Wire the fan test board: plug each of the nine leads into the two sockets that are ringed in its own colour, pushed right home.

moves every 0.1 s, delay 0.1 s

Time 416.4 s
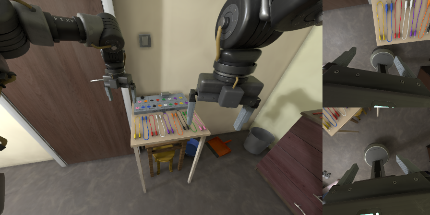C536 R533559303500600500598500482110e579474253 L453580365500600500599500483110e416503314 E510535

hold
R500497500 L500497500
R500491500e500491500 L500491500e500491500
R500482500e500482500 L500482500e500482500
R500475499e500476499 L500475499e500476499
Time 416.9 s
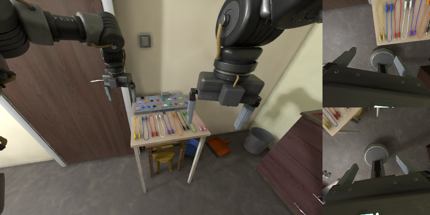C536 R533559303500600500598500482110e579474252 L453579365500600500599500483110e416503314 E510535

R500474499e500477498 L500473499e501476499
R500474500e500477498 L500474500e501476499
R500477500e500478500 L500477500e500478500
R500480500e500479501 L500480500e499479501
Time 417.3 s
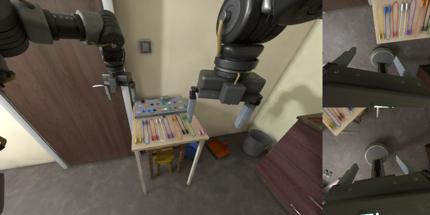C536 R533557303500600500598500482110e579474252 L453578365500600500599500483110e417503313 E510535

R500485500e501479503 L500485500e498481502
R500493500e501488503 L500493500
hold
hold
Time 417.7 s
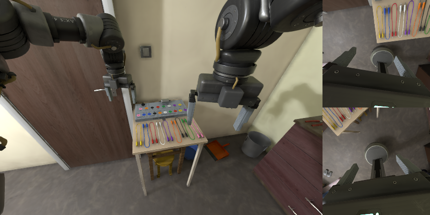C535 R533559303500600500598500482110e579474253 L452580365500600500599500483110e416503314 E510535

hold
hold
hold
E495508
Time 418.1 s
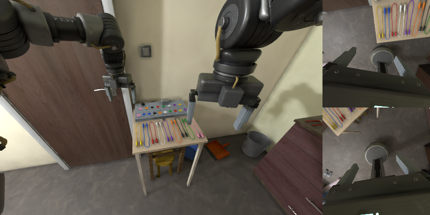C536 R533559303500600500598500482110e579474253 L452580365500600500599500483110e416503314 E510535

E482529
E468553
E461564
E467554
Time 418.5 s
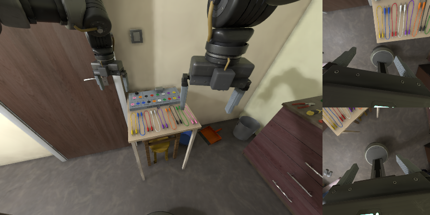C543 R527556306500600500600500490110e577471260 L441576362500600500600500491110e409500307 E505543

hold
hold
hold
hold
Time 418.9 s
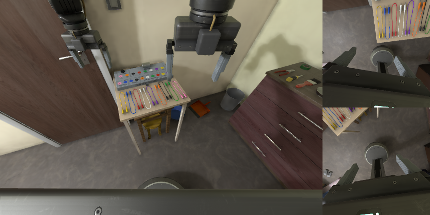C552 R519552310500600500600500500110e573468268 L429573357500600500600500500110e402497300 E500552

hold
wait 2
B503500496
B511500485
B522499470
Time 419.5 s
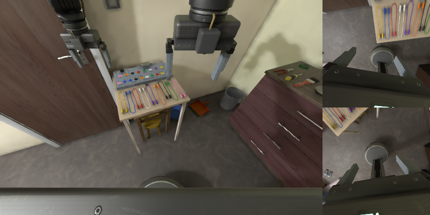C551 R519552310500600500600500500110e574468269 L429573357500600500600500500110e403497301 E500552

R502501504 L503501504 B532499456
R504502505 L504502506 B540498446
B547497436
L502500501 B552497429
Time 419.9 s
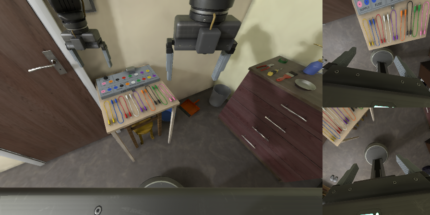C552 R520552309500600500600500500110e574468268 L430573357500600500600500500110e403497300 E500552

B554497429
B554496428
B552496428
B546497437
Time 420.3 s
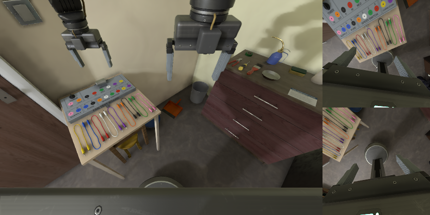C552 R520552309500600500600500500110e574468267 L430573357500600500600500500110e403497300 E500552

B539498449
B530498460
L498498496 B520499473
L498498496 B509499488
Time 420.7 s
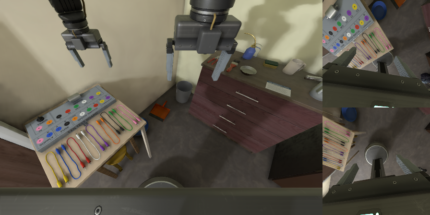C552 R520553309500600499600500500110e573467266 L430573357500600499600500500110e402496297 E500552

R498499497 L497498496 B504499503
B503499516
R498499499 B506500529
L498501501 B510500542
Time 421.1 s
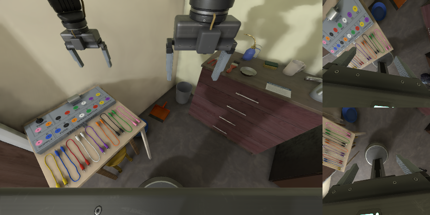C552 R519552310500600500600500500110e573468269 L429572357500600500600500500110e402497301 E500552

B513500554
R498501502 L498502501 B515500564
B517501571
L499499498 B518501577
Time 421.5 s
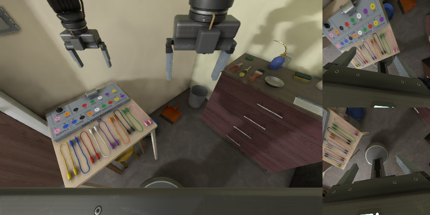C552 R519552310500600500600500500110e573468268 L429573357500600500600500500110e402497300 E500552

L499499499 B518501579
B518501578
B517501575
B516501572
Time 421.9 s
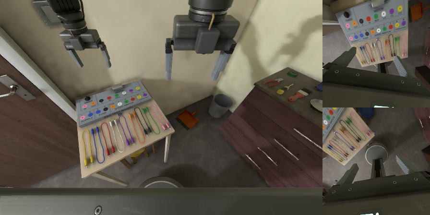C552 R519552310500600500600500500110e574468265 L429573357500600500600500500110e404497301 E500552

B515501563
B513500553
L501500500 B510500541
B507500528
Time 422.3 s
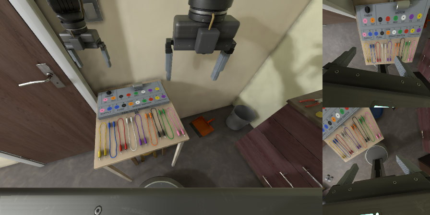C552 R519552309500600500600500500110e574468266 L429573357500600500600500500110e403497301 E500552

L503499499 B503500514
R502499499 L503499500
hold
hold
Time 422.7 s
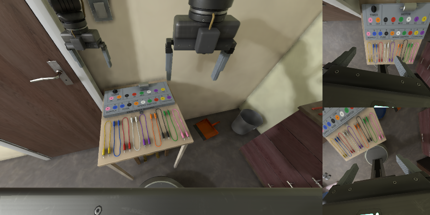C552 R519552310500600500600500500110e573468268 L429573357500600500600500500110e402497300 E500552

hold
hold
hold
R500500499
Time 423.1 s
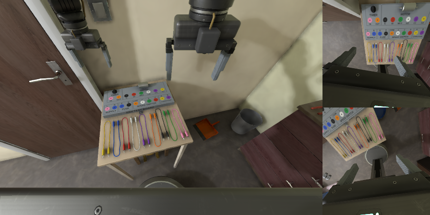C552 R519552310500600500600500500110e573468268 L429573357500600500600500500110e402497300 E500552

hold
hold
hold
R501502501500505500460e505504507 L504504498498500500460
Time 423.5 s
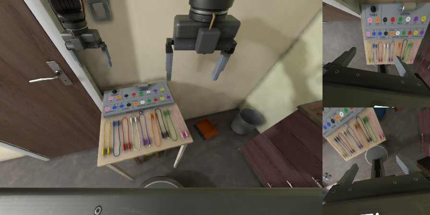C552 R519552310500600500600500500110e573468268 L429573357500600500600500500110e402497300 E500552

R502505502499513501460e509508515 L510510495496499500460
R506511504499524501460e512510519 L520520491493498499460
R508516506499535501500e513511519 L529529488491498499500
R510521507498545502500e515513521 L536537484488498499460
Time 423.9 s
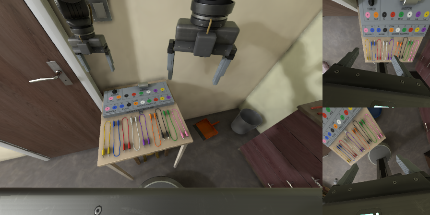C552 R521556311499600499595501468110e578471275 L436580354501600491600499502080e406501305 E500552

R510523508497551502500 L540541481486497498460
R511524509496553501460 L543543480484496498460
R511524509496554500460 L543544480484497498466
R511523508496554500460e514517519 L543543480485497498500
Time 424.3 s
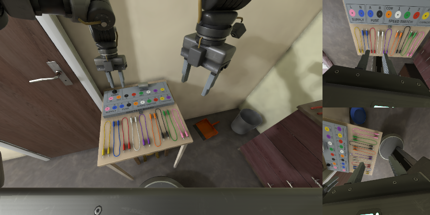C552 R525566314496600496549498413054e584478284 L454598346504595470600498507022e416513316 E500552

R511523508496554500471e513516517 L542543479485497498500
R511523507495555499500e512517517 L543543479485497498500
R511524507495554498500e511518517 L543543480485497498500
R511524508495555498500e511519517 L543544480485496498500
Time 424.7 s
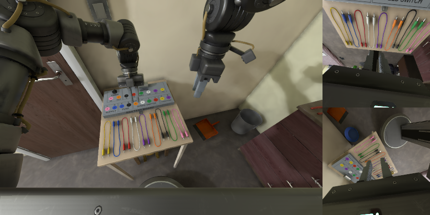C552 R530576318493600494474492404025e589485292 L471616337508587451599498512017e430530324 E500552

R511524509494554497500e510519516 L542544480485496498500
R511523508494554496500e509519516 L542544480485497498500
R510523508494554496500e508519515 L542542480486497499500
R510523508494555496500e508519515 L539538481487497499500
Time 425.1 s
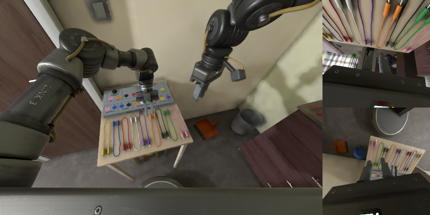C552 R534586321492599491414489451025e593493298 L489634329512574434599499517017e449550326 E500552

R511523508494554495500e507520514 L533533485489497499500
R511524508494554494500e507520514 L523524489492498499500
R510524508494554493500e506520513 L514515493495499499500
R510523508494554493500e505520512 L506506497
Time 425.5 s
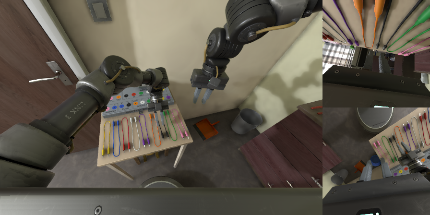C552 R539596324492599488403495526025e596502304 L499644324515565425598500520017e462563323 E500552

R510523507494553493500e504520512
R511523508494553492500e503520512
R511523508494554491500e502521512
R510523508494553490500e503521511 L500501500
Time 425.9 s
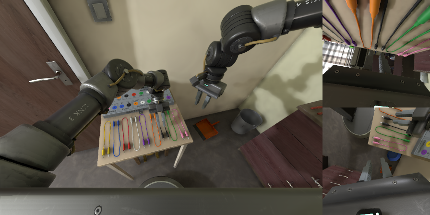C552 R543604327493599486440508580025e597508308 L500645324515564425598500520017e463563323 E500552

R510523508495553490500e501521511
R510524508495553489500e500521511
R511524508495553488500e499522511
R511524508495553488500e499523510
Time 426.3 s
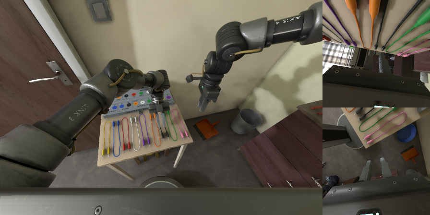C552 R548615331496598481522519596025e598519313 L500645324515564425598500520017e463563322 E500552

R511523508496552487500e499522509
R511524508496553486500e496523510
R510523508496551486500e497522509
R509521507497547486500
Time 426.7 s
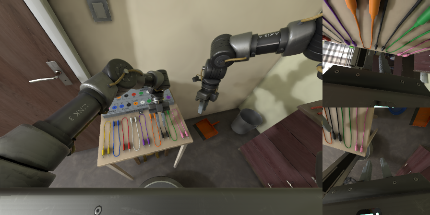C552 R552625334500597477583513554025e597528317 L500645324515564425598500520017e463563322 E500552

R508518506498541487500
R506513505499529491500
R503508503500518495500
R502503501500508497500
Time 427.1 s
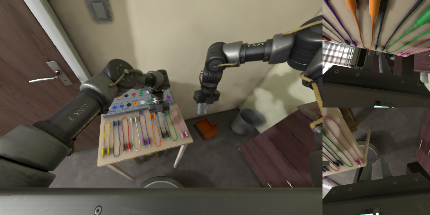C552 R555631336502597474599501512025e596535319 L500645324515564425598500520017e463563322 E500552

hold
hold
hold
L501507492500497500500
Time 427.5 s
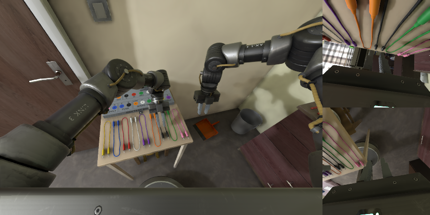C552 R555631337503597474600500510025e595535320 L500645324515564425598500520017e463563322 E500552

L502513484500494500500
R499500500 L502517479
L501515481
L502512485
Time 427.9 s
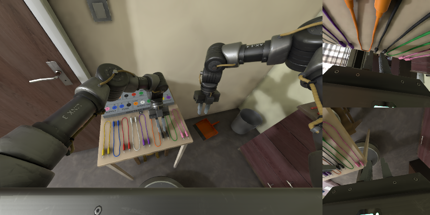C552 R555631337503597474600500510025e596535319 L501650317519564426597500525017e456568324 E500552

L503508490
hold
hold
hold
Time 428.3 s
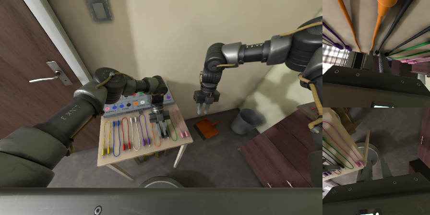C552 R555631337503597474600500510025e595535320 L501653314519564426597500525017e452572324 E500552

L500501499500500500483
hold
hold
hold
L501501499500500499500
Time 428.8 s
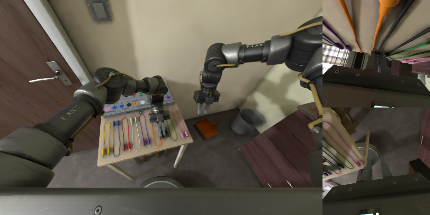C552 R555631337503597474600500510025e595535320 L501653314519564426597501525009e452572324 E500552

hold
hold
hold
R494501498498500500500 L501490500
R486503496496500500500 L499478500501500499500
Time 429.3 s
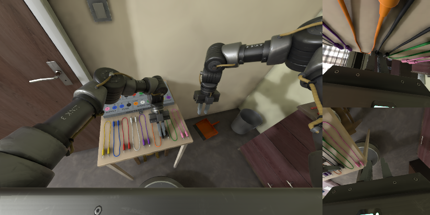C552 R555631337503596474600500510025e595535320 L501652314519564426597500525009e452571324 E500552

R473507493493500499500 L492472501504502497500e470480507
R461510490490500499500e459512513 L482474501507504493500e455479506
R450513487487500499500e446517514 L468479501513507488500e435481504
R443514485485500499500 L457482502518509483500e419483500
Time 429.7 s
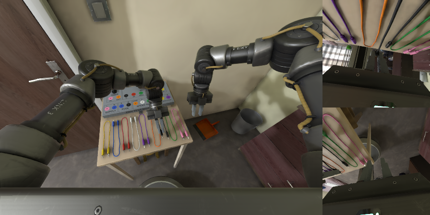C552 R545633334503594465600500510025e584538323 L498643314520568429597495522009e440565327 E500552

R440516484484500498500 L453485502521510482500
R442514484485500498500 L457486501519510483500
R447514485486500499500 L468489501515508487500
R455512487488500499500e431519489 L480493500509505492500
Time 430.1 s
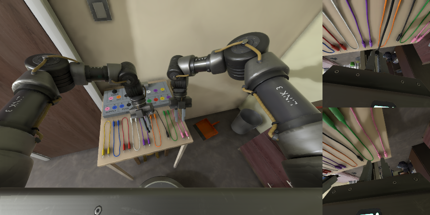C552 R522639328506584446600500510025e557549327 L481636315529579446595468504009e409559324 E500552

R468509492492500500500e450511488 L492497500
R481505496495500500500 L498499500501501499500
R492502498
hold
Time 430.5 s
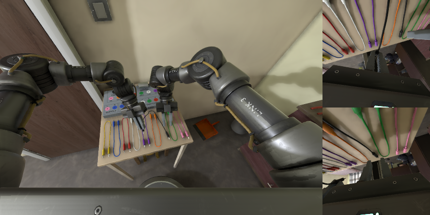C552 R507644324506575435600500510025e534556322 L475635316533581452592461497009e400557321 E500552

hold
hold
R499502498500495500492
R498504495500490500500
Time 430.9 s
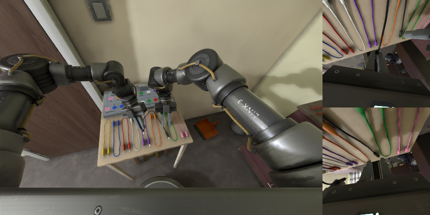C552 R506644324506575435600500509025e534556322 L475635316533581452592461497009e400557321 E500552

R498509490500489500500
R500514486500491500500
R503518484500495500500 L500500500
R504518485
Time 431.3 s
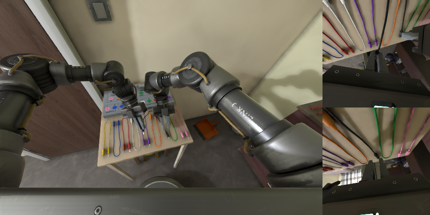C552 R506648320515575436597500524017e529558321 L475635316533581452592461497009e400557321 E500552

R504515488
R502509492
R501504496
hold
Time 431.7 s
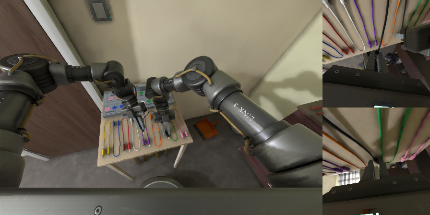C552 R507653316516576436597500524017e532561322 L475635316533581452592461497009e400558321 E500552

hold
R500502498500500500483
hold
hold
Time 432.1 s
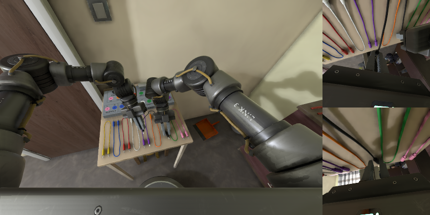C552 R507653315516576437597500524016e532561322 L475635316533581452592461497009e400558321 E500552

R500502498499500501500
hold
hold
hold
hold
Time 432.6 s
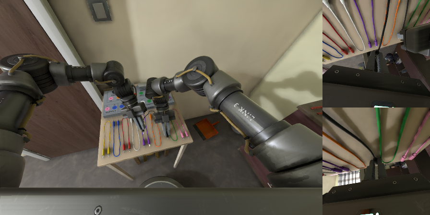C552 R507653315516575436597500524009e532561322 L475635316533581452592461497009e400558321 E500552

R499489498 L500487500
R499473499 L499474501
R499455501501500501500 L496468507504500500500
R496445503503499502500e512453501 L492471515508501500500
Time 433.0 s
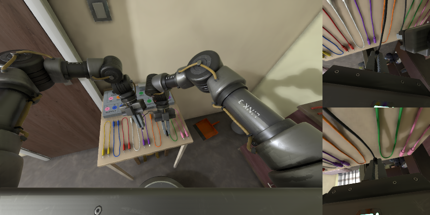C552 R507643315515576437597501525009e536553323 L474627317533582453592461496009e398552320 E500552

R488450510507496506500 L485481529515503500500
R478461518513493510500 L477491542521504501500e488475493
R467475527520490515500 L471497553527504501500e484478490
R457484535526488520500 L468497560531504500500e480483487
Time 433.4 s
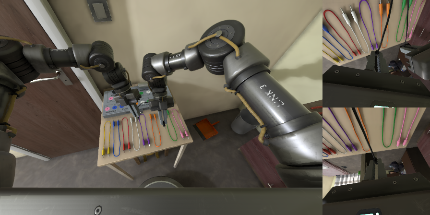C552 R499627322510587453594508534009e540537322 L466622332531592476591464481009e393543317 E500552

R452490539529486523500 L466498563532504500500e475489485
R451491541530486523500 L467498562532504500500
R450492542531485524500 L467498563533505501500
R449493542532485524500 L467499563533505501500
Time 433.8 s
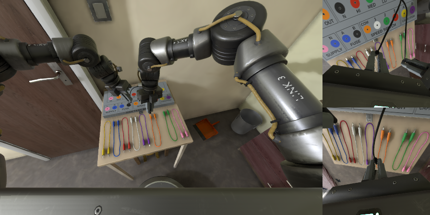C552 R482623336489599486582516555009e542531322 L454621355531595511590475464009e386540313 E500552

R449494542532485524500e511507504 L468501562532504500500e474515485
R451496542531486524500e510513505 L470506557529504500500
R453500540530486523500 L476516545523503500500
R457505537527487521500 L483527531517502500500
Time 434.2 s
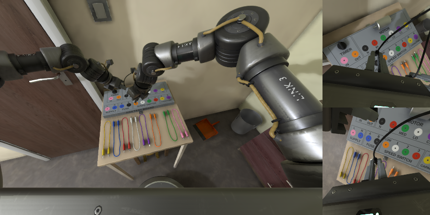C552 R459621355453584526561510579009e547536324 L441623381532582549587495451009e375548307 E500552

R467516530522490517500 L491534517510501500500
R477528522517493513500 L496537507
R488536511510496508500e497541503 L500529501
R496538504e495533500 L501519499501500500500e502510501
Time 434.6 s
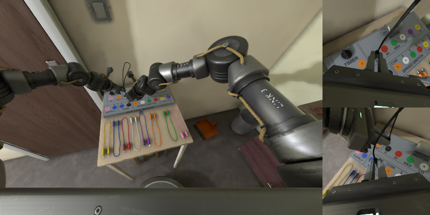C552 R448630364435566538550500586009e547553325 L438637385532577555586500450009e374559306 E500552

R500531500 L501509499
R501520499
R500510500
hold
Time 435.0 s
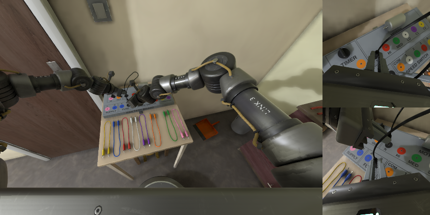C552 R448639365435566538550500587009e545560325 L438639385532577556587500450009e375560306 E500552

hold
hold
R500501500 L499501501
R499503500 L499504501
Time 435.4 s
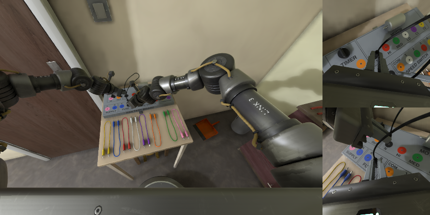C552 R447640365435566538550500587009e545561325 L438639385532577556587500450009e375560306 E500552

R498505500 L499507501
R499506500 L500508500
R500507500 L500505500
R501506500
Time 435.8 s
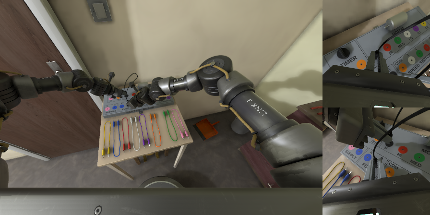C552 R447642365435565538550500587009e544563325 L438642386532576556587501450009e375562307 E500552

hold
R501503500
hold
R501503500
hold
R501508500 L500507499
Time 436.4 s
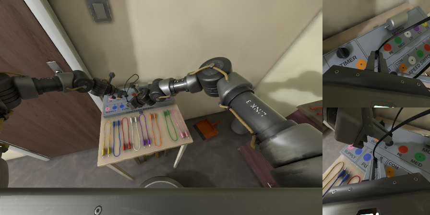C552 R447642365434565538550500587009e545564325 L437642386532576556587501450009e375562307 E500552

R501516500 L500516500
R501520500 L500521500
R501521499e498520498 L500520499
R501520500 L500522499
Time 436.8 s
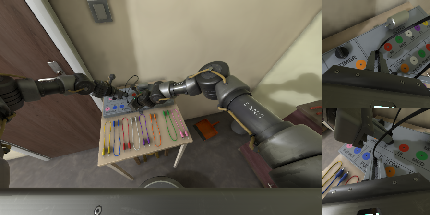C551 R446645367433563540551499586010e545568326 L437645387532575558587501450010e375565308 E500552

L500517500
R500510500 L500511500
R500499500e501497501 L500501500e503492503
R500495500 L500496500
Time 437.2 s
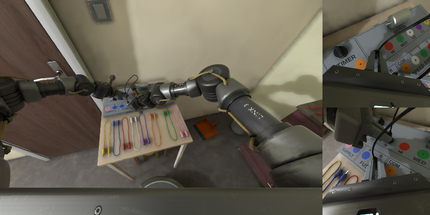C551 R447646366434564539550500586009e545569325 L437645386532575558587501450009e375565307 E500552

R500494500
hold
hold
hold
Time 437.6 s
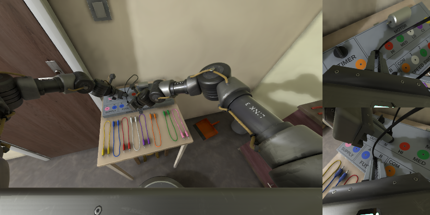C552 R447645364435567537550500587009e546568324 L438644385532577555586500450009e376563306 E500552

hold
R501497500501500501510 L501497500501500500510
R502498499501500501508 L500497499501500499512
R510491494 L496488492
R520485488 L490480482
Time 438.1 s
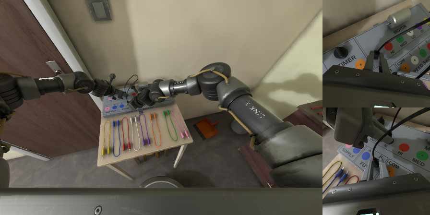C552 R447644365435566537550500587019e547567325 L437643385533576556586500450021e374562306 E500552

R531472483e536474507 L485466474
R538464478501499500500e543465506 L484458468500501501500
R544463476504495496500e542458503 L487453464500506505500
R545469476508490490500 L494458463501512509500
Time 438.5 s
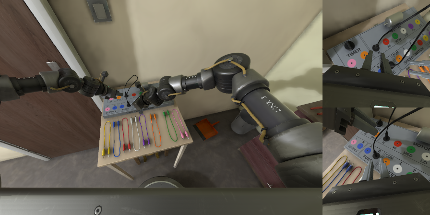C552 R460633357435566538549499587017e564554327 L432629374532576556586501449021e364553296 E500552

R541481483513482482500 L506470469502522515500e496472493
R536494489518476475500 L517484474503530521500e510473508
R533505494522471470500 L527496478504536526500e523474521
R532510495525468467500 L532503479504539528500e532478528
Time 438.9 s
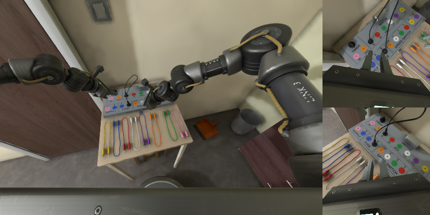C552 R476626351444574536520469593017e567537326 L435618362531582548562521424021e366542297 E500552

R532510496525467466500e484479495 L534505481504540528500e539478531
R531510495525467466500e490493498 L534506480504541528500e545478532
R531510495525468467500e489498499 L533508480504541528500e551479531
R531510496526468467500e485498499 L533510481504540528500
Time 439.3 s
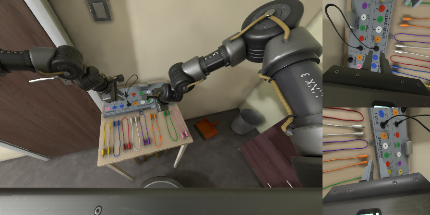C552 R488629349461582542465445576017e563531324 L447620355523589539507539408021e379535307 E500552

R531510496526467466500e488506501 L534512481505540528500
R530510495525467467500e491515503 L533513481505540528500
R530510495525468467500e496523505 L534515480505540528500
R530510496525469468500e500531506 L533516480505540528500
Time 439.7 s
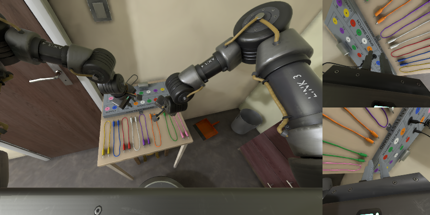C552 R502633347477578559411459520017e559535325 L463625346506593537435531431021e412528321 E500552

R526510496522472472500e501533506 L530516482504536525500
R521512497518478478500e506534504 L525516485503531522500
R513517498512485485500e507532503 L518513490503522515500
R507521499507492491500e508533502 L511509493502514509500
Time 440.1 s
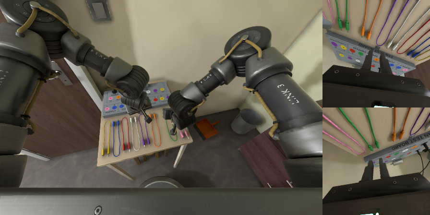C552 R511637346479567571402491480017e560546327 L473631340494591542405508469021e433529324 E500552

R503518500e510528501 L505504497501506504500
R501513500e511521500
R500507500e507511501
hold
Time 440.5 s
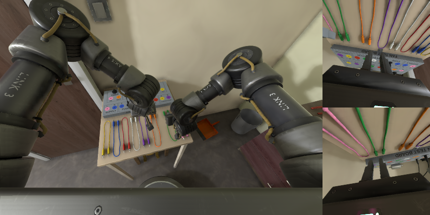C552 R513644346480565574404500473017e565558327 L476633338492589544402500482021e441530324 E500552

hold
hold
hold
R498506507500502500500
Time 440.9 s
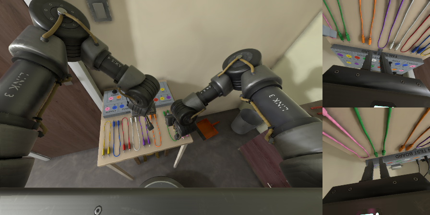C552 R513645346480565574404500473017e565558327 L476634338492589544402500481021e441530324 E500552

R495513514500503500500
R493518518e508513499
R494517519500501500500e514515499
R496512515e513513499
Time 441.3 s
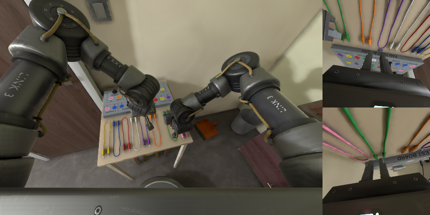C552 R511650351482565574403500476017e567563327 L476634338492589544402500481021e441530324 E500552

R498507509e509508498
R499503504
hold
hold
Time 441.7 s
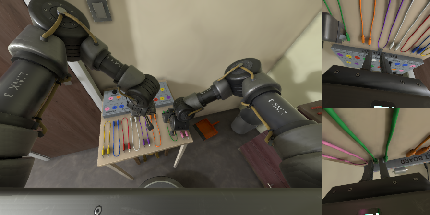C552 R510653355482564574403500476017e569565327 L476634338492589544402500481021e441530324 E500552

R499500500500500500482
hold
hold
hold
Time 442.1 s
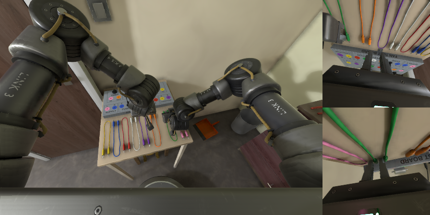C552 R510653355482564574403500476011e569565327 L476634338492589544402500481021e441530324 E500552

hold
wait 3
R501489499
R502477499500501501500 L501500500
R510472500497504505500 L505500501501500501500
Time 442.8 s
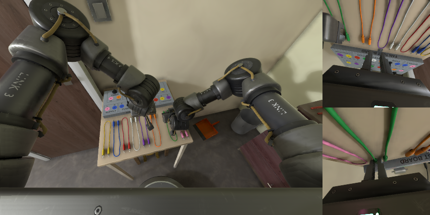C552 R510650355482564574403500476009e571563326 L476634338492589544402500481021e441530324 E500552

R521474500494508509500 L512501502503500501500
R538479499489515516500 L523502505505500501500
R551483498485521522500e570486484 L534502508508501502500
R556486497484523525500e580488476 L543503511510501502500
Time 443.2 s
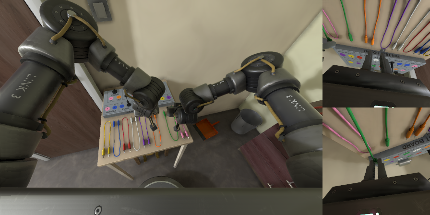C552 R521641354482570570402482493009e591557323 L483634340491587548402500481021e453532323 E500552

R553487497485521523500 L547503512512501502500
R538489498489516517500 L543505510511500502500
R523493499493510511500 L534508508509500502500
R509497500496505505500 L521514506506500501500
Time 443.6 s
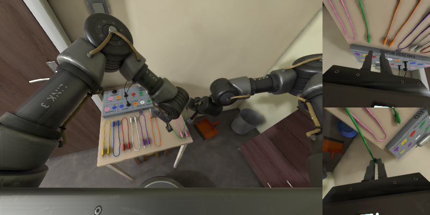C552 R539636354479576561413456524009e613555313 L500636344488578561402499482021e472539318 E500552

L511519504
R500500501 L504518502
R500500500 L501513500
L500506499
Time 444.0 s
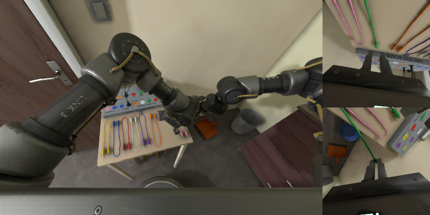C552 R541635353478577560415455528009e615555312 L505643345488576564402499482021e477546316 E500552

L500502499501500500500
hold
hold
hold
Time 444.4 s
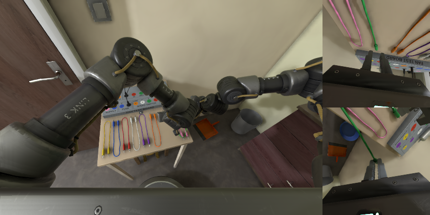C552 R541635353478577560415455527009e615555312 L505644345488575564402500482021e477546316 E500552

L500507506500500500503
L499515512e493517505
L498519516e485526508
L498519516e484528509
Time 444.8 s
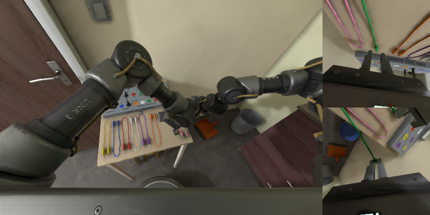C552 R541635354478577560415455527009e615555312 L505648349487576564402499482024e475552318 E500552

L498515513e488521506
L498509508e492512504
L499504503e495506503
hold
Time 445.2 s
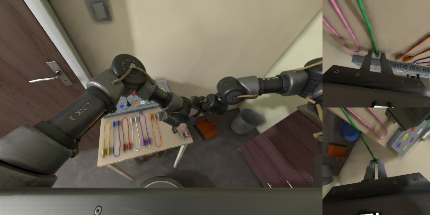C552 R542636353478577560415455527009e615555312 L504653353487576564402499482024e472558319 E500552

hold
L500501500500500500476
hold
hold
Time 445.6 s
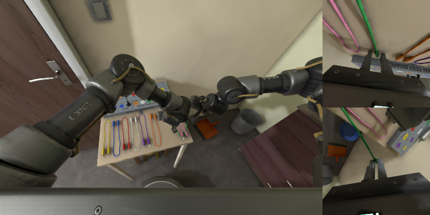C552 R541635353478577560415455527009e615554312 L505653353488575565402500482014e471559320 E500552

hold
hold
hold
L499487500
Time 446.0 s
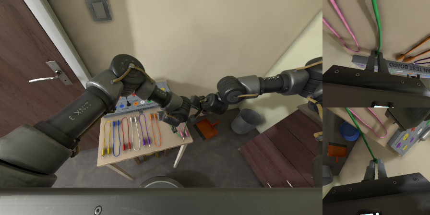C552 R541635354478577560415455527009e615554312 L504653353488575565402500482009e471559320 E500552

L499472500
L499454501499499498500
R500497499 L497445502499497496500e492446499
R500487500 L492446507498491490500e482446500
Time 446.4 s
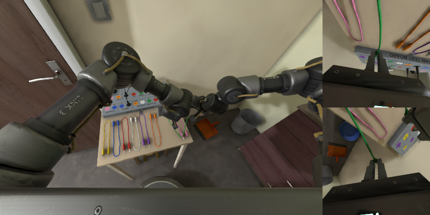C552 R541635353478577560415455527009e615554312 L504637354489576564402502480009e468545320 E500552

R499475500 L487455512497483483500e470454502
R492470502496502502500 L479469519495475474500e452469507
R482471506491504504500 L474479524494469467500e437483510
R467481512483508508500 L471486526494465463500
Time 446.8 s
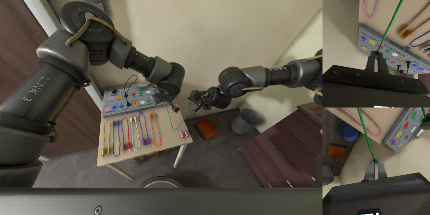C552 R538624355477579556418453532009e611544314 L496623361496582557419531449009e450531323 E500552

R453490517476512512500 L471487528493464461500e421513509
R441495520469516516500 L471490528493464461500e421522504
R434496521465517518500 L470492528493463461500e426525498
R431497521464518519500 L470494528494463461500e433526493
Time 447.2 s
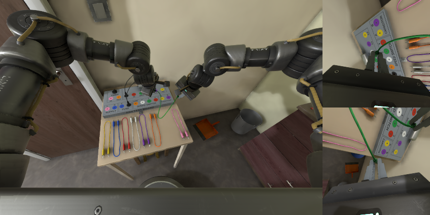C552 R516621362468591526437459566009e593542322 L485618372515585551481553417009e419538324 E500552

R432498521465518519500 L471496527494464462500
R435502521466517519500 L472498527494464462500
R441507520468516518500e430524506 L473501526494465463500
R454517517475513514500e436524501 L473505525494467465500
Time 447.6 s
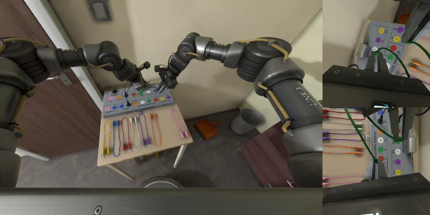C552 R489622370447584492464487592009e565551327 L473617383531577556550536422009e396551319 E500552

R467526513483510510500 L475510524495468466500
R482534507491506506500 L480521519496474472500
R493536504496503503500 L486531514497481480500
R500529502 L493537507499490489500e496531493
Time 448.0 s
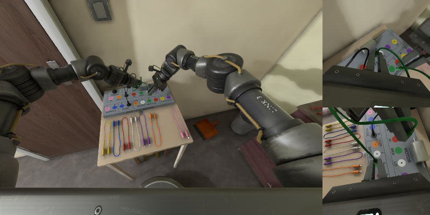C552 R480634374438577483474500597009e548563325 L464625392538567564584504446009e386566314 E500552

R501520501 L497538503500495495500e501525496
R502509501 L500530500
L500520499
R500500500 L501509499
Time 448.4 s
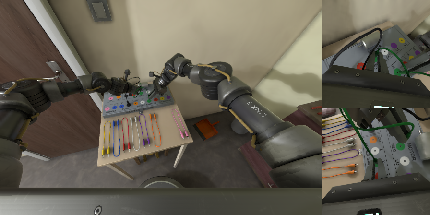C552 R480640374438577484474500597009e545567325 L463638392538565566587500450009e387575312 E500552

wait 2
L500500499
hold
R501500500 L500501500
R501501499 L499503500
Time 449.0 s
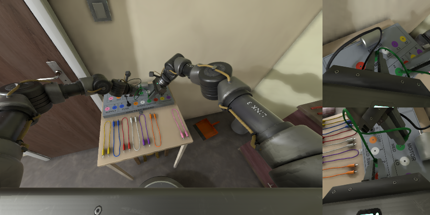C552 R480640374438577484474500597009e545567325 L463639392538565566587500450009e387575312 E500552

R501504499 L499506499
R500507499 L499508499
R500507500 L500507500
L500504500
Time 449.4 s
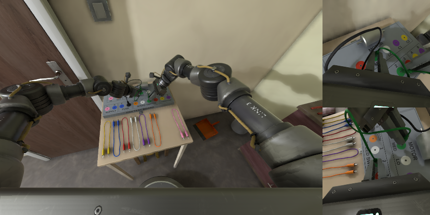C552 R480642374438577484474500597009e545568324 L463641392538565566587500450009e387577312 E500552

hold
hold
R501511500 L500511500
R501519500 L500519500
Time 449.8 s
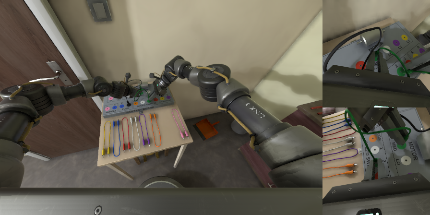C552 R480643374437576484474499597009e544569324 L463642393538565566587500450009e387578312 E500552

R501520500500500499500 L500522500
R500518500 L500522499
R500518500 L500521500
R501517500 L500517500
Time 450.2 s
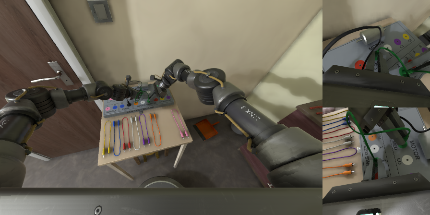C551 R479645376436575484474498597010e542573325 L462645394538562568587501451009e387581313 E500552

R501508500 L500509500
R501499500 L500501500e501490504
R501497500 L500499500
hold
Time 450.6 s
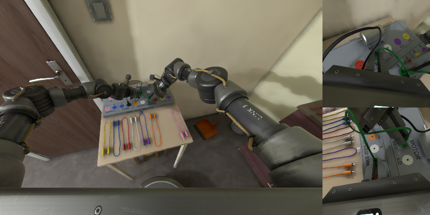C552 R480645373438576483474500597009e544570323 L463644392538565566587500450009e387578311 E500552

L500498499
hold
hold
R501498500500500500510 L500499499500500500510
R501499500500500500508 L500500500500500500508
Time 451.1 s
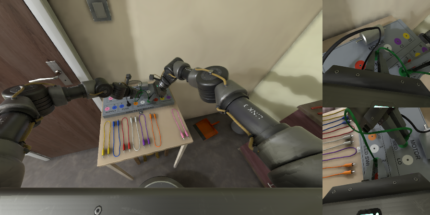C552 R480645373438577483474500597009e544570323 L463644392538566565587500450009e387578311 E500552

R501500500
R501500500 L500500499
R503496501 L498497496
R507490502 L495492492
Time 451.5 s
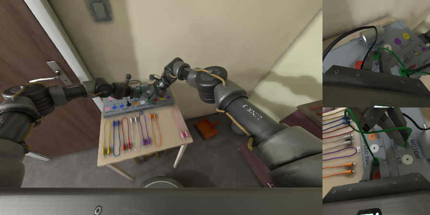C552 R480645374438577483474500597017e544570324 L463644392538566565587500450017e387578312 E500552

R514483503 L492485485
R519478504 L489480480
R520474505 L488478479
R518477504 L489481480
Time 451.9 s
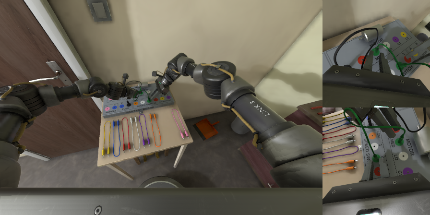C552 R486637375438577484474500597017e551564326 L459637386538565566587500450017e379574308 E500552

R513484503 L492487486
R509491502 L495492492
R503496501 L499497497
L499499499
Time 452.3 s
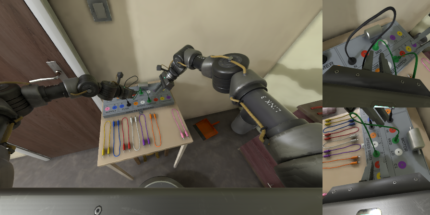C552 R490631377438577484474500597017e555561327 L456632381538565566587500450017e376572306 E500552

R500500499
hold
hold
hold
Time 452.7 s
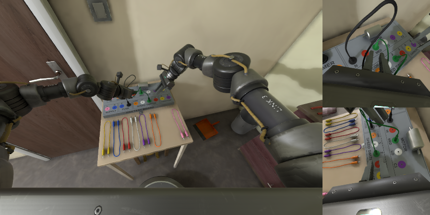C552 R491631377438577484474500597017e555560327 L456632381538565566587500450017e375571305 E500552

hold
R500500500
hold
hold
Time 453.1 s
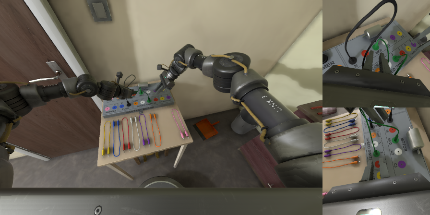C552 R491631377438577483474500597017e555560327 L456632381538565566587500450017e375571305 E500552

R508491502500500500504 L496492491
R515481503500501499500 L491483482499500500500e487484492
R516475498497505496500 L487477472496499501500
R510477489494509493500 L488479465490497503500
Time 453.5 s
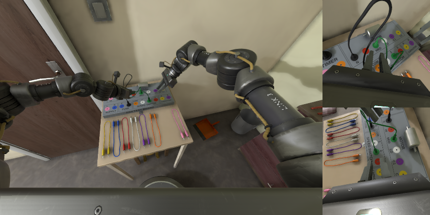C552 R495625377439578484477502597021e560556327 L453627374537567564587499450017e371566302 E500552

R502485476488517486500 L489487458481495506500
R495494465484524480500 L491495453473493508500
R489501456480530475500e491491499 L491501445466491511500e526459520
R488504452478532473500e477483498 L489505439462490513500e530463522
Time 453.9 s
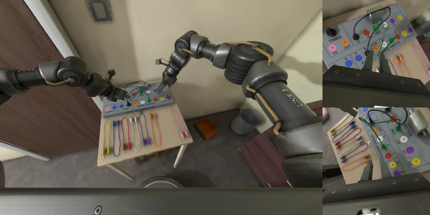C552 R495621367453587484505521598021e564552327 L449623358527585546590493458017e372556305 E500552

R487508449477534471500e464478496 L488507436459489513500e534460520
R487512448476535471500e456480494 L488509435458489513500e535460517
R487518447476535471500e451490492 L488512435458489513500e536469516
R488520449477534471500e450500490 L490514437460489513500e533487516
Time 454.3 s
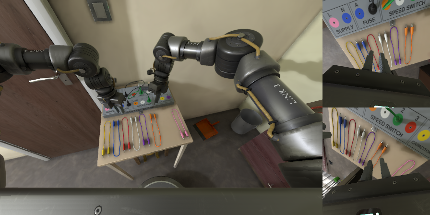C552 R489626343482593468566536567021e547544325 L444627329506599489597492479017e388538314 E500552

R488524450477535471500e450513488 L491516442463490511500e526506514
R488527451477535471500e454524488 L492516450468492509500
R488528455479531474500e462529488 L494514464476494507500
R490528460482527478500e472533489 L497510476484496505500
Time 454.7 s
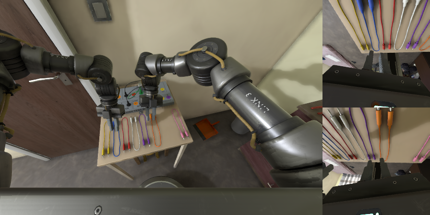C552 R484636323497583444597515517021e528552320 L441633308497585447600499493017e396543319 E500552

R494521473488519485500e483528492 L499505489
R497515483492511491500e488519493
R499508492496505496500
R499502497
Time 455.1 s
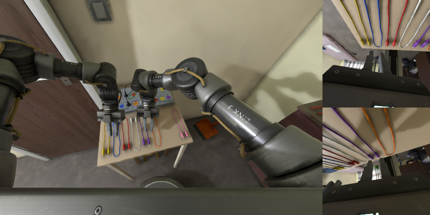C552 R482644315498575434600500497021e522561318 L441635306497581442600500495017e397545319 E500552

R500500500
hold
hold
R501508492
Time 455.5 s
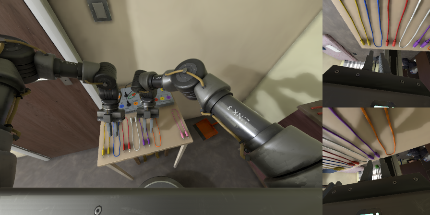C552 R482644315498575434600500497021e523561318 L441635306497581442600500495017e397545319 E500552

R501516484
R501520480
R501519482
R500515486
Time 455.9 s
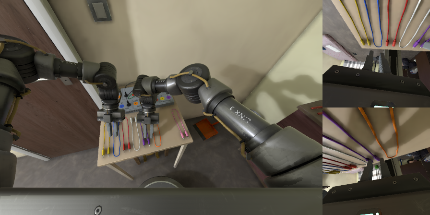C552 R482650309498575434600500497021e527565319 L441635306497581442600500495017e397545319 E500552

R500510491
R499504496
R500502498
R500502498500500500478
hold
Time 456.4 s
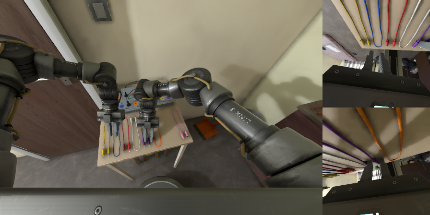C552 R482653306498575434600500497021e529569319 L441635306497581442600500495017e397545319 E500552

hold
hold
hold
hold
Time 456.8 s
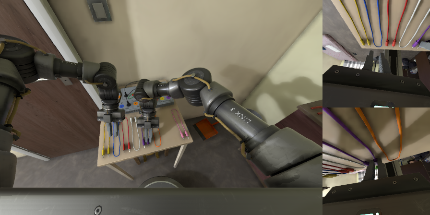C552 R482653306498575434600500497009e529569319 L441635306497581442600500495017e397545319 E500552

hold
hold
R499490499
R501478500501499501500 L501500500499500500500
R507472504502498505500 L506501501
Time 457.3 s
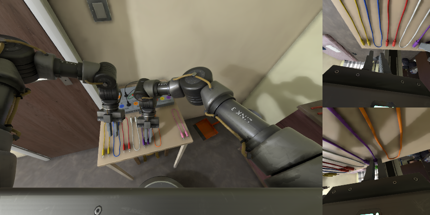C552 R482649305498576435600501497009e532567321 L441635306497581442600500495017e398545319 E500552

R516474508504495510500 L514503502498500500500
R529479514507490518500 L526506506497500500500
R538482519511487524500e576484514 L538509509495500501500
R541485521512486527500e580483508 L548513511494500501500
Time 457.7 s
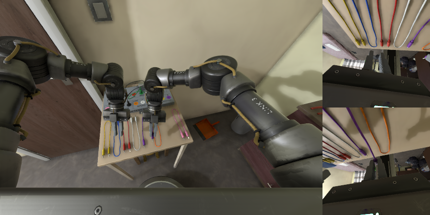C552 R493640311488580442597523511009e555560327 L451637308497578438600500495017e408549324 E500552

R539486520511487525500e572487501 L554514512493500500500e565513513
R529490514508490519500 L551514511493500500500e567509510
R517494509505493512500 L544511510495500500500
R507497504 L531508507496500500500
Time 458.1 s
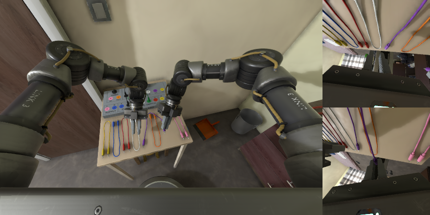C552 R503636316473582449585545528009e574557327 L468642312496572431600500494017e428553327 E500552

R502499501501499501500 L519506505
L508503502
R500500500500500500500 L502501500500500500500
hold
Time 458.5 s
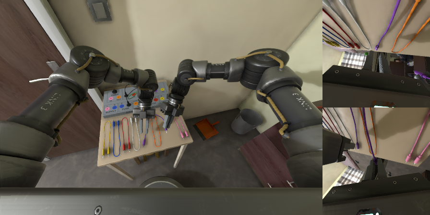C552 R505636317472582449583547530009e578556326 L476644314496571429600500494017e442556327 E500552

hold
hold
L500507492500501500500
L501514483500502500500
L500518479
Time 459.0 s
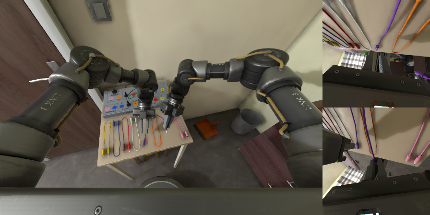C552 R505636317472582449583547530009e578556326 L476646312495570429600500493017e440558327 E500552

L500517480
L500514485
L499509490
L500504496
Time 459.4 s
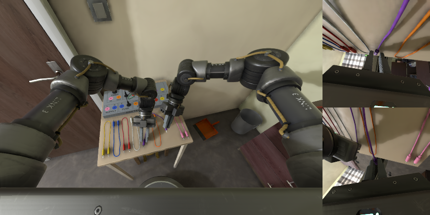C552 R505636317472582449583547530009e578556326 L476653305495570429600500493017e437564327 E500552

hold
hold
L500500500500500500483
hold
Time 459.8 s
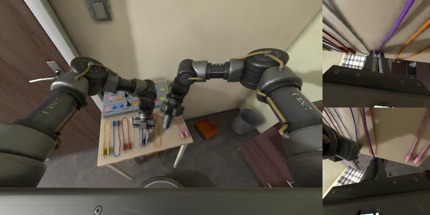C552 R505636317472582449583547530009e578556326 L476653304495570429600500493017e437564327 E500552

hold
hold
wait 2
R500487500 L499487500
R500474501501500500500 L500471500e492478501
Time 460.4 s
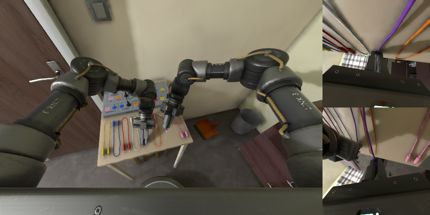C552 R505636317472582449583547530009e578556326 L476653304495570429600500493009e437564327 E500552

R500468507505500501500 L500455502501500500500e489466501
R501471516510499503500 L501447505502500499500e488458500
R504480533518499505500 L502451516507501499500e490457499
R505490548526499506500 L504463529514502498500e496459496
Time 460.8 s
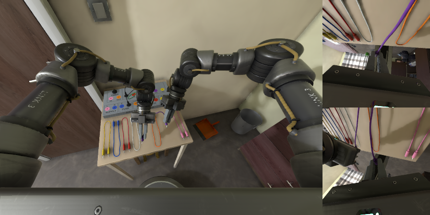C552 R505625321471584455582546534009e581548326 L476637305495572431600500493009e433552327 E500552

R507495562534498508500 L506476545521502496500
R507496567538498509500e524493493 L508487557526502495500
R508496571540498510500e527499492 L509492564530503495500
R507497572541499510500e529509492 L509493567532503495500
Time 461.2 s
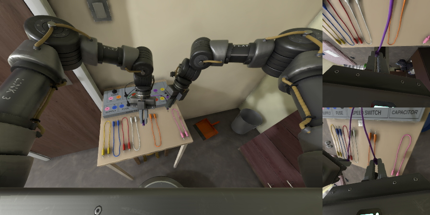C552 R508621347461592499575533557009e592543322 L479625325498590457599497489009e431534325 E500552

R508501569539499509500e527523493 L509494567532503494500
R507505564536499509500e525531493 L509494568533503494500
R506516551529499507500 L508495568533503494500
R505526537521500505500 L508495568532503494500
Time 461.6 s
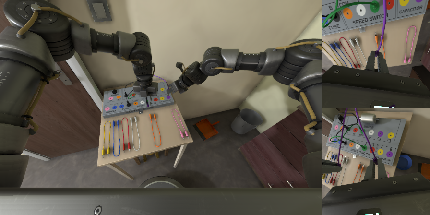C552 R511622374449575542571509570009e601553320 L482622352504600500598496483009e429529324 E500552

R503535520513500503500 L509496568532503494500
R502538508 L509498567533503494500
R501530501 L508501564531502495500
R500520499e497510500 L507505560529502495500
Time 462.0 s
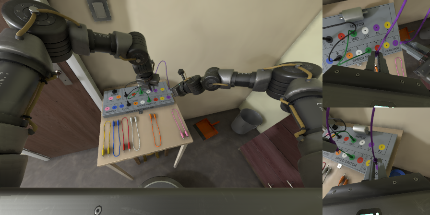C552 R512633382447566553571500571009e602564319 L485621377512592538597497478009e428532324 E500552

R499509500e496504501 L506515547524502496500
Re498501500 L504527533518502496500e494542505
L502536518510501498500e493548504
L500539508504500499500e498540503
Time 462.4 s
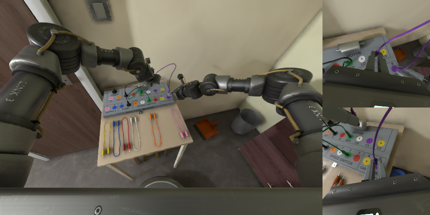C552 R512639382447566553571500571009e601568319 L488628398518573566597500474009e426549327 E500552

L500531501
L501519499
L500509498
hold
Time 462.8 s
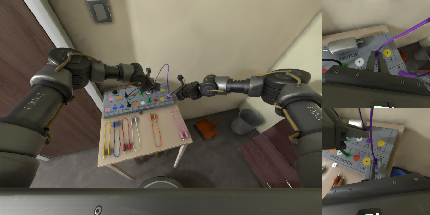C552 R512640382447566553571501571009e601569319 L488640399518571568597500474009e427558327 E500552

L499501500
hold
hold
L500500499
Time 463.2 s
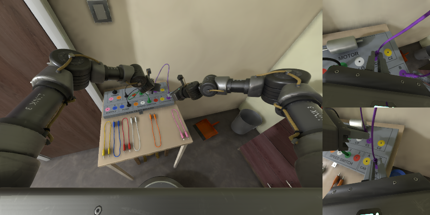C552 R512640382447566553571501571009e601568319 L488641399518571568597500474009e427558327 E500552

R501501500 L500501499
R501502500 L499503500
R501505499 L499506500
R501508499 L499508500
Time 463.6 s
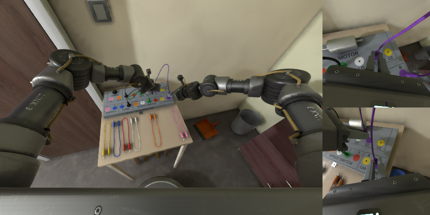C552 R512641382447566553571500571009e601569319 L488641399518571568597500474009e427559327 E500552

R501507500 L500507500
hold
L499503500
R501503499
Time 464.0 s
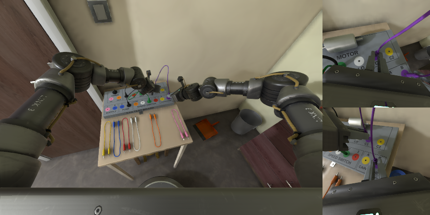C552 R512643382446565553571501571009e601571319 L488643399518571568597500474009e427560327 E500552

hold
R501504499 L499504500
R501511500 L499511500
R501519500 L499519500
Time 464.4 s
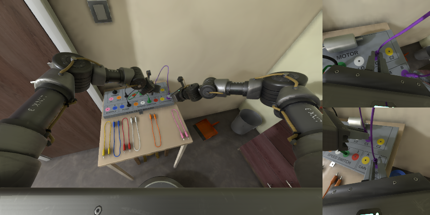C552 R512643382446565554571500571009e601571319 L488643399519571568597499474009e427560327 E500552

R501521500 L499522500
R501521500 L499523500
R501521500 L499522500497501501500
R501516500 L499517500
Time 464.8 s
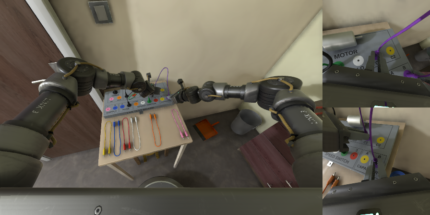C551 R512646384445563555571500570010e600575320 L488646401519568571597500475009e427564329 E500552

R501508500 L499509499e505496501
R501500500e499489503 L499500499e502490501
R501498500 L499498499
hold
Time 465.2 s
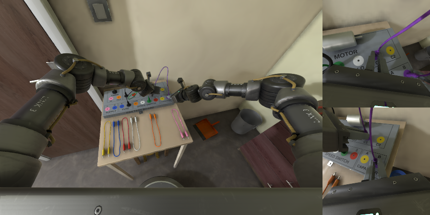C552 R512645381446565553571501571009e600572318 L488645398519571568597500474009e427561326 E500552

hold
hold
hold
R501499500501500499510 L499499500500500500510
R502498499501500499508 L499499498500500500512
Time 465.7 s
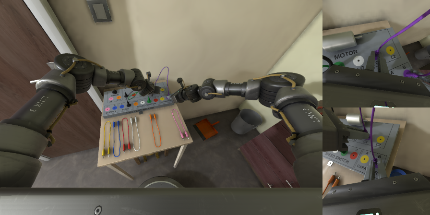C552 R512645381446566553571501571009e600572318 L488646398519571568596500474009e427561327 E500552

R508491492500500500500 L497490490
R515481484 L495480479
R524470475 L492467469e478472499
R531463469499500499500 L491460461498499500500e479465497
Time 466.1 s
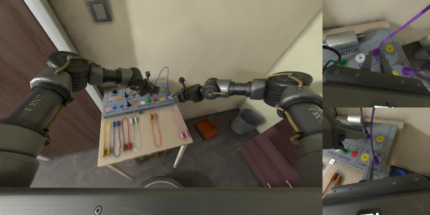C552 R515642378447566553571500571017e605569316 L487642394519571568596499474021e424558326 E500552

R537463463496501497500 L494457454494498500500e485462496
R540469460491502493500 L501461451488496499500e497462496
R541484461484504488500 L511474453480493498500e513468498
R541497463477506483500 L521488455472491498500e527479501
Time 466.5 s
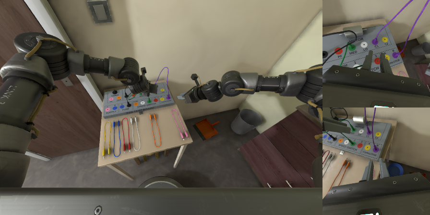C552 R531627363452573549572501569017e621552309 L485624375518577561597495478021e419541325 E500552

R542508464472507479500 L528502457465489498500e532495503
R542512465470508477500 L532510459462488497500e534520506
R543515465469509476500 L534515459461487496500e535536506
R542514466470508476500 L534517459461487496500e539536503
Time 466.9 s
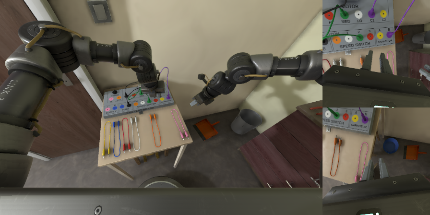C552 R548630348480596520580504560017e613539312 L496625358515597521599485498021e432546327 E500552

R539513467472508478500 L534520458461487496500
R533510471476507481500 L534521458462487496500e542527498
R524507479482505486500 L534525458462488496500e546526494
R515505487488503491500 L533527459463488496500e549527491
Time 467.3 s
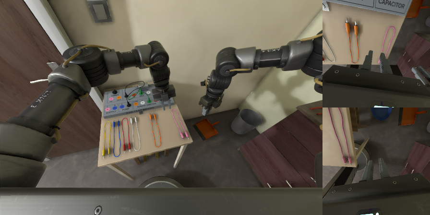C552 R563634335508599485586501551017e603538317 L510633340521593470596486525021e449558326 E500552

R507502494 L530527463466489496500e550530487
L525524469471490497500e547531483
R500500499 L518518478479493498500e535525484
L511511487488496498500e523518488
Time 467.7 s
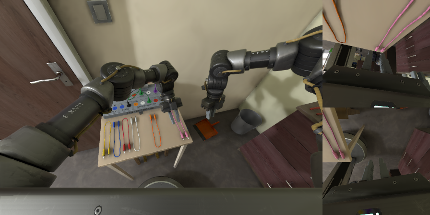C552 R566635333512597478587500549017e601538318 L522644326532570436590498543021e468570320 E500552

L504506494494498499500
hold
hold
hold
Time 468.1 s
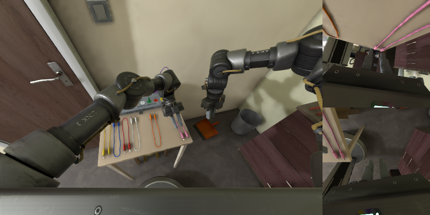C552 R566635333513597478587500549017e601538318 L524646324535564432589500545021e471572318 E500552

L505506492
L509513484
L510517480
L509516482
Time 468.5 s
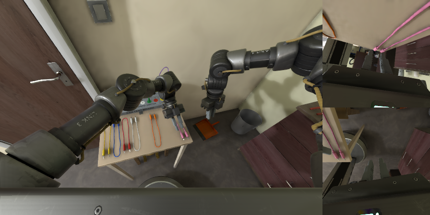C552 R566635333512597478587500549017e601538318 L526650320535564432589500545021e471576317 E500552

L507512486
L505508491
L502504496
hold
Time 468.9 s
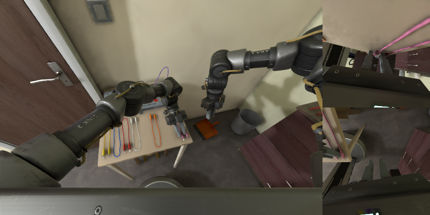C552 R566635333512597478587500549017e601538318 L529654315535564432589500545021e471580316 E500552

L501501499500500500478
hold
hold
hold
hold
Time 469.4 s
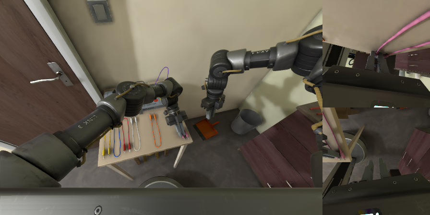C552 R566635333513597478587500549017e601538318 L529654315535564432589500545009e471580316 E500552

hold
hold
hold
L500495499501501499500
R499500500499500499500 L497489499502502499500
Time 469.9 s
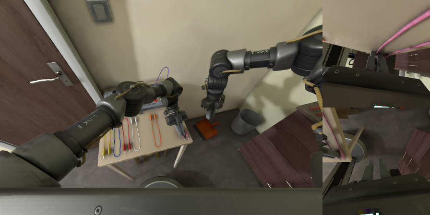C552 R566635333512597478587500549017e601538318 L529654314534565432589500545009e470580317 E500552

R494501498498500499500e487495504 L487488501506506497500
R487503496496500498500e475494508 L476489502512510495500
R475506494492500496500e462500513 L465489504519515492500
R465509492489500493500 L459488505524518489500e430487516
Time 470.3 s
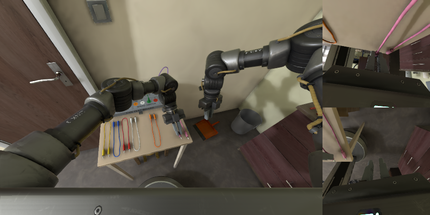C552 R562636332515595473587500549017e596536320 L522650315531571437593490535009e459579321 E500552

R455513488486500492500e429516518 L457485504528520486500e424481512
R449515486484500490500e413520513 L458480501531520484500
R448515486483500490500e408523506 L464477499530517484500
R453513487485500491500e414524498 L470477497527514486500
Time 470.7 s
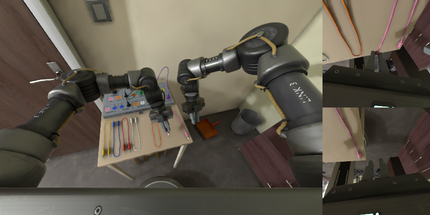C552 R544641327526585454587500549017e568542326 L505643317533587462593464499009e429573325 E500552

R465510491489500494500e433521493 L479483496520510489500
R479506494494500496500 L488489496513507493500
R491503497497500499500 L496495497506504497500
R498502499499500500500
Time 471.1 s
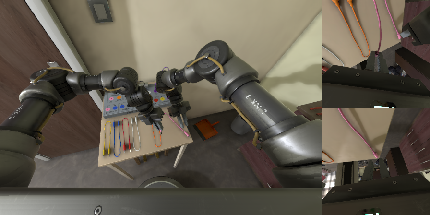C552 R531645324533576443587499549017e540551324 L498637316542589481586455477009e410569323 E500552

L501500500500500500500
R500500500
L499500499
hold
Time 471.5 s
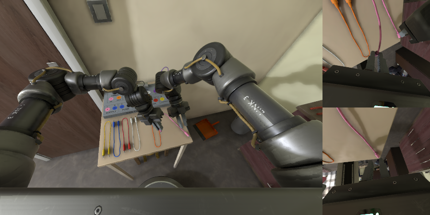C552 R531645324532575443587500549017e538552324 L497636316542589481586455476009e408569323 E500552

R502503498500499500500
R507510493500494500500
R510517488500492500500
R511520485
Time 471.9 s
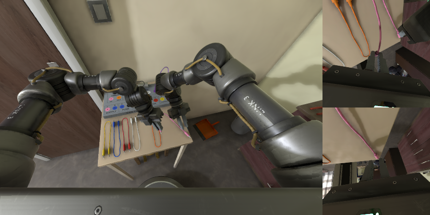C552 R533649321536575445584500554017e540553324 L497636316542589481586455476009e408569323 E500552

R510519486
R507514489
R504508493
hold
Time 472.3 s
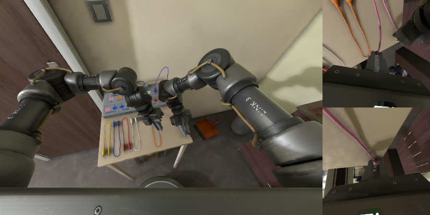C552 R535654317537575445583500555017e543557325 L497636316542589481586455476009e408569323 E500552

R501502498500500500482
hold
hold
hold
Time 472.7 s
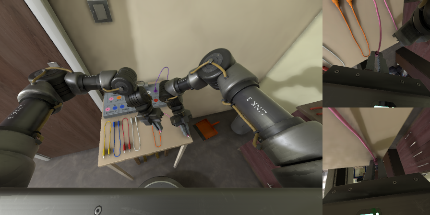C552 R536654317536576445583500555010e545557325 L497636316542589481586455476009e408569323 E500552

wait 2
R501497500
R502491500
R501479500
R500468500
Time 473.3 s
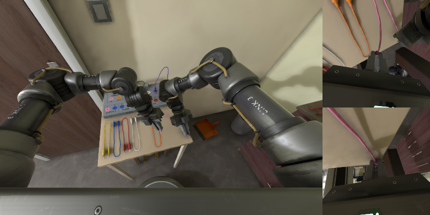C552 R536652317537575445583500555009e546553325 L497636316542589481586455476009e408569323 E500552

R500463499e503469498
R499464499e501466497 L500500500
R500473500e497472496
R500483500e497482497
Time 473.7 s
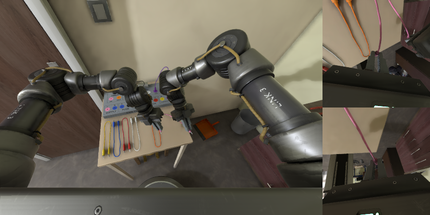C552 R536638317537576446583500555009e547541325 L497636316542589481586455476009e408569323 E500552

R500493500
hold
R501500500
hold
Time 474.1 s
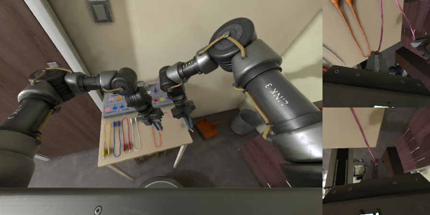C552 R536635317536575445583500555009e547539324 L497637316542589481586455476009e408569323 E500552

hold
hold
hold
B500500504
B500500516
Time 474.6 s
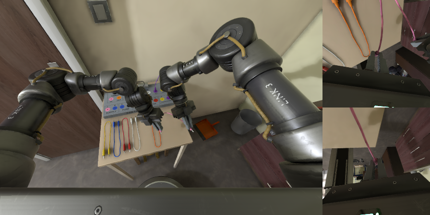C552 R536635317536575445583500555009e547539324 L497637316542589481586455476009e408569322 E500552

B500500533
R497499500 L498500500 B500500549
R497499500500499499500 B500500561
B500500567
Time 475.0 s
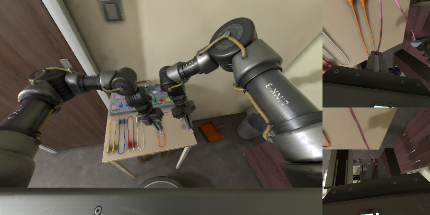C552 R536635317536576445583500555009e546539324 L497637316542589481586455476009e408569323 E500552

R499500499 L499499499 B500500568
B500500564
B500500554
L501500500 B500500542
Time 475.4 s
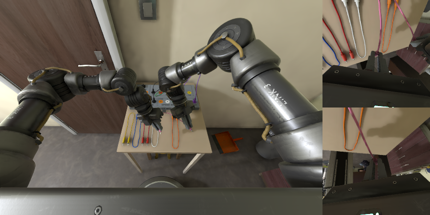C552 R536635317537575446583499556009e544539325 L497637316542589481586454476009e406569321 E500552

R502500500 B500500526
hold
R503500500500501501500 L502500500
hold
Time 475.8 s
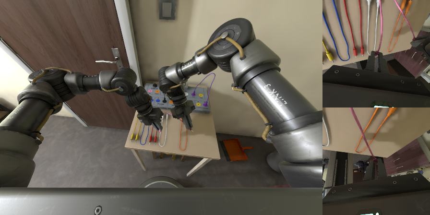C552 R536635317538575446583499556009e547539324 L497637316542589481586454476009e409569323 E500552

L501500500
hold
hold
hold
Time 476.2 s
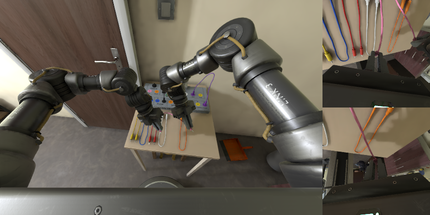C552 R536635317536575445583500555009e547539324 L497637316542589481586455476009e408569323 E500552

hold
R497497505502500502500 L498496505502502499500
R492494512506500503500 L495492512505506498500
R483489523511501507500 L489486524509511496500
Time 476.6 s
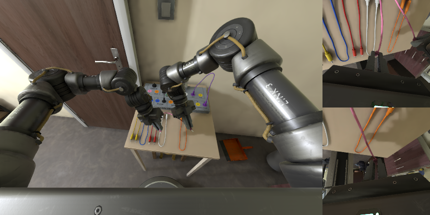C552 R535635318535577447583500555009e548537324 L497636317542589482585454474009e407568322 E500552

R475487533516501510500 L484483534513516495500
R469485544521501513500 L480480545518522493500
R465485550524500515500 L477480552521525492500
R462485554525501516500e512482496 L475481557523526491500e479481493
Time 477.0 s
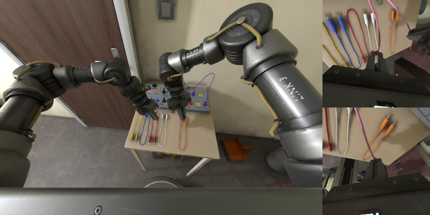C552 R526630330525590463584499554009e551532323 L491630330545588488574455449009e402563321 E500552

R461486555526501516500e511487497 L475483558523527490500e482483493
R462488555526501516500e511493499 L475487557523528491500
R462490555526501517500e510499501 L474491558524528491500
R462492555526501517500e508504502 L476496556523526491500
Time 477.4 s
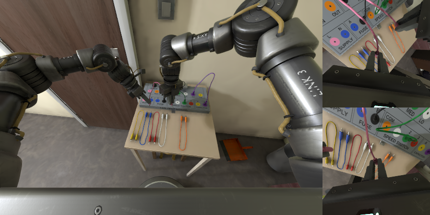C552 R509624355501600502585498553009e556526322 L480622356555584497537472411009e394555319 E500552

R461493556527501517500e506509503 L477504552521525492500
R461495556527501517500e504519506 L481517541517520494500
R461497555527501517500e505530508 L487529529513514495500
R464502552526501516500e501538509 L494537515507507497500
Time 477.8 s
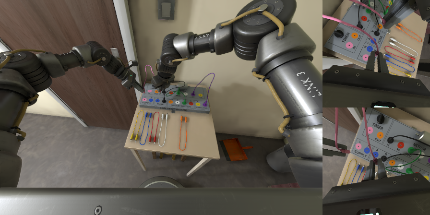C552 R493621378479590537586499551009e557533324 L471626376563578500505496400009e399557321 E500552

R466507549524501515500e495540507 L498538506503503499500
R473518539519501512500 L500529501
R481529527514501508500 L500518499
R489538514509500505500 L500508499
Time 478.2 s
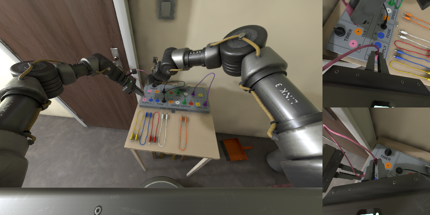C552 R481626396465570562587500550009e554550326 L470639378565576500500500400009e402564321 E500552

R496539505e494533500
R500531500
R500520499
R500509499
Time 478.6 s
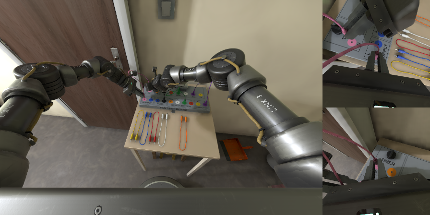C552 R479638399462565566587500550009e551560326 L469640378564577500500500400009e401565321 E500552

hold
hold
hold
hold
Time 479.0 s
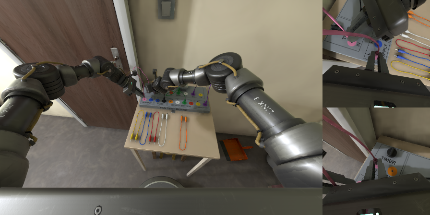C552 R479640399462566565587500550009e551560326 L469640378564577500500500400009e401565321 E500552

hold
hold
hold
hold
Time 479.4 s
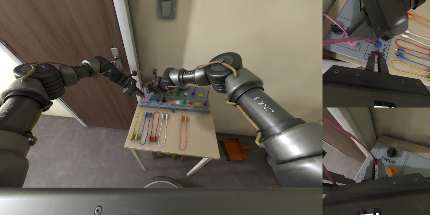C552 R479640399462566565587500550009e551560326 L470640378564577500500500400009e402565321 E500552

R499501500 L500502500
R499504501 L500504500
R500507500e503510499 L500507500
R500508500e504513499 L500508500
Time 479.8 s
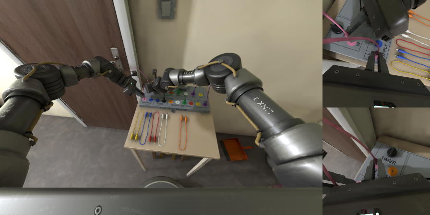C552 R478641399462566565587500550009e551562326 L470641378564576500500500400009e402565321 E500552

R501506500
hold
L500501500
hold
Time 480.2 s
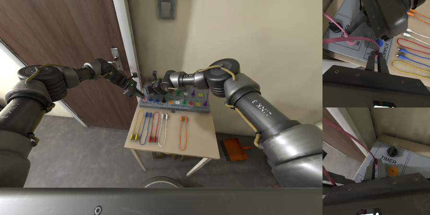C552 R478643399462565566587500550009e552565326 L470643378565576500500500400009e402567321 E500552

hold
R500511499 L500510500
R500519499 L501518500
R500521499 L501520500
R500521500 L501518500
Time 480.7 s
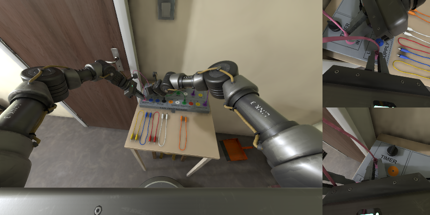C551 R478645400462564567587500550009e551569327 L469646379565576501500501400009e403569322 E500552

R500519500 L501518500
R500516500 L501516500
R500508500 L501508500
R500500500 L500500500
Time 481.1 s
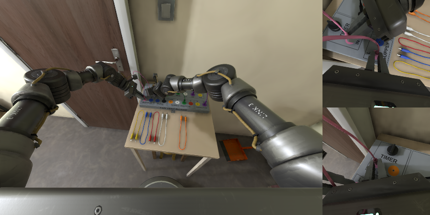C551 R478646401462563568587500549009e551569327 L469646380566575501500501400009e403570323 E500552

R500498499 L500498500
R501497499
hold
hold
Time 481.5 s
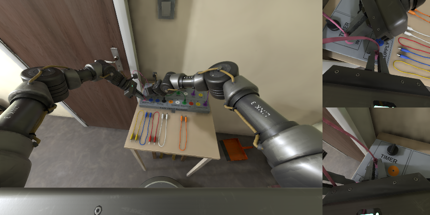C552 R478645399462565565587500550009e552567325 L470645378565576500500500400009e403568321 E500552

R500499499500500500510 L501499500500500500510
R501498498500500500512 L499498500501500500508
R505491491e509486502 L492489500
R511481481 L481479500500500500500
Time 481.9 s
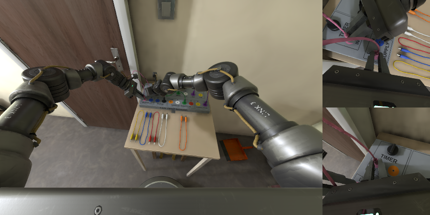C552 R478645398462566565587500550021e553566326 L469645378565576500500500400017e402567321 E500552

R517470470 L471466499
R522463462499500500500e537462504 L465457498499500501500
R527458456495500498500e537454499 L467454492497496504500
R529459452489500497500e533453496 L475460484493492508500
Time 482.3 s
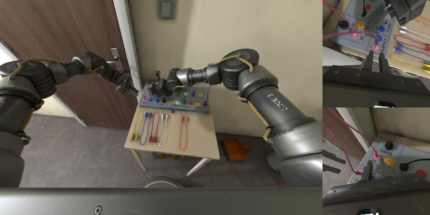C552 R486633385462566565587500550021e567551327 L457630378564577500501499400017e392556317 E500552

R531472452480501495500e524457494 L492475474487487515500
R533487452472503492500 L508490466482482520500
R537500452466504490500 L522504459478477524500e526483511
R540507451463506490500 L528512455476475527500e541485517
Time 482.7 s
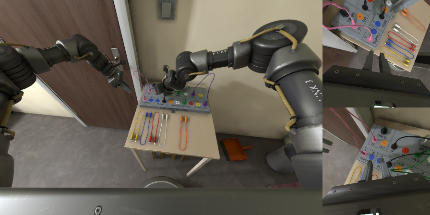C552 R499623366470585543588507547021e576536325 L455622367546589496524483404017e393547318 E500552

R540509449462508490500 L530516454475475528500e556483520
R539508447462510490500 L531518453475474528500e568483519
R538509445462511489500 L530521452475474528500e574486515
R536510445463512489500 L528523453476474528500e576499511
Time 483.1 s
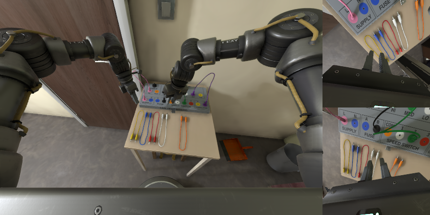C552 R515626345485599497594515530021e578535324 L467628348515595474565471430017e419541325 E500552

R533509445462513489500 L528525453476474528500e576513507
R530509448463514489500 L528527455477475527500e574525502
R524511453466514489500 L526527459479477524500e566531497
R518511461471513491500 L523524464482480521500e556533492
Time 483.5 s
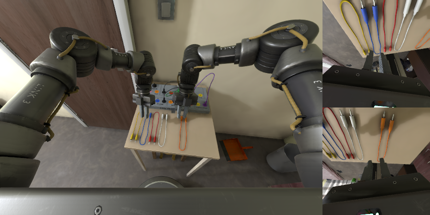C552 R528630324494587451599510505021e579543325 L479639329494583445593485467017e448549326 E500552

R512511472479510493500 L516519474487485515500e539529492
R506509483486506496500e495514502 L510513484492491509500e525518494
R502505492493503498500 L503506493
hold
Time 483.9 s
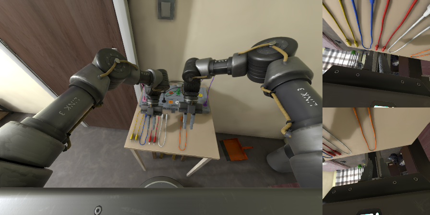C552 R532634314493571430600501491021e577550326 L485646319491571430599500487017e460557323 E500552

L499500500500500500500
L500500500
hold
L499504496500499500500
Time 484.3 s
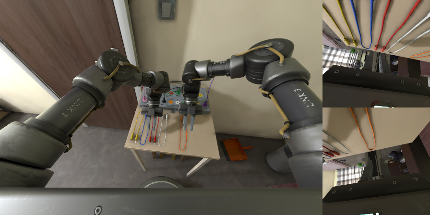C552 R533635313493570429600500490021e578550326 L485646319491571430599500487017e460557324 E500552

L497511488499497500500
L497516482500497499500
L497518481500498499500
L498516483
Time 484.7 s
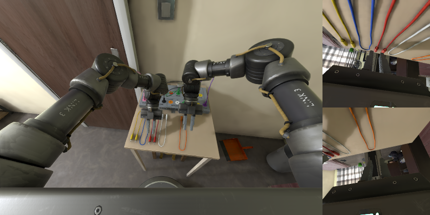C552 R533635313493570429600500491021e578550326 L484651314493571430599499490017e452563325 E500552

L499512487
L500506494
hold
L500501499500500500482
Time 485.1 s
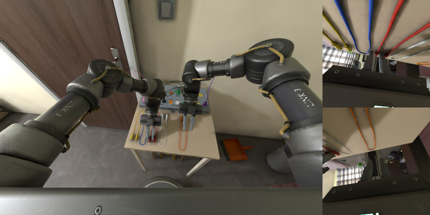C552 R533635313493570429600500491021e578550326 L484655310494571429600499490017e450566325 E500552

hold
hold
R500500500
hold
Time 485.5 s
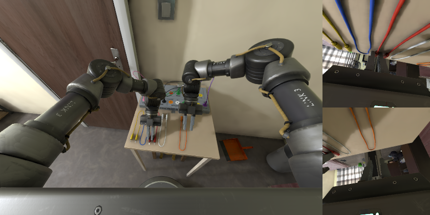C552 R533635313493570429600500491021e578550326 L484655310493571430600500490009e450566325 E500552

hold
R493502501 L500489500
R484504502 L499478500501501499500
R469508503 L492472503503502495500
R455512505 L483474506505504490500
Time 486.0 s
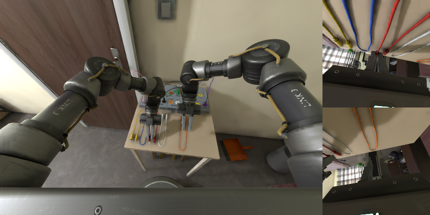C552 R528636314493570429600500491021e571553327 L483649310494572431599499489009e444560327 E500552

R442516506 L470479513509508482500
R435517507 L461483518512511476500
R438516507501499500500 L458485519514512474500e421475491
R446514506 L461486517514512475500e428478485
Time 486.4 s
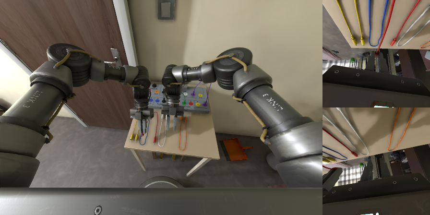C552 R508641316493570429600500491021e552558326 L473642314504579439595479478009e424553327 E500552

R462510504501500500500 L471489512510509482500
R477507503 L483493507506506489500
R491504502 L493497504503503495500
R498502501
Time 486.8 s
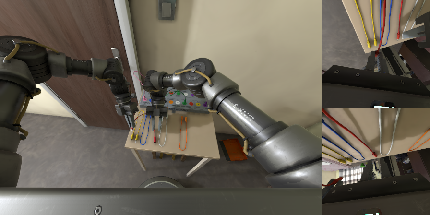C552 R491646318494571430600500491021e529563320 L460637320520585451582458461009e402547321 E500552

hold
hold
hold
R499501498500495500496
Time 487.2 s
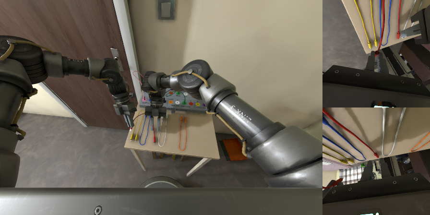C552 R490646318494571430600500491021e529563320 L460637320520585451582458461009e401547321 E500552

R498503495500490500500
R497507490500489500500
R498513485500491500500
R500517482500495500500
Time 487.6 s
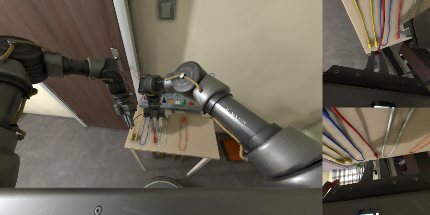C552 R490648316502571429600500503017e522564317 L460637320520585451582458461009e401547321 E500552

R502518482
R502513487
R501508491
R500504496
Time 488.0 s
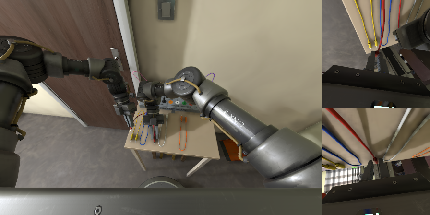C552 R490654310504571429600500506017e524567318 L460637320520585451582458461009e401547321 E500552

hold
hold
R500502499500500500482
hold
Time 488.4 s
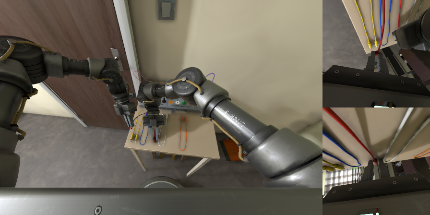C552 R490655309504571430600500506018e525568318 L460637320520585451582458461009e401547321 E500552

hold
hold
R500502499
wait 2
R500488499
R500472499 L500497500
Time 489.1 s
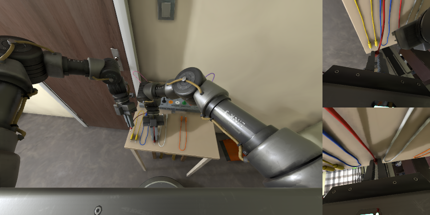C552 R490655309504571430600500506009e525567318 L460637320520585451582458461009e401547321 E500552

R502454502501500501500 L500486500
R505446504503499501500 L501475501
R513451512509498503500 L505470506503499499500
R522462521516496505500e545458510 L511472513506499499500
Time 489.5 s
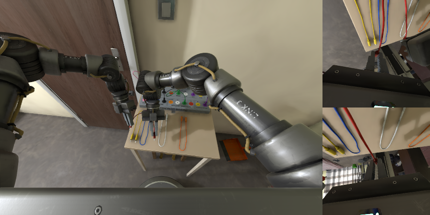C552 R491636310504574433600501507009e536552323 L460631321520585452582458461009e400541320 E500552

R534476533523494507500 L521481526512498498500
R542486542530493509500 L530491539517498497500
R547491548534492511500 L538496548522497496500e519493505
R549491549536492511500 L542498554525496496500e523494506
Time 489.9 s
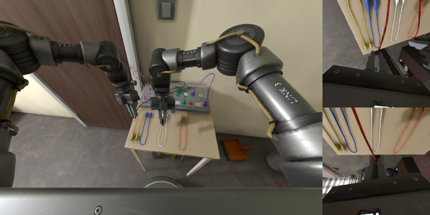C552 R506627324500593463598507517009e563538326 L469624333524592469581463455009e405537321 E500552

R549492548536492511500 L543497556526495496500e526498507
R548493549536492510500 L543497557527495496500e526501507
R548494550536491510500 L543498557527496495500e528503507
R548494549536491511500 L543499557526496495500
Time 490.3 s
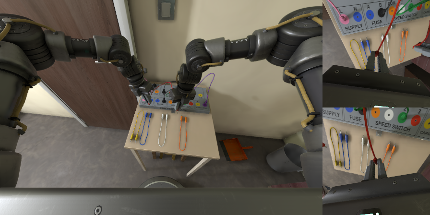C552 R526624345486598512594509534009e594533320 L487623356530595505583476449009e416536324 E500552

R547498547535492511500 L543499557526496495500
R544503544532493510500e572537465 L543499556527496496500
R535514535526495507500 L541501554526496496500
R526525526519496505500 L537506550524496496500e535522504
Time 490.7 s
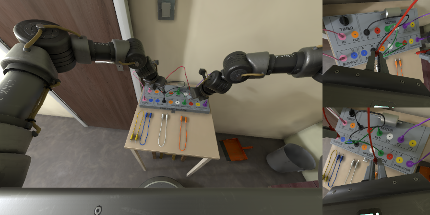C552 R542624361470582549589505546009e617542310 L502622376534587535584488447009e426540326 E500552

R514535515511498503500 L529517540519497496500e531527503
R506537507 L521527529514498497500
R500530501 L511535516508499499500
R499520500 L503536506
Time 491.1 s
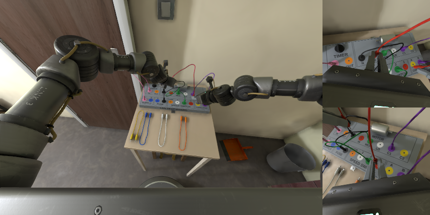C552 R549637368465571561587500549009e626560303 L516630394536572559586499449009e440554327 E500552

R499509499 L500529500
R499503499 L499519499501500499500
L499509499
L499503500
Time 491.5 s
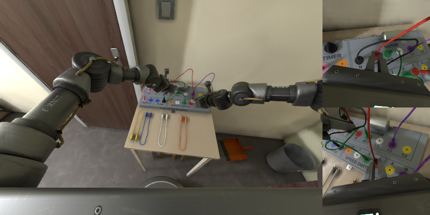C552 R549640368465571561587500550009e626562303 L516640395536571561586499450009e441561327 E500552

hold
hold
hold
R500502499 L500502500e505498500
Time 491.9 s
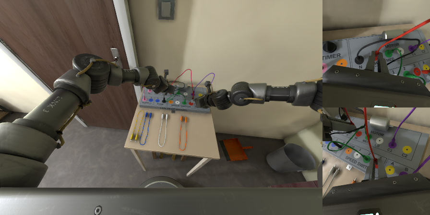C552 R549640368465571561587500550009e626562303 L516641395536571561586499450009e441561327 E500552

R499505499 L500505500e506501500
R500508499 L500507500
R500508500 L500508499
R500505500 L500506500
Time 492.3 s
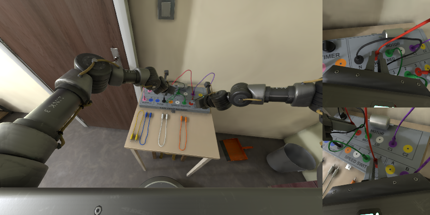C552 R549642368465570562587500550009e626563303 L516642395536571561586499450009e442562327 E500552

R500504499500500499500
hold
hold
R500511499e496504502 L500511499
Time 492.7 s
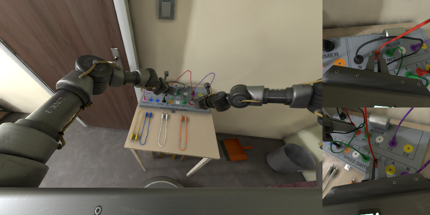C552 R549643369465570562587500549009e626564304 L516643395536570561586499450009e442563327 E500552

R500519499e497507502 L500519499
R500521499 L500522499499500501500
R500519500 L500522499
R500518500 L500519500
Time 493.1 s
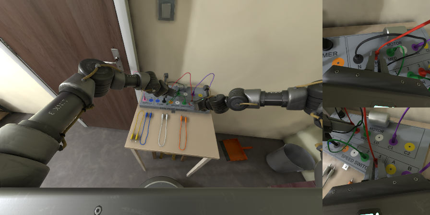C551 R549646370465568564587499549009e626567305 L516646396536568563587500450009e443567328 E500552

R500517499 L500517499
R500509499 L500509499
R500500499 L500501499
R500498499 L500499499
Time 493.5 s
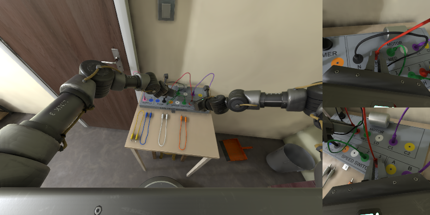C552 R549646369465569564587499549009e626566304 L516646395536569563587500450009e443565327 E500552

hold
hold
R500499500500500500510 L500499499500500500510
R500500500500500500508 L500500499500500500508
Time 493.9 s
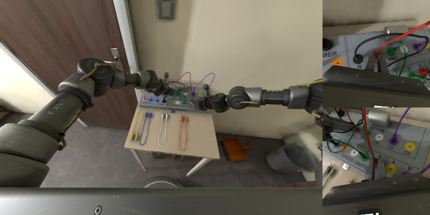C552 R549646368465571562587500550009e625565304 L516646395536571561586500450009e443565326 E500552

hold
R500500499
R502496496 L498496497
R504491492 L496491492
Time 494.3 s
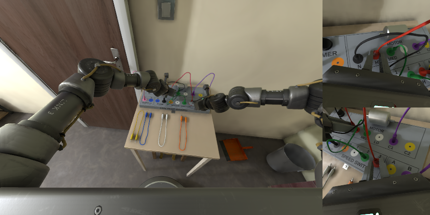C552 R549646368465571562587500550017e626565304 L516646394536571561586500450017e442565326 E500552

R507484486 L491484486
R510479482e516485487 L488479482e482478502
R511477480e517482486 L488477481
R510479482 L490479481
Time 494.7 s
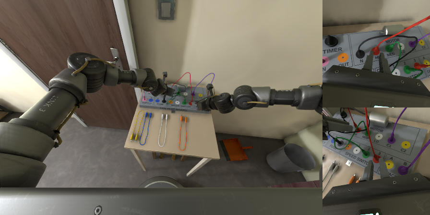C552 R552639362465570562587500549017e632560299 L513639389536570561586500450017e435557327 E500552

R508486487 L492486486
R505491493 L495491493
R502497497 L498497497
hold
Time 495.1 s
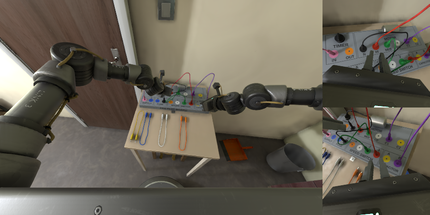C552 R555633358465570562587500550017e635557295 L510633384536570561586500450017e431553327 E500552

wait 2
L500500500
R502495495 L497495496
R506486488 L493487489
R507481483501497498500 L488479482500503502500
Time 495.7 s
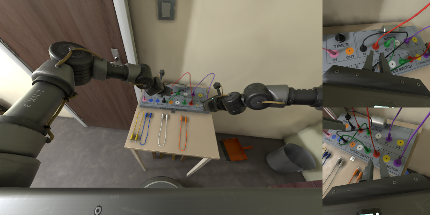C552 R556632356465571562587500550017e636556293 L509632382536571561586500450017e429551327 E500552

R503482481501493493500 L485477478501507506500
R493489484503485486500 L482480479504515512500e484469495
R480498490504477478500 L480489481506525519500e488467494
R470506493505470471500e459478541 L476496482507533526500
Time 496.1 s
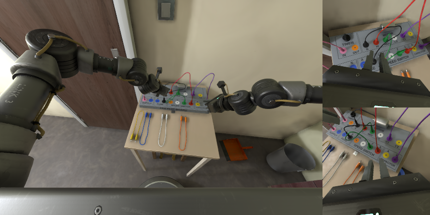C552 R556626350465572560581490558017e637551293 L504624375536572559580508441017e424543327 E500552

R464509494507465465500e443474549 L474499480508538530500
R463509493508462463500e431472549 L472500478508541532500e493476493
R463508491508461462500 L471501477509543533500e491483494
R463508492507461462500 L471504478509543533500e491491496
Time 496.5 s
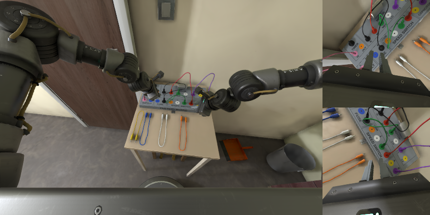C552 R543629347474581552532456584017e616542310 L494623367534580549531540414017e420531323 E500552

R462509492507462462500 L472506478509542533500e497491497
R463510492507462463500 L473508478509541533500e499494498
R463508492508462463500 L473510477510542533500e505495499
R463509491508462462500 L473513477509543533500e504502501
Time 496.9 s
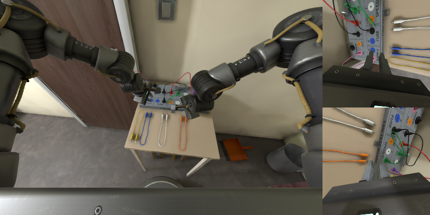C552 R528633344491585551459450576017e579533323 L482625358522587543458548423017e418527321 E500552

R462508491508462463500 L473514478509542533500e507504503
R465509492507464466500 L473516479509540531500e505513505
R471510493506470471500 L477516481508536528500e507514505
R480515495504478479500 L483514485506528522500e504519505
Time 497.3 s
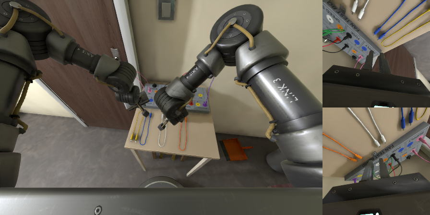C552 R512637341506579561406485529017e535535320 L470632348506588548404519478017e420531323 E500552

R488519497503487488500 L489511490504519515500e503516504
R495519499502494494500 L494507495503510508500e501510503
R498516499
R500510500 L500501500500500501500
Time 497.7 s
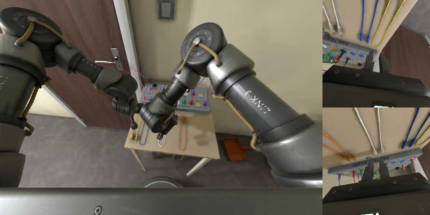C552 R507644339508576565401501512017e526542318 L465636344502586552400501503017e421535324 E500552

R500504500 L500500500
hold
hold
R502508506e510512505
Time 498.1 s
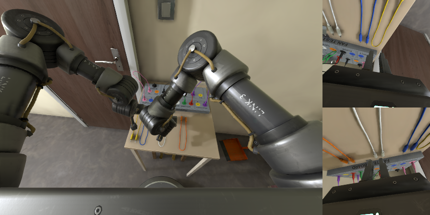C552 R507646340508576565401500512017e526543318 L465636344501586551400500502017e421535324 E500552

R503516513500502500500e521523510
R504520518e520527510
R504518518e518523508
R503515513e516520506
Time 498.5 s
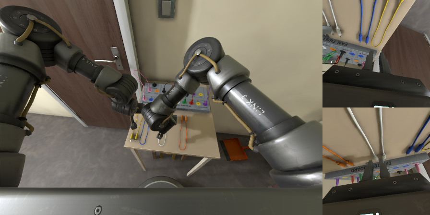C552 R508650345509576565401501514017e533551322 L465634344501586551400500502017e421534324 E500552

R501509508e513515505
R500504504
hold
hold
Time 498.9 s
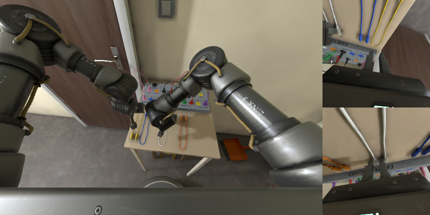C552 R508654348509576565401501514017e537555323 L465634344501586551400500502017e421534324 E500552

R500502500500500500483
hold
hold
hold
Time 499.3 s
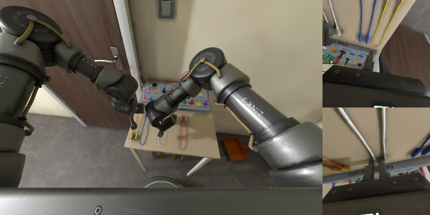C552 R508653348509575565401500514010e536555323 L465634344501586551400500502017e421534324 E500552

hold
hold
R501490500499500500500
R503478499499501501500 L501500500500501500504
R508472497497505505500 L507500499501501500500
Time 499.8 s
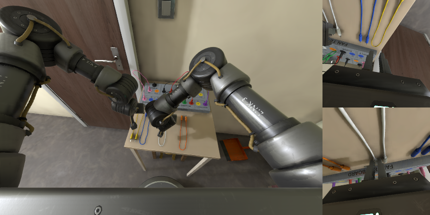C552 R508651348509576565401500514009e538552323 L465634344501586551400500502017e421534324 E500552

R516474493495511509500e524471504 L514500497503502499500
R528479488491520516500e537465504 L527501496506504499500
R538483483488528522500e555467504 L540502496508507499500
R543485481486531525500e578482504 L552503494510509499500
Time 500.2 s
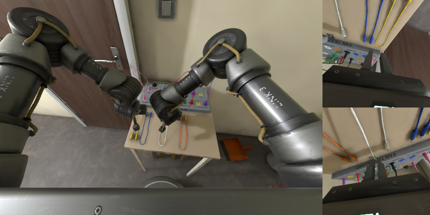C552 R517641344508583556407486534009e553539325 L473635343505583556400501507021e433536325 E500552

R541487482487529524500 L556503494511509499500
R531490486490523518500 L552505494511508499500
R519494491493515512500 L542508495509507499500
R507497496 L526513496506505499500
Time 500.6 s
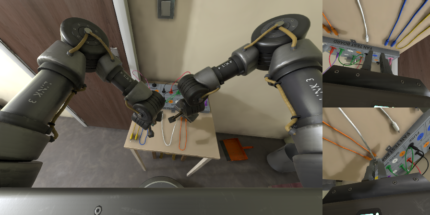C552 R529637338500591542431470565009e575537325 L491637341512575565402500518021e451540324 E500552

R501499499 L513519498
R499500500500500500500 L505518500501501499500e509517500
R500500500 L501513500
L500506499
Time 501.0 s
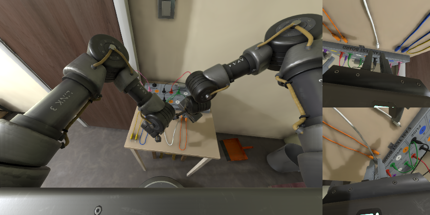C552 R532636337498592539436469570009e581537324 L500643340516571569402501522021e461548323 E500552

hold
hold
hold
L501501501500492500496
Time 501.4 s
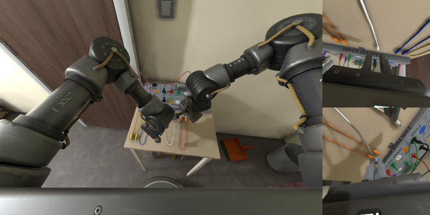C552 R532636337498592539436469570009e581537324 L500644340516571569403501522021e460549323 E500552

L502503503500485500500
L503508507501483501500
L501513513501486501500
L500517517500491500500
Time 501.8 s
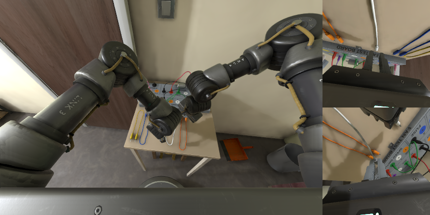C552 R532636337498592539436469570009e581537324 L500647342503571571400500504017e469553321 E500552

L499517518
L499514513
L500509508e491510504
L500504504
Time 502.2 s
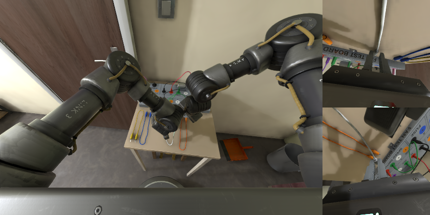C552 R532636337498592539436469570009e581537324 L500653348499571571400500498017e467558321 E500552

hold
L500501501500501500482
hold
L500501501500500500500
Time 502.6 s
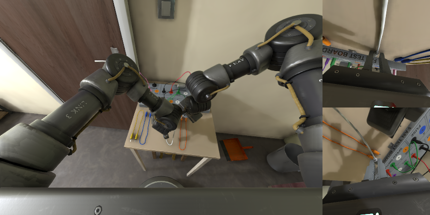C552 R532636337498592539436469570009e581537324 L500653349500571571400500499015e466559322 E500552

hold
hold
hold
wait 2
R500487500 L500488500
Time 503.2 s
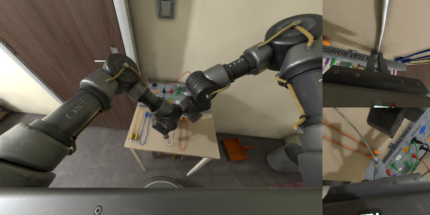C552 R532636337498592539436469570009e581537324 L500653349499571571400500499009e466559322 E500552

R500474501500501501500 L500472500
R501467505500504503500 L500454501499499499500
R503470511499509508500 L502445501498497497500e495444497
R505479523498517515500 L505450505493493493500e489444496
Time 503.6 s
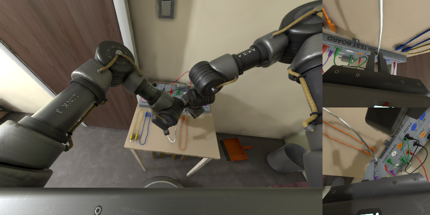C552 R532626339497592539440467573009e584530322 L500640349500571570400501498010e464551322 E500552

R507488534497525522500 L510461508487488488500
R509494543497531527500 L516473514480481481500
R509495548498534531500e548525485 L518483517475476475500
R509496548498536532500 L520488519473473472500
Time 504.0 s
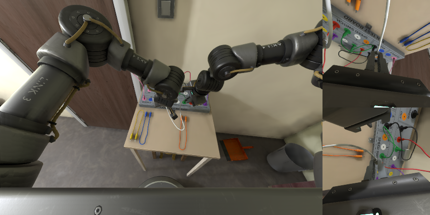C552 R535620356479589540491457590009e605535315 L506624354504587550407522469009e451533323 E500552

R510497548497536532500 L521490519472472471500e466521509
R510499548497536532500 L521492518472472471500e471527508
R510500549498536532500 L521494519471472471500e477533507
R509504547498535531500 L521496520471472471500e483533505
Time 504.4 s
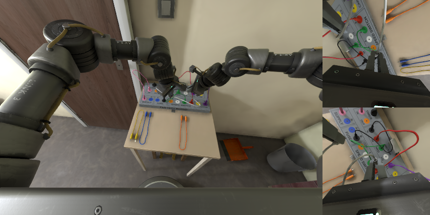C552 R539619373466580549546468583009e615544312 L513621361524594522435533431009e441540326 E500552

R508509543498533529500 L520497520472471471500e484537505
R507519534498527523500 L519501518473473472500
R504529524499519517500 L518506516475475475500
R502538513500510510500 L515518513480480479500
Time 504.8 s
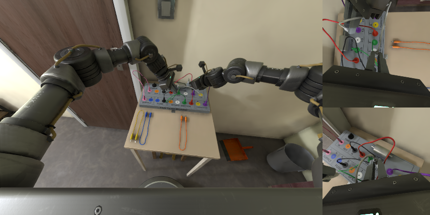C552 R543625389462568563583495555009e618558310 L521621368556583502480516403009e436555327 E500552

R500538505500504504500 L511528510487486485500
R499529500 L506536505493492492500
R498518499 L502536501497496497500
R499509499 L501529499
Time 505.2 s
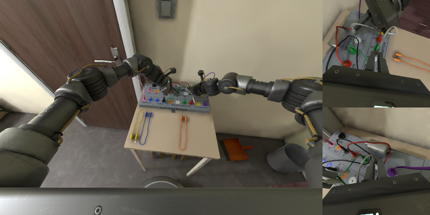C552 R543639391462566565587500550009e616570310 L525633372570571499499500400009e435571326 E500552

L500518500
L500508500
hold
L500500499
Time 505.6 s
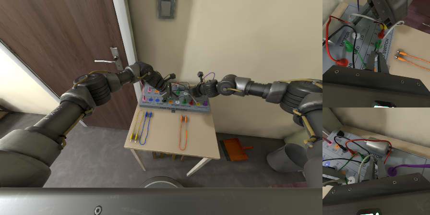C552 R543640391462566565586500550009e616571310 L525640372570571500500500400009e437576325 E500552

hold
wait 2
R500501499 L499501500
R499503499e498499502 L499504499
R500506499 L499507499
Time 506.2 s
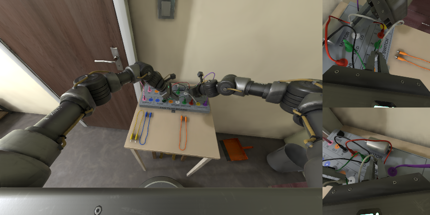C552 R543640391462566565586500550009e616572310 L525640372570571500500500400009e437577325 E500552

R500508500 L500508499
L500505500
R500503499
hold
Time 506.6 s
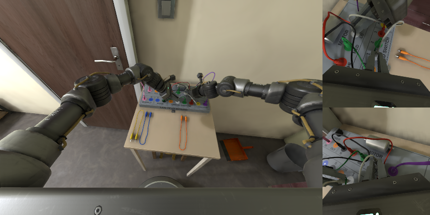C552 R543642391462566565586500550009e615572310 L525642372571571500500500400009e437578325 E500552

hold
R500510499 L499511500
R500519499 L499519500
R500522499 L500521500
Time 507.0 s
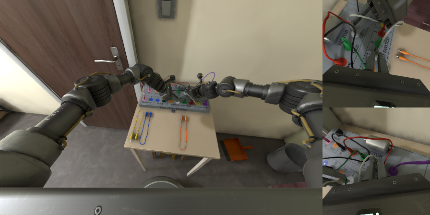C552 R543643392462565566587500550009e615574310 L525643372571570500500501400009e438579325 E500552

R500521499 L500521500
R500522500 L500519500
R500517500 L500516500
R500508499 L500508500
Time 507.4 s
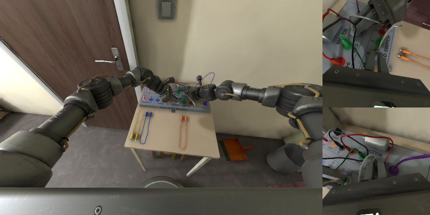C551 R543645393462564567587500550009e615576312 L526645374572569501500502400009e439581326 E500552

R500500499 L500500500
R500498499 L499498499
R500497499 L499498499
hold
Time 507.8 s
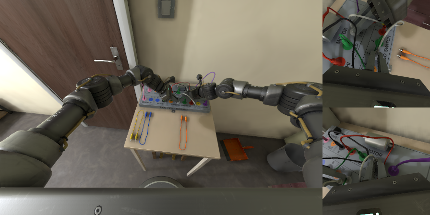C552 R543645391462566565586500550009e615574309 L525644371571571499499500400009e438579324 E500552

hold
R500498499501500500510 L499499500500500500510
R500499500501500500508e499498501 L499500500500500500508
Re498498502
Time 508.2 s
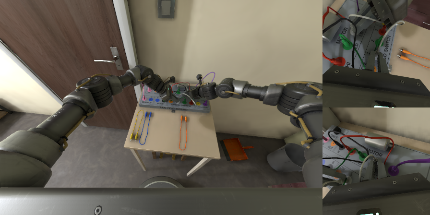C552 R543645391462566565586500550009e615574310 L525644372571571500500500400016e438579324 E500552

R500499499
R502497496 L496497500
R505492492 L492491500
R508485485 L484484500
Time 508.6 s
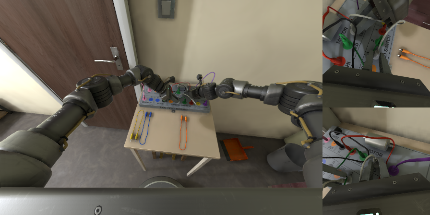C552 R543644390462566565586500550017e617572309 L524644372570571500500500400017e436578324 E500552

R510480480 L479478499e474487503
R512479479 L476477499e472485503
R511481481 L479479499
R508486486 L485485500
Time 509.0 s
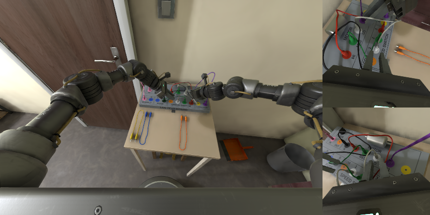C552 R548636383462566565587500550017e625568304 L516635372570571500500500400017e425574325 E500552

R505492492 L492490500
R502497497 L496496500
hold
hold
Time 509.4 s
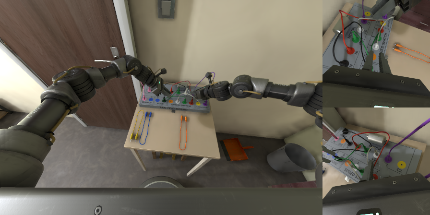C552 R549633380462566565586500550017e627566302 L513632372570571500500500400017e423572325 E500552

hold
R505491491500500500504 L492491500
R509482483 L482483499500501501500
R509476477501496497500e516480487 L476477497504504503500
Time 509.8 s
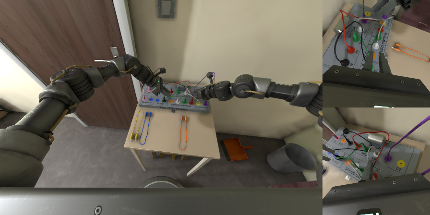C552 R551630376462566565586500550021e630564300 L509628372570571500499500400017e419570325 E500552

R503476475501489493500 L476478492508509507500
R493482477503479487500 L477485488514516513500
R483490480505470481500 L478494484520522518500
R475497481506462476500 L478500480525527522500
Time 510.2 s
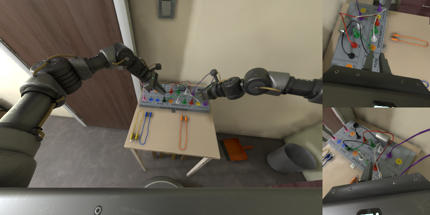C552 R549622367457570557569484571021e632556298 L500622367558582501478517404017e414559325 E500552

R470498479506458473500e476476522 L475503478528530525500
R469500478507456472500e470473525 L473505476529532526500
R469501477507456472500e463472527 L473507476529532526500
R470505477507455472500e456473528 L474510476530532526500
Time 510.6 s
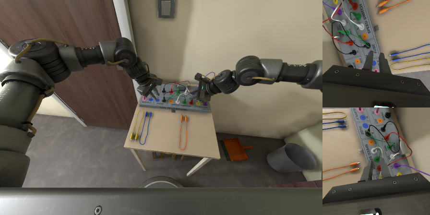C552 R537622359457582538505460592021e621546308 L490624358530594519431534436017e413547325 E500552

R470507478507455471500e450473528 L475514476530532527500
R470508479507456472500e442474527 L475516477529531526500
R469510478507455472500e434476525 L476518477528531526500
R469513477507455472500e428479521 L478521480525527522500e532499505
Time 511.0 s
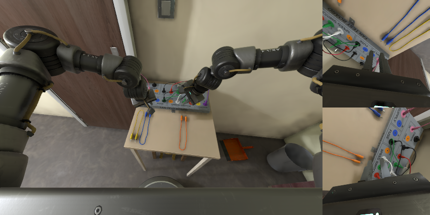C552 R526625351471592525443462573021e604538316 L480629350512588545405523481017e417542325 E500552

R470515477507456472500 L483522484520522518500e537501504
R473515480507461475500 L489524490513514512500e530513504
R477515482506465478500 L494526494508508507500e519522503
R484512488504475484500 L497521498
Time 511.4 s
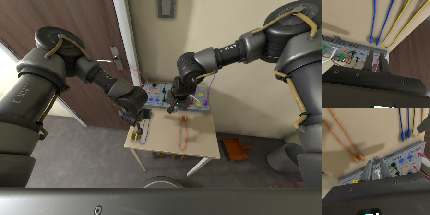C552 R514632341495597524402491517021e568531324 L474640343508576564401500512017e431547327 E500552

R489509492503485490500 L500514499
R496505496501494496500 L501506500
R499501499500498499500 L501502500500500500500
hold
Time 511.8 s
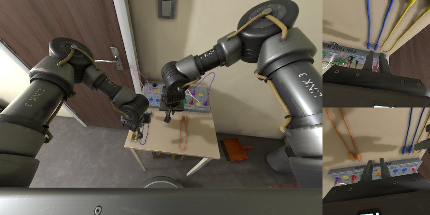C552 R511634339501597526400500502021e560531324 L474644343508576565401500513017e432551327 E500552

hold
hold
L501507506
L503515513500499500500
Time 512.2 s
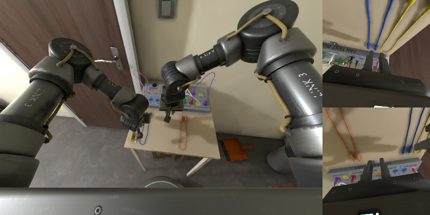C552 R511634339500597526400500502021e560531324 L474645344508576565401500513017e430552327 E500552

L503520517
L502520517
L501515513
L500509508
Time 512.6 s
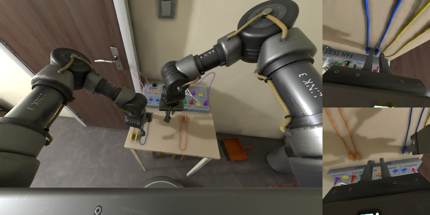C552 R511634339500597526400500502021e560531324 L475653351507576565401499512017e426559327 E500552

R501500499 L500503503
hold
L500503501
L500503501500500500482
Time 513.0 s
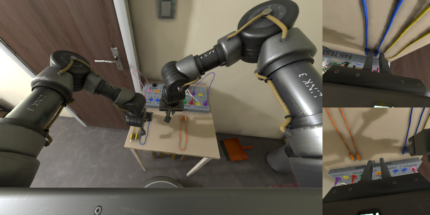C552 R511634339500597526400500502021e560531324 L475653352507575565401499512017e425559327 E500552

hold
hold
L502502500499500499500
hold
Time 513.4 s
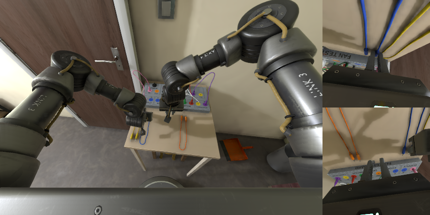C552 R511634339500597526400500502021e560531324 L475653352507575566401499511009e426559327 E500552

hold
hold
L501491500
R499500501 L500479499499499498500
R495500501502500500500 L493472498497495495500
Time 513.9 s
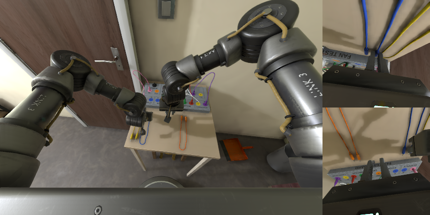C552 R511634339500597526400500502021e560531324 L475651352507576565401500512009e425556327 E500552

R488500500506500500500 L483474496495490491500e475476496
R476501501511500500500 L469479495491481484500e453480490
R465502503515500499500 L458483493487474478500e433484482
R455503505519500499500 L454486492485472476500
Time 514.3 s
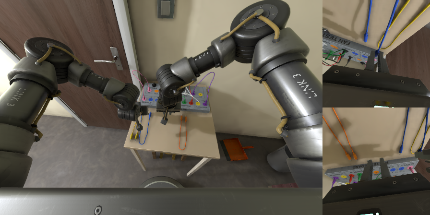C552 R504634340500593536400499502021e547532323 L466641350508580559402517491009e407548323 E500552

R451504505521500499500 L457487492486474476500
R456505505519500500500 L469490494489481482500
R465507504516500500500 L481493496493487489500
R478514503511500500500e472531492 L492496499497494495500
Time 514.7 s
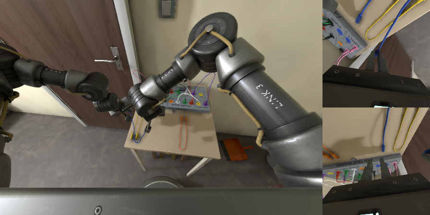C552 R486636342501581559400500502021e524538316 L451636348516586548419539456009e385546313 E500552

R489520502506500500500e492539501
R496519501e501533504
R500513501
R500506499501500500500
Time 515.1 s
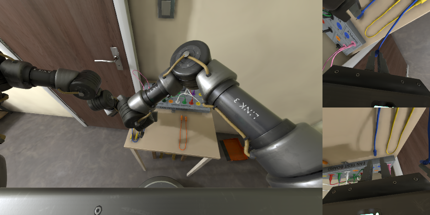C552 R481643342502576565400500502021e521551316 L449636347516587547422540453009e382547311 E500552

R500502499
hold
hold
hold
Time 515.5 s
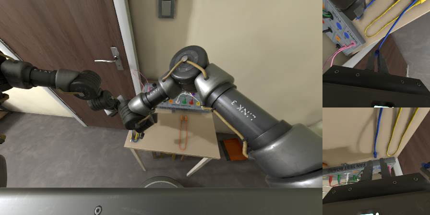C552 R481644343502575566400500502021e520551317 L449636347516587547422540453009e383547312 E500552

hold
R501507506
R502515513
R502520518e511521507
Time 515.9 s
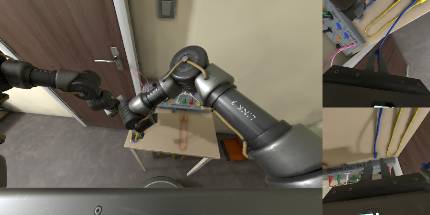C552 R482646344502575566400500503021e521554317 L449635347516587547422540453009e383547312 E500552

R502520518e513525505
R501515513e512521505
R501509508e509515503
R500504504 L500500499
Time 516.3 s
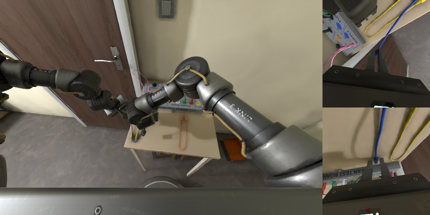C552 R482653350502576565400500503021e525561318 L449635347516587547422540453009e382546312 E500552

R500502501
hold
R500501500500500501478
hold
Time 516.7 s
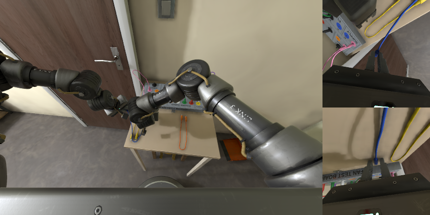C552 R482653351502575566400500503022e526562319 L449635347516587547422540453009e383546312 E500552

hold
hold
hold
hold
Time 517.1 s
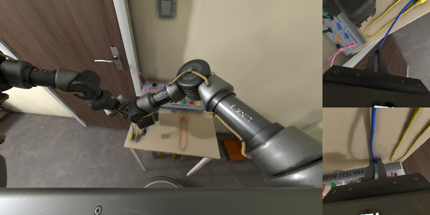C552 R482653351502575566400500503009e526562319 L449635347516587547422540453009e382546312 E500552

R499488500 L500487500
R499472500 L501474501499499500500
R500454501500501501500 L504468502498496497500
R501445501499503503500e503450500 L508470505496491492500e500478496
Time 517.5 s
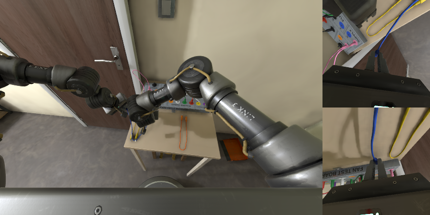C552 R482646351501575566400499503009e528555320 L450629347516587547422540452009e383540311 E500552

R503449504497509508500e507448499 L513479512493484485500
R503460506496515514500e512456499 L519488519491477479500
R504474510494523523500e525476505 L524495523488471474500
R506483514492529529500e535491510 L528496525487468471500
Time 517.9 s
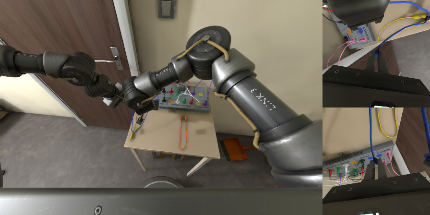C552 R483627353499578563403484518009e533538321 L456621353525587543449550430009e383539311 E500552

R508489515491532533500e543504513 L529496526486466469500
R508490515491533534500e543509512 L529497527486466468500
R507492514492533534500e542512510 L528498526486466468500
R507493514492534534500 L528499525486466469500
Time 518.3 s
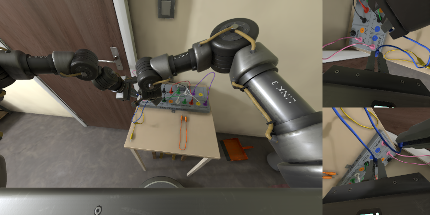C552 R485622359489583555438451561009e550540325 L467620364542581542510542410009e383549312 E500552

R507494514491534534500 L527502524487467470500
R507495515491534534500 L526508523488469472500
R508496515491533534500 L521518518490476478500
R507498515492533534500 L514528513493483484500
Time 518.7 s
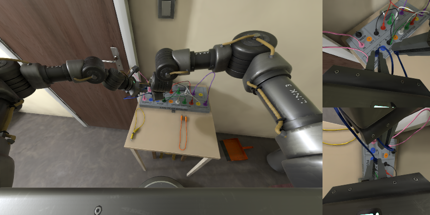C552 R488620364477581554493444582009e563547327 L477621373551571548557514419009e385559314 E500552

R507499515492534534500 L507535507497490491500e505531499
R507500514492533534500 L503537502e504526498
R507504514492532533500 L501529500e503519498
R506509513493529530500 L500518499500500500500e501512498
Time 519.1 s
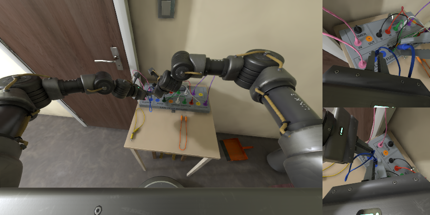C552 R491619370466574558555466576009e576559326 L481634376553566553570500429009e389571314 E500552

R505520510494524524500 L500508499e500505499
R504530507496517517500 Le501502500
R502537503498509509500 L500500500
R501537501500504504500
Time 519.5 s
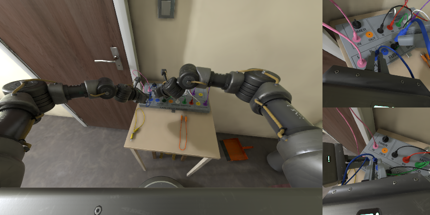C552 R493629375463567565586498551009e583577323 L481639376553566553571499429009e389575314 E500552

R500529500
R500518499
R500508499
hold
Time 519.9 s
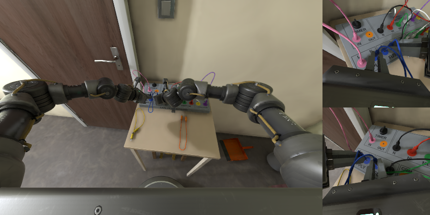C552 R493640375463566566587500549009e584583321 L481640376553566553571500429009e389575314 E500552

hold
hold
hold
hold
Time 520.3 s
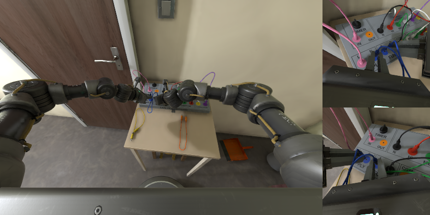C552 R493640375463566566587500549009e584583321 L481639376553566553570500429009e389575314 E500552

hold
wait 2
R499501500 L499501500
R499503500 L499502501
R499507500 L499504501
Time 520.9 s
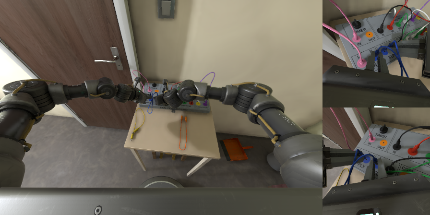C552 R493640375463566566587500549009e583583321 L481640376553566553570500429009e389575314 E500552

R500508500 L500506500
R500506500 L500507499
L500506500
L500504499500500500500
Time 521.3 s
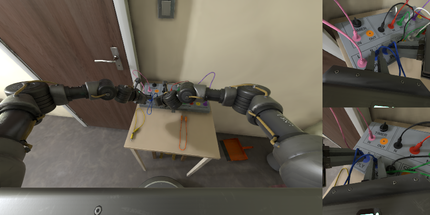C552 R493642375463565566587500549009e583585320 L481642377554566553571500429009e389577313 E500552

hold
L500502499
hold
hold
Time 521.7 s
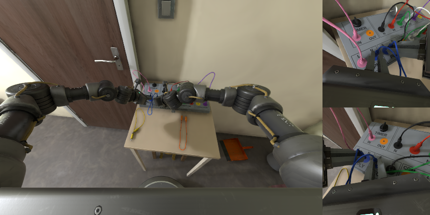C552 R493643375463565566587500549009e583585320 L481642377554565553571500429009e389577313 E500552

hold
hold
R500510500 L500511500
R500518500 L500518500
R500520500 L500520500
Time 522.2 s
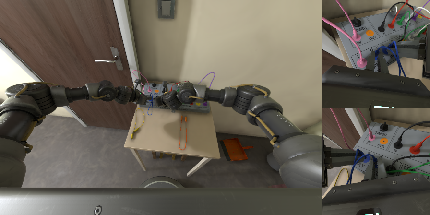C552 R493644376463565566587500549009e583587320 L481644377554565554571500429009e389579313 E500552

R500519500 L500521500
R500518500497499499500 L500518500
R500517500 L500516500
R500508500e497497502 L500508500e503494504
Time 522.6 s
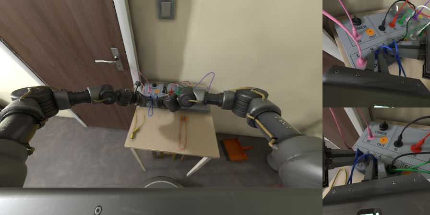C551 R493645377462563568587500549009e584588321 L481645379555563555571500430009e389581314 E500552

R500500500e497492504 L499499499
R500498500 L500497499
hold
L500497500
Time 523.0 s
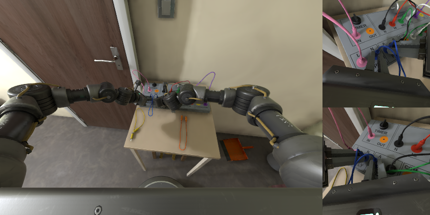C552 R493645375462566565587500550009e583585320 L481644376554566553570500429009e390578313 E500552

hold
hold
R500499500500500500510 L500498500500500500510
R501498499500500500508 L499498499500500500512
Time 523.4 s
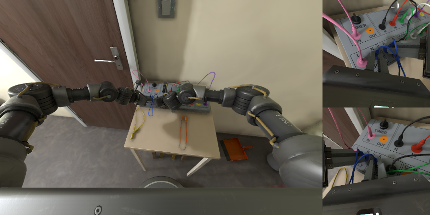C552 R493645375463566565587500550009e583585320 L481645376554566553570499429009e390578313 E500552

R505490491 L493491492
R511480480 L484481484
R517470469 L475470475
R522464462501499499500e522479500 L471463469501501501500
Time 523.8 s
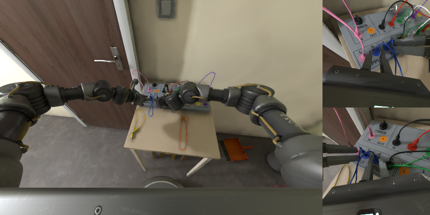C552 R497638368462566565587500550017e588583319 L475637371553566553570500429021e382573310 E500552

R527463460501494496500 L475458467503505505500
R532468461502487491500 L484457467506510509500e479463488
R537481469503477485500 L502465472511517517500e498463503
R541493476504469479500 L519476478515524524500e520463518
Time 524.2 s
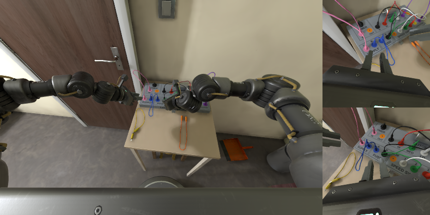C552 R509625353459568561576489564017e602572318 L469621359552568552560515421021e374560306 E500552

R543502483505462475500 L533486482518529530500
R543507486505458473500 L539493485520531532500
R542508486506456472500 L540498485521533533500
R542508486506456472500 L539501485521533533500
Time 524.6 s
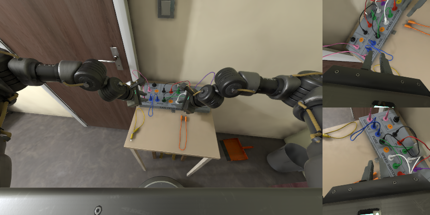C552 R526626346457580542521464591017e617564310 L483617351543574551507554416021e393547317 E500552

R541508486506457472500 L539503485521532532500
R542508486506457472500 L539506486521532532500e579477518
R542508487506457472500 L539510486521532532500e583479511
R541508487506457472500 L539513486521532532500e584487505
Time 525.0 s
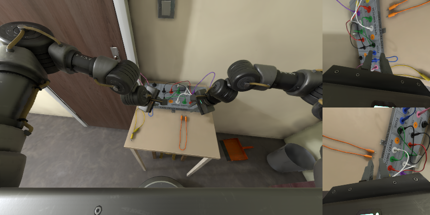C552 R541629341468591528459460582017e622559308 L497619346534576556452565441021e415540324 E500552

R541507486507457471500e498476501 L540516485521532532500e585496499
R540507487507458472500e496471502 L539518485521532532500e584501492
R537506488506462475500e496471501 L538522485521532532500
R532505490504467478500e494476502 L538525486520531530500
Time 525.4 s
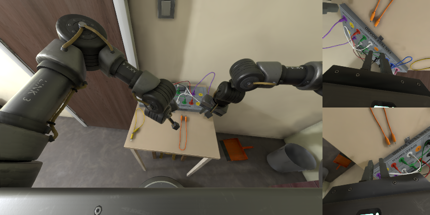C552 R560633335492597524406485532017e621547307 L515627340527571565407537498021e458538323 E500552

R522504493503476484500e493480502 L534527487518527526500e558527484
R513503496502485490500e495487502 L527529490515522522500e541535487
R506501498501493495500 L516529493509514514500e520536494
L509528496505508507500e505536499
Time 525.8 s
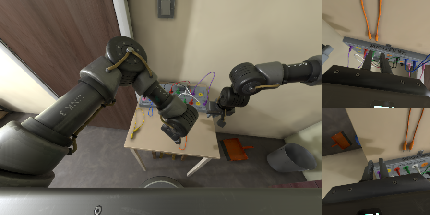C552 R567634333502596527400500507017e619541308 L527639336527565571406503533021e476551317 E500552

L503521498502503503500e495533502
L500514500e492524503
L499506500
hold
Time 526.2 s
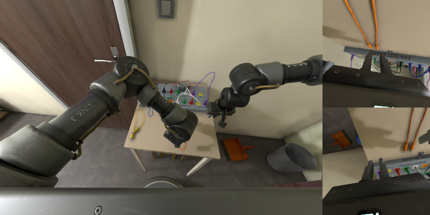C552 R567634333502596527400501507017e620541308 L528645335527565571407500536021e474560318 E500552

hold
L500500500
hold
L501504505500497500496
L504510512500491500500
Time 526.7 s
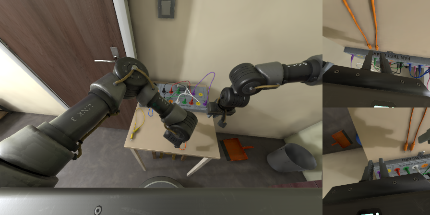C552 R567634333502596527400501507017e619541308 L528645335527565571407500536021e474560318 E500552

L507514517500490500500
L508517518500494500500e498521499
L506515517e489521502
L503511513e488517503
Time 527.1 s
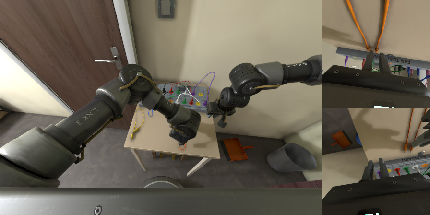C552 R567634333502596527400501507017e619541308 L530650341519565574403500526017e476566317 E500552

L501504507
L501502502
hold
hold
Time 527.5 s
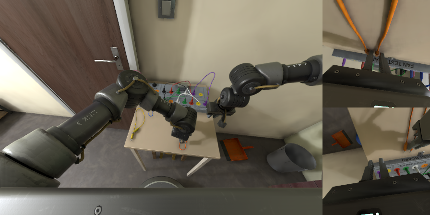C552 R567634333502596527400501507017e620541308 L531653345519565574403500526017e473570318 E500552

L500501501500500500483
hold
hold
hold
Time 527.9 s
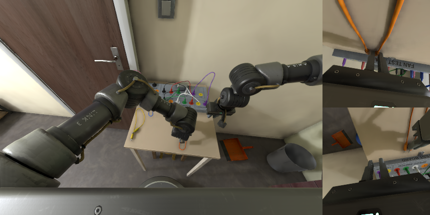C552 R567634333502596527400501507017e619541308 L531653345520565574403500526010e473570318 E500552

hold
hold
L499490500e494501503
R499500500501500500504 L497478500499499499500e489499504
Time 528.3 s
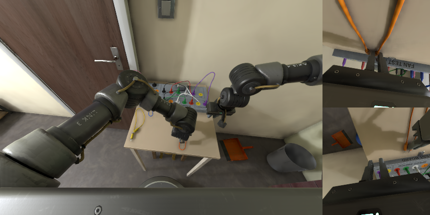C552 R567634333502596527400501507017e619541308 L531652345519565574403500526009e472570318 E500552

R492500500504498500500 L491472497497494496500e490493506
R482501501509496500500 L481473493494488492500e494479507
R465503503518493501500 L465478487488480486500e492462506
R452504504525491501500e440508534 L453483483483473482500e484452510
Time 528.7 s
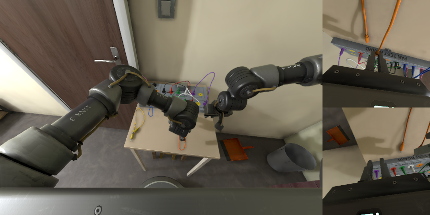C552 R560635334500592539400500502021e613543313 L524642342516569570401513510009e468562321 E500552

R449505504525491501500e417501538 L450487483482471482500e480450508
R456506504522492501500e403500533 L455490485483474484500e479453505
R465510503518493501500e401506523 L463491487486478487500e479457503
R476517501512495501500e415514513 L473493489489484490500e481467501
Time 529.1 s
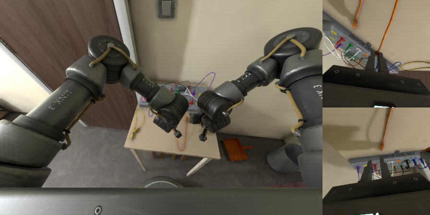C552 R544637335494577564400500490021e587544323 L508637336511580559409533474009e463548323 E500552

R488519501507497501500e441515505 L483496492493490494500e490478499
R496517501e470511502 L492498496496495497500
R500510501e488504501
R501505500e496501501
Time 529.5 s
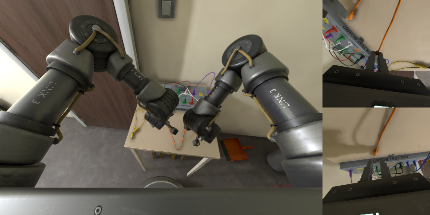C552 R538644336490571570401500486021e562549327 L502635334511584554416537460009e457538323 E500552

Re499500501
hold
hold
R500501499500500500503
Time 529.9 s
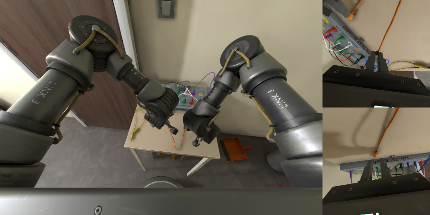C552 R538645336490571570401500487021e561549327 L502635334511584554416537460009e456538323 E500552

R500503498e488501500
R499508502e505505501
R497513509
R498517515e557520499
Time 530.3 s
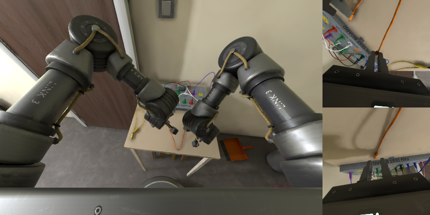C552 R538647337491571570401500487024e565551327 L502635334511584554416537460009e457537323 E500552

R499517517e561524494
R499513514e549521493
R498507509e533515493
R498502503
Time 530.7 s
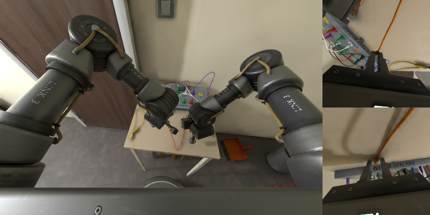C552 R537653342491571570401500487024e580558326 L501635334511584554416536460009e456537323 E500552

hold
hold
R500501500500500500475
hold
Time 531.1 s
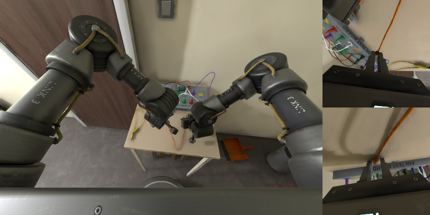C552 R537653343490571570401500487024e584560325 L502635334511584554416537460009e456538323 E500552

hold
hold
hold
hold
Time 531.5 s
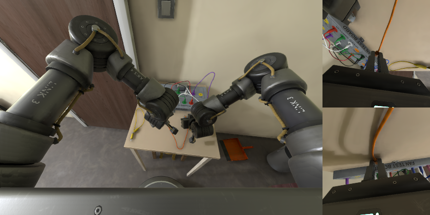C552 R537653343491571570401500487010e584560325 L502635334511584554416537460009e456538323 E500552

hold
hold
R499487500e503499499 L500487501
R499471500e499488501 L500474502500499500500
R499454501500501501500e485461504 L499466506499496497500
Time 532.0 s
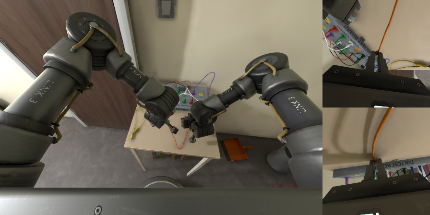C552 R537648343490571570401500486009e585558324 L502630334511584554416537459009e455533322 E500552

R499445501499504503500e481441501 L497467512497491493500
R496448505497510508500e493442496 L494474526493482485500
R493459509495516515500e506456492 L492483539489475479500
R491474514492524523500e516475492 L491490550487469474500
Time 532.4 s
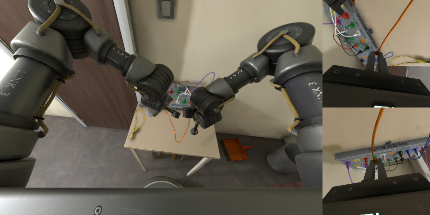C552 R536630344491572569400491496009e581541325 L500620342513586550431544443009e446527323 E500552

R489483517490530529500e524493493 L491492556486465471500
R488488517489534533500e527503494 L491494557486463469500
R487490517488536535500 L490496558486462469500
R486491518488536535500 L490498558486462469500
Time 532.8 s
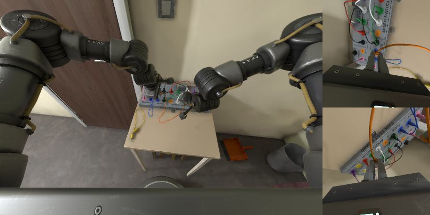C552 R532623350488577563421455541009e589536322 L496617364526587542488546412009e423535325 E500552

R486493518489534534500 L490502557486463469500
R487494518489535534500 L490508555486464470500e484535500
R488495518488535534500 L491514551487467473500
R487496518488535534500 L494524540490474479500
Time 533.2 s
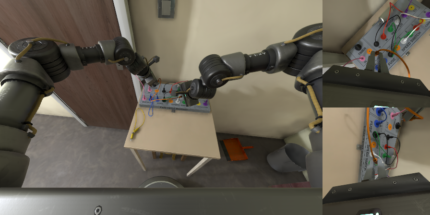C552 R525619359479579557488440579009e597540320 L491619390542580542555514418009e413552325 E500552

R487497518489535534500e510518499 L496534528493481485500
R487499518489535534500e508518499 L499540514497489491500
R487500518489535534500e506521500 L500539505499495496500
R487504516489534533500e505527500 L502531500
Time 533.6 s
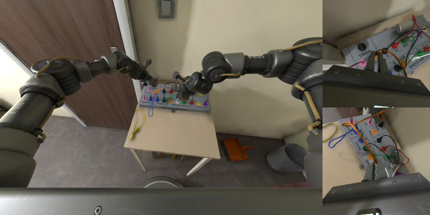C552 R520619367470576557553464577009e601549320 L490634398545577545571500429009e414566325 E500552

R489509515490531531500e503529500 L502518499
R492520512492525525500 L501509499
R494530508495517517500
R496535505497510509500
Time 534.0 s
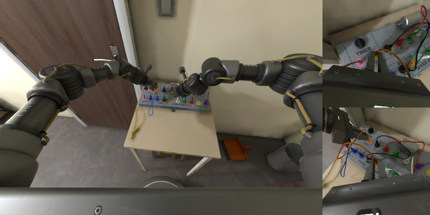C552 R516625372465572560585497553009e601560319 L490638398545577545571500429009e415568324 E500552

R498538501499504504500
R500529500
R501518500e500510497 L501500499
R500508499
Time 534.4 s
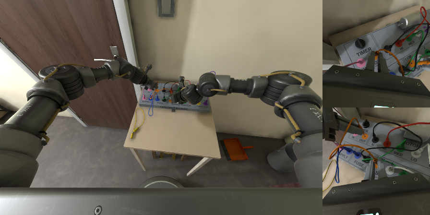C552 R516637372465571561587501550009e601570318 L490638398545577545571500429009e415568324 E500552

hold
hold
hold
hold
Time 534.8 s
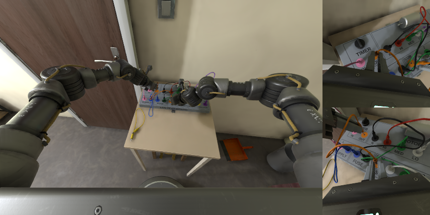C552 R516640372465571561587500550009e601572318 L490640397545577545571500429009e416569324 E500552

hold
R500501501 L499501500
R500503501 L499504501
R500507500 L499507501
R500508500 L500508500
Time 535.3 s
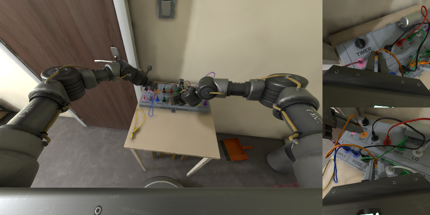C552 R516641373465571561587500550009e601572318 L490641398545577545571500429009e416570324 E500552

R501506500 L500506499
R501504500
hold
hold
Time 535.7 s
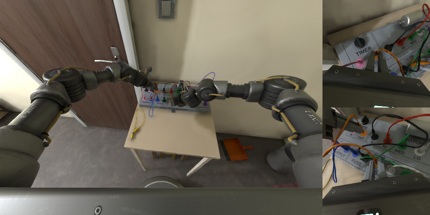C552 R515642373464571561587501550009e601574318 L490642398546576546571500429009e416571325 E500552

hold
R501510500 L500511500
R501519501 L500519500
R501521501 L499521500
R501520501 L499522500
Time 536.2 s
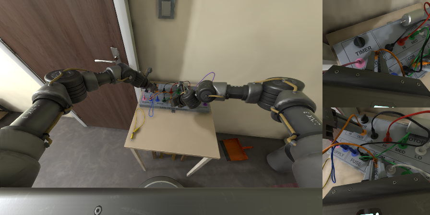C551 R515644373464570562587500550009e601576318 L490644399546576546571500429009e416573325 E500552

R501518501
R501516500 L499516500
R501508500 L500508500
R501500500e497490504 L500500500
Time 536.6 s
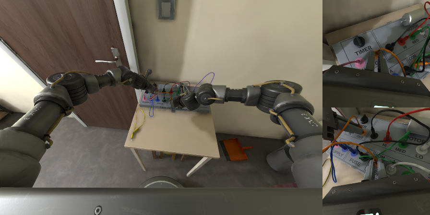C551 R515645374464568563587500550009e602578318 L490645399547575547571501429009e416574325 E500552

R501498500 L499498500
hold
R501498500
hold
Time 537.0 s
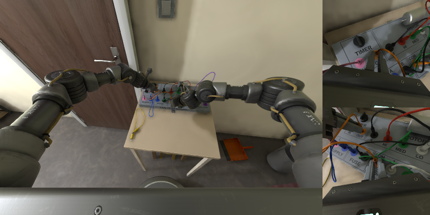C552 R515645372464571561586501550009e601575317 L490644398546577545570500429009e416573324 E500552

hold
R501499500500501500510 L500499500500500500510
R501500501500501500508 L500500500500500500508
R500500500
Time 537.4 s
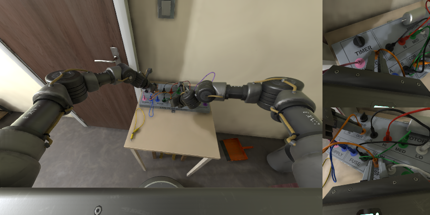C552 R516645373465571561587501550019e601575318 L490645398546577545570500429013e417573324 E500552

L499499500
R501496496 L497496497
R504491492 L494490494
R508484486 L490483489
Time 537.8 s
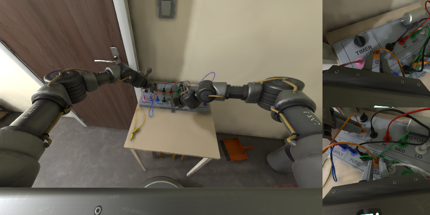C552 R516643371465571561587501550017e602574317 L489643397546577545570500429017e414572324 E500552

R511479482 L487477486
R511477481 L486475485e474482495
R511479482 L486477486e478482496
R508485487 L490484490
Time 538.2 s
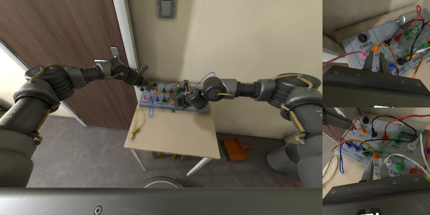C552 R521634364465571561587501550017e608569316 L483633391546577545571500429017e404565322 E500552

R505491492 L494491494
R501496497 L498496498
hold
hold
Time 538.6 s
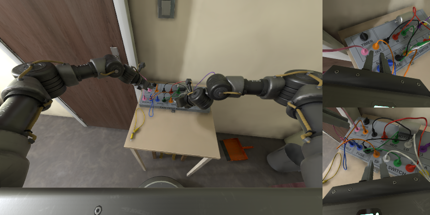C552 R522632362465571561587501550017e609567315 L482631390546577545570500429017e402564321 E500552

hold
hold
hold
hold
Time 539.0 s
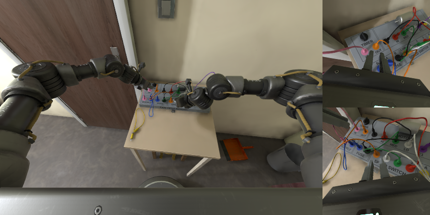C552 R522632362465571561587501550017e609567315 L482630390546577545570500429017e402564322 E500552

R505491492 L494491494
R509482484500499499500e509482498 L488482488
R508475480501495496500e507475499 L483477481498499502500
R503476480502489492500e502471501 L480480476494497504500
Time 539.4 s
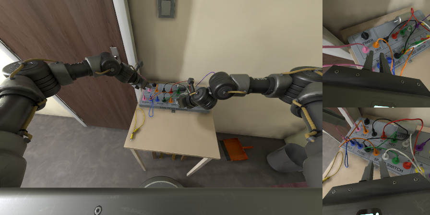C552 R524626357465571560585498552017e611561314 L478625385545577545571500429017e397560320 E500552

R494482485503479486500 L476489469489496507500
R487488490504469480500 L471497464485494510500
R481492492506461476500 L467502458482493512500
R479493491507456475500 L464504454480492513500e498478498
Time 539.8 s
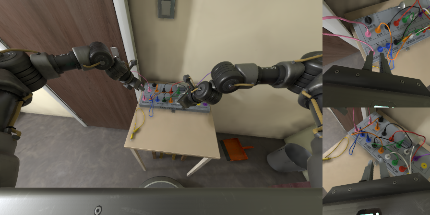C552 R520620352461578550555476580017e607551316 L467622371532589532576496435017e393552318 E500552

R477494490508452477500 L462506451479492514500e501480499
R478495490509451479500 L462507451479492514500e504475499
R478496490510449482500 L463510451479491515500e506470499
R478496490510449485500 L463511452480491514500e507468498
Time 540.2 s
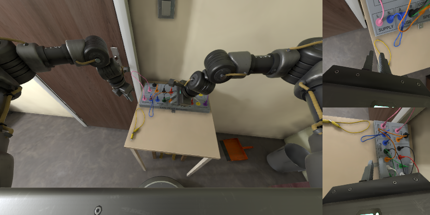C552 R511618348458585532483458589017e600545320 L452625352512599508584495446017e393542317 E500552

R477497490511448487500 L463513451479492514500e509473499
R478498490511449490500 L463514453480492513500e507486500
R478500490512448493500 L467515457481492512500e508493502
R477501491513447495500 L472515463484493511500e508498503
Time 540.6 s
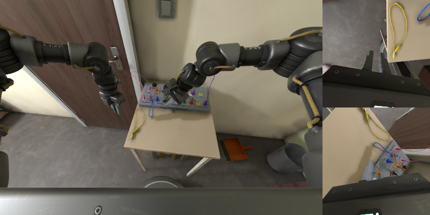C552 R503617344455588514429455554017e594542322 L439630335496599485590497456017e395535317 E500552

R478501491513447498500 L481511475489496508500
R478502490513447501500e476494505 L488508484493498505500
R478503489514448504500e477494504 L494504492496499502500
R478504489514448506500
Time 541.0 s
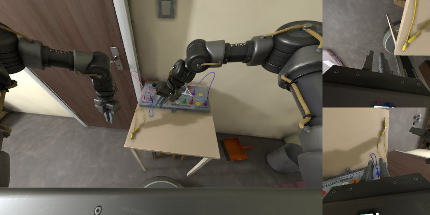C552 R494618340453588495414453482017e585540323 L432634325488595471592500462017e396536317 E500552

R478505490515448509500
R478504491515449511500
R478506490515450514500
R478507490515451516500
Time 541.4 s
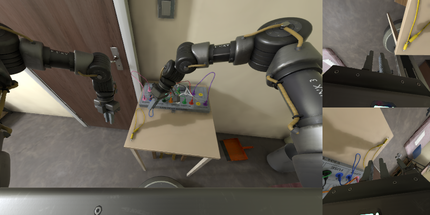C552 R483620335451584475465455418017e571539325 L431634325488595470592500462017e396536317 E500552

R478509490516451519500
R478509490516452521500
R479512490515455523500
R480515491514459523500
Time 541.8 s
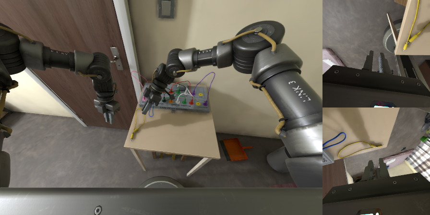C552 R474624331450576459537476410017e560542326 L431634325488595470592500462017e397536318 E500552

R484522493512467520500
R488530494509476516500
R494536496505486509500
R498537499502494504500
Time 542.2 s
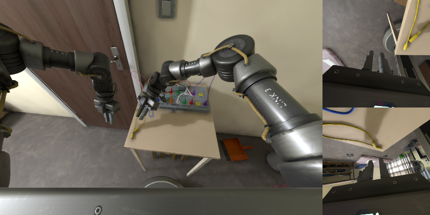C552 R469634329450571450569498428017e553549326 L432634325488595470592500462017e397536318 E500552

R499528500
R500518500
R500507500
hold
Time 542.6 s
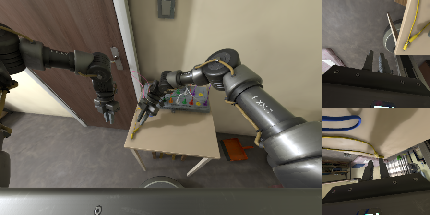C552 R469644329451571449571499430017e548558326 L431634325488595470592500462017e397536317 E500552

R500500500
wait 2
R495507494500495500500
R490515487500490500500
R487520484500492500500
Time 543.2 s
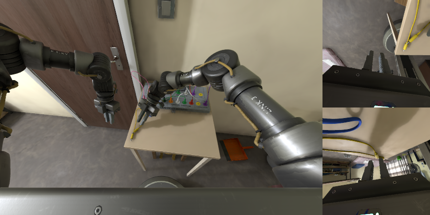C552 R467646327453571447574499433017e543560325 L431634325488595470592500462017e396536318 E500552

R487518486
R491514489
R495509492e497510498
R498504497e500507499
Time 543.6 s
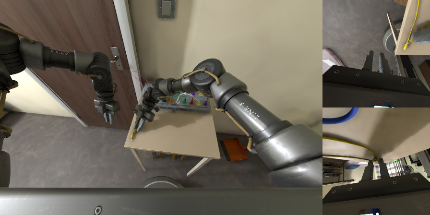C552 R463653322456571445578499437017e539565323 L431634325488595470592500462017e397536317 E500552

R499502499
hold
R499501499500500500483
hold
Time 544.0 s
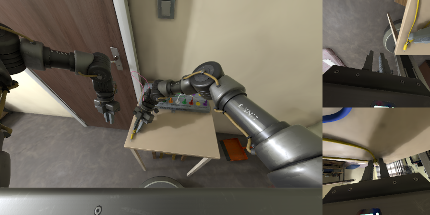C552 R463653322455570445577500437017e540566323 L431635325488595470592500462017e396536318 E500552

hold
R500501499
hold
hold
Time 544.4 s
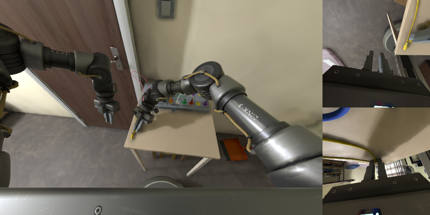C552 R462653322455570445577500437010e540566323 L431635325488595470592500462017e397536318 E500552

R500501500500500500507
hold
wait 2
R502499501
R506493505
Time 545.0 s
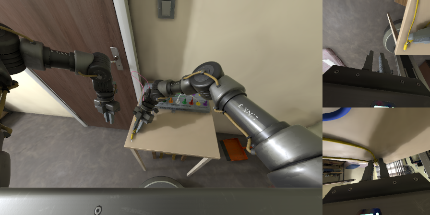C552 R462653322455570445578500437017e540566323 L431635325488595470592500462017e397536318 E500552

R510486511
R512480515
R511481514
R509486511
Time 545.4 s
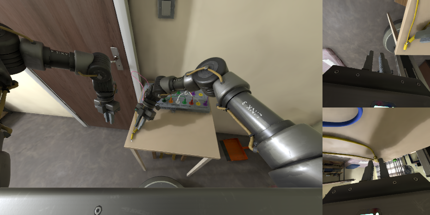C552 R466648326455570445577500437017e543561325 L431634325488595470592500462017e396536317 E500552

R505492506
hold
R501499500
hold
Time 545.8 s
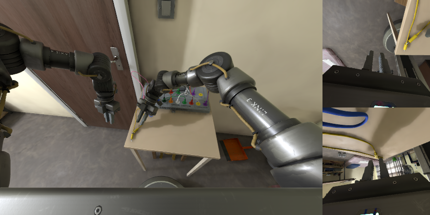C552 R468645329455570445577500437017e544559325 L431635325488595470592500462017e397536318 E500552

hold
R495507494
R490515488
R487520484
R488519485
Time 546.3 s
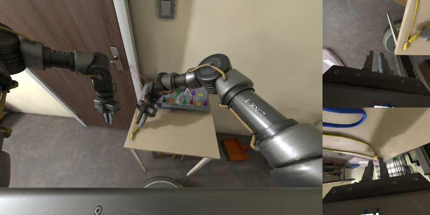C552 R466647326455570445578500437017e543562325 L431634325488595470592500462017e396536318 E500552

R491514489
R494508493
R498504496
hold
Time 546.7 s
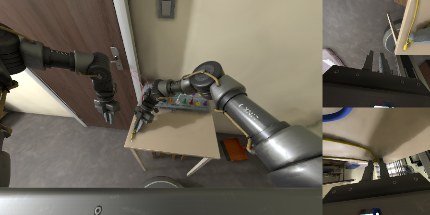C552 R462653322455570445578500437017e539566323 L431635325488595470592500462017e397536318 E500552

hold
R500502499500500500483
hold
hold
hold
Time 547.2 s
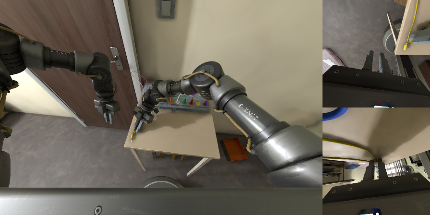C552 R462653322455570445578500437010e539566324 L431634325488595470592500462017e396536318 E500552

hold
hold
R499491500
R501480500 L501500500500500500504
R509474501500498500500 L507502499497498501500
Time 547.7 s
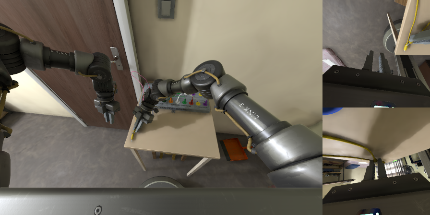C552 R463650321455570445577500437010e541563324 L432635325488595470592500462017e397536317 E500552

R521476501500495500500 L516505498493497503500
R538480503500491500500 L531511497486494505500
R550484505500488500500 L544516496481492506500e568521522
R554486505500487500500 L551519495478490507500e584525519
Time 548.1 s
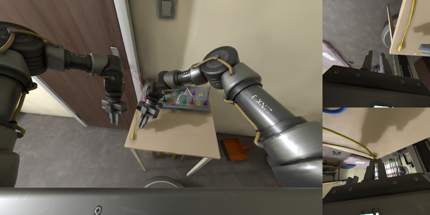C552 R476641322461571441584500446010e549553326 L443639324486587452595499470021e414542324 E500552

R551486504499488499500 L550517495479490507500e587527511
R538489502499491499500 L539513495484492505500
R523493501500494500500 L525508497490495503500
R510497500500497500500 L511504498
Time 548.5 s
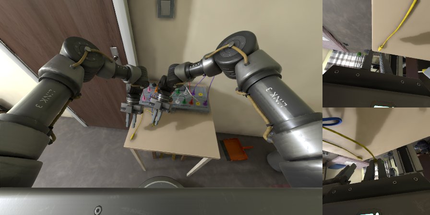C552 R492637324469571436590500457010e554545326 L459644322486572432598500480021e442552327 E500552

hold
L499500500500500500500
R500500500
hold
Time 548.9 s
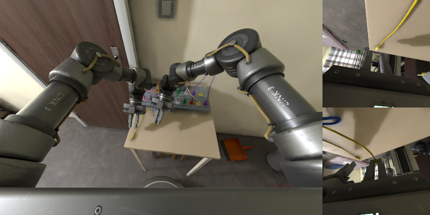C552 R493636324470571436591500458010e555545326 L460644322486571431598501481021e444553327 E500552

L501504495
L501510488
L500516482
L499518480
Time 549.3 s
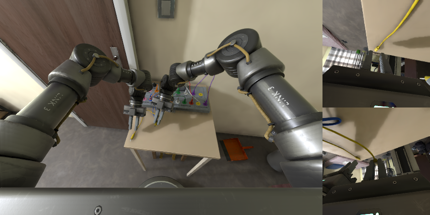C552 R493636324470571436590500457010e555545326 L460648318486571431598501481021e441556327 E500552

R500500500 L498516482
L499511487
L499506493
L500503498
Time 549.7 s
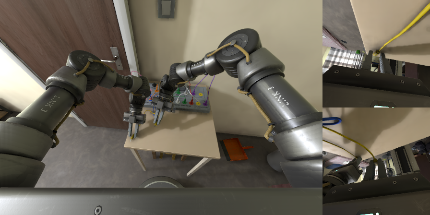C552 R493636324470571436590500457010e555545326 L460653312486571431598501481021e436560327 E500552

hold
L500501500500500500479
hold
hold
hold
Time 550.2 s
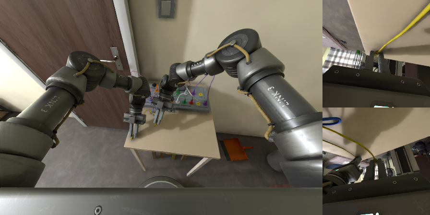C552 R493637324470571436590500457010e555545326 L460653312486571431598501481010e436560327 E500552

L499501500500500500500
hold
hold
R500487500 L499487500
R501474501 L499471500
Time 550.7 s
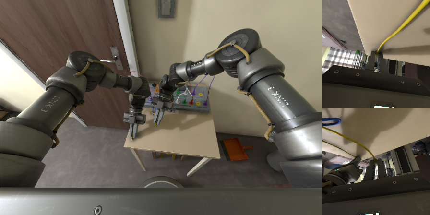C552 R493637324470571436590500457010e555545326 L460653312486571431598500481009e436560327 E500552

R504466503499504497500 L501453500e490462500
R508468505497511494500 L504445501501501498500e493451497
R516475513494522489500 L513447507505505495500e500446494
R524485520492531485500 L524457512508508491500
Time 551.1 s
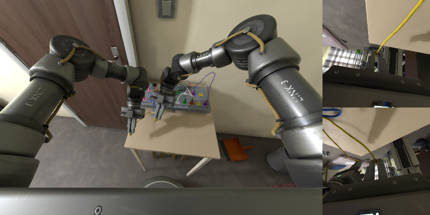C552 R495624326467571438585493448010e564536325 L461634313487572432598499480009e433541326 E500552

R530490525488538482500 L539472519512511487500
R532491528486542481500 L549484525516514484500
R533493528484544481500 L555492527519514483500
R533493528483545481500 L558493527520513482500
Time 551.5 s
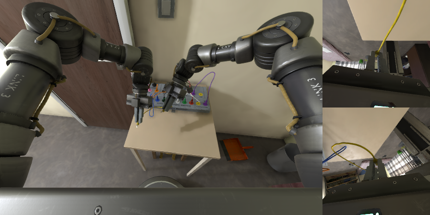C552 R507619336454571447541464416010e582538324 L477623321491586449591486462009e438530324 E500552

R532494528481545483500 L558493526520512482500
R532495528479545484500 L559493527520511483500
R533496528477545485500 L559494527519509483500
R533496528477544486500 L560493526519508483500e516498498
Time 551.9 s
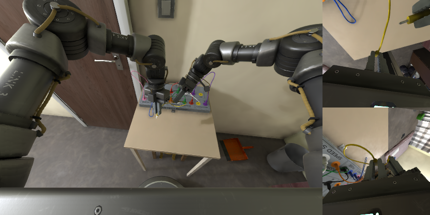C552 R521617348441571461475438425010e598543320 L501620332507597475579479442009e444528323 E500552

R532497528476544488500 L558493526520506484500e516498498
R531498527476544490500 L557492527521505485500
R531500527474544491500 L557492528521504485500
R532500528473544492500 L558493530522503485500
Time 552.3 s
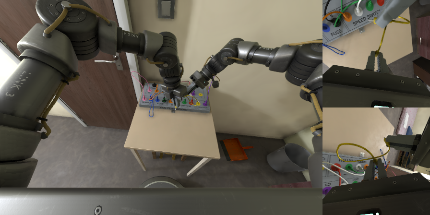C552 R534616359433571477432429480010e608549316 L525617343527596501569481430009e452529322 E500552

R532501528473544494500 L557494533523501485500e523512498
R532501528472545495500 L555497535523499486500e525515497
R531502527472544497500 L549504536523496487500e526521497
R531502527472544498500 L542514536522494488500e525534499
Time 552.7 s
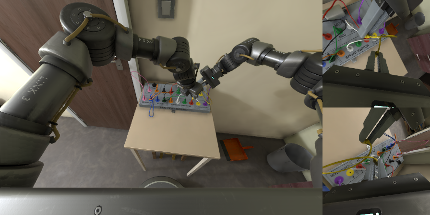C552 R547616371429570493437442551010e614554313 L548615356545585529565491425009e462535321 E500552

R530505526472543500500 L529529529517494491500e519543500
R530505527472543501500 L517542521511495494500e514553502
R530508526472542502500 L508547511506497497500e506553501
R527512524475538503500 L502543505e501546500
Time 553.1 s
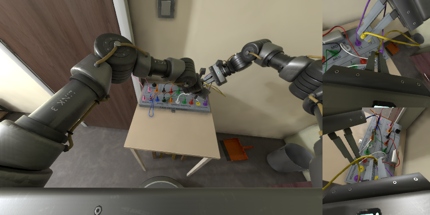C552 R560618382430570509484473595010e615559312 L559627367550572548570499429009e468554321 E500552

R521523518480531503500 L498531501e500531499
R515532513486523503500 L498520500e499519499
R508537507493512502500 L499509500
R503537503497505500500
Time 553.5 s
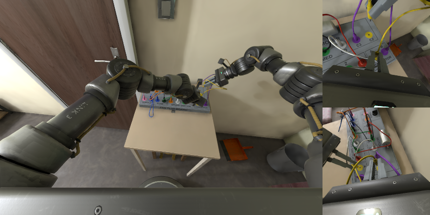C552 R568629389432571518524499597010e611567314 L559639368550571550570500429009e469564320 E500552

R500529501 L500500500
R499518500
R500508500
hold
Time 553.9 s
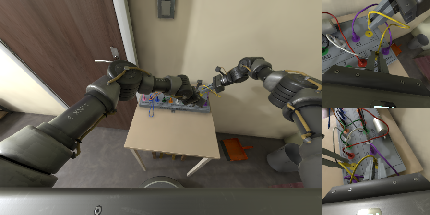C552 R569639389432571518526500597010e608571314 L559640368550571550570500429009e469564320 E500552

hold
hold
hold
hold
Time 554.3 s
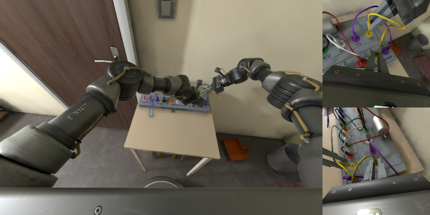C552 R569640389432571518526500597010e608571315 L559640368550571550570500429009e469564320 E500552

R498501499 L499502500
R496503499 L499504500
R496505499 L499507500
R498506500 L499507500
R500507500 L499507500
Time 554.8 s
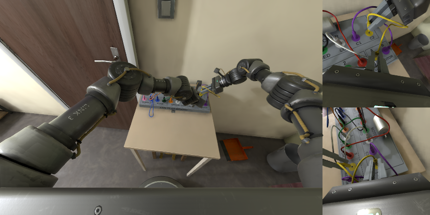C552 R568641389432571518526500597010e608572315 L559641368550570550571500429009e468565321 E500552

R501507500
R501505501
hold
hold
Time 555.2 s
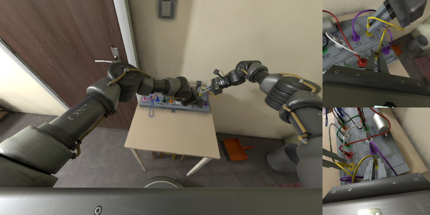C552 R568642389432571519526499597010e607573315 L559641368551570550571500429009e468565321 E500552

L499502500
L499498500
L500497501
L502497502
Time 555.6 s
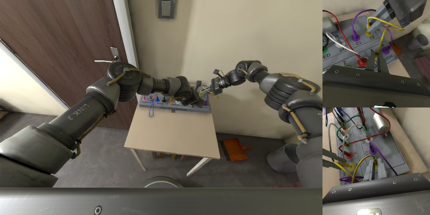C552 R567642389432571518526500597010e607573315 L559640368550571550570500429009e468564321 E500552

L502501501
L501505500
L500507500
L500507500
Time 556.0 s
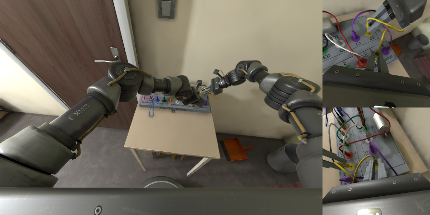C552 R567642389432571518526500597010e607573315 L559641368550571550571500429009e469565320 E500552

L499506500
hold
hold
hold
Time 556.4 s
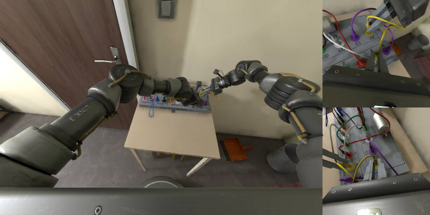C552 R567642389432571518526500597010e607573315 L560642368551570550570500429009e469566320 E500552

R502502499 L498502499
R503504499 L498504498
R503511499 L498510498
R503518499 L498518498e499517498
R502521499 L498520498
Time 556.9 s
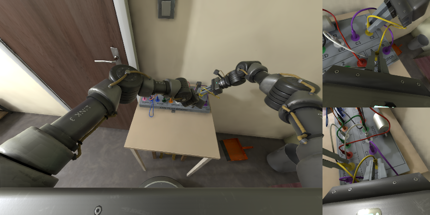C552 R568643389431570519526499597010e607574316 L560643369551570551571500429009e469569320 E500552

R502524500 L498520499
R501520500 L499519499
R501517500 L499517499
R501508500 L499509499
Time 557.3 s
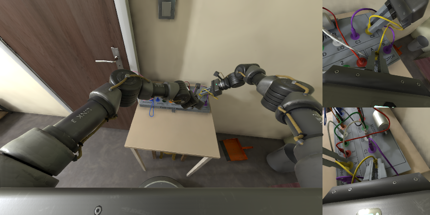C551 R569645391431569520526498597009e606576317 L560644370552568552571500430009e469571322 E500552

R501500500 L499501499
R501498500498500498500 L499499499
hold
hold
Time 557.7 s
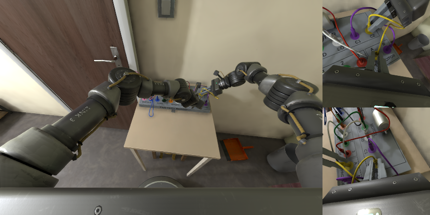C552 R568644388432571518526500597009e607574314 L559643367550571550570500429009e467569320 E500552

R500499500500500499510 L499499499500500501510
R500499500500500499508 L499500500500500500508
L499500500500500500500
L499499499
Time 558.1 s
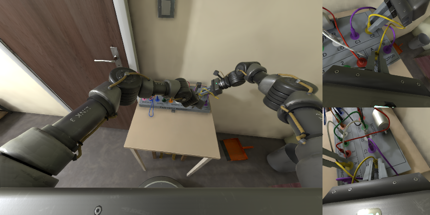C552 R568644389432571518526500597019e606574315 L559644368550571550570500429013e468569320 E500552

R504497499 L498496497
R509492497 L494492494
R515484496 L488485489
R519478494 L484478484e480479509
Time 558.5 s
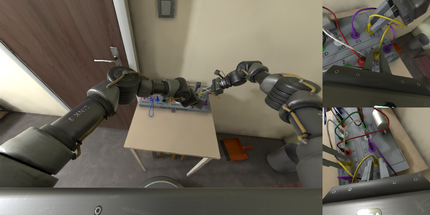C552 R570642388432571518526500597017e609572314 L557641366550571550570500429017e464567321 E500552

R524472493 L481472482
R527468492500500500522 L479470480500500500523
R527464492 L480466480
R524461492500500500540 L482461482500500501540e483469504
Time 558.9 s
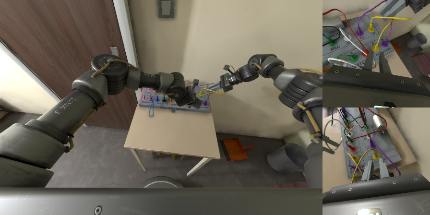C552 R581630385432571519526500596028e617564310 L550630358550570550570500429017e454557325 E500552

R521459493500500500534 L484458484500500501540e486467502
R517460494500500500540 L487460486500500500540e488467500
R512465496 L491465491499500500540e490474499
R507473498e501480499 L494473495499500500527e495480497
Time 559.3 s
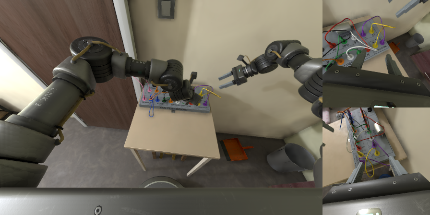C552 R589614383433571519527499596086e621554308 L544614352550570550570500429070e449544326 E500552

R503483500e502486499 L497483498
R501491500e501492498 L499491499
Re501497498 L500496499
hold
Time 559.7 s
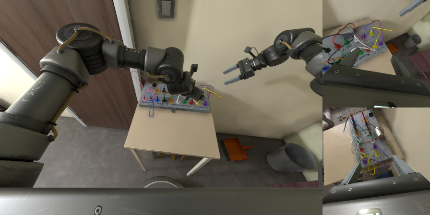C552 R590607383433571519526499596090e622550307 L543607351550571550570500429090e448540325 E500552

hold
hold
hold
hold
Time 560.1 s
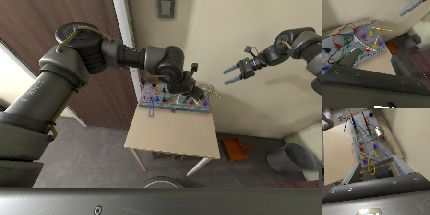C552 R590607383433571519526499596090e622550307 L543607351550571550570500429090e448540325 E500552

hold
hold
hold
hold
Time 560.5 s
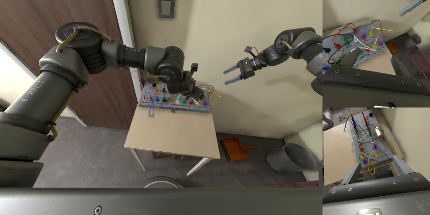C552 R590608383433571519526499596090e622550307 L543607351550571550570500429090e448540325 E500552

done
